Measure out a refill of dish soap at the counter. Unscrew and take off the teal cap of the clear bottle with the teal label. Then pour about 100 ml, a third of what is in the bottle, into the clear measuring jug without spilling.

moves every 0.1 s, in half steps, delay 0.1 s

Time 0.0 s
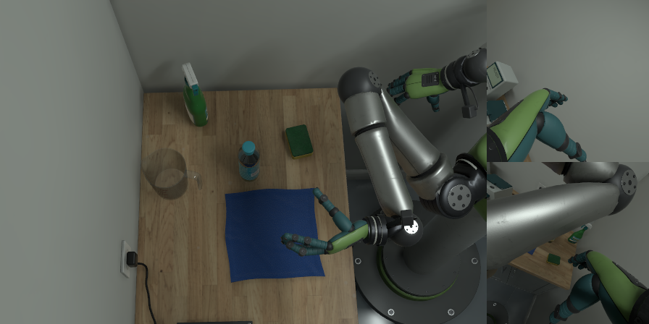C569 R601857418499600500401499511096t515488623i521606624m504606625r487607622l472604602e694790464 L528815338417488555555506583096t515512623i521394624m504394625r487393622l472396602e561820412

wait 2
L495504496503498497500
L491510492507498495500
L485518487512496492500e506496502
L480526481516492487500e509492505
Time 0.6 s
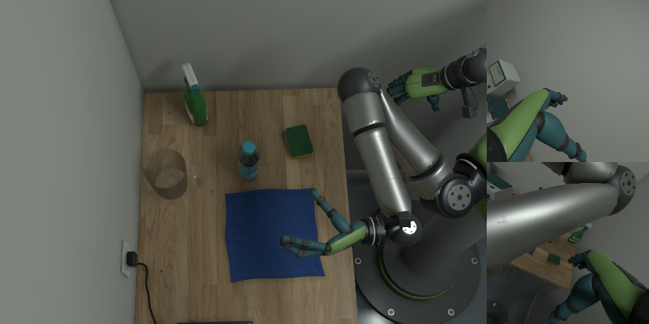C569 R601857418499600500401499511096t515488623i521606624m504606625r487607622l472604602e694790464 L527816338417489554554503584096t515512623i521394624m504394625r487393622l472396602e561821412

L474534478518490484500e509496505
L471542476522488479500e508496506
L466550475525486476500e511496509
L466560475525484474500e514494509
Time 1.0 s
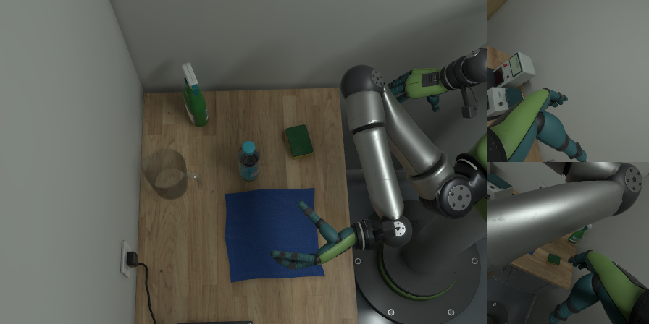C569 R600857418499600500401499511096t515488623i521606624m504606625r487607622l472604602e694790464 L520825332411493546546482587096t515512623i521394624m504394625r487393622l472396602e563819413

L466568475524480471500e515494510
L469574474522478467500e517494511
L471576479518476466500e517494511
L474580481514474465500e518494513
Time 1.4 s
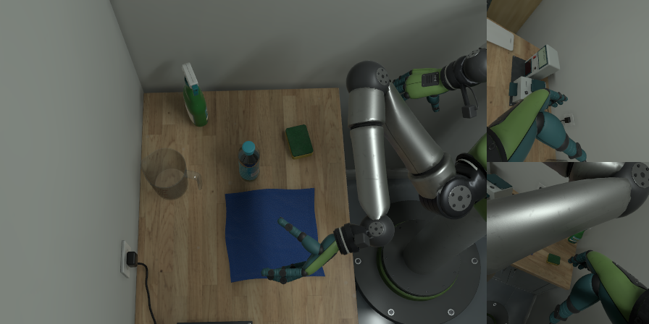C569 R601857418499600500401499511096t515488623i521606624m504606625r487607622l472604602e694790464 L514839327406504534530461587096t515512623i521394624m504394625r487393622l472396602e566818415

L477578484509472464500e520494514
L482574487504472464500e523492514
L485564490497472466500e523492514
L485552493490474468500e523492514
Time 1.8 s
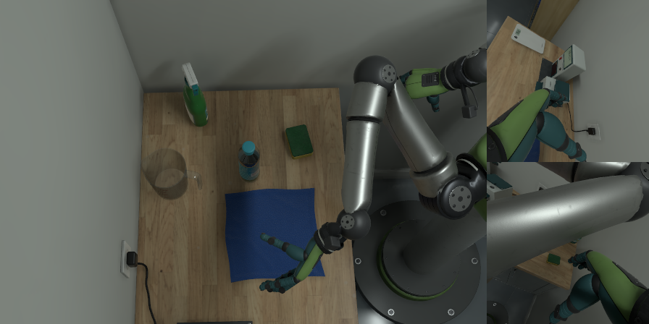C569 R601857418499600500401499511096t515488623i521606624m504606625r487607622l472604602e694790464 L508856322405527517501451587096t515512623i521394624m504394625r487393622l472396602e570816417

L483540496482476472500e524492512
L479524501475478480500e525490513
L476510506469482487500e527492512
L478506511468484492500e521492509
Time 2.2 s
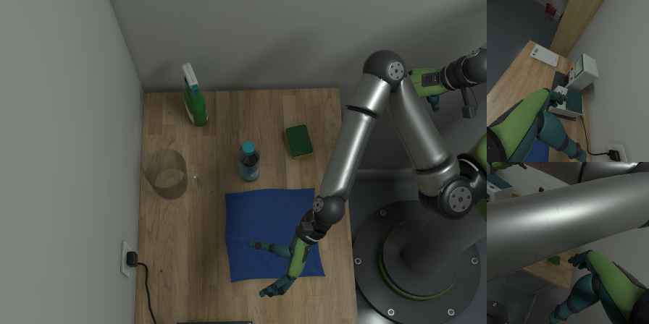C569 R601857418499600500401499511096t515488623i521606624m504606625r487607622l472604602e694790464 L504866320412546492475467591096t515512623i521394624m504394625r487393622l472396602e575814420

L484508513467484496500e516494506
L484508516466488503500e510496503
L481504526468494510500e506496502
L474496538469502516500e506496502
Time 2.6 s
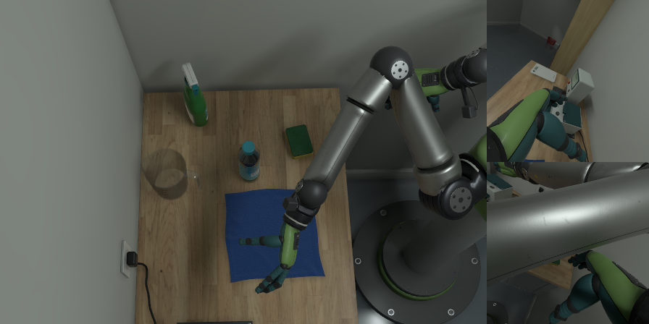C569 R601857418499600500401499511096t515488623i521606624m504606625r487607622l472604602e694790464 L500867323414542472465490593096t515512623i521394624m504394625r487393622l472396602e579813421

L467488553469510521500e507496501
L462484567474518525500e507496501
L459482580477524528500e507496501
L461480587481528529500e506496499
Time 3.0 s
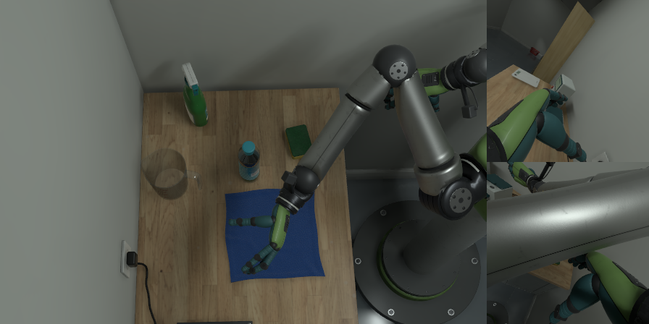C569 R601857418499600500401499511096t515488623i521606624m504606625r487607622l472604602e694790464 L493863336406521474475505597096t515512623i521394624m504394625r487393622l472396602e580812422

L465482593487532528500e506496499
L472484594491534526500e506496499
L479486591494534526500e506496499
L485486587498532524500e504498501
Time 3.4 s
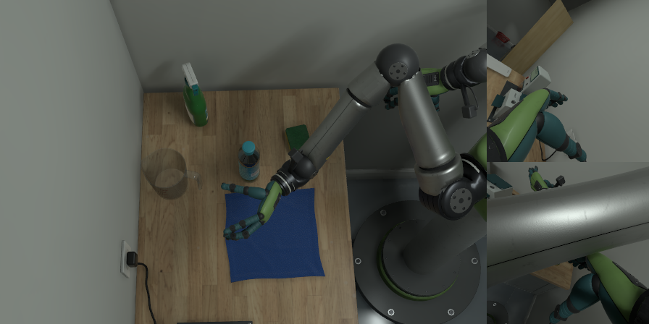C569 R601857418499600500401499511096t515488623i521606624m504606625r487607622l472604602e694790464 L486859357400500497497511599096t515512623i521394624m504394625r487393622l472396602e582812422

L490488578501530521500e504498501
L495492569502528517500e503498500
L498494556501522514500e501498498
L498494543502516510500e501498498
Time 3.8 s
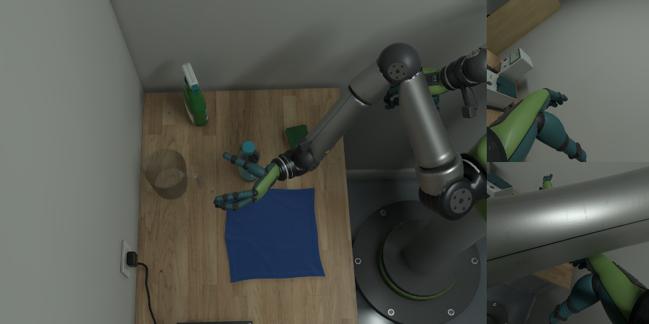C569 R601857418499600500401499511096t515488623i521606624m504606625r487607622l472604602e694790464 L484856374403485518516512598096t515512623i521394624m504394625r487393622l472396602e583811422

L500496528501512506500e501498498
L501498514500508503500
hold
L500500500
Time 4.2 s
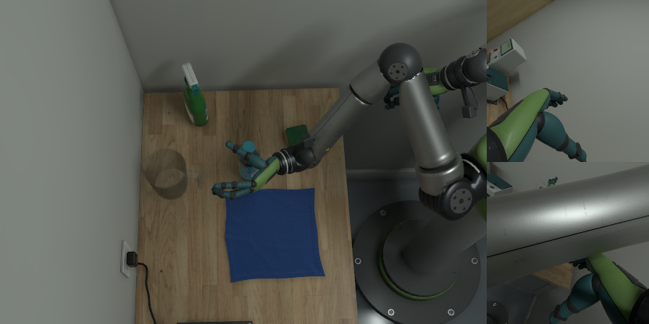C569 R601857418499600500401499511096t515488623i521606624m504606625r487607622l472604602e694790464 L485855380405481525523511597096t515512623i521394624m504394625r487393622l472396602e583811422

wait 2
L487500487506506505500
L472500474514514512500
L461502462518518515500
L458502460520520517500
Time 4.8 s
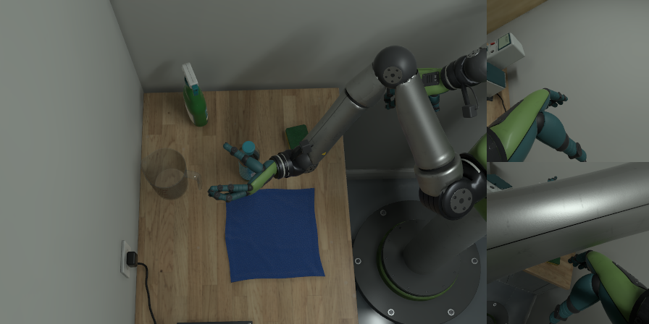C569 R601857418499600500401499511096t515488623i521606624m504606625r487607622l472604602e694790464 L483855379407478528526509596096t515512623i521394624m504394625r487393622l472396602e578811419

L456500459522522518500
L455500457523524516500e436520449
L456502459523524516500e443530463
L457500461522522518500e444532461
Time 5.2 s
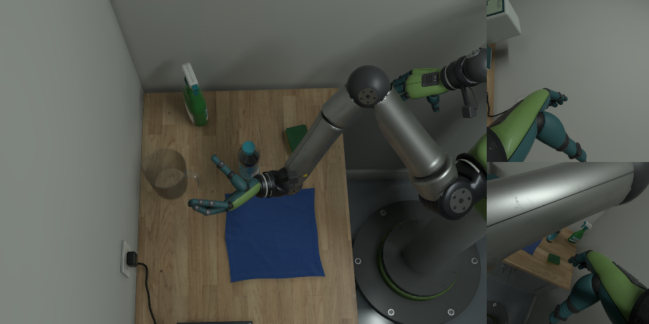C569 R600857418499600500401499511096t515488623i521606624m504606625r487607622l472604602e694790464 L472854369417460538543497590096t515512623i521394624m504394625r487393622l472396602e564814409

L458500463520520517500
L463500464520518514500
L467500470517516511500
L472500477512514510500
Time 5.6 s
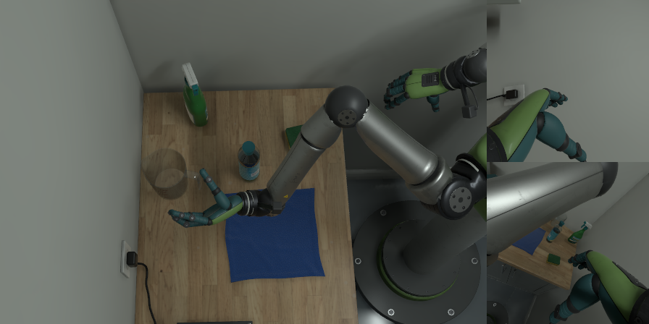C569 R600857418499600500401499511096t515488623i521606624m504606625r487607622l472604602e694790464 L464854362429444543558489581096t515512623i521394624m504394625r487393622l472396602e553820399

L483502486506508505500
hold
hold
hold
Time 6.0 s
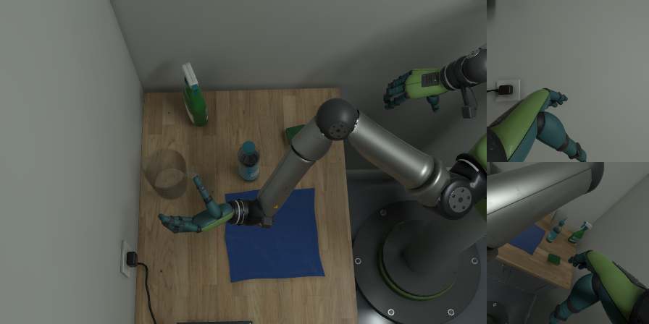C569 R600857418499600500401499511096t515488623i521606624m504606625r487607622l472604602e694790464 L460854359435438544564487576096t515512623i521394624m504394625r487393622l472396602e548823394

hold
L501498498
L499494494497498503500
L497490487495496506500
L497486479492494506500
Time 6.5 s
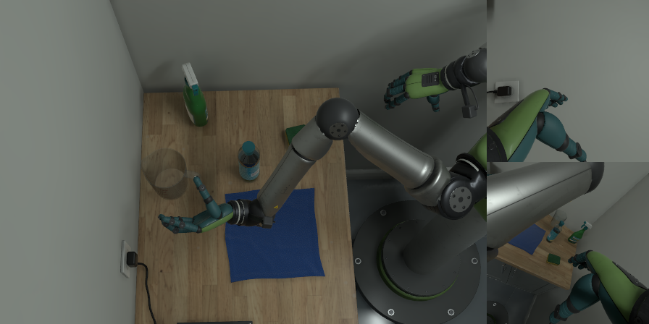C569 R601857418499600500401499511096t515488623i521606624m504606625r487607622l472604602e694790464 L460853358435438544563489577096t515512623i521394624m504394625r487393622l472396602e548823395

L497478472488492508500
L497472469483492512500
L496466468481490513500
L497460463477488515500
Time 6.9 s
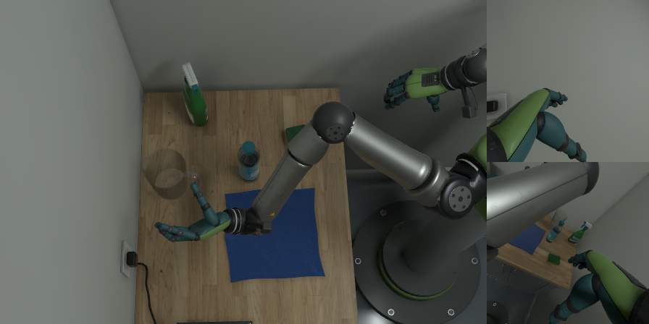C569 R601857418499600500401499511096t515488623i521606624m504606625r487607622l472604602e694790464 L459848352437438547559502581096t515512623i521394624m504394625r487393622l472396602e547825393

L501454462473488517500
L501448462471488520500
L501440464466486522500e481534492
L504436470461486525500e481538492
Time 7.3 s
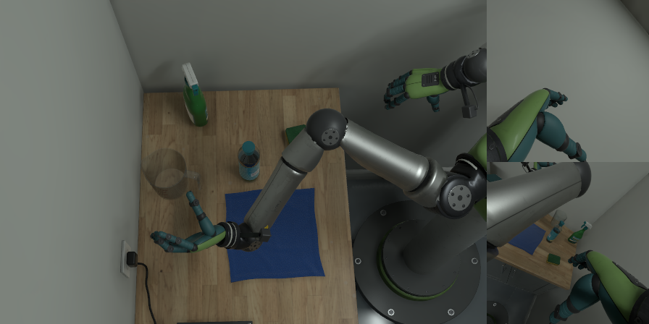C569 R601857418499600500401499511096t515488623i521606624m504606625r487607622l472604602e694790464 L459837344441440554549526583096t515512623i521394624m504394625r487393622l472396602e543830391

L507432480458488525500e479538488
L509430486456488528500e480538483
L510428500453490529500e481540482
L510430513449492530500e483540480
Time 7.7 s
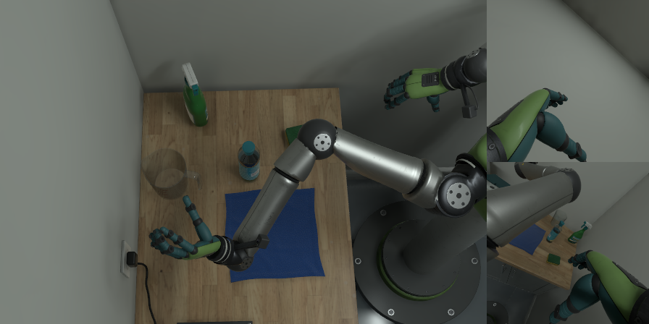C569 R601857418499600500401499511096t515488623i521606624m504606625r487607622l472604602e694790464 L460824341447447566535557575096t515512623i521394624m504394625r487393622l472396602e539838389

L510434529444494529500e482542477
L511444543442496530500e484544476
L510454557440500531500e485544472
L508466566438502531500e486544467
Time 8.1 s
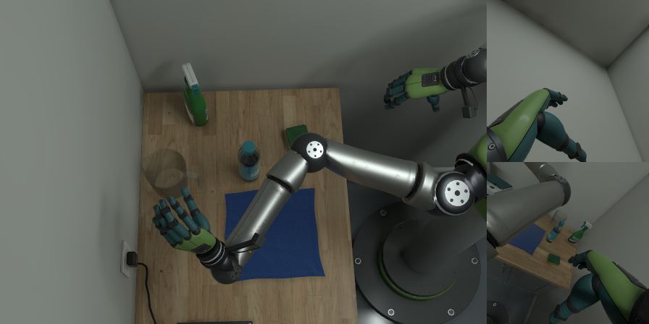C569 R601857418499600500401499511096t515488623i521606624m504606625r487607622l472604602e694790464 L463810349454470584514591540096t515512623i521394624m504394625r487393622l472396602e535847384

L508482569437504529500e487544463
L509496565440504525500e489542460
L509504552444504524500e490538455
L512508536448502522500e492536447
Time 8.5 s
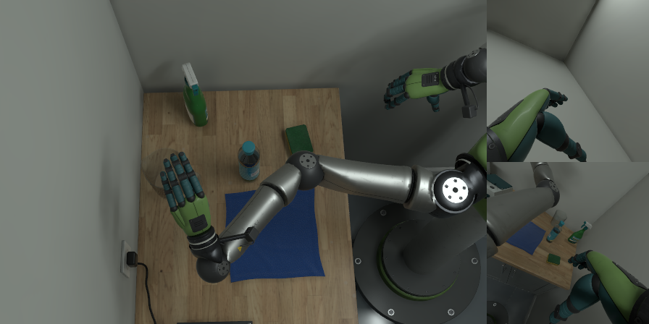C569 R601857418499600500401499511096t515488623i521606624m504606625r487607622l472604602e694790464 L465808364460502592493600495096t515512623i521394624m504394625r487393622l472396602e532856376

L516506518454500521500e495532441
L520498504457496521500e498526436
L522492495462494521500e502520432
L526488493464494522500e506516427
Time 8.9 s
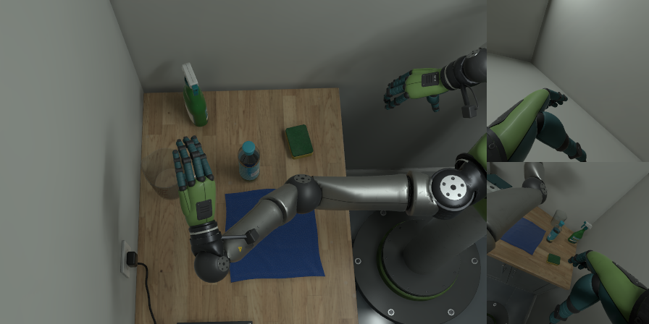C569 R600857418499600500401499511096t515488623i521606624m504606625r487607622l472604602e694790464 L469810367456527586478589460096t515512623i521394624m504394625r487393622l472396602e531863364

L528488497463496519500e507512425
L529494503463498516500e513508425
L528504513464502512500e516506425
L525514526464508509500e519502427
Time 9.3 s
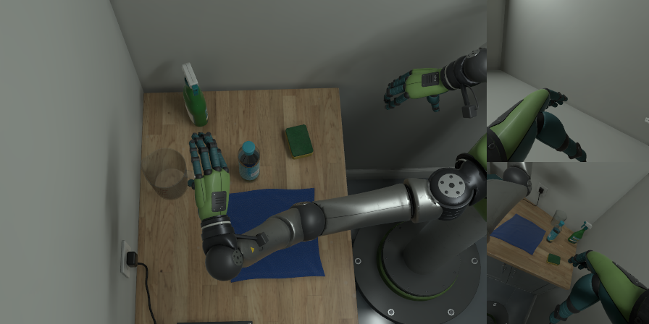C569 R601857418499600500401499511096t515488623i521606624m504606625r487607622l472604602e694790464 L474810367449543574468571437096t515512623i521394624m504394625r487393622l472396602e532866348

L525530539465516505500e522500433
L527544551471524497500e521500440
L530554558476530491500e521498447
L530558558484534484500e519496458
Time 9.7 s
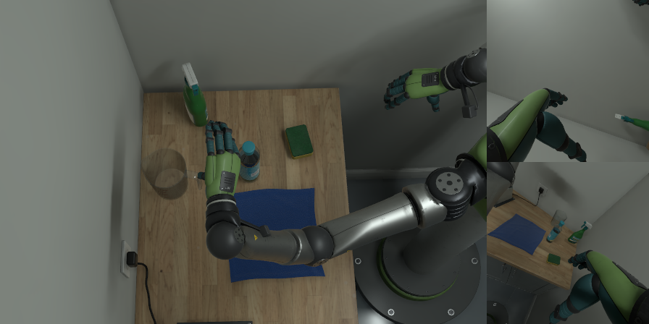C569 R601857418499600500401499511096t515488623i521606624m504606625r487607622l472604602e694790464 L480818376458561568458553426096t515512623i521394624m504394625r487393622l472396602e536866333

L531560554491534477500e515496466
L530560548496534471500e514496470
L531556541501532467500e513494475
L527550533505528465500e512496479
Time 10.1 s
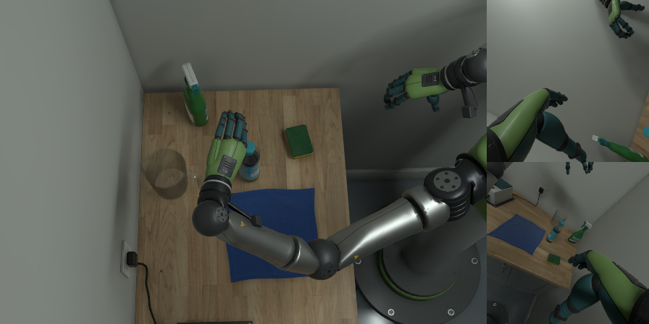C569 R601857418499600500401499511096t515488623i521606624m504606625r487607622l472604602e694790464 L488832387487570570450556434096t515512623i521394624m504394625r487393622l472396602e540865324

L521548528506524461500
L516544518508518460500
L509542510509514458500
L503536503512508458500
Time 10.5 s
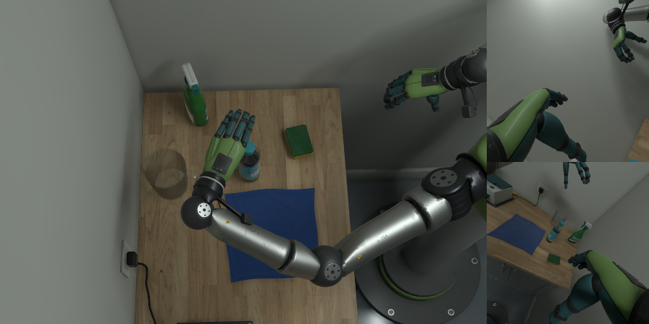C569 R600857418499600500401499511096t515488623i521606624m504606625r487607622l472604602e694790464 L494843392518566573459572444096t515512623i521394624m504394625r487393622l472396602e542863320

L494534498513504456500
L486532491512498458500
L482530485512494461500
L478528479512492461500
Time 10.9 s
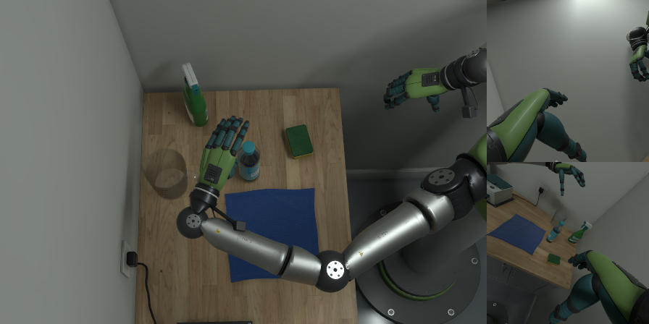C569 R601857418499600500401499511096t515488623i521606624m504606625r487607622l472604602e694790464 L493850391538551577485586451096t515512623i521394624m504394625r487393622l472396602e545860317

L472526474511490462500
L470526467511486465500e509480492
L471524463511484468500e509474492
L472522459510484469500e508476494
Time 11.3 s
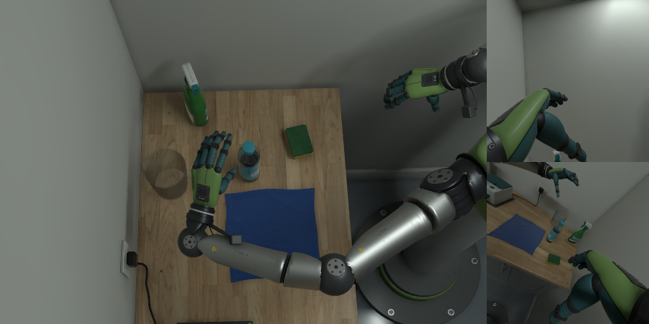C569 R600857418499600500401499511096t515488623i521606624m504606625r487607622l472604602e694790464 L487855385542532585514590459096t515512623i521394624m504394625r487393622l472396602e547857314

L472520456509484474500e507478495
L473516451509484476500e507478498
L474512450509482479500e507476498
L477510450507482482500e506476499
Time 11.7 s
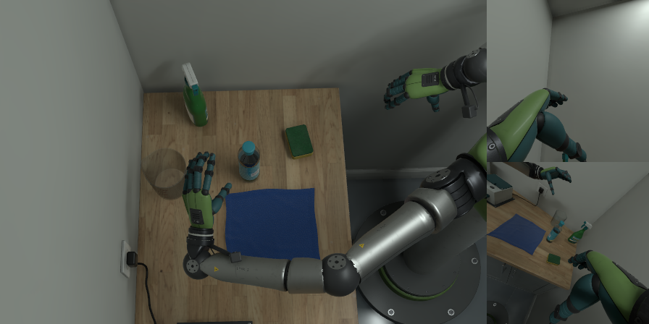C569 R601857418499600500401499511096t515488623i521606624m504606625r487607622l472604602e694790464 L481859375536518591537588468096t515512623i521394624m504394625r487393622l472396602e548851313

L480506449507484485500e504476501
L481504451507484488500e503478503
L484500450506484489500e503478503
L486498452505484491500e505480504
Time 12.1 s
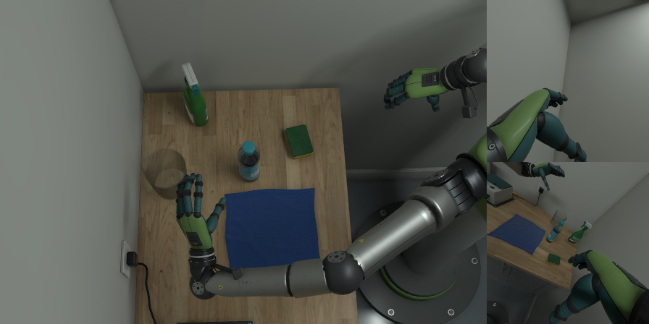C569 R600857418499600500401499511096t515488623i521606624m504606625r487607622l472604602e694790464 L475860364525510596550584479096t515512623i521394624m504394625r487393622l472396602e550847313

L486496454505484494500e505480504
L489494460504486495500e502482504
L491494464503486497500e502484504
L493492465503488500500e501486506
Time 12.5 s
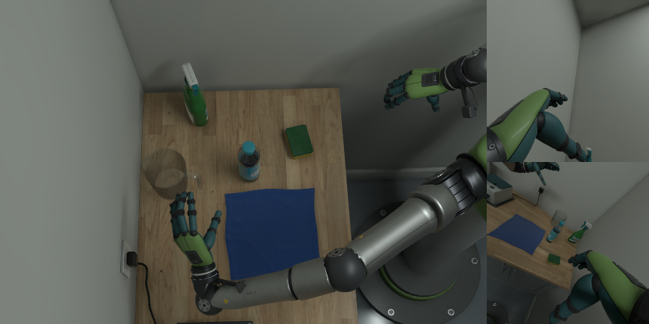C569 R600857418499600500401499511096t515488623i521606624m504606625r487607622l472604602e694790464 L472858354514506599556582487096t515512623i521394624m504394625r487393622l472396602e550842314

L494492469503490500500e501488506
L495492472501490498500e501488506
L496492476501490498500e502490504
L497494482502492501500e500492503
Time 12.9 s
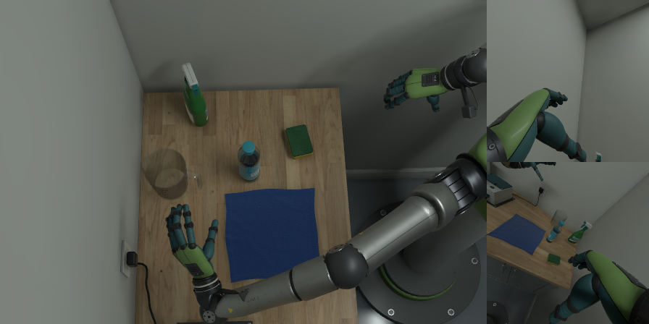C569 R601857418499600500401499511096t515488623i521606624m504606625r487607622l472604602e694790464 L470857347506504600557582493096t515512623i521394624m504394625r487393622l472396602e551839315

L497496485e499496504
L498496490500498500500
L499498494500498500500
hold
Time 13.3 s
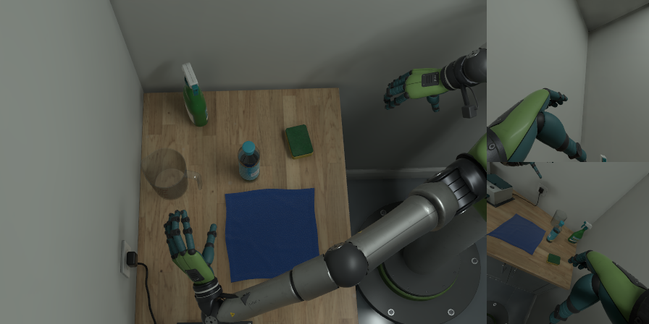C569 R600857418499600500401499511096t515488623i521606624m504606625r487607622l472604602e694790464 L470856344502504600557582495096t515512623i521394624m504394625r487393622l472396602e551838316

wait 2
R498500499
R491502495493500502500e497500497
R481504489486500504500e495498496 L498500499
R470506486476502506500e491498492
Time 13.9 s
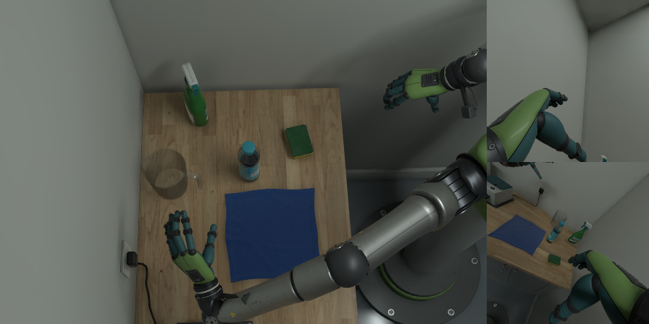C569 R600857418499600498401499511096t515488623i521606624m504606625r487607622l472604602e694790464 L470856344502504600557582496096t515512623i521394624m504394625r487393622l472396602e551838316

R457504483471504510500e488498490
R446500484464504515500e486498486
R436492489459506518500e486496486
R432482498457510524500e484498484
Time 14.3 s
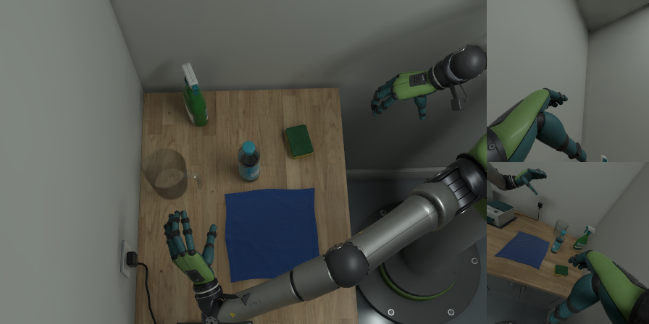C569 R590858413491597477401494513096t515488623i521606624m504606625r487607622l472604602e691790462 L469856344502504600557582496096t515512623i521394624m504394625r487393622l472396602e551838316

R427474510457514530500e486496483
R430466522460516532500e485496480
R432460532465516533500
R440456538470516533500
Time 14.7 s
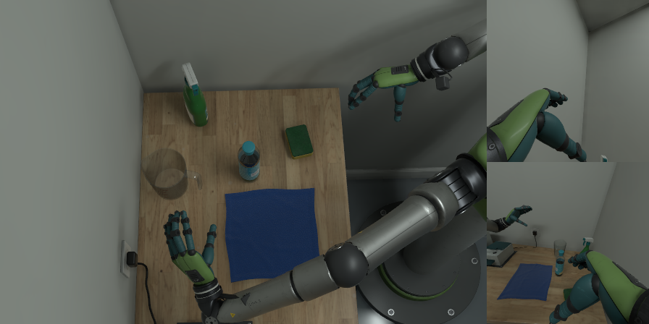C569 R575852414470582451405481525096t515488623i521606624m504606625r487607622l472604602e687790459 L470856344502504600557582496096t515512623i521394624m504394625r487393622l472396602e551838316

R452458538476514529500e488496483
R464462537481512526500
R474474531486510520500
R486484517493506512500
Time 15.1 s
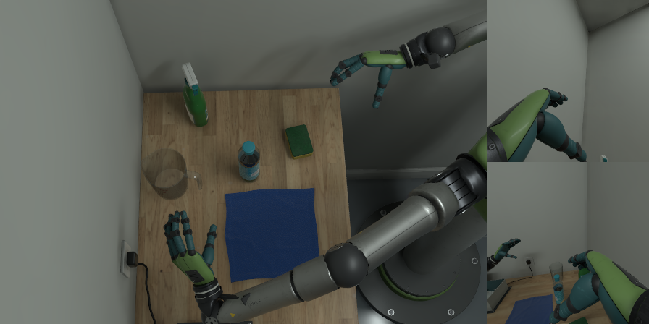C569 R563842422449563442414467539096t515488623i521606624m504606625r487607622l472604602e685790456 L470856344502504600557582496096t515512623i521394624m504394625r487393622l472396602e551838316

R495494506
hold
hold
hold
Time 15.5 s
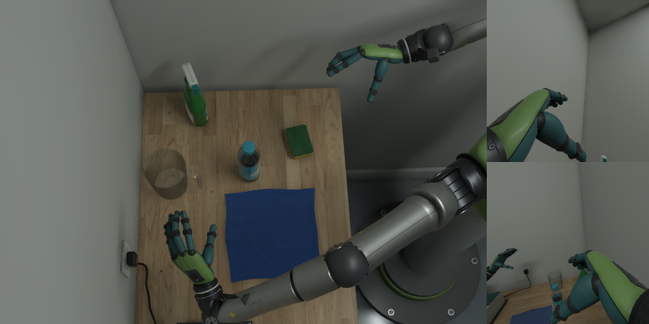C569 R561840425444558441417463543096t515488623i521606624m504606625r487607622l472604602e684789455 L470856344502504600557582496096t515512623i521394624m504394625r487393622l472396602e551838316

R500500500 E501500
E515502
E543506
E577510
E608514
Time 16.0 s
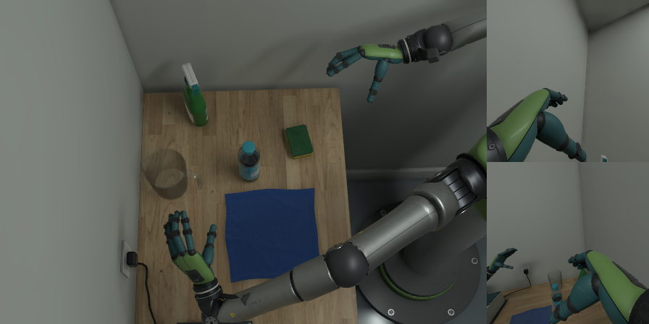C569 R561840425444558441417463543096t515488623i521606624m504606625r487607622l472604602e684789455 L470856344502504600557582496096t515512623i521394624m504394625r487393622l472396602e551838316

E627516
E631517
E619515
E594512
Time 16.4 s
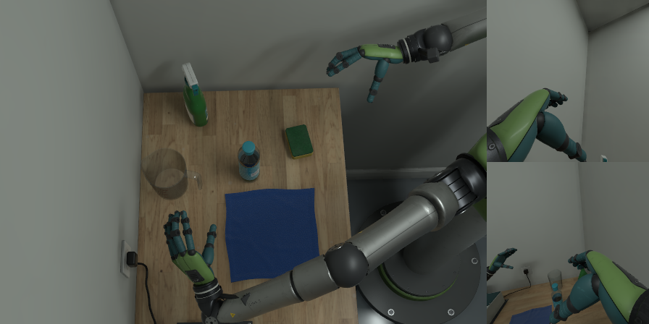C569 R561840425444558441417464543096t515488623i521606624m504606625r487607622l472604602e684789455 L469856344502504600557582496096t515512623i521394624m504394625r487393622l472396602e551838316

E558508
hold
hold
hold
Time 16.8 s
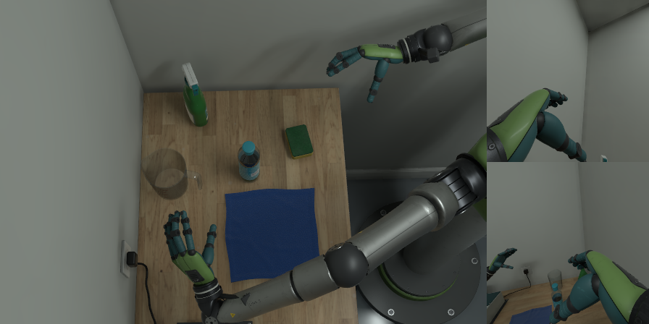C569 R561840425444558441417464543096t515488623i521606624m504606625r487607622l472604602e684789455 L470856344502504600557582496096t515512623i521394624m504394625r487393622l472396602e551838316

hold
hold
hold
L510522518498500488500t500498501i500502501m500503500r500503500l500502501
L520548538496500476500t500496501i500505501m500505500r500505500l500503502
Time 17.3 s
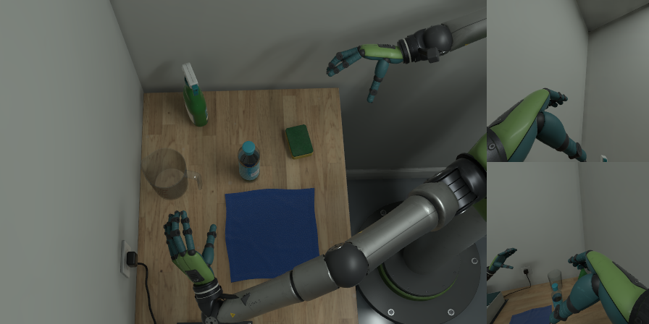C569 R561840425444558441417464543096t515488623i521606624m504606625r487607622l472604602e684789455 L470856344502504600557582496096t515512623i521394624m504394625r487393622l472396602e551838316

L527564552494500468500t500496501m500505500r500505500
L531570556494500466500t500494501i500506500m500505500r500505500
L533574558494500464500t500497500i500501500m500501500r500505500l500503502e502472518
L533576558494500464500t500488502i500505501m500503500l500504502
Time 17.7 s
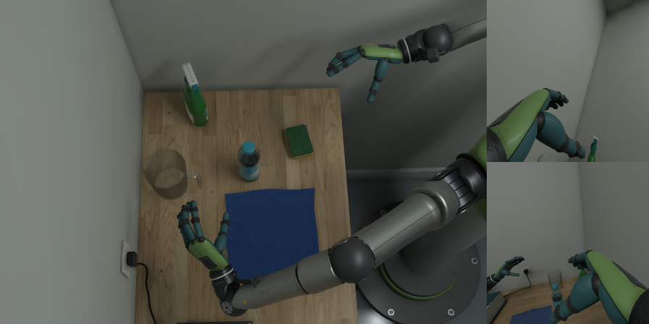C569 R561840424444558441417464543096t515488623i521606624m504606625r487607622l472604602e684789455 L476870355503507600575565493090t515506625i521402625m504400625r488400622l472399604e553832317

L531578558492500462500t500499500i500501500l500501500
L531576558492500462500t500493501i500505501m500503500l500501501
L533576560492500462500t500484501i500509501m500505500
L533576558492500464500t500499500i500501500m500501500
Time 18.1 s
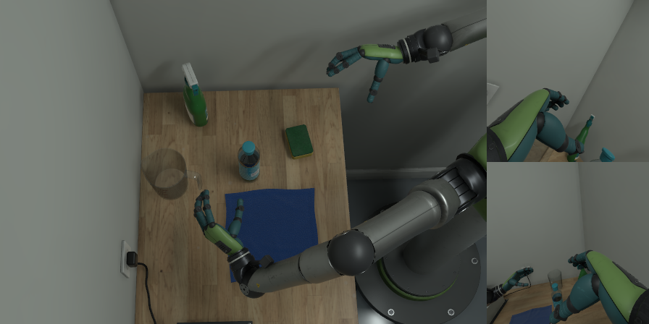C569 R561840424444558441417464543096t515488623i521606624m504606625r487607622l472604602e684789455 L484887368505511599591541491080t515499625i521405626m504403625r488403622l472401605e552828320

L531576558494500464500t500508499i500496499e488504516
L531576558494500464500t500512498m500498500
L529570554492500466500
L527566548494500468500
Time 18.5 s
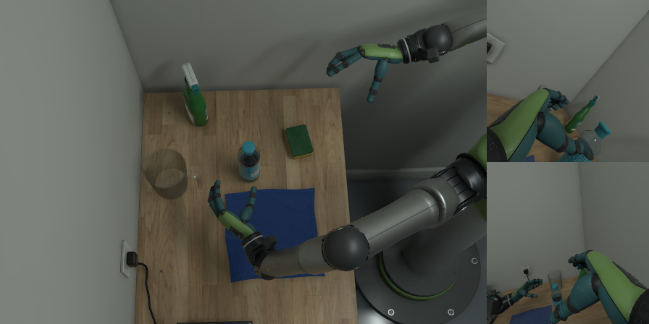C569 R561840425444558441417464543096t515488623i521606624m504606625r487607622l472604602e684789455 L492904381508513599598515490083t515502625i521404626m504403625r488403622l472402606e550830323

L520564534496500478500
L512562524496500488500
L504548522
L502530526
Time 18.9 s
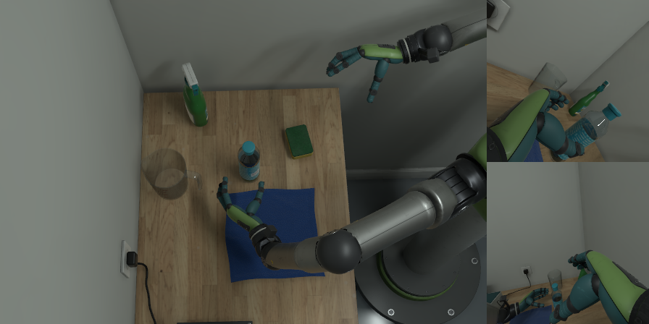C569 R561840424444558441417464543096t515488623i521606624m504606625r487607622l472604602e684789455 L496917388510515598599500489085t515503624i521403625m504403625r488403622l472402606e547836323

L502516518500500500500
hold
hold
hold
L506508516t500494500i500505500m500505500r500505500l501501501
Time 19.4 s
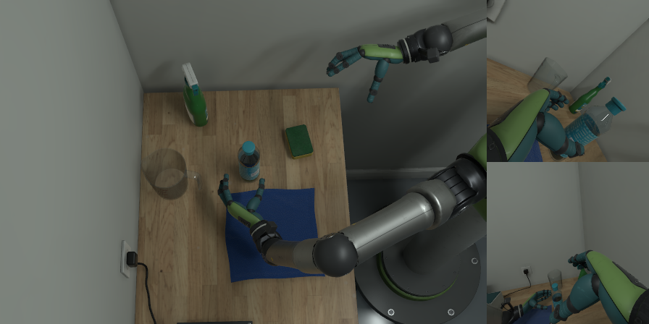C569 R561840424444558441417463543096t515488623i521606624m504606625r487607622l472604602e684789455 L496920391511515598599500489085t515503624i521403625m504403625r488403622l472402606e546840322

L514518534500502498500
L515520548t500495500i500505500m500505500r500505500l500503501
L511516558t500495500i500505500m500505500r500505500l500505502
L507512558t500495500i500505500m500505500r500505500l500506502
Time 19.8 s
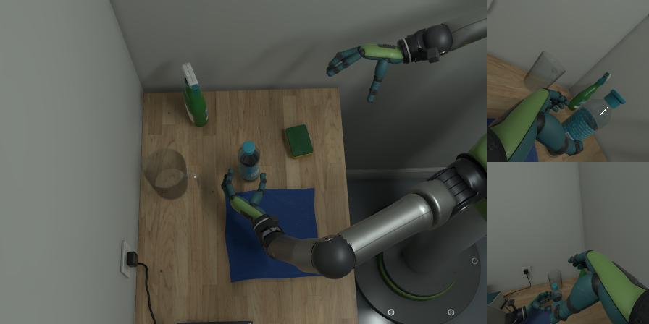C569 R561840425444558441417464543096t515488623i521606624m504606625r487607622l472604602e684789455 L498922396512515598599499488075t515498624i521408625m504407625r488407622l473404607e545844321

L505510554t500495500i500505500m500505500r500505500l500506501
L505508548t500495500i500505500m500505500r500505500
L506506542t500495500i500505500m500505500r500505500l499500499
L504504534t500496500i500505500m500505500r500505500l499497499
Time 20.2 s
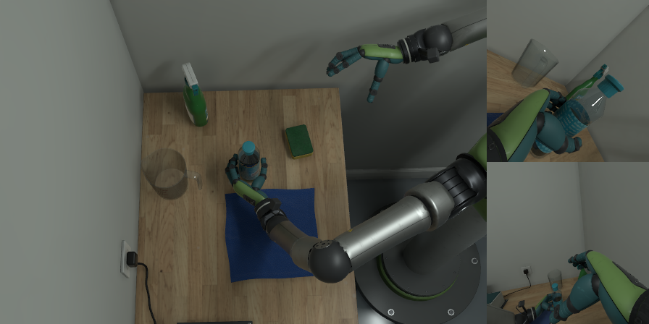C569 R561840425444558441417464543096t515488623i521606624m504606625r487607622l472604602e684789455 L500925409512515598599500488062t515492624i521415625m504414625r488414622l474416611e544851320

L502504526t500496500i500505500m500505500r500505500l499493498
L502502516t500496500i500505500m500505500r500505500
Lt500501500i500505500m500505500r500505500
Li500505500m500505500r500505500
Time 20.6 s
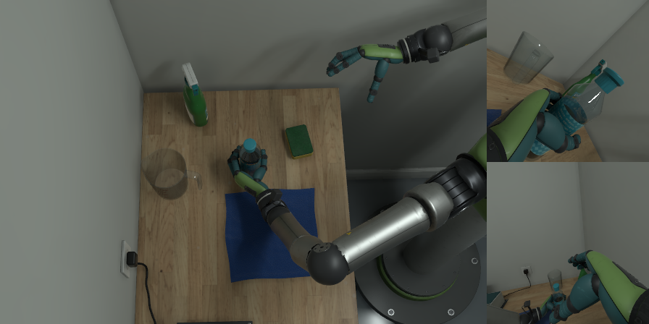C569 R561840425444558441417464543096t515488623i521606624m504606625r487607622l472604602e684789455 L501926415512515598599500488052t515487624i521421625m504420625r488420622l473413610e543855320

Li500505500m500505500r500505500
Li500505500m500505500r500505500
Li500505500m500505500r500505500
Li500505500m500505500r500505500
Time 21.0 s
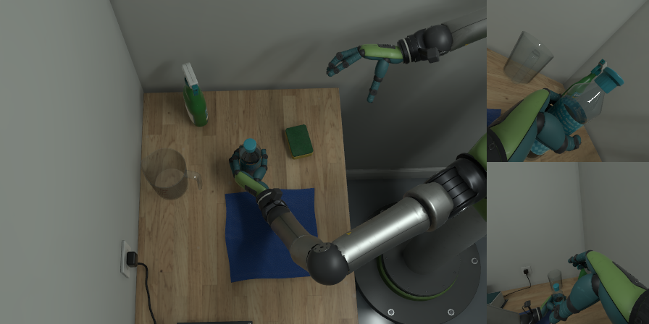C569 R561840425444558441417464543096t515488623i521606624m504606625r487607622l472604602e684789455 L501926415512515598599500488047t515489624i521427625m504427625r488426622l473412609e543855320

Li500505500m500505500r500505500
Li500505500m500505500r499500500
L500500500i500501500m500505500r500499500
Lm500505500
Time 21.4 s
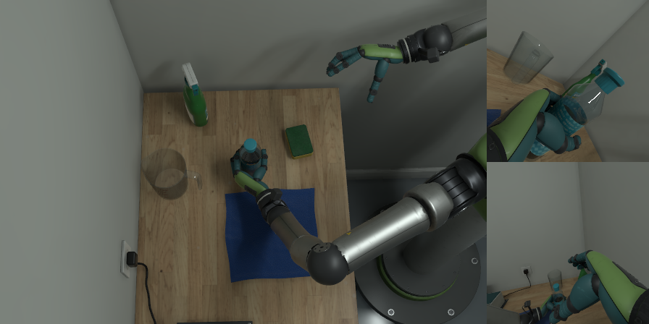C569 R561840425444558441417464543096t515488623i521606624m504606625r487607622l472604602e684789455 L501926415512515598599500488042t515490624i521433626m504433625r488430622l473412609e543855320

Lm500505500
Lm500505500
Lm500505500
Lt500496500i500502500m500501500r500501500
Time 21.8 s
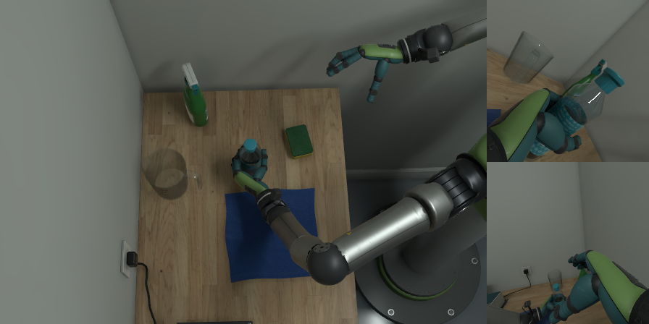C569 R561840425444558441417464543096t515488623i521606624m504606625r487607622l472604602e684789455 L501926415512515598599500488039t515490624i521432626m504439626r488429622l473411609e543855320

Lt501480498i500509498m500503498r500503499
Lt502465493i500517495m500507496r500504499l499500500
Lt503457487i499522492m500512494r500506498
Lt503463489i499522492r500506498
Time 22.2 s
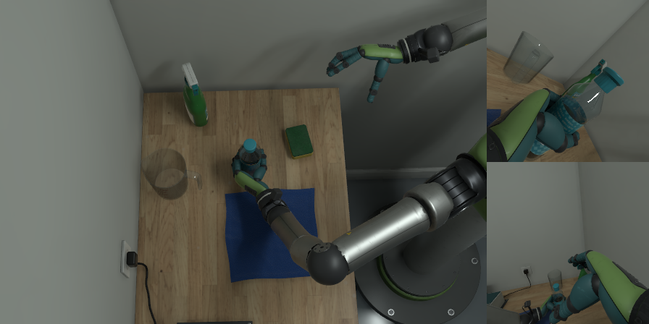C569 R561840425444558441417464543096t515488623i521606624m504606625r487607622l472604602e684789455 L501926415512515598599500488028t516481623i521435625m504440625r488430621l473412610e543855320

Lt503467490m501513494r500507498l500499500
hold
Li499520493m501512494
hold
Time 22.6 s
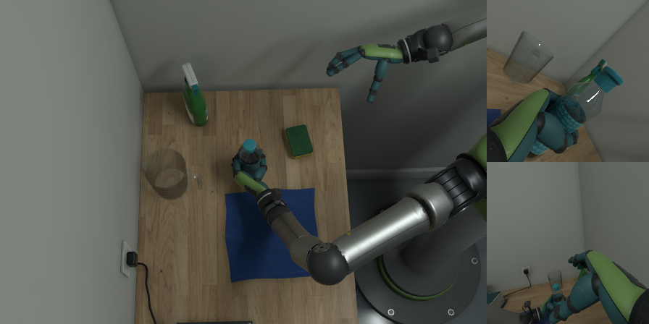C569 R561840425444558441417464543096t515488623i521606624m504606625r487607622l472604602e684789455 L501926415512515598599500488025t516479622i521436624m505441625r487431621l472412610e543855320

L498500498
hold
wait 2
Rm500499500
Ri498500500m500485500r500492501l500499501
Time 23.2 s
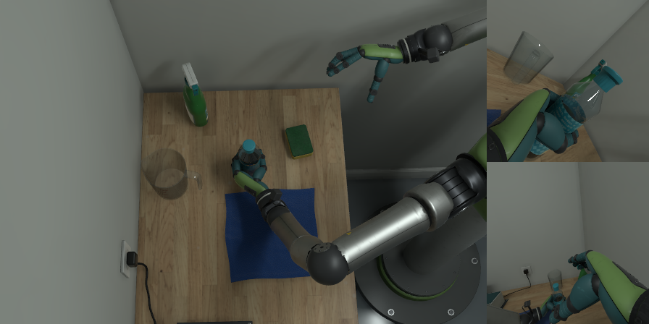C569 R561840425444558441417464543096t515488623i521606624m504606625r487607622l472604602e684789455 L501926415512515598599500488025t516479622i521436623m505441624r487432621l472412610e543855320

Ri496500500m500453485r500462496l502480507
Ri495500500m501445465r502437471l505448498
Rm502459453r502447450l507438471
Ri498500500m502483465r502474452l505459452
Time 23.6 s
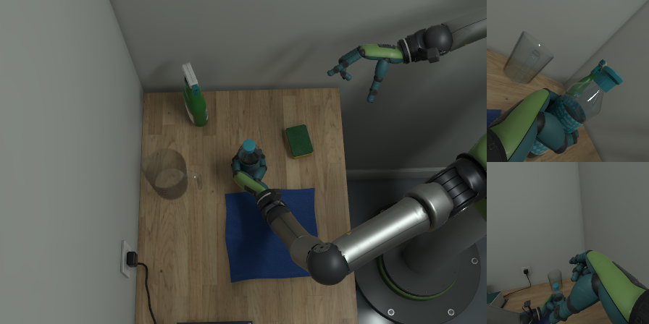C569 R561840425444558441417464543076t515488623i517605624m505553600r488552605l475565607e684789455 L501926415512515598599500488025t516479622i521436623m505441624r487432621l472412610e543855320

Rr501496473 Lt502468491
Rm501499495l500501483
hold
Rt500505501i500495501m500500499r500500499l500501498 L504486502
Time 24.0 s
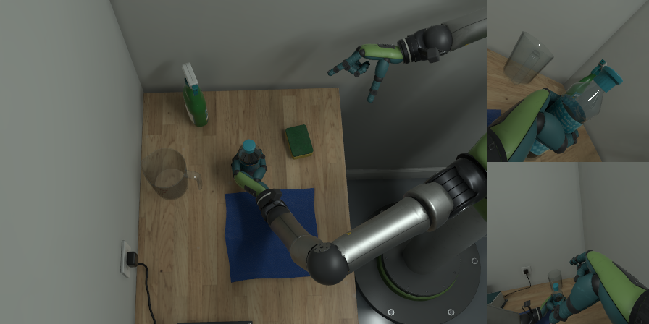C569 R561840425444558441417464543072t515488623i515605624m506544575r490540567l478539561e684789455 L501926415512515598599500488025t516479622i521436623m505441624r487432621l472412610e543855320

Rt500511501i500489501 L510460504502502502500
Rt500512501i500488501 L518430510506504504500
Rt500513500i500487500 L524412512508506504500
Rt500512500i500488500 L534410518512510504500e516436506
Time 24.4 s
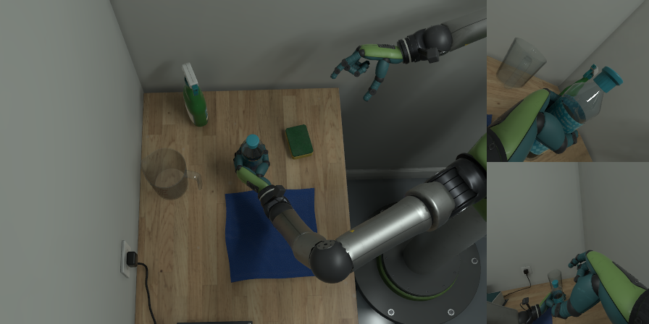C569 R561840425444558441417464543054t515499624i516593625m506544574r490540566l478540560e684789455 L503916416513512598599502487025t515479622i521436623m504441624r487432621l472412610e545849320

Rt500506500i500493500r500500499 L546418525514512506500
Rt501520499i501480499m500500497r500500498l501500498 L558434531518514506500
Rt500501500i500498500m500499500r500501500l501500500 L568446535520516508500
Rt500514499i500488499m500500499r500500499l501500499 L576456539522518510500
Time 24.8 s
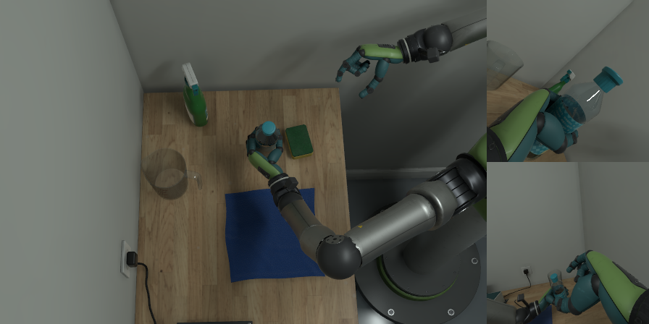C569 R561840425444558441417464543029t516516624i516575625m506544573r490540565l479540559e684789455 L514899422522501598597508478025t515479622i521436623m504441624r487432621l472412610e548839320

Rt499494500i499508500m500500502r500500501l500499501 L580458543524520510500i499519494m500512494r501507498
L578462543524520508500
Rm500500501 L576462541522518510500
Ri500503500 L578460541522518510500
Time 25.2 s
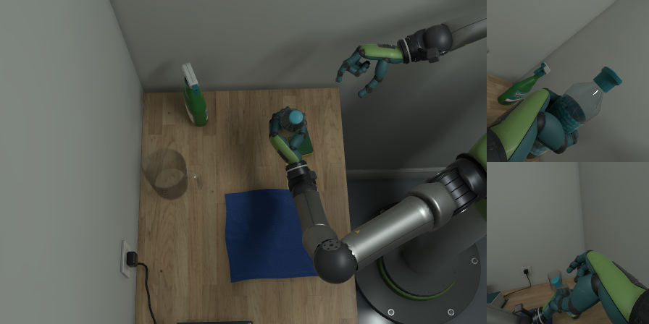C569 R561840425444558441417464543034t515513624i515581625m506544574r490540566l479539560e684789455 L531889430535486593593519468025t515479622i519436624m503441624r488433621l472412610e546845319

L578460543522518510500
L570460539522518508500
L560454533520514508500
L550450525514512506500
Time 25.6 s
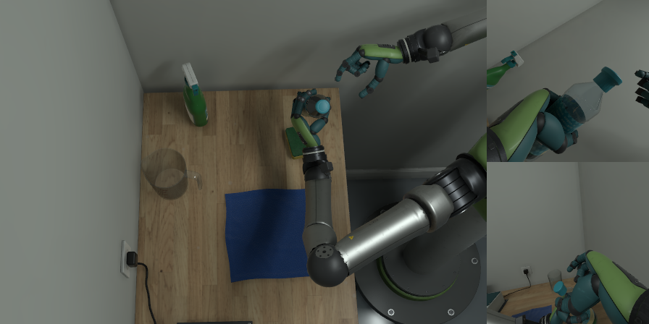C569 R561840425444558441417464543037t515511624i515582625m506544574r490540566l479539560e684789455 L548880438548474584586531461025t515479622i519436624m503441624r488433621l472412610e544857319

L538450516510510504500
L530452512508508504500
L522458510506504504500
L514472506504502502500t502469491i501519494
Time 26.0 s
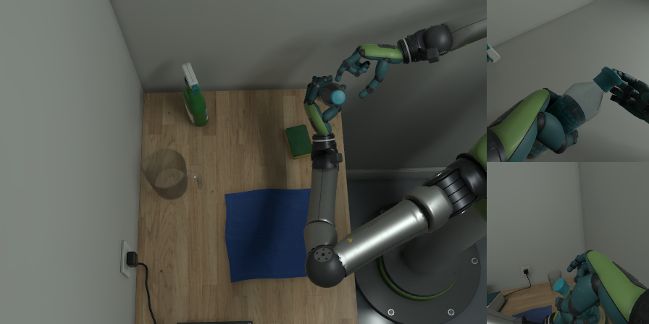C569 R561840425444558441417464543037t515511624i515582625m506544574r490540566l479539560e684789455 L556869442554469579583537458025t515479622i519436624m503441624r488433621l472412610e543861320

L506486502
hold
hold
hold
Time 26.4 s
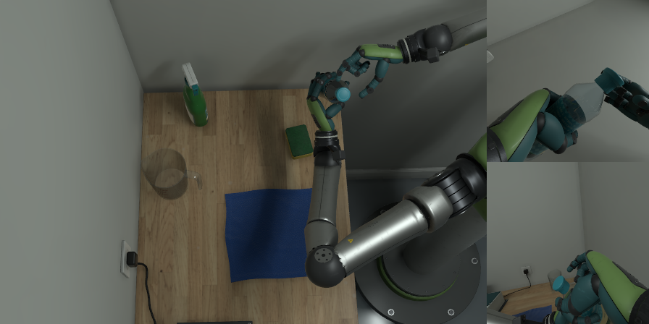C569 R561840425444558441417464543037t515511624i515582625m506544574r490540566l479539560e684789455 L557867442554468578582538458025t515479622i521436624m504441624r488433621l472412610e543862320

Rt500506500i500495500 L510498506504504498500
L518494514508506496500
Ri500495500 L522486520
Rt500504500i500495500 L522478522
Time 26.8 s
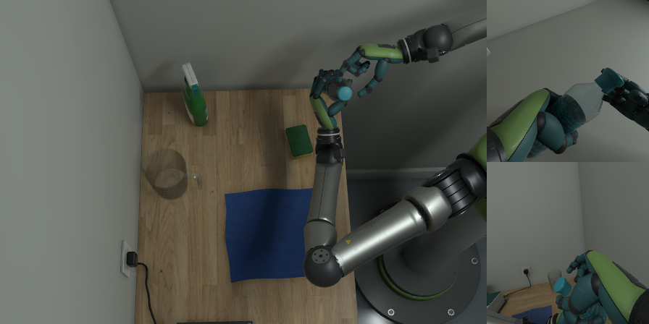C569 R561840425444558441417464543030t515516624i515578625m506544574r490540566l479539560e684789455 L560866444556465575582538457025t515479622i521436624m504441624r488433621l472412610e542866320

Rt500503500 L522478520
Rt500503500i500496500 L518482518
Rt500504500i500496500 L512486512
Rt500504500i500496500 L508490506
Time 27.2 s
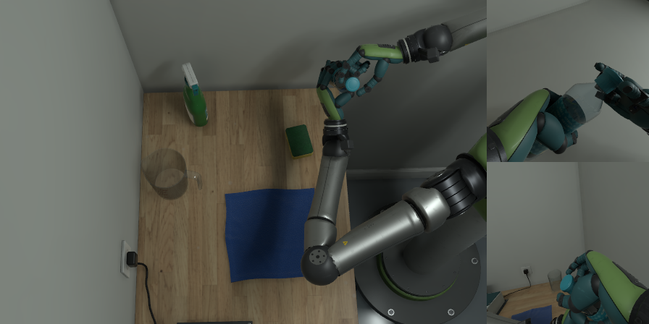C569 R561840425444558441417464543025t515519624i515574625m506543574r490540566l479539560e684789455 L564862448556465575582538457025t515479622i521436624m504441624r488433621l472412610e541874323

Rt500504500i500496500 L504494504
Rt500504500i500496500 L502496504
Rt500504500i500496500 L502496504
Rt500504500i500496500 L504496502
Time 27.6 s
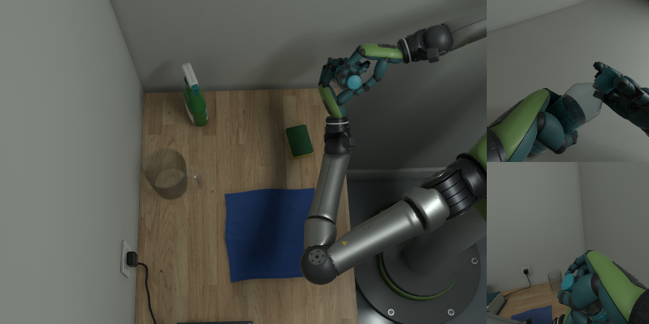C569 R561840425444558441417464543017t515524624i515569625m506543574r490540566l479539560e684789455 L565861449556464575582538457025t514479622i521437624m504441624r488433621l472412610e541875323

Rt500504500i500496500 L504496502
Rt500504500i500496500 L504496504
Rt500499500i500496500 Lt504469492m501513494r500507498
Ri500496500 L502496502
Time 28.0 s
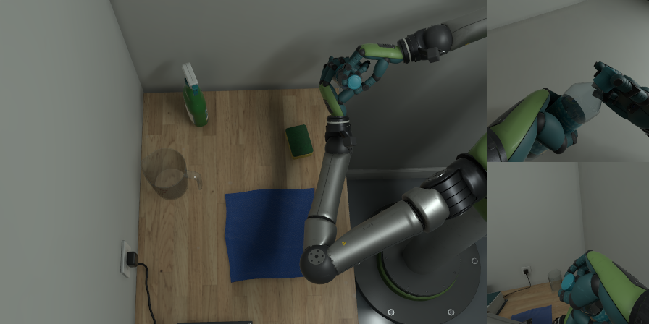C569 R561840425444558441417464543012t515527625i515564625m506544574r490540566l479539560e684789455 L565860450556464575582538457024t514478622i521437623m504442624r488433621l472412610e541877324

Ri500495500 L502494502
Rt501509498i501494498
Rt503525493i504479492m500500498r500501498l501501498 L502496502
Rt504537485i506468483m500500497r500500497l501500497 L502498502
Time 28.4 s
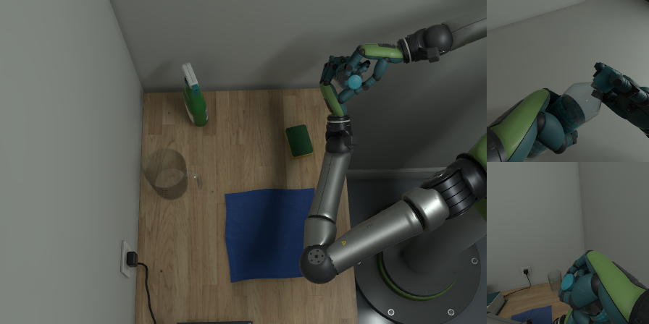C569 R561840425444558441417464543009t515528624i516560625m506544573r490540566l479539560e684789455 L566860450556464575582538457023t514478622i521437623m504442624r488433621l472412610e541877324

Rt505538482i507466480m500500497r500500497l501500497
Rt505537482i506468481m500500497r500500497l501500497
Ri506470482m500500497r500500497
Rm500500497r500500497l500500498
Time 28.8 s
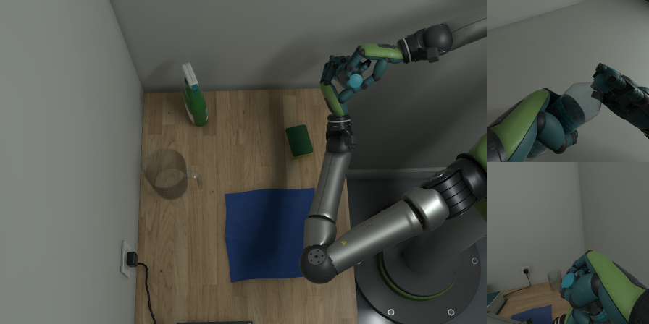C569 R561840425444558441417464543002t515533623i517555623m506545568r490540562l479539556e684789455 L566859450556464575582538457023t515478622i521437623m504442624r488434621l472412610e541877324

Rm500500497r500500497l500500498
L502500502496508506500
Rt505533484i507469482m500500497r500501497l500501498 L504500502496520514500
L504500500496534522500
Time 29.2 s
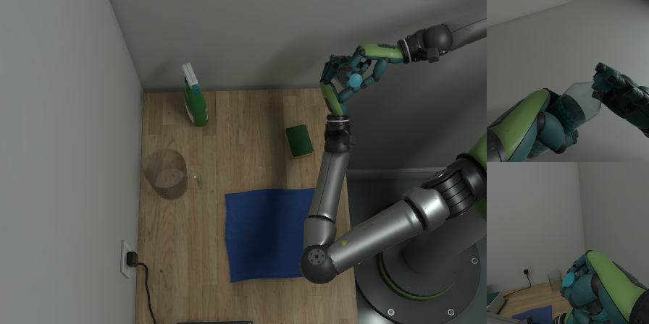C569 R561840425444558441417464543001t515534622i516556623m507545565r490540559l479539554e684789455 L566860450560467573579540454023t515478622i521437623m504442624r488434621l472412610e541877324

L504502498494542530500
Rr499501499l500501499 L504502496494546534500e494494512
Ri506472484 L504504494494548534500e488504524
L504504494494550534500
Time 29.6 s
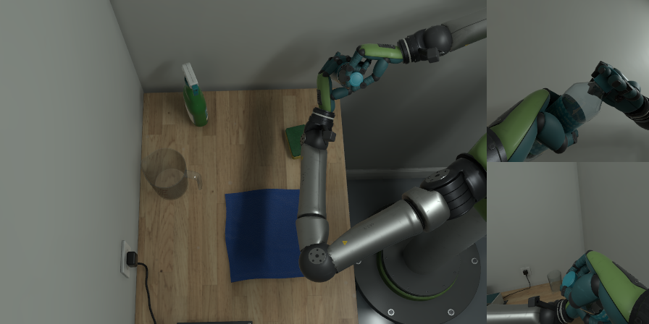C569 R561840425443557441418463544000t517536622i517553622m507545560r490541557l478541552e684789454 L568860449584483552552553433023t516478622i521437623m504443624r488435620l472412610e540874325

Rt503532484i506474485r500502499l500501499 L504506494494550534500
L502506494494552536500
L502506494494554538500
L502506494494554538500
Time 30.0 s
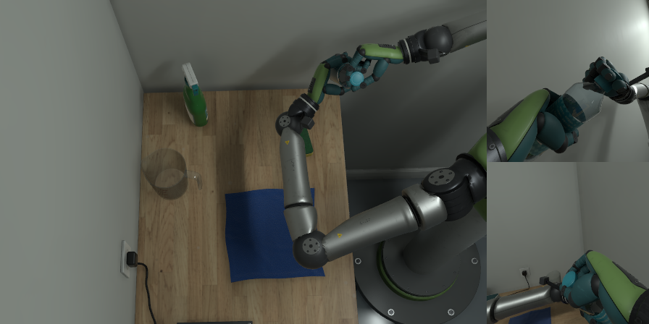C569 R561840425442558442418462544000t517536622i517552621m507545559r490543556l478542551e684788452 L569863446598507520512558420023t517478622i521437623m504443624r488436620l472412610e537879334

L500506494494554538500
L498506496494552538500t501470492m501511494r500505498
L498504496496552536500
L498504494496552536500
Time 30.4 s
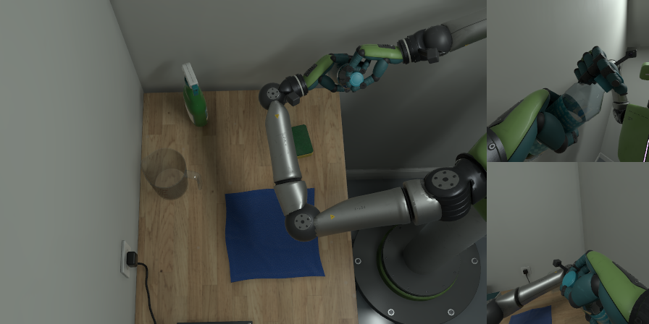C569 R561840425444558441417463543000t516536622i517552621m507546560r490543556l478542551e684789454 L569865443593533482466552422022t517478622i521437623m504444623r487436620l472412610e533882351

L498504496496550534500
L498502496498544530500
L498502498498534522500
Ri505475486 L498502498500520514500t500470492
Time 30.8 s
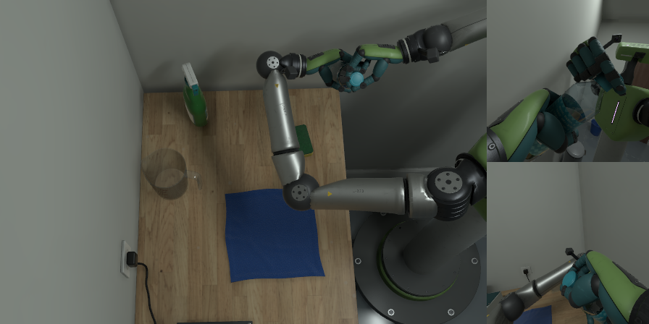C569 R561840425444558441417463543000t517536622i517552621m507546560r490543556l478542551e684789455 L568866441573551453433539437022t517478622i521437623m504444623r487436620l472412610e532880370

L500500500
hold
hold
Rt502528487i504478489
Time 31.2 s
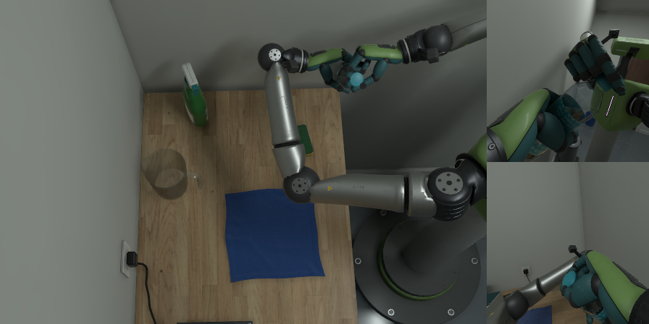C569 R561840425444558441417463543000t516536622i517552622m507546560r490543556l478542551e684789455 L567866441568553449428536441022t516477622i521437623m504444623r487436620l472412610e532879375

Rt501512496i502490496m500500501
Rt500499500i500499500 Lt499471492r501505498
Rt500499500i500501500
Rt500499500
Rt500499499i500501499
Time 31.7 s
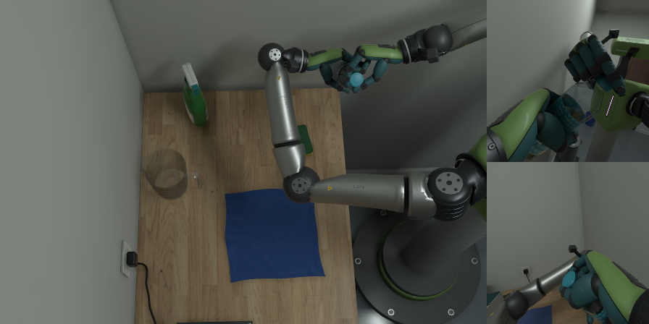C569 R561840425444558441417464543002t516533622i517555623m507546561r490543556l478542551e684789455 L568866441568553449428536441022t516477622i521437623m504444623r488436620l472412610e532879375

Rt500496500i499505500m500500502r500499501l500499501
Rt500487501i499516502m500499505r500500503
Rt499483502i498522503m500499507r500499504l501498505
Ri499515502m500499506r500497504l501499503
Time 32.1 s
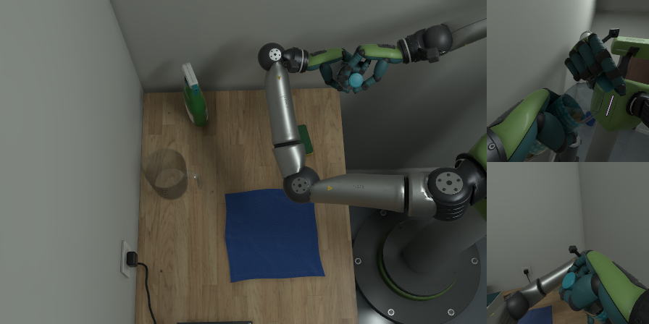C569 R561840424444558441417463543010t516528623i516562623m507546563r490542557l478541552e684789455 L568867441568553449428536441022t515477622i521437623m504443623r488436620l472412609e532879375

Rt499495501i499506501m500500506r500498506l501499506
Rr500500504
Rt500502500m499500504r500500504l500499504
Rm499500504 L498502498502502502500t503471493i499517495
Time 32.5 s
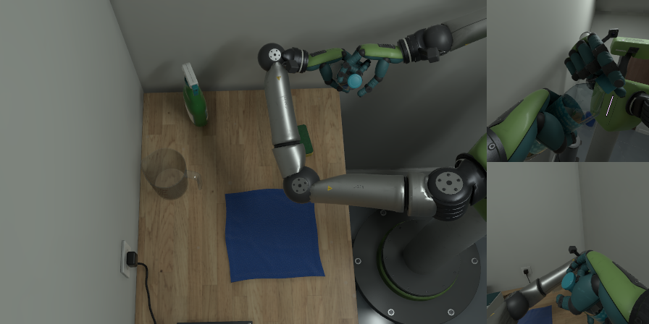C569 R561840425444558441417463543029t515516624i515576626m507545570r490540564l479539558e684789455 L567867441568553449428536441022t514477622i521438623m504443623r488436620l472411609e532879375

Rm499500505 L496504496
Rm500499505r500500501 L496502496504492494500
L498500498504476484500
Rm501500500 L498498496504458472500
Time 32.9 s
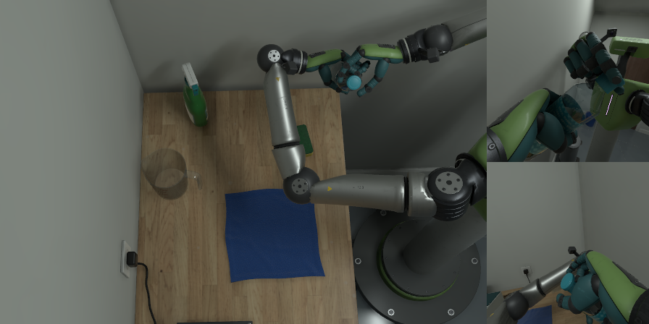C569 R561840425444558441417464543028t515517624i515577626m506544575r490540566l478539560e684789455 L567867440568554450428537442022t514478622i521437624m504443623r488436620l472411609e532880373

Rm500500498 L496496496506444462500l500499500
L494496496507436456500
L494496498507434454500
L494494498507434454500
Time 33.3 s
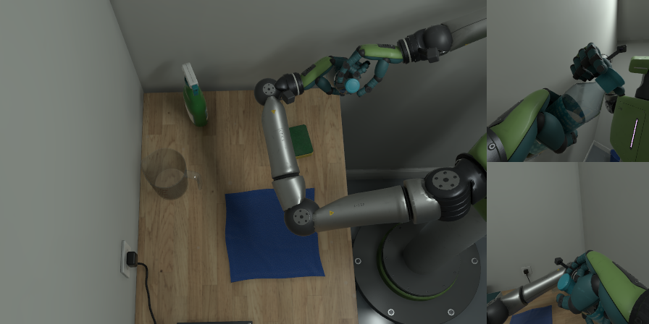C569 R561840425444558441417464543027t515517624i515576626m506543575r490540566l478539560e684789455 L567866441593532484468555423022t514478622i521437624m504443623r488436620l472410609e533883351

L496492500507436454500
L496492502504440458500
L498492504504444462500
L498492504504448464500
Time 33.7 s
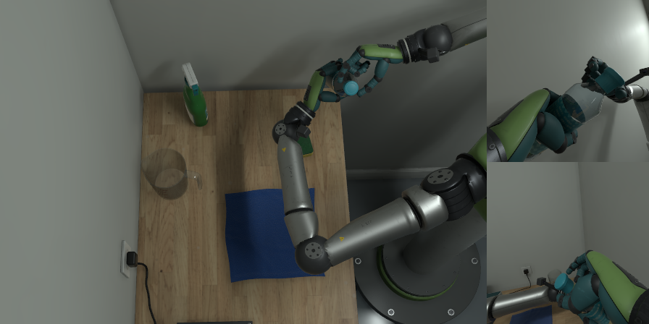C569 R561840424444558441417464543027t515517624i515576626m506543575r490540566l478539560e684789455 L566864443595498531526559423022t515478622i521437624m504444623r488436620l472411609e539876328

L496492504504448462500t503470493m501510495r500505499
L496492502504450464500
L496494502504454468500
L496496502504462474500
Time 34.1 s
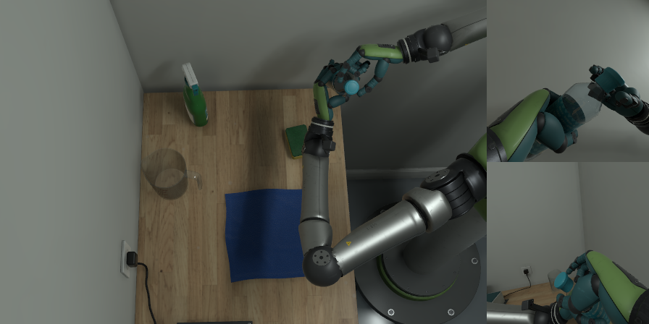C569 R561840425444558441417464543027t515517624i515576626m506543575r490540566l478539560e684789455 L564861445573473563567547443022t515478622i521437624m504443623r488436620l472411609e542867321

L496498502502476484500
hold
hold
hold
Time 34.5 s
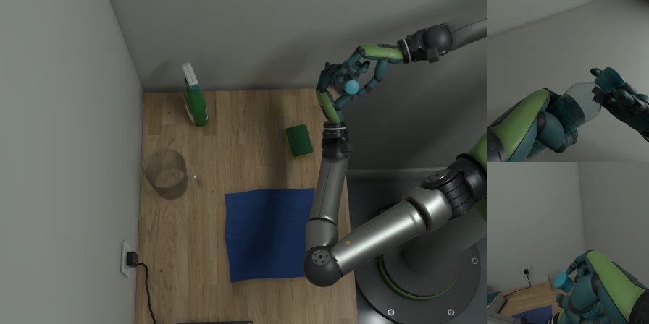C569 R561840425444558441417464543027t515517624i515576626m506543575r490540566l478539560e684789455 L563860445556464575582538457023t515478622i521437624m504443623r488436620l472411609e542868321

Lt503470492r501506498l499499500
L500498500500500500500
L500496500
hold
hold
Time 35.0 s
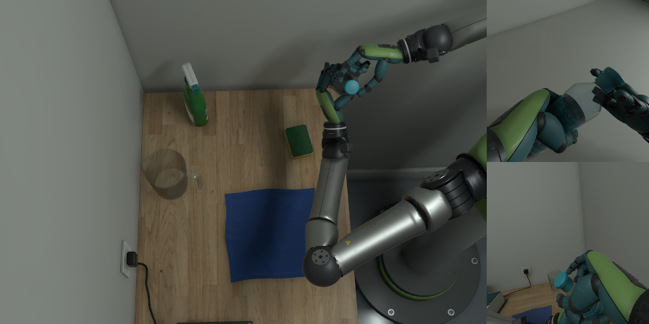C569 R561840425444558441417464543027t515517624i515576626m506543575r490540566l478539560e684789455 L563860445556464575582538457022t515477622i521437624m504443623r488436620l472410609e542868321

hold
Rt500504500i500495500 L502498500
Rt500510500i500489500
Rt500506500i500493499 Lm500509496l501499500
Rt501514498i502486497m500500498r500500498l501501499 L500498500
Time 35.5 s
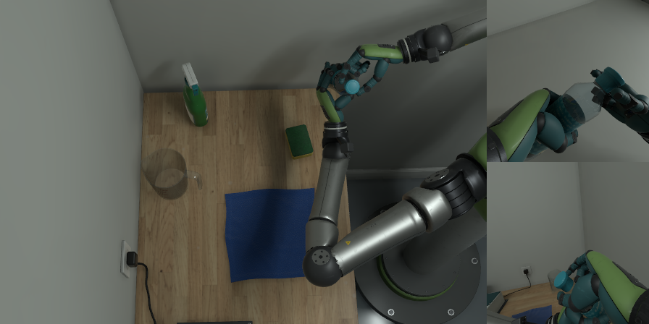C569 R561840425444558441417464543018t515523624i515570626m506543575r490540566l478539560e684789455 L563860445556464575582538457022t515477622i521437624m504443623r488436620l472410609e542868321

Rt500501500i500496500m500501500r499500500l501500500
Rt500502500i500498500
Rt501517495i502483494m500500499r500500499l500500499
Rt503532487i505469486m500500497r501500497l500500497
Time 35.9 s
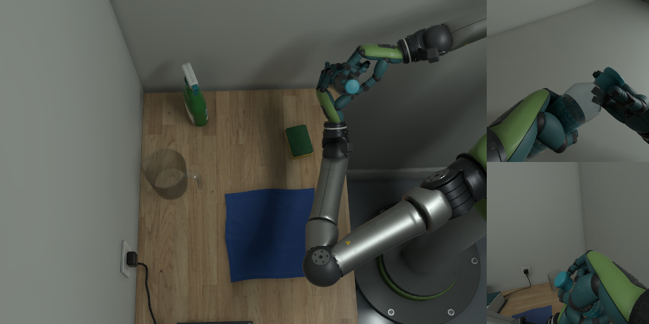C569 R561840425444558441417464543014t515526624i515566625m506544574r489540566l479539559e684789455 L563860445556464575582538457022t515477622i521437624m504443624r488436620l473410609e542868321

Rt504536485i506467484l501500497
Rt504537484i506465483m500500497r500500497l501501497
Rm500500497r500500497
Rt504534485i506467484m500500497l500500498
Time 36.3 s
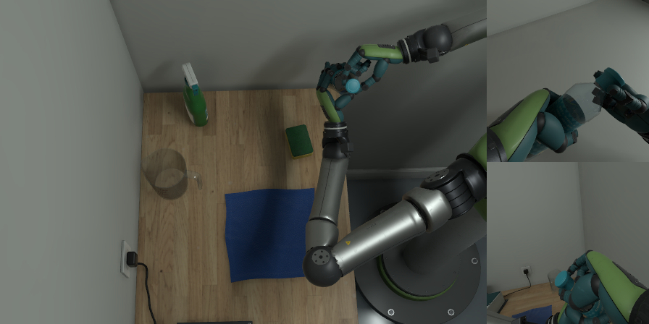C569 R561840424444558441417464543010t515529624i516564624m506544570r490540562l479540556e684789455 L563860445556464575582538457022t515477622i521437624m504443624r488436620l473410609e542868321

Rt504530488i505471487m500500497r500500497l500500498 L500498500
Rt503525491i504475490m500500497l500500498
Rt503522493i504478492m500500497r500501497l500501498 L502498500500504502500
Rt502520493i503480493m500500497l500501498 L504498498500516510500
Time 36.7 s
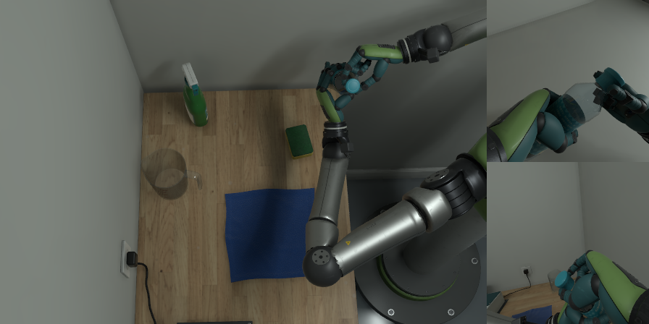C569 R561840424444558441417463543010t515528624i515564625m506544566r491540559l479540553e684789455 L563860445556464575582538457022t515477622i521437624m504443624r488436620l473410609e542868321

Rt502518494i503481494m500500497 L504498498498528520500
Rt502517495i503483495m500501498r499501499l500501499 L506500496496540530500
Rt501517495l500501499 L506500494496548536500
Rt501518495i503482494r499501499 L504502494496550536500
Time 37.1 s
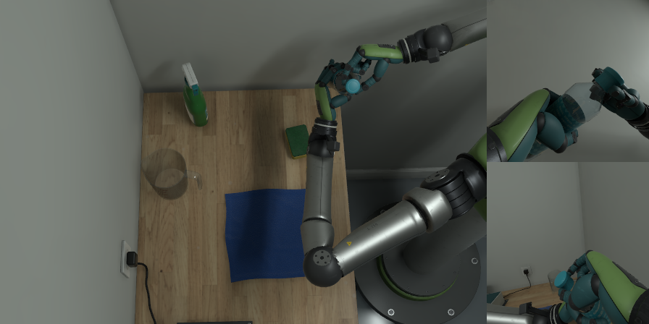C569 R561840424444558441417463543012t516527624i516564625m506544563r490541557l478541552e684789455 L565861444577476559562549439022t516477622i521437624m504443624r488436620l473410609e542867321

L504504494496550536500t503471493r500505498l499498499
Rt501520494i502482494r500502499 L504504492494552540500e481542544
Rt501522493i502481493 L502504490494556542500e475542560
L500504490494556542500
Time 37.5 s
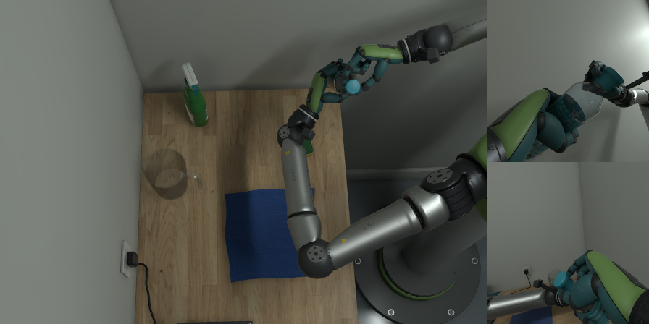C569 R561840424444558441417463543012t516527624i515564625m506545563r490543556l478542551e684789455 L567863442597502526520558421023t516478622i521437624m504443624r488437620l472411609e539875327

L500504492494554540500
L498504492496554540500
L498504492496556540500
L498504492496556542500t500471493l500496499
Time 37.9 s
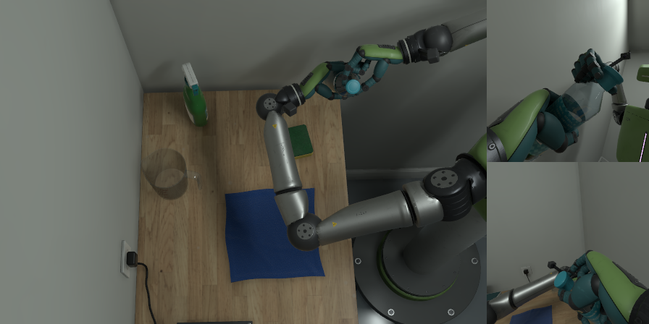C569 R561840424444558441417463543012t516527624i515564625m506545563r490543556l478542551e684789454 L567866438594531485470553421023t517478622i521437624m504443624r488437620l472411609e534882345

L498502490498556540500
L496502492500546532500t500470492m501510495l500501500
L496500494500534524500e497476556
L498498496502518514500l500504501e498478526
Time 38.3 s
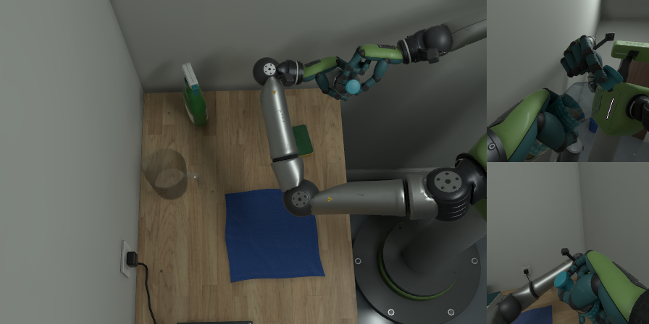C569 R561840424444558441417463543012t516527624i515564625m506545563r490543556l478542551e684789454 L565867436571551452432537437022t516477622i521436624m504443624r488437620l472410609e532881367

Ll500503501
hold
L500500498504500500500
Rt501517495i503485495
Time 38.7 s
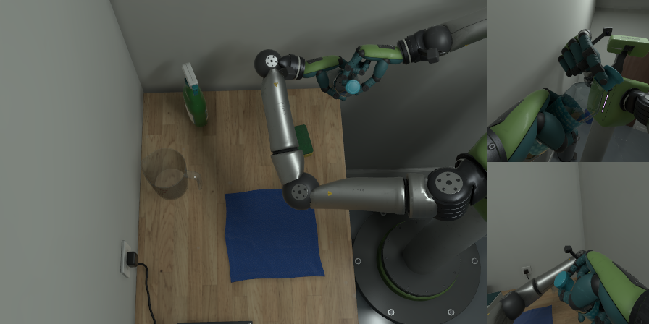C569 R561840424444558441417463543012t516527624i515564625m506545563r490543556l478542551e684789454 L565867436566554448427534441022t516477622i521436624m504443624r488436620l472413610e532878370

Rt500507499i501494499
Rt500499500i500501500 L498500496506502500500
Rt500499500
Rt500499500i500502500 L500498498506500500500
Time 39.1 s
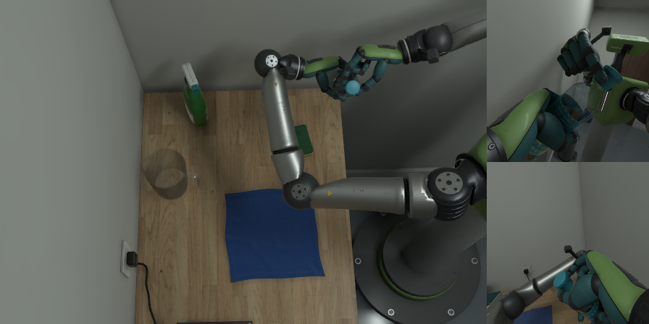C569 R561840424444558441417464543015t516525625i515565625m506545563r490543556l478542551e684789455 L565868435565555448426534442022t516477622i521436624m504443624r488436620l472414610e532878371

Rt500499500i500502500
Rt500496499i500505500m500500501r500499501l500500501 L500500498504498498500
Rt499493499i499508500m500499505r500498504l500498504 L502498500504488490500
Ri499508500m500498507r500499503l500499503 L504496502506472480500l500499500
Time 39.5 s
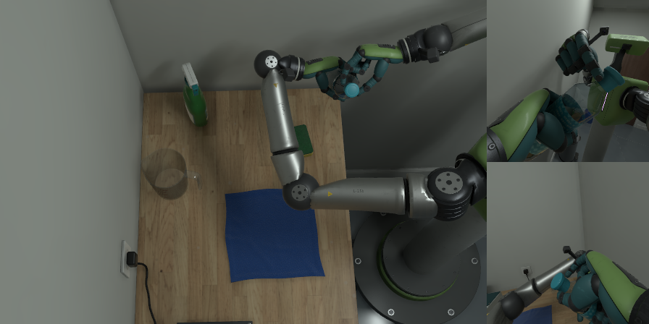C569 R561840425444558441417464543021t516521624i515569625m506545564r490543556l478542551e684789455 L565868435567555450427536442022t515477622i521437624m504443624r488436620l472414610e532879370

Rt500497500i500505500m500499507r500498506l501498505 L504494506506456468500
Rm500500506r500500504l501500503 L504494508506442458500
Rr500500504l500500503 L502492508507436454500l500499500
Rm500500503r500500502l500500502 L500492508507434452500
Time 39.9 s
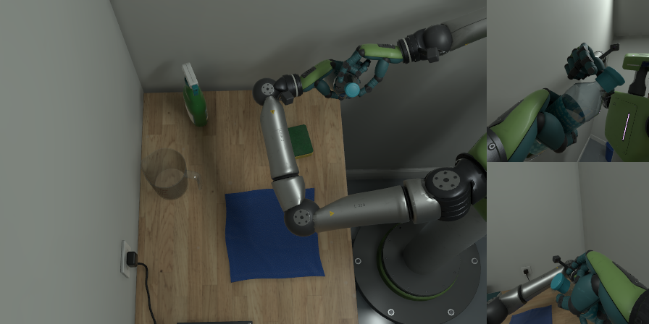C569 R561840425444558441417464543027t515517624i515575625m506543572r490541563l479540557e684789455 L567866438592535480463553424022t515477622i521437624m504443624r488436620l472411609e532882354

Rr500500502 L500490510509436454500
L500490510509436454500
Rr500500502l501500501 L498492508507440456500
Rr500499501 L498496508504442458500
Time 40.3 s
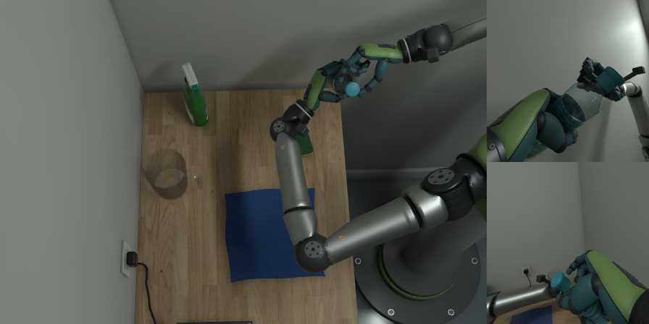C569 R561840425444558441417464543027t515517624i515576625m506543574r490541565l478539558e684789455 L567863441597501526520560423022t515477622i521437624m504443624r488436620l472411609e538877331

Rr500499501 L496496508504444460500
L496496506504448462500
L494498506504450464500
L494498506504456468500
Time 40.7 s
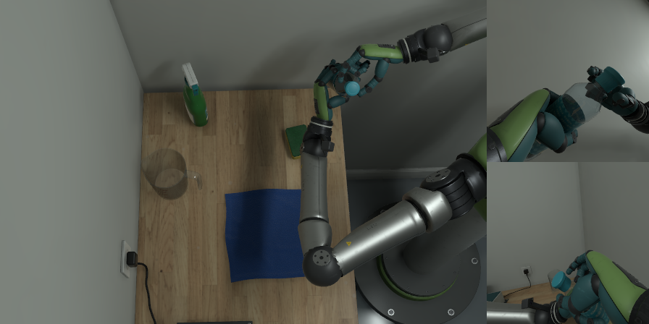C569 R561840425444558441417464543027t515517624i515576625m506543574r490540566l479540559e684789455 L565860444575474561565549442022t515477622i521437624m504443624r488436620l472411609e542868321

L496498504502466474500
L498498502502482486500
hold
hold
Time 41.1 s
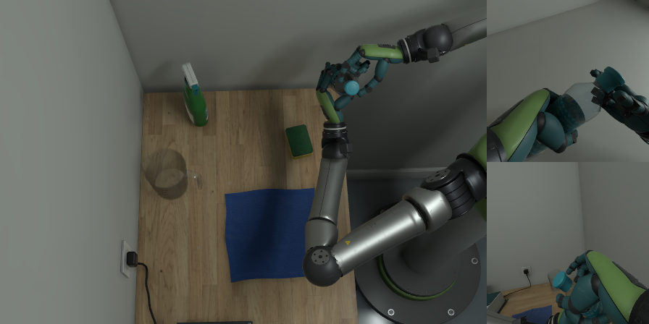C569 R561840425444558441417464543027t515517624i515576625m506543574r490540566l479540559e684789455 L563860445556463574582538458022t515477622i521437624m504443624r488436620l472411609e542868321

L500498500500500500500t503471493m501509496l501499500
hold
hold
Rt500503500i500498500 L500498502
Rt500508500i500492500 Lt503470492m500509495l500502501
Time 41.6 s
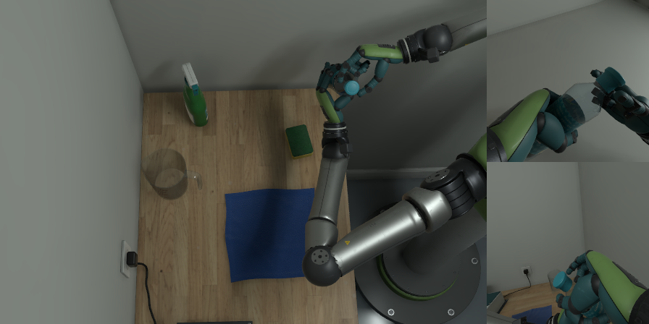C569 R561840425444558441417464543027t515517624i515576625m506543574r490540566l479540559e684789455 L563860445556462574582538458022t515477622i521437624m504443624r488436620l473410609e542869321

Rt500512500i500489500 L500498502
Rt500504500i501497500 Ll499500500
Rt501516496i502485496m500500498r500500498l500500499
Rt502528490i504472489m500500497r500500497l500500497 Ll500498499
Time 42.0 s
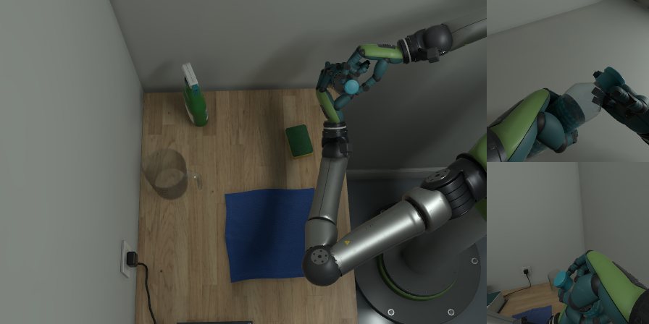C569 R561840425444558441417464543015t516526624i516568625m506543574r490540566l479540559e684789455 L563860446556462574582538458022t515477622i521437624m504443623r488436620l472411609e542869322

Rt504537483i506464482m500500497r500500497
Rt504536484i507465483m500500497r500500497l501500498 L502498500500502502500
Rt504537483i507464482m500500497r500500497l501501498 L502498500498512508500
Rm500500497r500500497l501501498 L504498498498524518500
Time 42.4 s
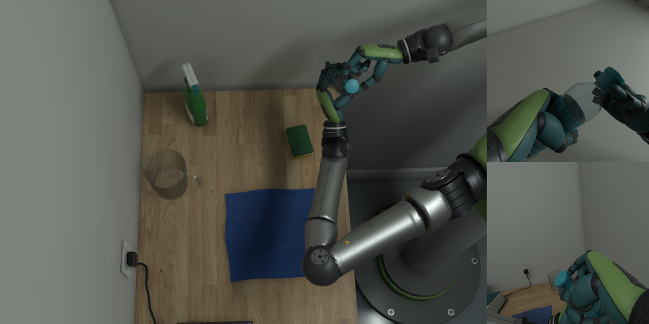C569 R561840424444558441417463543010t515529623i515565624m507543570r490540562l479540556e684789455 L563860446557463573581539456022t516477622i521437624m504443623r488437620l473411609e542869322

Rt504535485i506465484m500500497r500500497l500500498 L506500496498538528500
Rt503531487i505469487m500500497r500501497l500500498 L508502494496548534500
Rt503529488i505472488m500500497l500500498 L506504494494552538500
Rt502526490i504475490m500500497r500501498l500501498 L504504492494552540500
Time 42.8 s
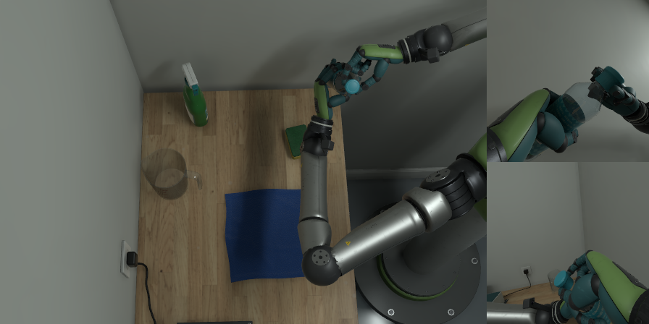C569 R561840424444558441417464543010t516529624i516565625m507543566r490541559l479540553e684789455 L566861444582480553555552435022t516477622i521436624m504443623r488437620l473411609e542869322

Rt501524492i504477492r500501498 L504504492496552540500
Rt501523492i504479492m500501498l500501499 L504504492496554540500e477542560
Ri501479492r499501499l500501499 L502508492494554542500
Rt501522493i503480493m500501499r499501499 L502508492494554542500t500470492m501509496l501497499
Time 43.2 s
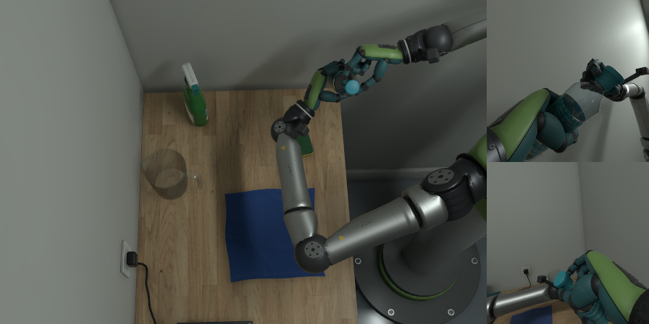C569 R561840424444558441417464543012t516528624i516565625m507544563r490542557l478541551e684789454 L567864441598508516509559420022t516477622i521436624m504443623r488437620l472411609e538877331

Rm500501499 L500508492494554542500
Rt501523492i503480493r500501499 L500506492496554542500
L498506492496556542500l500502501
Rt501526491i502479492 L498506492498554540500
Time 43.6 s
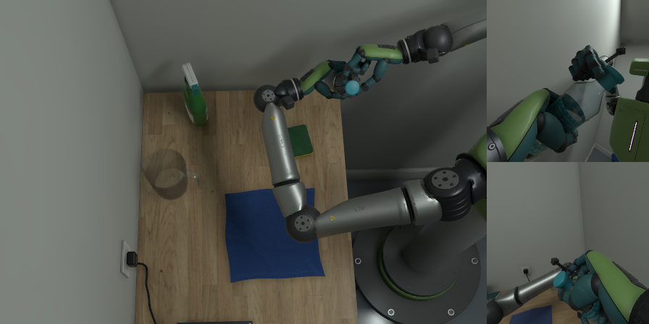C569 R561840424444558441417464543013t516527624i516564625m507545562r490543556l478542551e684789454 L567867438590537476459550424022t516477622i521436624m504443624r488436620l473409608e533882351

Rt501527491i503478492 L496506494498546534500
L496504494500536526500
L498502496500520514500
Rt502524491i503479492 L500500498502508506500
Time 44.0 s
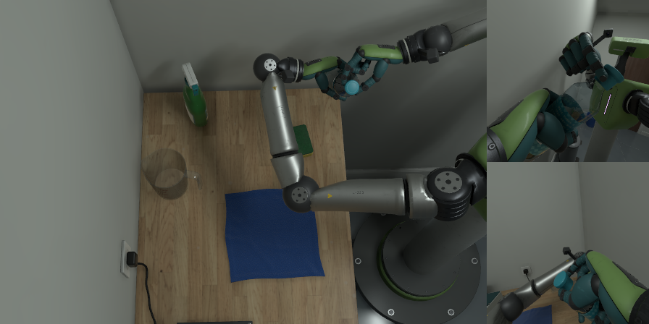C569 R561840424444558441417464543012t515527624i516565625m507545562r490543556l478542551e684789454 L565868436568553450428536440022t516477622i521436624m504443624r488436620l473411609e532880369

hold
Rt502523492i503480493
Rt501519494i503483495
Rt500508498i501493498 L502500496506500500500
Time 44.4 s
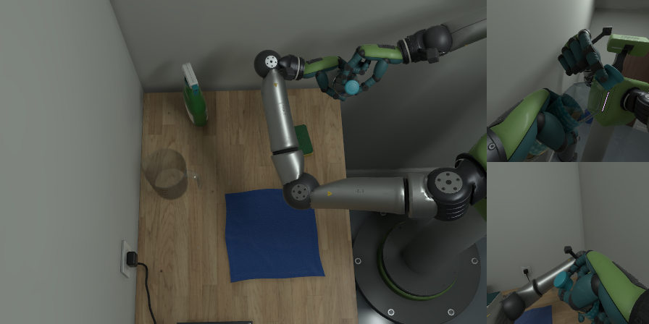C569 R561840424444558441417464543013t515527624i515565625m507545562r490543556l478542551e684789455 L565868436566554449427534441022t516477622i521436624m504443624r488436620l473411609e532880371

Rt500499500i500501500 L502498494508502498500
hold
Rt500500499i500502500 L502498498504502500500
Rt500500499i500503500 Ll500498500
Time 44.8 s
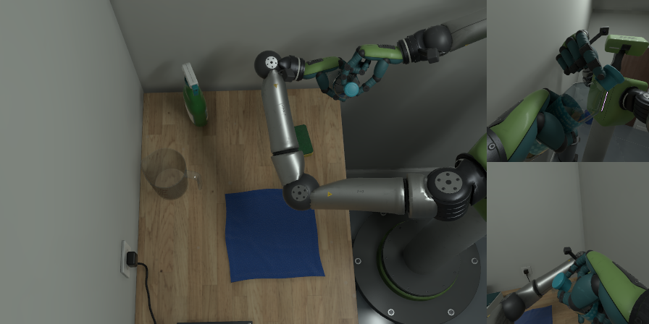C569 R561840424444558441417463543016t516524624i515566625m507545562r490543556l478542551e684789455 L565868435566554449426536443022t515477622i521436624m504443624r488436620l473411609e532880371

Rt500497499i500505500m500500501r500500501
Rt500493500i500508500m500499505r500499502l500499501 L500498500504488492500
Rt500493500m500499506r500498506l501498505 L502496502506472482500
Rt500496501i500505501m500500506r500499504l500498504 L502494504506456470500
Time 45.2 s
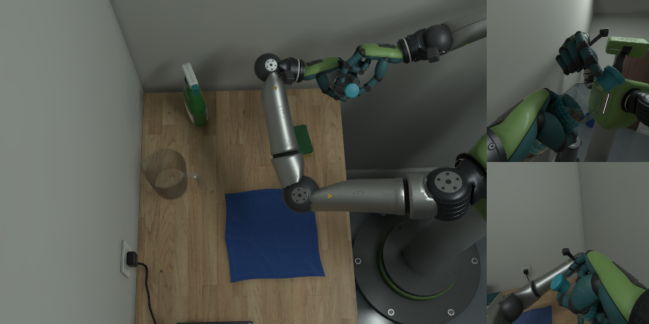C569 R561840425444558441417463543025t515518624i515572625m507544565r490542557l478541551e684789455 L565868435571552453431540439022t515477622i521436624m504443624r488436620l473411609e532880369

Rt500500501m500500506r500499506l501498506 L504492508506444458500
Rm500500505r500499505 L502490510507438454500
Rm500499504l501500504 L502490510507436452500
Rr500500502l500500502 L500490510507436452500
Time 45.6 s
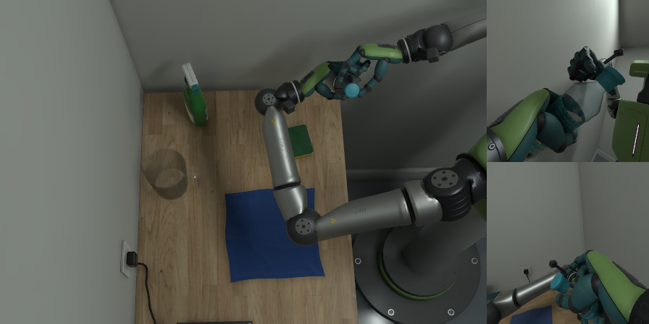C569 R561840425444558441417464543028t515517625i515576626m507544573r490540564l479539558e684789455 L567865439596527490475557422022t515477622i521436624m504443624r488436620l473410609e533883349

L500490510507436452500t503471492m501508496
L498492510507438454500
L496494508504444458500
L496496508504446460500
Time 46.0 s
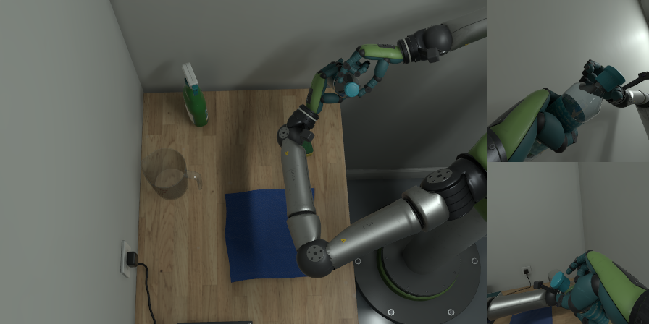C569 R561840425444558441417464543027t515517625i515576626m507543574r490540566l479539560e684789455 L567862442593492535533559426022t515477622i521436624m505443624r488436620l473410609e539876327

L496496508504446462500
L494496506504448462500
L494496504504456466500
L494498504504466474500
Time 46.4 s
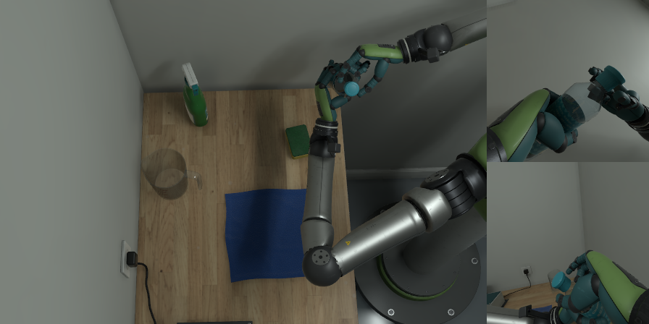C569 R561840425444558441417464543027t515517625i515576626m507543574r490540566l479539560e684789455 L565860444571470564569547445022t515477622i521436624m505443624r488436620l473410609e542868321

L496500502502480486500m499507497l499498499
hold
hold
Rt500504500i500497500 L504494504
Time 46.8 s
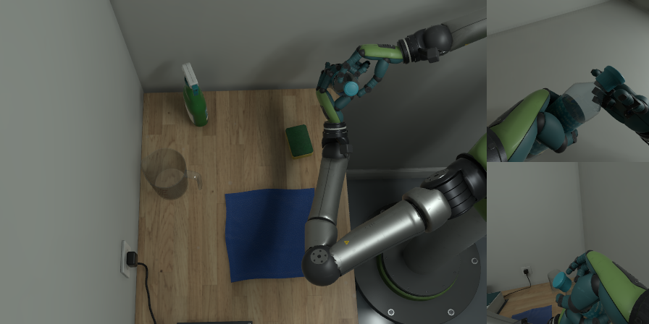C569 R561840425444558441417464543027t515517625i515576626m507543574r490540566l479539560e684789455 L563860445555461574582538458022t515477622i521436624m504443624r488436620l473410609e542870322

Rt500510500i500491500 L504492508
Rt500505499i500496499
Rt501518496i502483496m500500498r500500498l500501498 L502496502
Rt500503500i500496500m499500500r500500501l501500500
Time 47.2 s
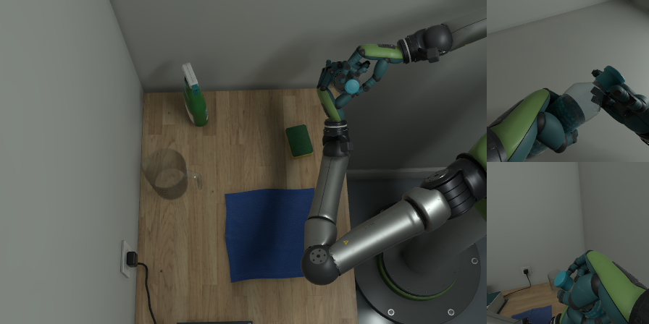C569 R561840425444558441417464543017t516524624i515569625m507543574r490540566l479539560e684789455 L564859446556461573582539458022t515477622i521436624m504443624r488436620l473410609e541871322

Rt499498501i499502501r500500501
Rt501513496i502487496m500500499r500500499l501500500
Rt503530488i505472488m500500497r500500497l500500497 L500500500500502502500
Rt504539482i506463482 L502500498500512510500
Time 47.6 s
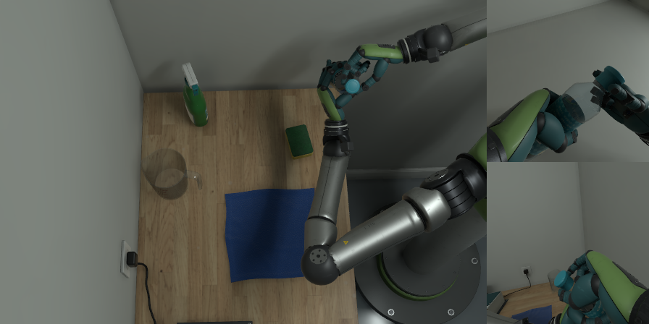C569 R561840425444558441417464543011t516528624i517566625m506543573r490540565l479539559e684789455 L564859446556461573582539458022t515477622i521436624m504443624r488436620l473410609e541872323

Ri502464482m500500497r500500497 L504500498498524518500
Rt502537483m500500497r500500497l501501498 L506502498496536526500
Rt505536483m500500497l501501498 L508502494498546534500
Rt505533485i504469486m500500497r500500497l501501498 L506504492498552540500
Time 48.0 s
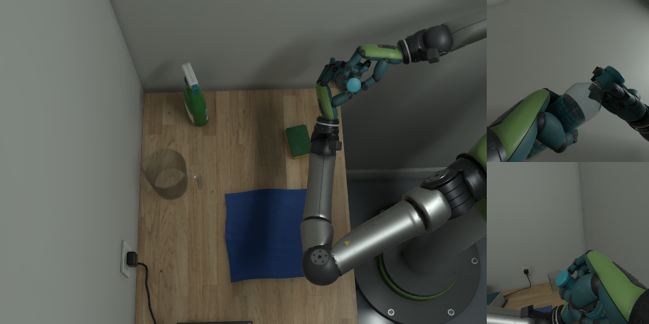C569 R561840424444558441417464543008t515530623i517563624m506543569r490540561l479540555e684789455 L566860445575472560565549442022t516477622i521436624m504443624r488437620l473410609e541870322

Rt505530488i504474489m500500497l500500498 L506506492496552540500e486532532
Rt504526490i503477491m500500497r500501497l500500498 L504506492496554540500e481538546
Rt504523492i503480493m500500497l500500498 L504504490498556542500e477542564
Rt504520494i503484495m500501498l500501498 L502508490497556544500t500471493m501508497r500504499l500496499e473534578
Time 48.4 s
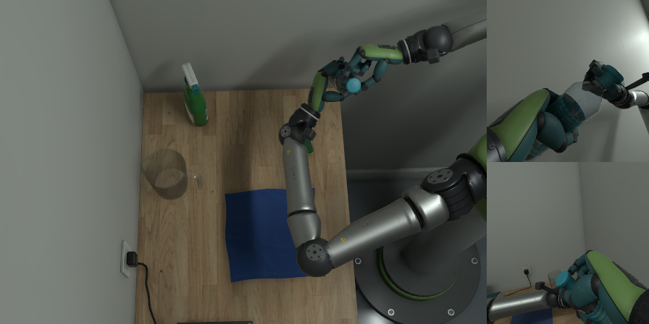C569 R561840424444558441417463543009t515529624i516563624m506543565r490541558l479540553e684789454 L568863443597499526522560423022t517477622i520436624m504443624r488437620l472411609e539876328

Rt503518495i501486496r499501498 L500508490497556546500e473524590
Rt503516495i502488496m500502499 L500506490497556544500t499471492m501508496r500504498l500501500e475516598
Rt503515496i501490497r500501499l500501499 L500508490497556544500e479506604
Rt503511497i501493498r500502499 L498508492499558544500i500518495r500505498l500504501e485496608
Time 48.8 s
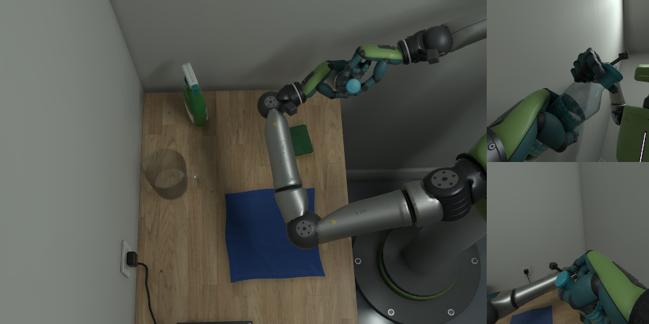C569 R561840424444558441417463543011t516528624i516563624m506545563r490542556l479541551e684789454 L568866439594530484469555423022t517477622i520436624m505443624r488437620l472410609e534882346

Rt503515496i501491498 L496506492501558544500i500519494l500503501
Rt503519494i502488496 L496506492502550538500
Rt502520494i502486496 L496504492502538528500
L496506498502524518500e500480536
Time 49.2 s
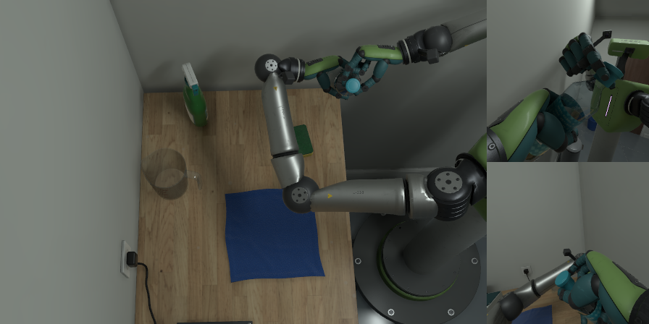C569 R561840424444558441417463543011t517528624i516564625m506545562r490543556l478542551e684789454 L566868436568554450428538442021t517476622i521436623m505443624r487436620l472414610e532880368

Ri502485495 L498514506i499517495e500484516
L500514508e500494504
Rt502518494i502486495 Le500500498
hold
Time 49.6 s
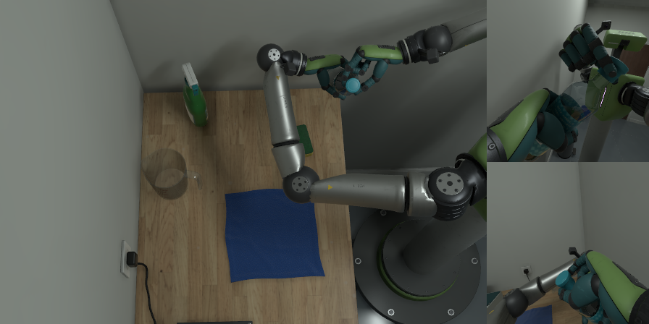C569 R561840424444558441417464543011t516529624i516564625m506545562r490543556l478542551e684789454 L565871437561557445422534448021t516476622i519436623m505443624r487436620l472414610e532877374

L502498498506500500500
Rt502519494i502485495
Rt502520494i502484495 L500504502
Rt502521493i503483494 L500508508t499472492i501518495r501506497
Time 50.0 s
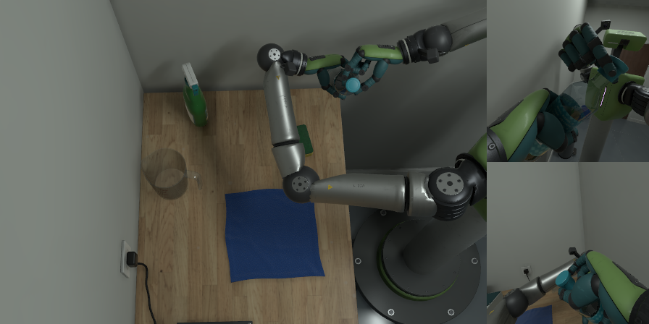C569 R561840424444558441417464543010t516529624i515564624m506545562r490543556l478542551e684789455 L565871437561557445422534448021t516476622i519436623m505443624r487436620l472414610e532877374

Rt502520493 L498518514504498498500
Rt502519494i503484495 L494528518504496496500
L482524506502486494500l500498499
Rt501513496i501488496 L470508484500474488500
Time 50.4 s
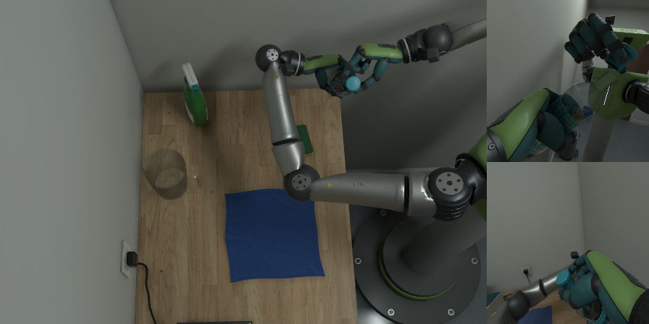C569 R561840425444558441417463543010t517530624i517564625m506545563r490543556l478542551e684789455 L564875441563556447424536446021t514476622i521436624m505443624r488436620l472413610e532878376

Rt500507498i500493498 L458496464498464484500
L453494453496460480500r500505498l500502501
L451494451496456478500
Rt501509498i501491498 L451496449494454478500
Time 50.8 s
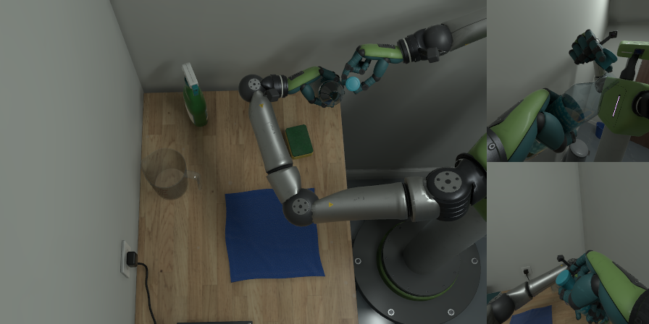C569 R561840425444558441417463543011t516529624i516565625m506545563r490543556l478542551e684789455 L556875434582545465446543427021t514476622i521436624m505443624r488436620l472413610e532879360

L451496449494456478500t503472493l500498499
Rt501511497i501489497 L451494449494456478500
L451494447494456478500
L453494447494454478500t503471492l500503501
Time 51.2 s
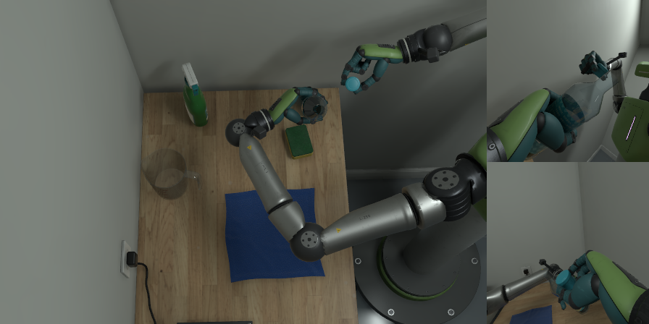C569 R561840425444558441417464543010t516530624i515565625m506545563r490543556l478542551e684789455 L545874424596528494481545412022t514476622i521436624m505443624r487436620l472411609e535876337

Rt500510498i501490498 L455496449496454480500
L453496449494454480500
L455496447494456478500t504472493l500498499
Rt501508498i502491497 L457494447494456478500
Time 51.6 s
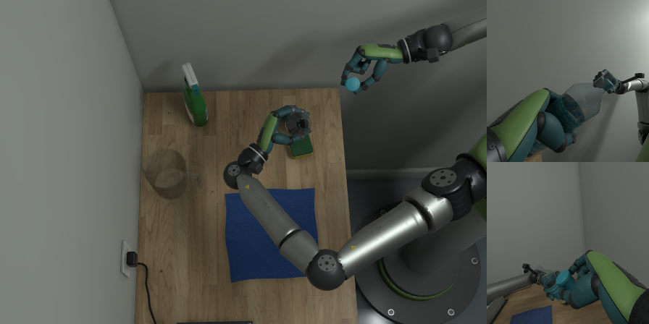C569 R561840425444558441417464543010t516530624i515565625m506545562r490543556l478542551e684789455 L535872414595513527520540411021t514476622i521436624m505443624r487436620l472414610e543864318

Rt500507499i501492498 L457494449494456478500
Rt500505499i501494498 L457494449494456478500t503471492l500503501e549452453
Rm500499501r500500501l500500501 L457496451494454478500
L459494454494456480500
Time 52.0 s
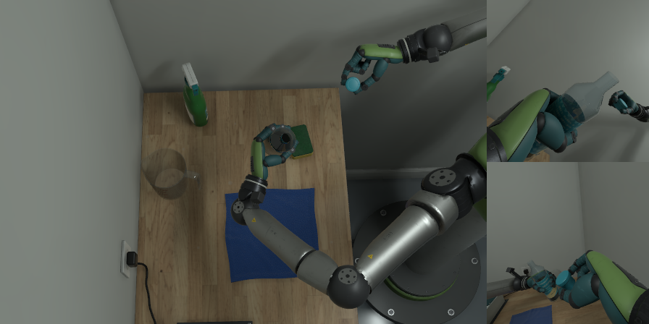C569 R561840425444558441417464543011t516529624i515565625m506545562r490543556l478542551e684789455 L524871405582499557555530422021t514476622i521436624m505443624r487436620l472413609e554852307

L456494465492456480500t504471493l500498499
Rt501507498m500500501 L454494481486456482500
Rt501508498i501493499 L452496503480456486500t504471492l500501500
Rm500501500 L450498525476456490500
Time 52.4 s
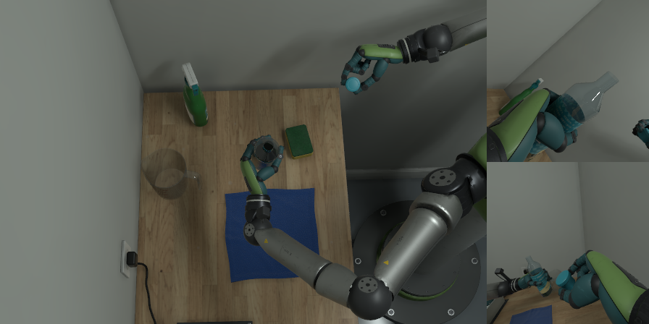C569 R561840424444558441417464543010t516529624i515565625m506544564r490543557l478542551e684789455 L513870400558495581581514443022t515476622i521436624m505443624r487436620l472413609e563844300

Rt500508498i501491498r500500499 L448498539474458490500
Rm500500499 L447498543472458490500
L449496545470458492500
Rt501507498i501493498 L447496547470458492500
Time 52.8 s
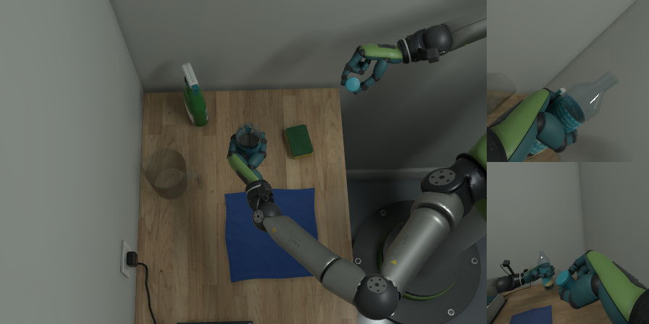C569 R561840425444558441417464543010t515529624i515565625m506545563r490543556l478542551e684789455 L501871408530509595595499470021t515476622i521436624m505443624r487436620l472415610e566839299

Rt501506499m500500501 L446500541470458492500
Rr500500501 L446506529470458494500
Rt501507499 L446518503470460498500e476508518
L444534471468462502500e484502514
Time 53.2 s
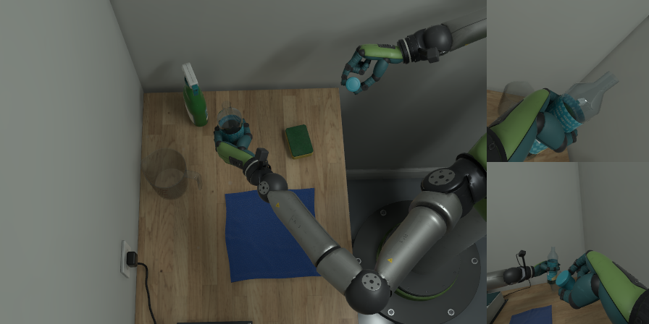C569 R561840425444558441417464543011t515529624i515564625m506545563r490543556l478542551e684789455 L488873415502530595600490501021t515476622i521436624m505443624r487436620l472415610e562841302

L445546447468466504500e492506506
L447552435470470506500
L449554429472472508500
L451556427472472508500
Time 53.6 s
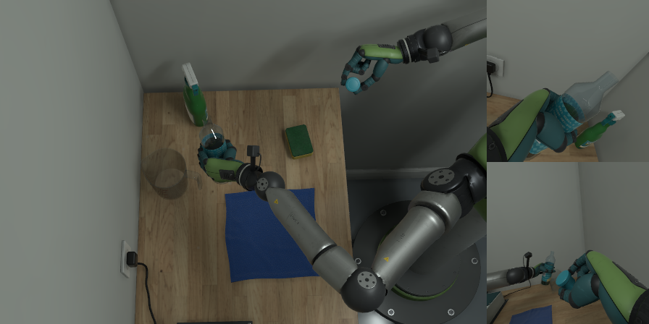C569 R561840425444558441417463543010t516529624i515565625m506545564r490543557l478542552e684789455 L475885403478550584596497527021t515476622i521436624m505443624r487436620l472415610e560842303

Rt500506499i501494499m500500501r500499501l501499501 L453556429470474506500
Rm500500502 L451556429470474506500
L451556429470472506500
Rt500505499i500494499l500500501 L451558429472472506500
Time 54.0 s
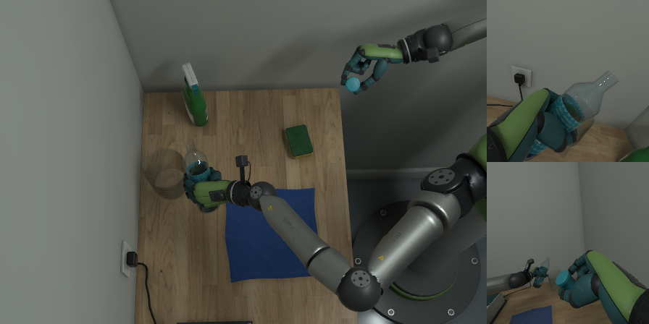C569 R561840425444558441417464543011t515529625i515565625m506545565r490542558l479541552e684789455 L463898387460564566589510545021t515476622i521436624m505443624r487436620l472415610e558845304

Rt500504499i500495499m500500501r500500501 L451558431470474506500
Ri500496499m500499502r500500502l500500501 L451554435468474506500
Rl501499501 L461544452464480500500
Rm500500502 L476530474462488492500
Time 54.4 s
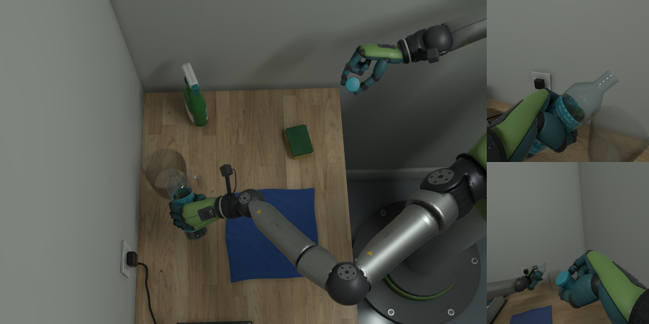C569 R561840424444558441417464543011t515529625i515565625m506544566r490542559l478541553e684789455 L452910372447574541578525557022t515476622i521436624m505443624r487436620l472415610e553850308

L488516492462494488500
L494504502464498488500t505471492
L500498504470500488500
L502494500472500488500
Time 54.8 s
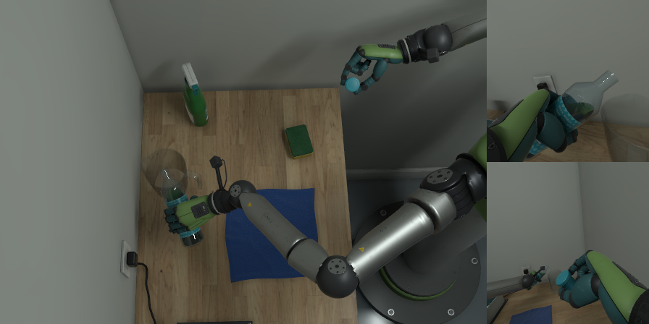C569 R561840425444558441417464543011t515529625i515566625m506544567r490542560l479540554e684789455 L449914370452586518579534552022t516476622i521436624m505443624r487436620l472415610e548855313

L502494498476500488500
L502494498480500490500
L502494500486500494500
L500494500492500498500
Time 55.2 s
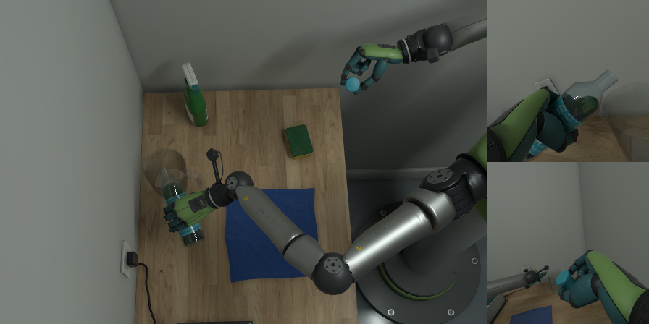C569 R561840424444558441417464543011t515529625i515566625m506544568r490542560l479540554e684789455 L450913369458591503581536546022t517476622i521436624m505443623r487436620l472415610e546858315

hold
hold
L502498500498500498500t502471492r501505498
L502498500486504496500
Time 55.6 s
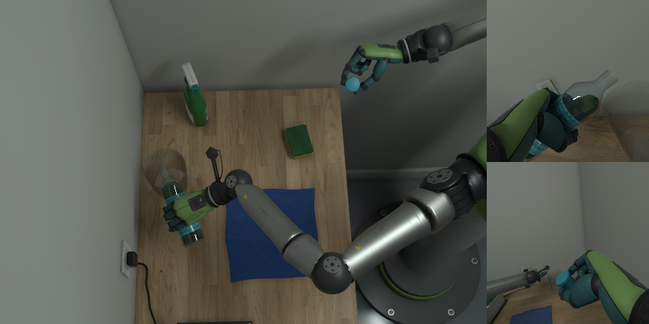C569 R561840425444558441417464543011t515529625i515566625m506544568r490542560l479540554e684789455 L450913369459591501582537545022t517476622i521436624m505443623r487436620l472415610e546858315

L504496500476506492500
L504490500472504490500
L502482498474500490500
L502480498478500490500t503466488i499522493m499510496r500501501
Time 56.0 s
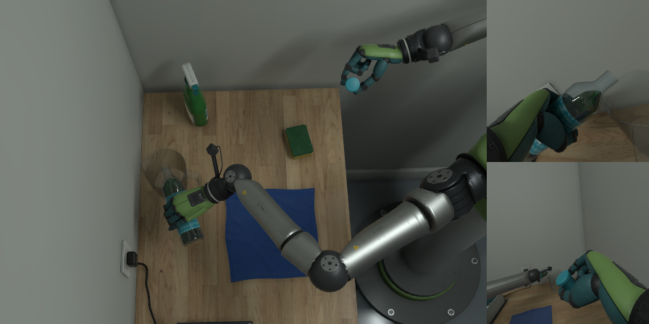C569 R561840425444558441417464543011t515529625i515566625m506544568r490542560l479540554e684789455 L450912368463592487585539536022t516476622i521436624m505443624r488436620l472415610e545861317

L502482498482500490500
L502486500486500494500
L500488500488500496500m501511496r500503499
L500490500
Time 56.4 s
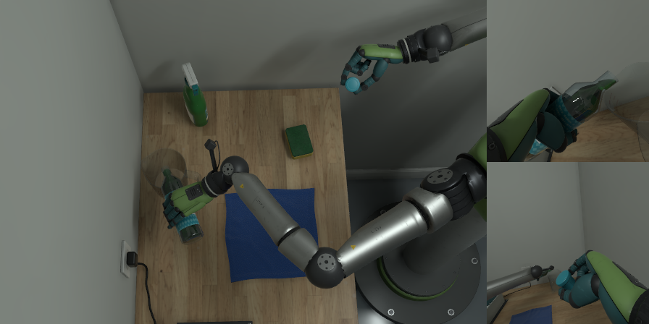C569 R561840425444558441417464543011t515529625i515566625m506544568r490542560l479540554e684789455 L451909367468592477587538532021t515475622i521436624m504443624r488435621l472415610e543864319

hold
hold
hold
hold
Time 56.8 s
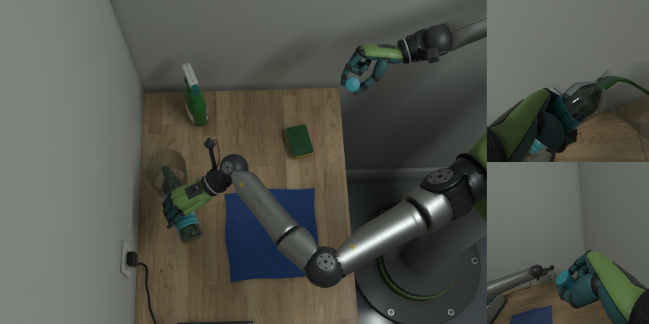C569 R561840425444558441417464543011t515529625i515566625m506544568r490542560l479540554e684789455 L451908367469591474587538531021t515475622i521436624m504443624r488436620l472415610e542865320

hold
hold
hold
hold
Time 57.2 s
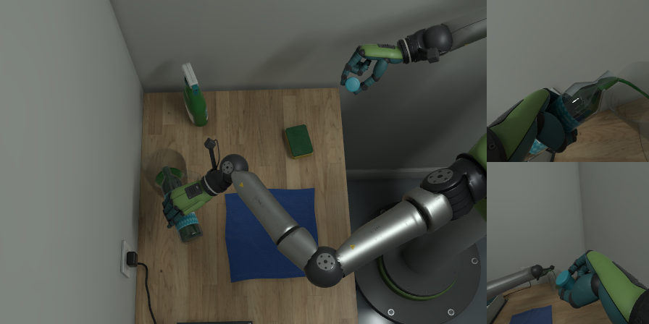C569 R561840425444558441417464543011t515529625i515566625m506544568r490542560l479540554e684789455 L451908367469591474587538531021t515475622i521436624m504443624r488436620l472415610e542865320

hold
hold
hold
hold
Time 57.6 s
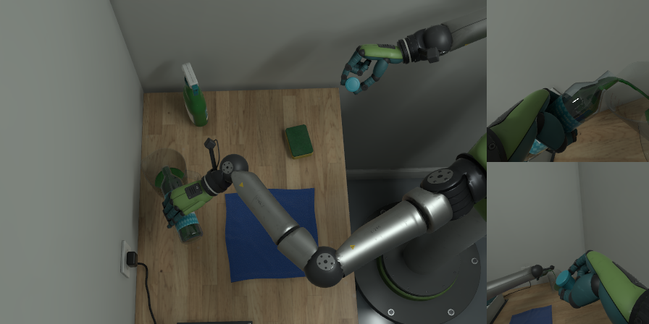C569 R561840425444558441417464543011t515529625i515566625m506544568r490542560l479540554e684789455 L451908367469591474587538531021t515475622i521436624m504443624r488436620l472415610e542865320

hold
hold
hold
hold
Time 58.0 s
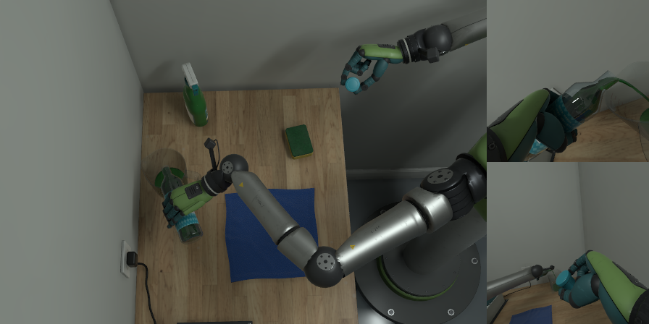C569 R561840425444558441417464543011t515529625i515566625m506544568r490542560l479540554e684789455 L451908367469591474587538531021t515475622i521436624m504443624r488436620l472415610e542865320

hold
hold
hold
hold
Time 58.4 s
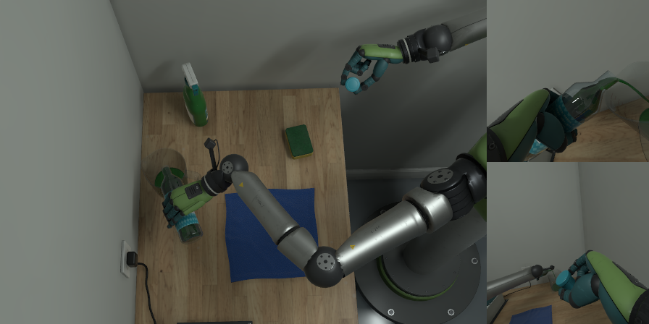C569 R561840425444558441417464543011t515529625i515566625m506544568r490542560l479540554e684789455 L451908367469591474587538531021t515475622i521436624m504443624r488436620l472415610e542865320

hold
hold
hold
hold
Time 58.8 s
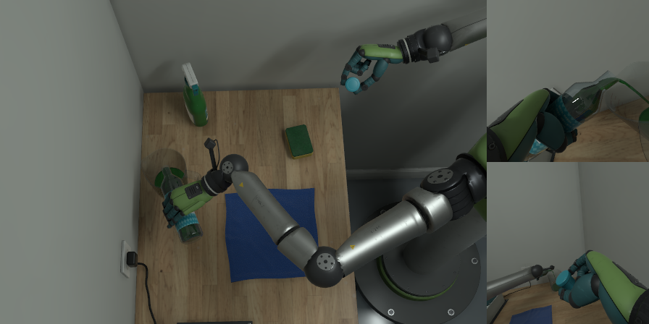C569 R561840425444558441417464543011t515529625i515566625m506544568r490542560l479540554e684789455 L451908367469591474587538531021t515475622i521436624m504443624r488436620l472415610e542865320

hold
hold
hold
hold
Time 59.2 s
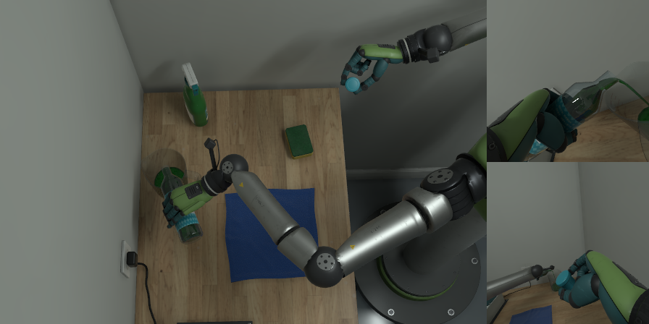C569 R561840425444558441417464543011t515529625i515566625m506544568r490542560l479540554e684789455 L451908367469591474587538531021t515475622i521436624m504443624r488436620l472415610e542865320

hold
hold
hold
hold
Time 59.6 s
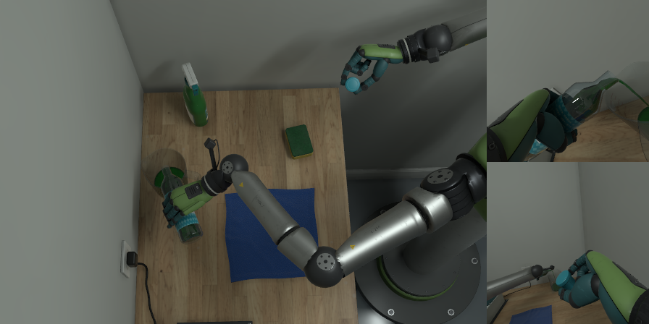C569 R561840425444558441417464543011t515529625i515566625m506544568r490542560l479540554e684789455 L451908367469591474587538531021t515475622i521436624m504443624r488436620l472415610e542865320

hold
L500510500512500504500
L500520500524500510500
L498522502528500514500
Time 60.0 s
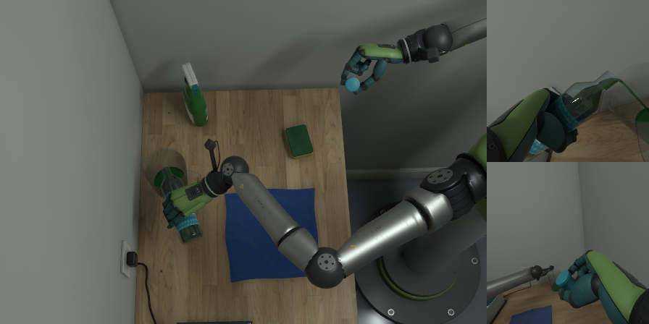C569 R561840425444558441417464543011t515529625i515566625m506544568r490542560l479540554e684789455 L451910367467592479586538533021t515475622i521436624m504443624r488436620l472415610e543864319

L498518504530500514500
L498516506526500510500
L498512504522500508500
L500506502512500504500
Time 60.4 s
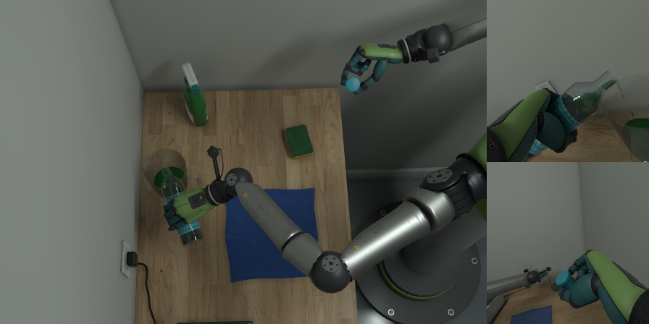C569 R561840424444558441417464543011t515529625i515566625m506544568r490542560l479540554e684789455 L450914369459591498583538541021t515475622i521436624m504443624r488436620l472415610e545859316

L500500502504500502500
hold
hold
hold
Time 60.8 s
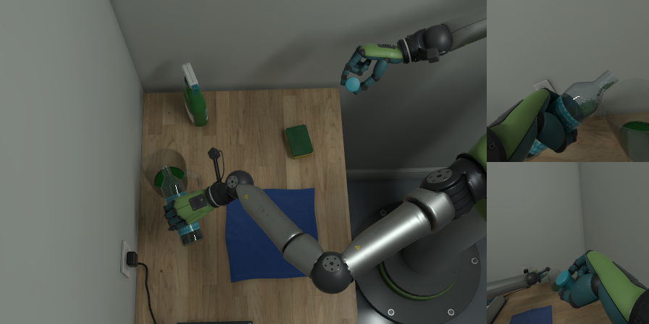C569 R561840425444558441417464543011t515529625i515566625m506544568r490542560l479540554e684789455 L449915370457590502582538542021t515475622i521436624m504443624r488436620l472415610e546858316

hold
hold
hold
L502498498512500504500
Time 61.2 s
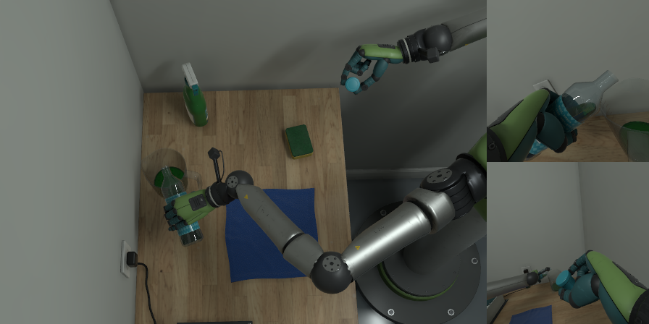C569 R561840425444558441417464543011t515529625i515566625m506544568r490542560l479540554e684789455 L449915369457590502582538542021t515475622i521436624m504443624r488436620l472415610e546859316

L502498496528498510500
L506494496538500514500
L510488502542502512500
L522468512544508509500
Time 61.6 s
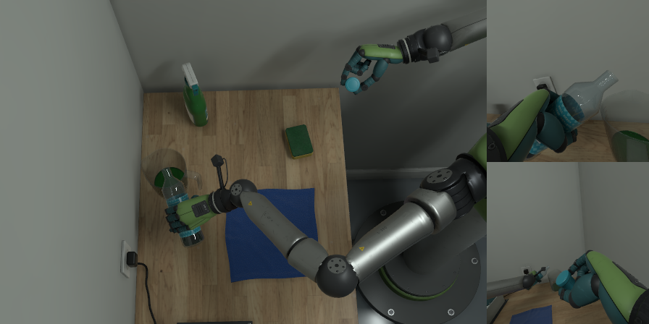C569 R561840424444558441417464543011t515529625i515566625m506544568r490542560l479540554e684789455 L450914370451584521579534551021t515475622i521436624m504443624r488436621l472415610e548854313

L536448520544516503500
L546430527540524496500
L550422533536528492500e550444469
L552420537536528492500e550446475
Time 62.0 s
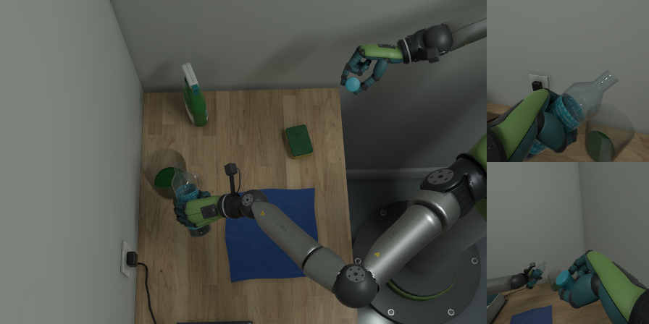C569 R561840424444558441417464543011t515529625i515566625m506544568r490542560l479540554e684789455 L458902376455573552586518548021t515475622i521436624m504443624r488436621l472415610e556845306

L552420539536530492500e548450479
L554420541536532492500e544452487
L554428541536532494500e538454494
L555456547536532494500
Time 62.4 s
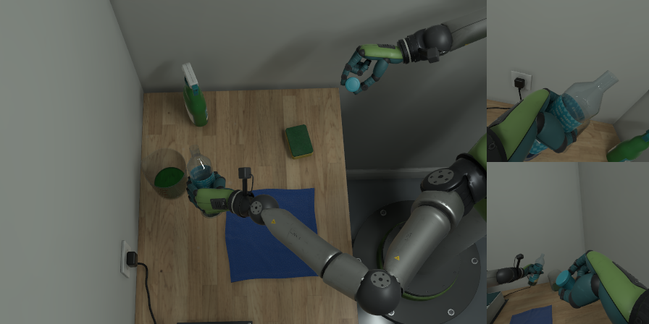C569 R561840424444558441417464543011t515529625i515566625m506544568r490542560l479540554e684789455 L468887384471559575594503534021t515475622i521436624m504443624r488436621l472415610e566835301

L557488549534534496500
L555530551530534498500
L553560551526532500500
L551574555524530502500
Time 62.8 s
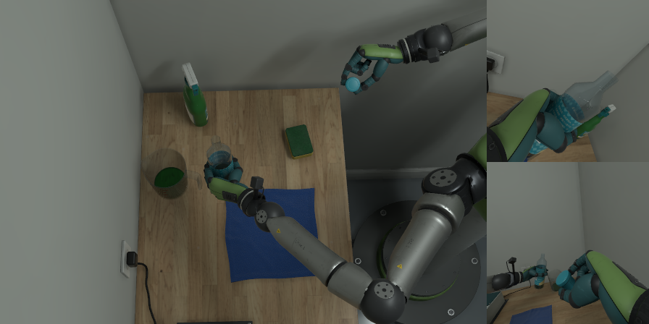C569 R561840425444558441417464543011t515529625i515566625m506544568r490542560l479540554e684789455 L482883394493539592599494510021t515475622i521436624m504443624r488436621l472415610e569839297

L551578557522530504500
L549578557522530504500e472588510
L549580555520528504500e466564522
L543578549518524502500
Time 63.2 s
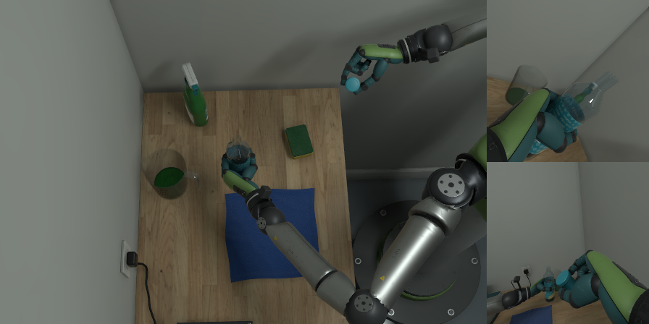C569 R561840425444558441417463543011t515529625i515566625m506544568r490542560l479540554e684789455 L495900408517520597599497484021t515475622i521436624m504443624r488436621l472415610e564863295

L536574538514520502500
L522572524508514502500
L510566510
L504556502500502500500e470496534
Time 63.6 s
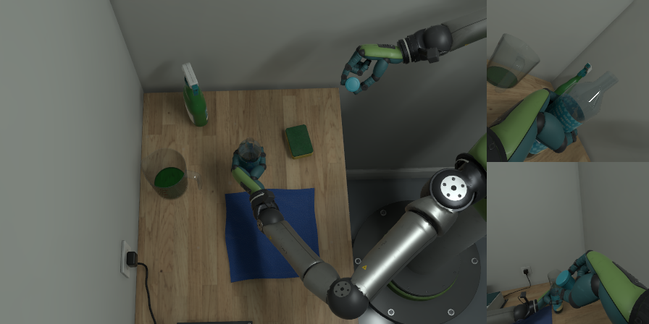C569 R561840425444558441417464543011t515529625i515566625m506544568r490542560l479540554e684789455 L502916415529511595596501471021t515475622i521436624m504443624r488436621l472415610e556870303

L502544500e472492532
L500526502
hold
hold
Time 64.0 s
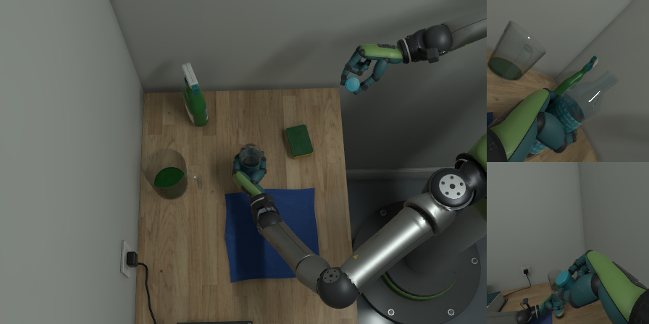C569 R561840425444558441417464543011t515529625i515566625m506544568r490542560l479540554e684789455 L503924415529511595596501471021t515475622i521436624m504443624r488436621l472415610e550869309

hold
L500500500
Rt499503499i501495499l500500501 L500504500
L500508500
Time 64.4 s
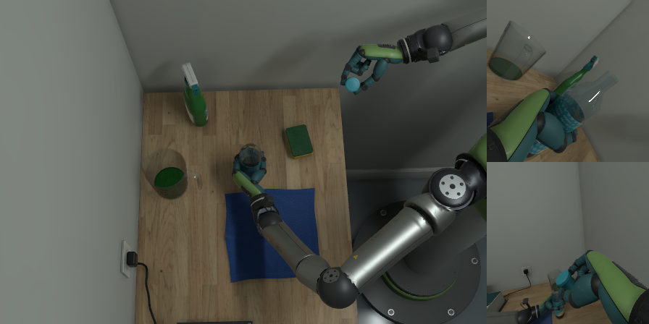C569 R561840425444558441417464543011t515529625i515566625m506544568r490542560l479540554e684789455 L503924415529511595596501471021t515475622i521436624m504443624r488436621l472415610e550869309

L500508500
L500498500
Rt501505499i501495499
hold
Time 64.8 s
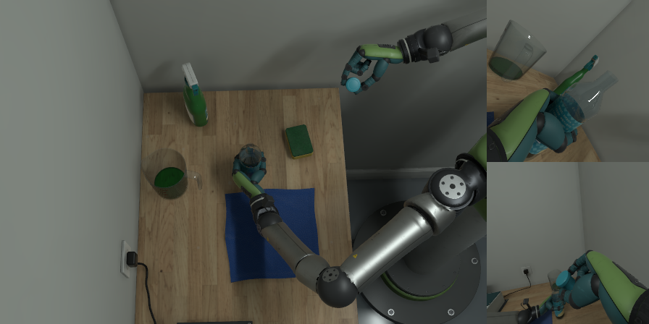C569 R561840425444558441417464543011t514528624i515565625m506544568r490542560l479540555e684789455 L503924415529511595596501471021t515475621i521436624m504443624r488436620l472415610e550869309

Rl500500499
Ri500495499
hold
L502500500t504472492i499519495m500509496
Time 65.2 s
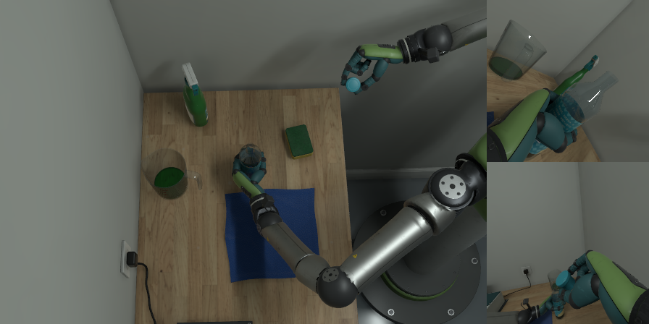C569 R561840425444558441417464543011t514528624i516565625m506544568r490542560l478540554e684789455 L503924415529511595596501471021t515475621i521436624m504443624r488436620l472415610e550869309

Lt501489498i500507499m500504499r500501500
Lt500501500i501500500m500499500r500499500
Li500499500l500498500
Lt501500500i500499500m500498500r500498500l500497500
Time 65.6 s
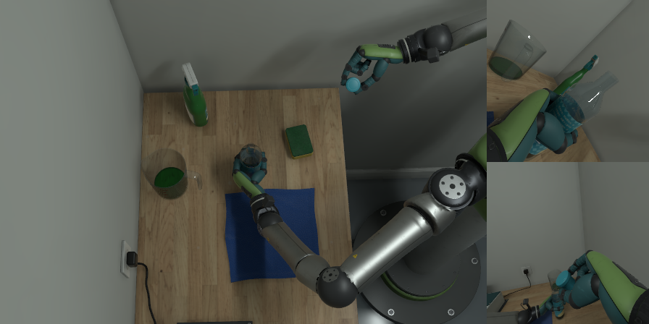C569 R561840425444558441417464543011t514528624i515565625m506544568r490542560l478540554e684789455 L503924415529511595596501471026t515479622i521434624m504442625r488435621l472415610e550869309

Lt501500500i500499500m500498500r500497500l500497500
Rt502505499i500496499l501500501 Lt500503500i500496500m500494500r500493500l500496499
Lt500511502i500486501m500485500r500487501l500491496
Lt500520502i500479500m500479500r500483501l500486493
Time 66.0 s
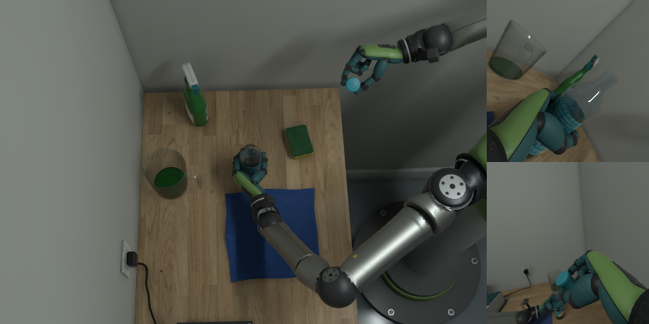C569 R561840425444558441417464543011t515528624i515565625m506544568r490542560l479540554e684789455 L503924415529511595596501471030t515480622i521432624m504439625r488432621l472411609e550869309

Lt500524501i500479500m500476500r500481501l501489495
Lt500515500i500487500m500480500r500485500
Lt500504500l499494497
Lt500497500l499497498
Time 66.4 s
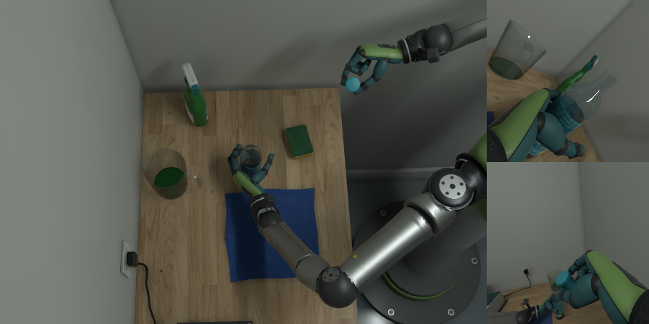C569 R561840425444558441417464543011t516529624i515565625m506544568r490542560l479540555e684789455 L503924415529511595596501471081t515505624i521407625m504409625r488408622l473398604e550869309

Lt500496500l499499500
Lr500499500l500501501
L498500494l500502502
L496500486l500503502
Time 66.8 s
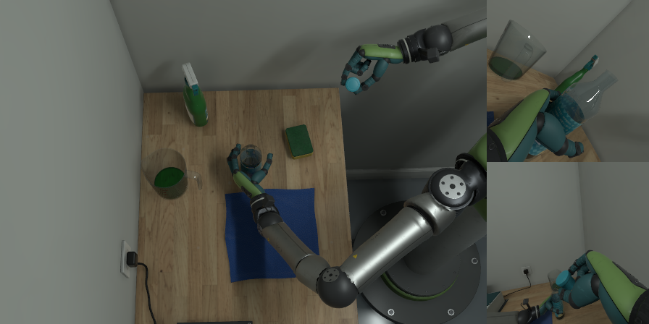C569 R561840425444558441417464543011t516529624i515565625m506544568r490542560l479540555e684789455 L503924415529511595596501471079t515501624i521407625m504407625r488406622l472396603e550869309

L490498468l500503502e506490492
L485496450l500503502
L481496432500500502500l500504502
L479494422l500504502
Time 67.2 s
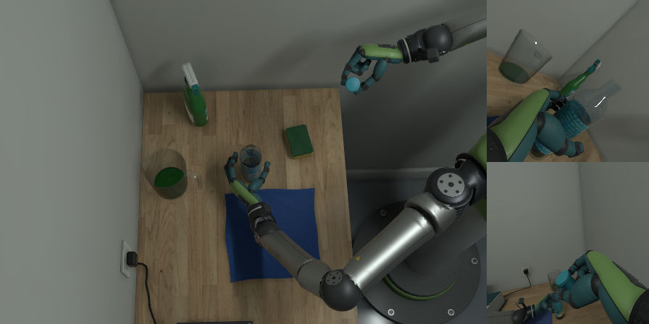C569 R561840425444558441417464543011t516529624i515565625m506544568r490542560l479540555e684789455 L500924407529511595596501471079t515500624i521407625m504407625r488406622l472401605e552867307

L479496422l500503501
L481494430
Rt499504499i501495499 L483496438
L487496448
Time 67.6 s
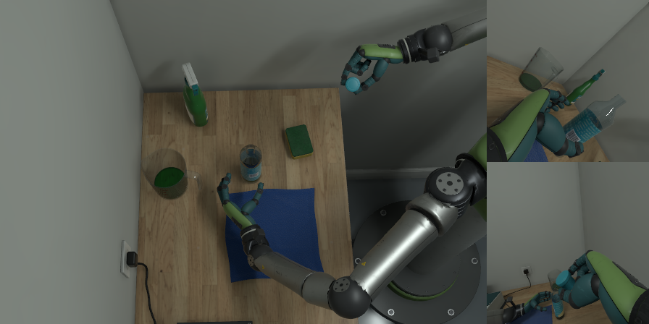C569 R561840425444558441417464543011t516529624i515565625m506544568r490542560l479540555e684789455 L496923391529511595596502471079t515500624i521407625m504407625r488406622l472405607e556864303

L490498468l501501501
hold
Rt501505499 Ll500501500
Ll500499500
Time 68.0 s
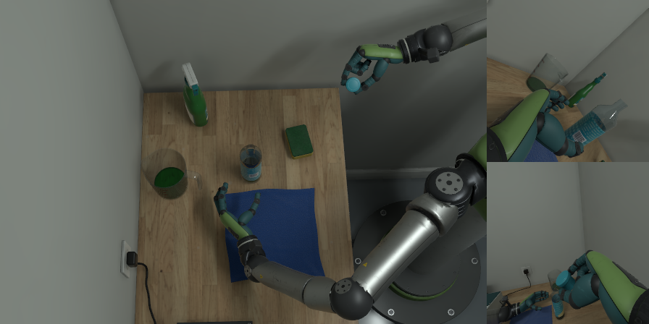C569 R561840425444558441417464543011t514528624i515565625m506544568r490542560l479540555e684789455 L494923385529511595596501471079t515500624i521407625m504407625r488406622l473405607e557863302

Rl500500499 L500500500
Lt500501500i500498500m500499500r500501500
Lt500504501i501494501m500496501r500514499l500506502
Lt500509500i502491500m501492500r501542483l503531502
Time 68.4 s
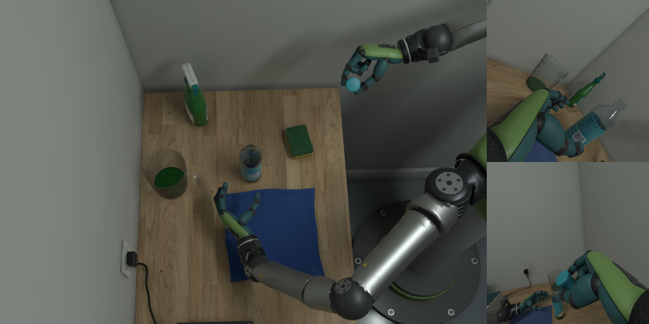C569 R561840425444558441417464543011t515529624i515565625m506544568r490542560l479540554e684789455 L494923385529511595596501471080t515501624i521405625m504406625r488407622l473405607e557863302

Lt500510499m502490500r502551459l507553484
Li502494499m502491500r502534452l506547459
Lm501495500r502512464l504522455
Ll500503471
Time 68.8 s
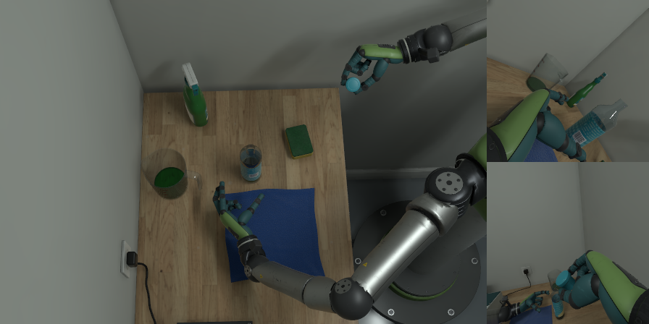C569 R561840425444558441417464543011t515529624i515565625m506544568r490542560l479540554e684789455 L494923385529511595596501471096t515511623i524395625m506395626r490459576l480462580e557863302

Ll500498489
L502496500t500499501i500502501m500502500r500500497l500500496
L516474504498504512500t500493502i500508501m500508500l500500498
L532446506494508524500t500487501i500512500m500512500e538488466
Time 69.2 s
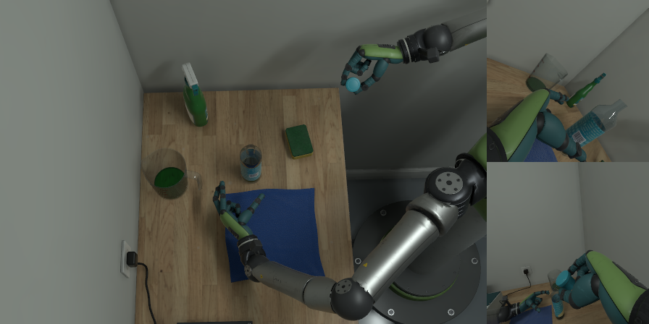C569 R561840425444558441417464543011t515529624i515565625m506544568r490542560l479540554e684789455 L494922385529512595595502470096t515511623i524397625m506395625r490460566l479461561e557863301

L546424509492510534500t500487501i500511500m500512500e555482457
L552410511492512540500t500491499i500509499m500512500e558474459
L556406515490514540500t500491500i500504500m500510500e556470465
L558404515490514542500t500496500i500504500m500505500
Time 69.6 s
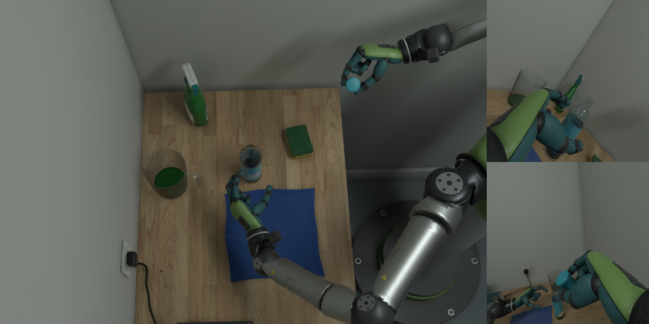C569 R561840425444558441417464543011t515529624i515565625m506544568r490542560l479540554e684789455 L504905387532525591589525462070t515496624i524412625m506411625r490460566l479461560e567859293

L558404513492514542500t500497500m500501500
L558404513492514542500t501487499i500508500m500505499r500500499l500500498
L558406515490514542500t500498500i500502500m500501500r499500500l500500499
L558406515492514542500t500490499i500506499m500506499r500500499l500500499e546470485
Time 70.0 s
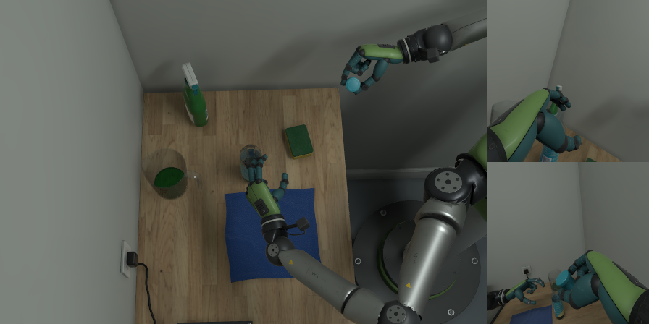C569 R561840425444558441417464543011t515529624i515565625m506544568r490542560l479540554e684789455 L517885390530541586573548451055t515487624i524417625m506416625r490460565l478461559e579851287

L560406517492514542500t500505500i500498500m500499500r500500501l500500501e544474489
L560408521489516544500e538474492
L562412529489516546500t500506500e532472496
L564416535489516548500e526474498
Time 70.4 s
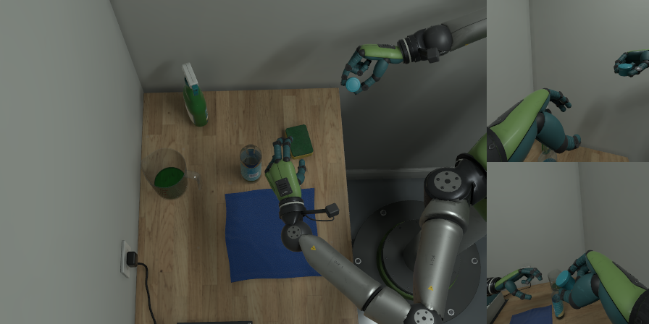C569 R561840424444558441417464543011t515529624i515565625m506544568r490542560l479540554e684789455 L529866393523557579548564440058t515489624i524416625m506417625r490460566l478461560e589844285

L564418535489516548500
L564420535491516546500
L564420537491516546500
L564420537489516548500
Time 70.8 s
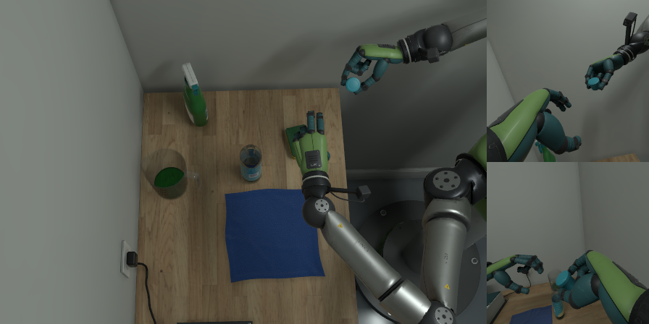C569 R561840424444558441417464543011t515529624i515565625m506544568r490542560l479540554e684789455 L543848400509568573515571431059t515490624i524416625m506416625r490460566l478461560e594838285

Rt502505499 L564422535489516548500e504474510
L566422535489516546500e486490508
L558434535491516544500e474496510
L548450535494514542500e476484514
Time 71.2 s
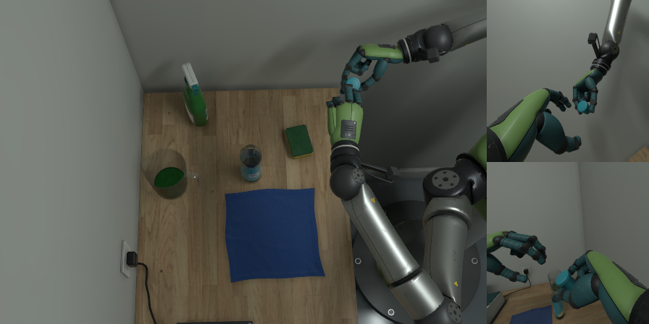C569 R561840424444558441417464543011t516529624i515565625m506544568r490542560l479540554e684789455 L556832408491574567482565426059t515490624i524416625m506416625r490460566l478461560e595832287

L532478536494512536500
L518504536494510532500
L508518534496510526500
L504520528496508520500
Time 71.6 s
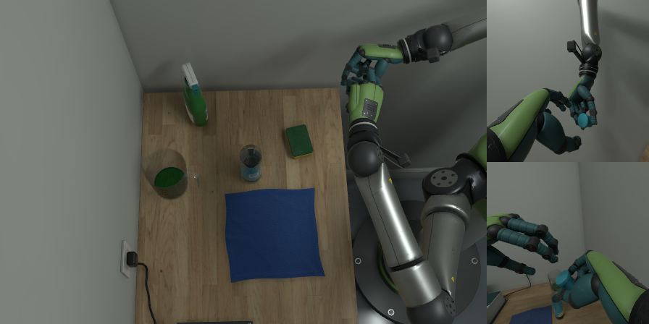C569 R561840425444558441417464543011t516529624i515565625m506544568r490542560l479540554e684789455 L561828415477573564459553425059t515490624i524416625m506416625r490460566l478461560e591827291

L502514516498504512500
hold
hold
hold
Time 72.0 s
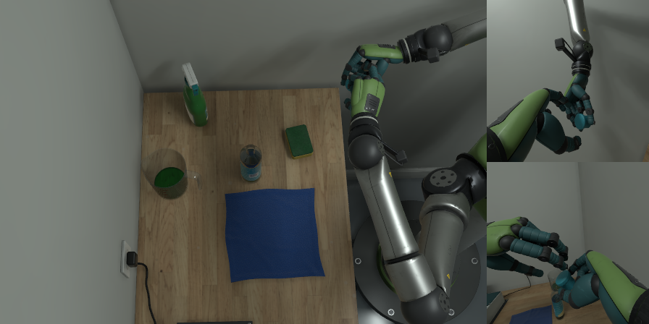C569 R561840424444558441417463543011t516529624i515565625m506544568r490542560l479540554e684789455 L562831418473572564453549426059t515490624i524416625m506416625r490460566l478461560e588826293

L500522516t500496500i500502500m500502500
L498542530t500491500i500508500m500507500
L498540528498502500500t500487500i500512500m500512500
L498526518t500488500i500512500m500512500
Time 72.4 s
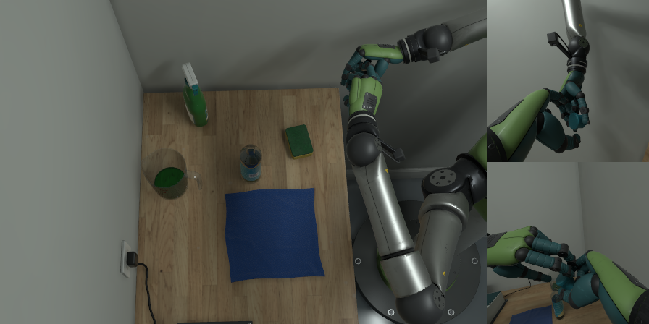C569 R561840425444558441417464543011t516529624i515565625m506544568r490542560l479540554e684789455 L561836422473572564453549426049t515485624i524421626m506420625r490460566l478461560e585826294

L500512508t500490500i500513500m500511500
Lt500491500i500506500m500510500
L500500500t500498500i500506500m500505500
Rt499505499m500500499 Lt500501500i500502500m501500500
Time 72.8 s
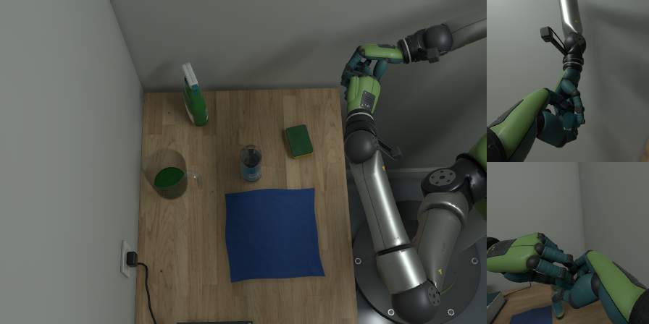C569 R561840424444558441417464543011t516529624i515565625m506544568r490542560l479540554e684789455 L561838423474572564453548426025t515474625i524433626m506433626r490460566l478461560e583825295

Lt500495499i499505499m500502499r500500499l501500499
Lt501489497i499506498m500504498r500500497l501500497
Lt501486496i499507497m499506497
Li499507498r500500497l501500497
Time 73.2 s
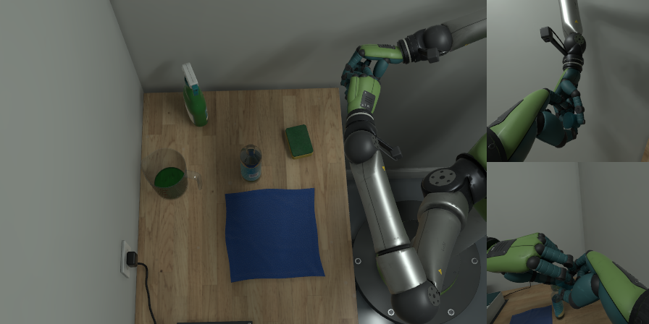C569 R561840424444558441417463543011t515529624i515565625m507544567r490542560l479540554e684789455 L561838423474572564453548426024t515473624i524435626m506433625r490460565l479461559e583825295

Lt500487497i499509498m500507498r500500497l501499497
Lr500500497
Li499510498r500500497l500500498
Lr500500497l500500498
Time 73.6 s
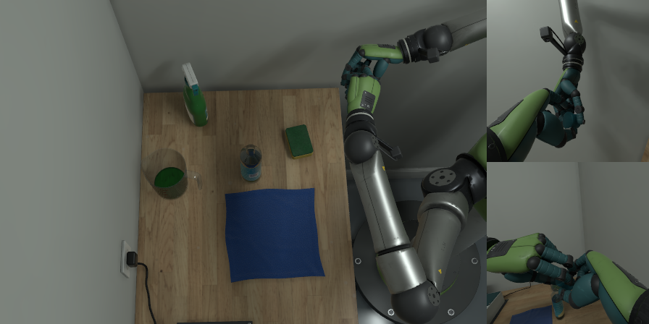C569 R561840424444558441417463543011t515528624i515565625m507544567r490542560l479540554e684789455 L561839424474572564453548426022t515472624i524435626m506434625r490460561l479460555e583825295

hold
hold
Rt500502500i500498500 Lr500499498l500499498
Rt499500500i500499500
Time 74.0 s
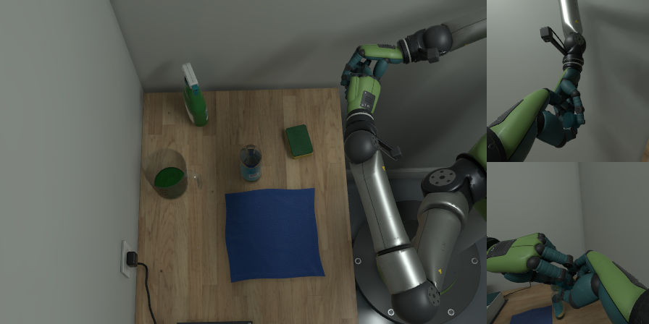C569 R561840424444558441417463543011t515528624i515565625m507544567r490542560l479540554e684789455 L561838424474572564453548426022t515472624i524435626m506434625r491460558l479460553e583825295

Rt500499500i500501500
Rt500498500i500502500 Lt501487496r499498499l500499499
Rt500498500i500502500
Rt500497500i500503500
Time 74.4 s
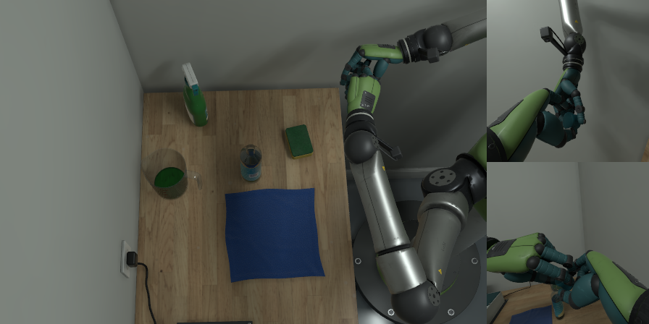C569 R561840425444558441417464543014t515526625i515567626m507544567r490542560l479540554e684789455 L561838423474572564453548426022t515472624i524436626m506434625r490458556l478459551e583825295

Rt500492500i500508500m500500502r500500502l500500502
Rt500492500i500508500m500501503l500499504
Rm500500506r499500503
hold
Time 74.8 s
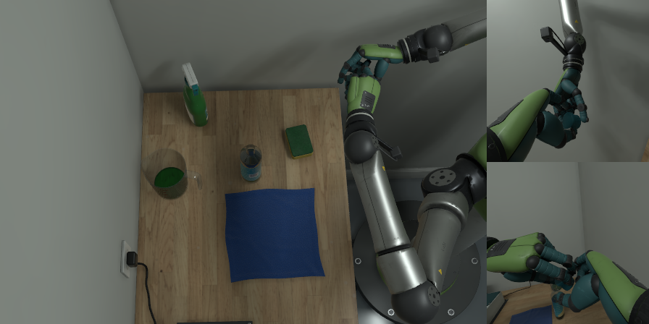C569 R561840425444558441417464543025t515519625i515575626m507544569r490542562l479539557e684789455 L561838423474572564453548426022t515473624i524436626m506434625r490458556l478458551e583825295

Rm500499504r500500502l500500502
Rr500500502 Lt503487497r500499500
hold
Rr500499501
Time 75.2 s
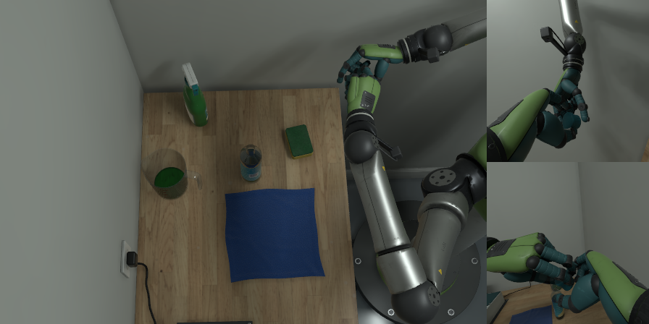C569 R561840425444558441417464543027t515518625i515576626m507543574r490542564l478539559e684789455 L561838423474572564453548426022t515473624i524436626m506434625r490458556l478458551e583825295

Rr500499501
hold
Rr500499501 L500498498
hold
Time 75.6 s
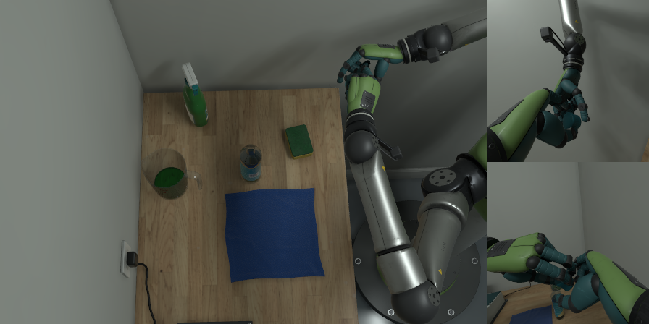C569 R561840425444558441417464543027t515517625i515576626m507543574r490541565l478539559e684789455 L561838423474572564453548426022t516473624i524436626m506435625r490457556l478458551e583825295

L502490492
L502476484
L490470468498496498500
L469480452494492496500
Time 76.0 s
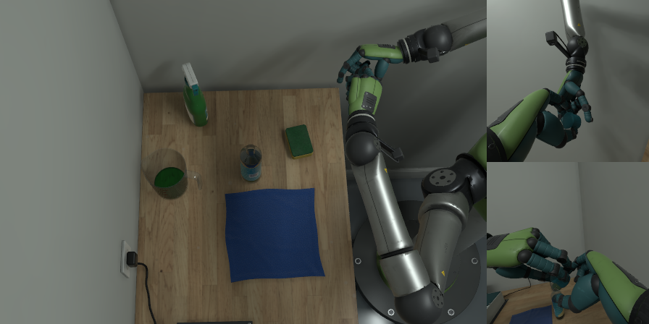C569 R561840425444558441417464543027t515517625i515576626m507543574r490540566l478539559e684789455 L561835421473572564453548426022t516473624i524436626m506435625r490457556l478458551e585825294

L445498441492488494500
L427518441488486494500
L419532443486484492500e508504496
L417536445484482492500e492514496
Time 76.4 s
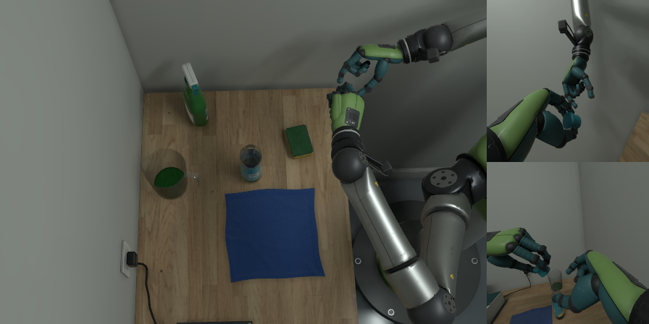C569 R561840424444558441417463543027t515517625i515576626m507543574r490540566l478539559e684789455 L548836409471578556462545419022t516473624i524436626m506435625r490457556l478458551e591826291

L417540445484482492500
L419546447486484492500
L423554451486484494500
L426562457488486494500
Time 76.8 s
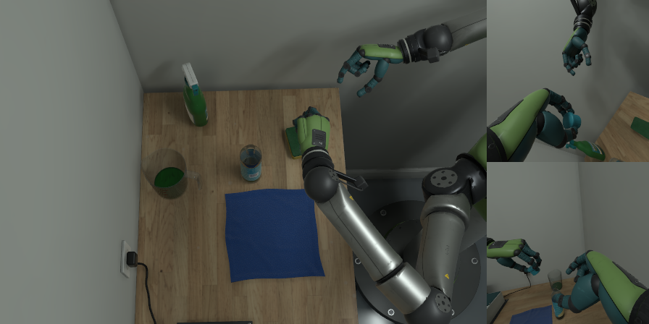C569 R561840425444558441417463543027t515517625i515576626m507543574r490540566l478539559e684789455 L530846397471585544475538411022t516473624i524436626m506435625r490457556l478458551e589828291

L432568459488486494500
L436576463488486494500
L438580465488486494500
L438582465490486494500e472512506
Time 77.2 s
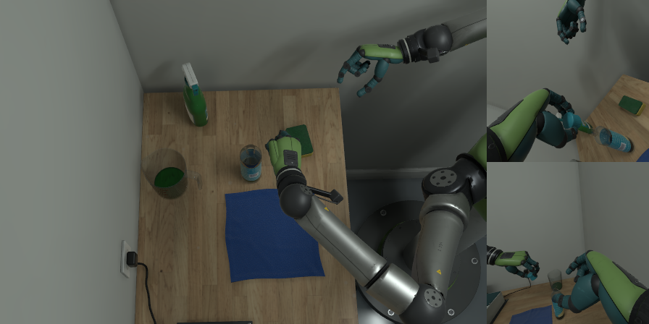C569 R561840425444558441417463543027t515517625i515576626m507543574r490540566l478539559e684789455 L516862388471590534486531406022t516473624i524436626m506435625r490457556l478458551e586828292

L438582465490488496500
L438580465490488496500
L440580465488488494500
L440582467488488494500
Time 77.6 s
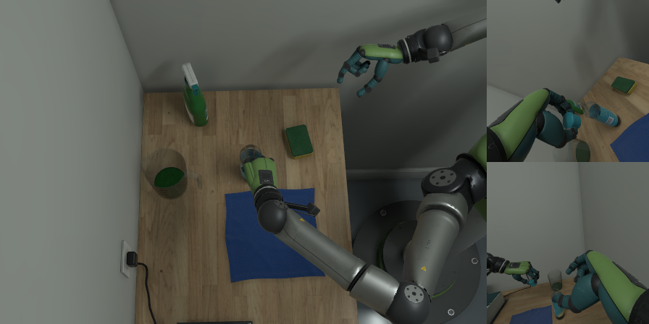C569 R561840425444558441417463543027t515517625i515576626m507543574r490540566l478539559e684789455 L503880380472593524496524403022t516473624i524436626m506435625r490457556l478458551e580831294

L438582465490488496500
L438580465490488496500
L438580465490486494500
L440580467490486494500
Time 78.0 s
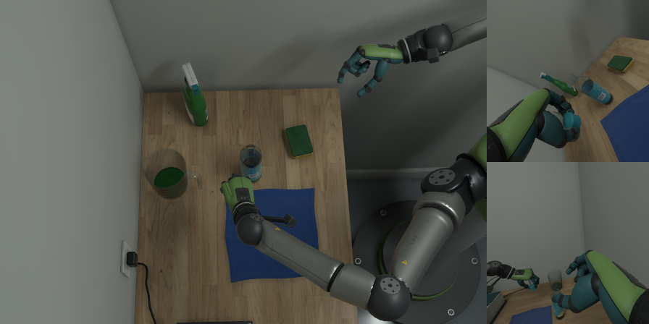C569 R561840424444558441417463543027t515517625i515576626m507543574r490540566l478539559e684789455 L489898373475596515506517402022t516473624i524436626m506435625r490457556l478458551e571834298

L438582465488488496500
L438582465488488496500
L444578469490488496500
L452580473492490496500
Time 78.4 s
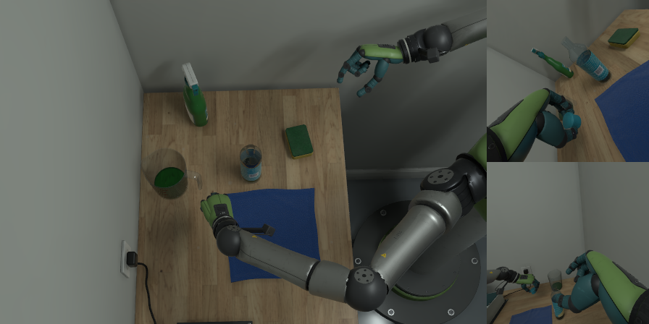C569 R561840425444558441417463543027t515517625i515576626m507543574r490540566l478539559e684789455 L476916365478597505515508402022t516473624i524436626m506435625r490457556l478458551e560840304

L464576482494494498500
L480572490
L492562494498498500500
L498550498
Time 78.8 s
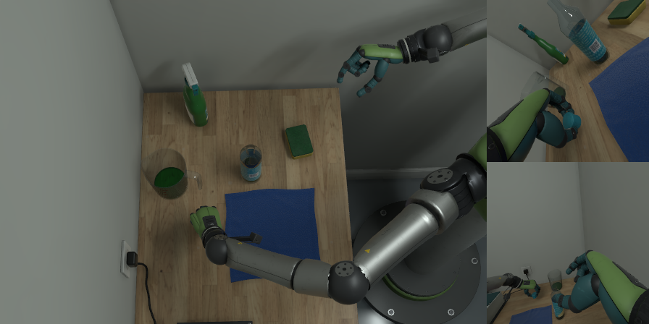C569 R561840425444558441417464543027t515517625i515576626m507543574r490540566l478539559e684789455 L470931362480598501519505402022t516473624i524436626m506435625r490457556l478458551e553849308

L500536500
L500516500
Lt501487497
hold
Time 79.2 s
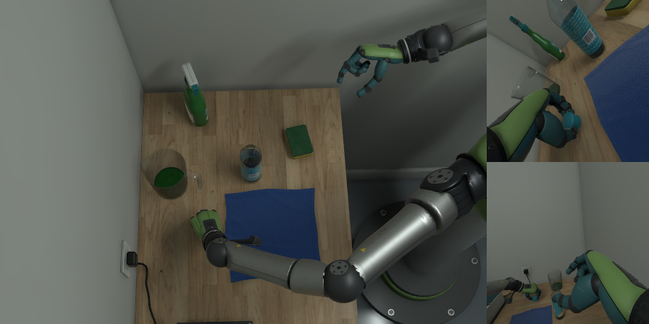C569 R561840425444558441417464543027t515517625i515576626m507543574r490540566l478539559e684789455 L470939362480598500520504402022t516473624i524436626m506435625r490457556l478458551e551853310

hold
L500502500
L500506500
L500508500
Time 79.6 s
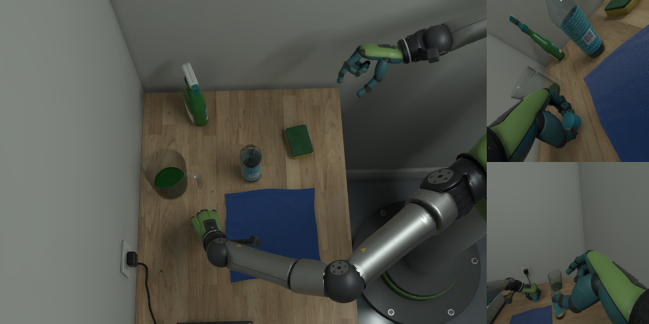C569 R561840425444558441417464543027t515517625i515576626m507543574r490540566l478539559e684789455 L470939362480598500519504402022t515473624i524436626m506435625r490457556l478458551e551853310

L500508500
L500508500
L500510500
L500510500
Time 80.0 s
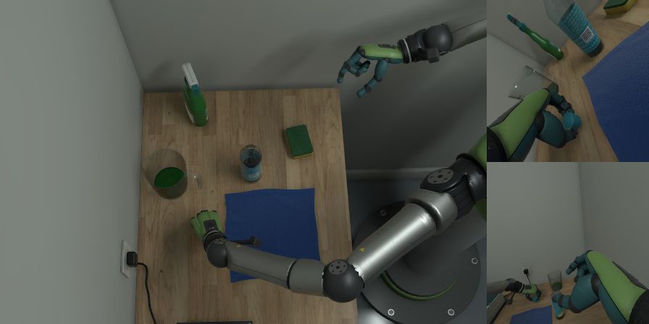C569 R561840425444558441417464543027t515517625i515576626m507543574r490540566l478539559e684789455 L470941362480598500519504402022t515473624i524436626m506435625r490457556l478458551e550853310

L500510500
L500508500
L500508500
L500510500
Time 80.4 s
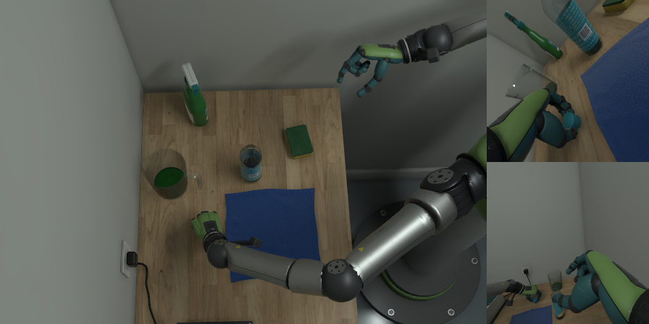C569 R561840425444558441417464543027t515517625i515576626m507543574r490540566l478539559e684789455 L470943362480598500519504402022t515473624i524436626m506435625r490457556l478458551e550854310

L500510500
L500510500
L500508500
L500510500
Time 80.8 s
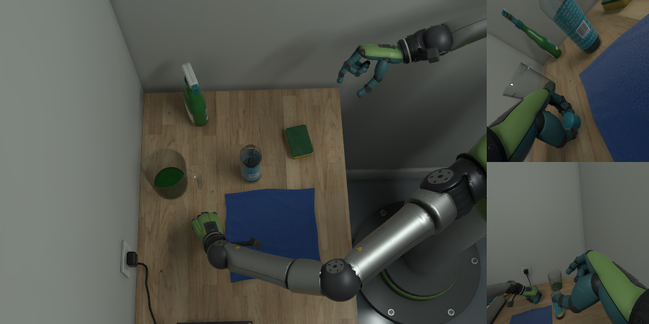C569 R561840425444558441417464543027t515517625i515576626m507543574r490540566l478539559e684789455 L470945362480598500519504402022t515473624i524436626m506435625r490457556l478458551e549855311

L500500500
L500498500
hold
hold
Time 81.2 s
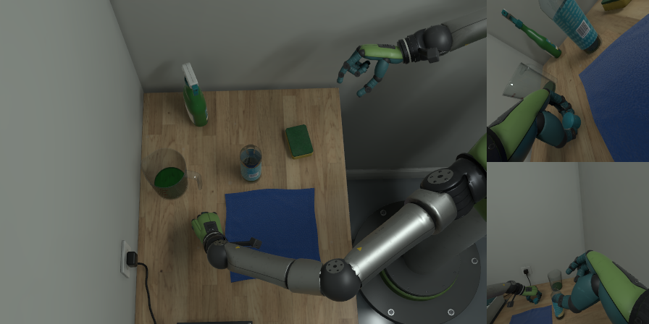C569 R561840425444558441417464543027t515517625i515576626m507543574r490540566l478539559e684789455 L470945362480598500519504402022t515473624i524436626m506435625r490457556l478458551e549855311

hold
hold
Lt501493499i499505499m500503499
Lt500499500i500501500m500501500
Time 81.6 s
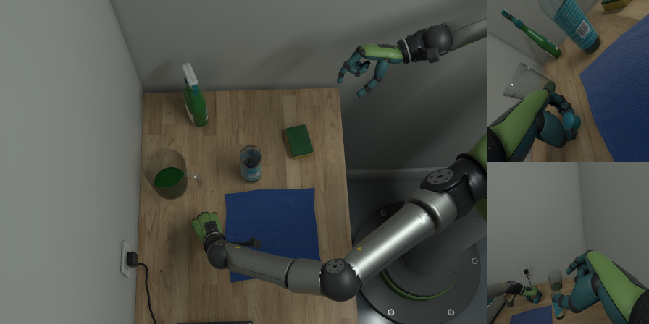C569 R561840425444558441417464543027t515517625i515576626m507543574r490540566l478539559e684789455 L470945362480598500519504402022t515473624i524436626m506435625r490457556l478458551e549855311

Lt500501500i500499500m500499500
Lt500501500i500498500m500498500
Lt500502500i500498500m500498500
Lt500502500i500497500m500497500
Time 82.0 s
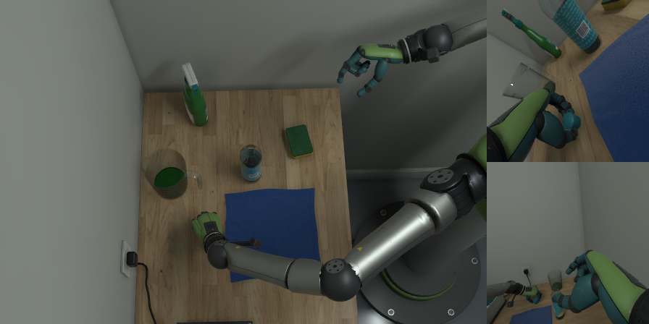C569 R561840425444558441417464543027t515517625i515576626m507543574r490540566l478539559e684789455 L470945362480598500519504402026t515475624i524434626m507433625r490457556l478458551e549855311

Lt500508500i500490499m500492500r500501502l500501501
Lt500513500i500486499m500487500r500500504l500502505
Li500487499m500488500r500501504l500501504
Lr500503504l501501506
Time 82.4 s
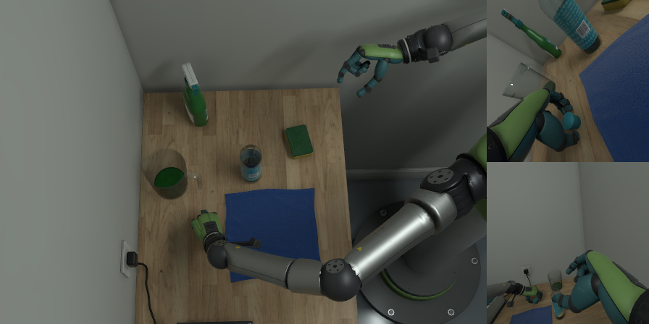C569 R561840425444558441417464543027t515517625i515576626m507543574r490540566l478539559e684789455 L470945362480598500519504402047t515485624i524423625m507423625r490458559l478460554e549855311

Lr500502504
Lr500501505l501501504
Ll500500502
hold
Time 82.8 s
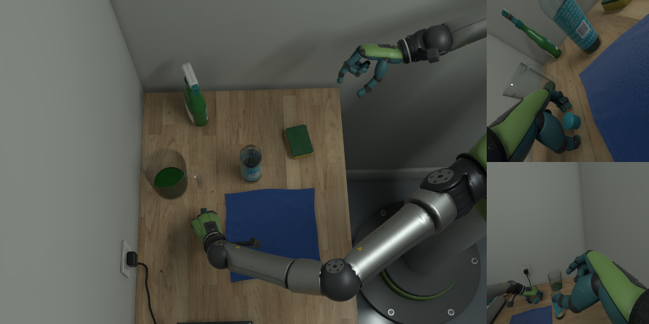C569 R561840425444558441417464543027t515517625i515576626m507543574r490540566l478539559e684789455 L470945362480598500519504402056t515489624i524418625m507418625r490460564l479461559e549855311

L500490500r500500501
L500472500
L502448498
L504428496
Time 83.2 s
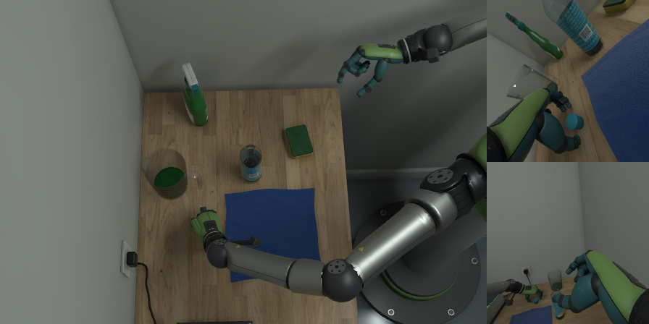C569 R561840425444558441417464543027t515517625i515576626m507543574r490540566l478539559e684789455 L470941362480598500519504402056t515489624i524418625m507418625r490460566l478461559e550854310

L504414490
L508414482
L510422478
L510430478
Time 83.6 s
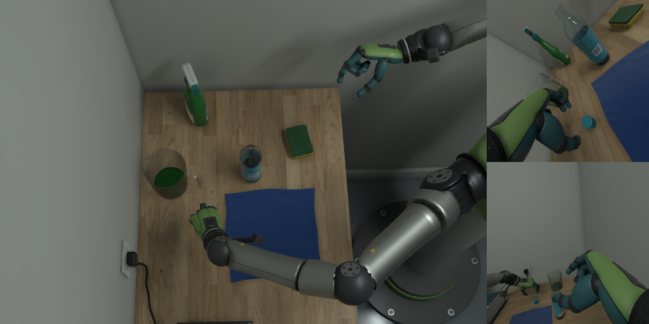C569 R561840425444558441417464543027t515517625i515576626m507543574r490540566l478539559e684789455 L471923358480598500520504402056t515489624i524418625m507418625r490460566l478461559e555845307

L508442480e522478486
L506452484
L506466490
L502484494
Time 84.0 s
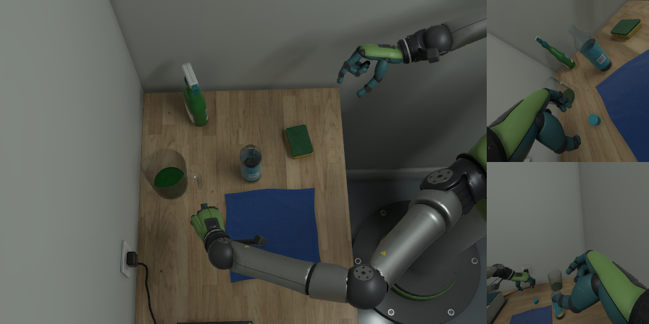C569 R561840424444558441417464543027t515517625i515576626m507543574r490540566l478539559e684789455 L473912355480598500520504402056t515489624i524418625m507418625r490460566l478461559e560839305

hold
hold
hold
hold
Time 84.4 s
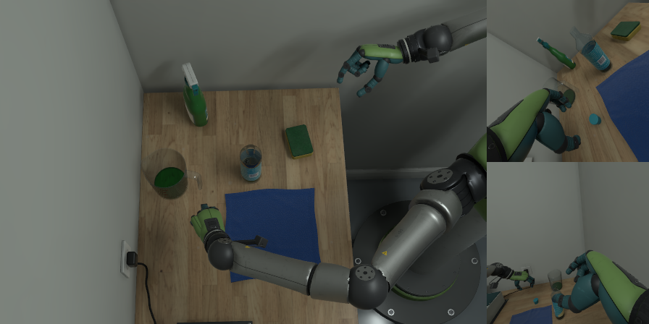C569 R561840425444558441417464543027t515517625i515576626m507543574r490540566l478539559e684789455 L473910354480598500520504402056t515489624i524418625m507418625r490460566l478461559e561838304

hold
hold
hold
hold
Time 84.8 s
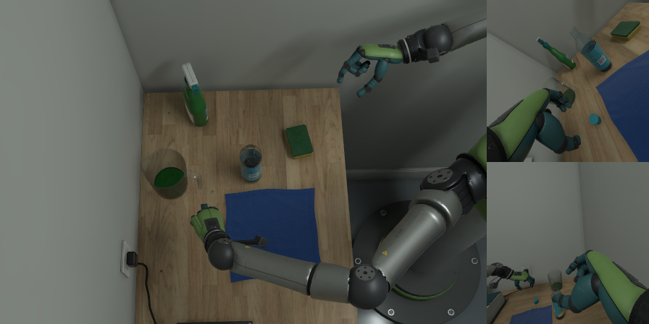C569 R561840425444558441417464543027t515517625i515576626m507543574r490540566l478539559e684789455 L473910354480598500520504402056t515489624i524418625m507418625r490460566l478461559e561838304

hold
hold
hold
hold
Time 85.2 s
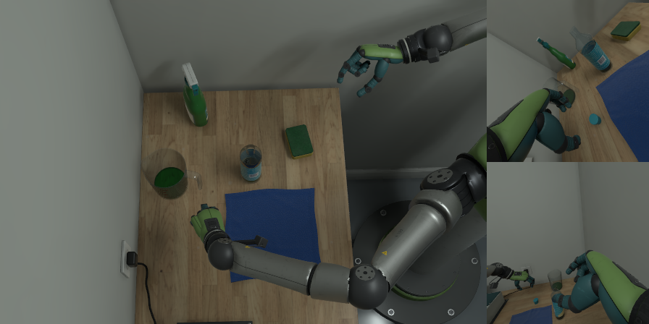C569 R561840425444558441417464543027t515517625i515576626m507543574r490540566l478539559e684789455 L473910354480598500520504402056t515489624i524418625m507418625r490460566l478461559e561838304

hold
hold
hold
hold
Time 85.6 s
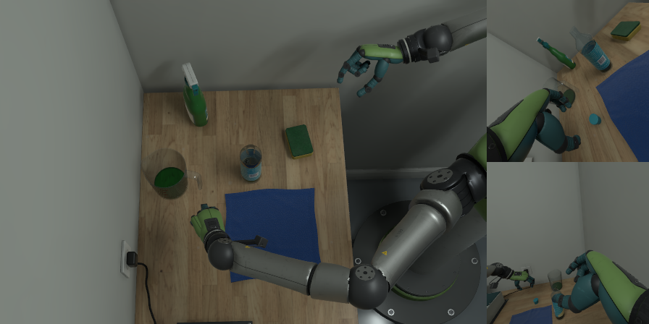C569 R561840425444558441417464543027t515517625i515576626m507543574r490540566l478539559e684789455 L473910354480598500520504402056t515489624i524418625m507418625r490460566l478461559e561838304

hold
hold
hold
hold
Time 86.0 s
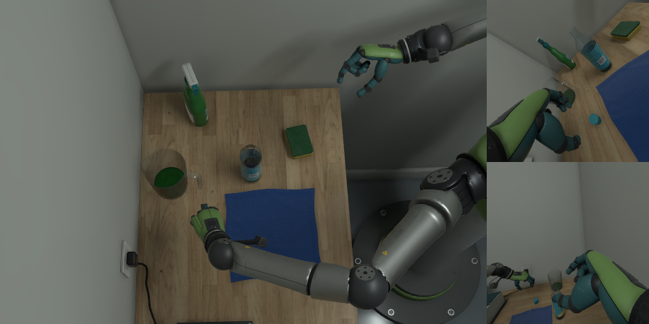C569 R561840425444558441417464543027t515517625i515576626m507543574r490540566l478539559e684789455 L473910354480598500520504402056t515489624i524418625m507418625r490460566l478461559e561838304

done
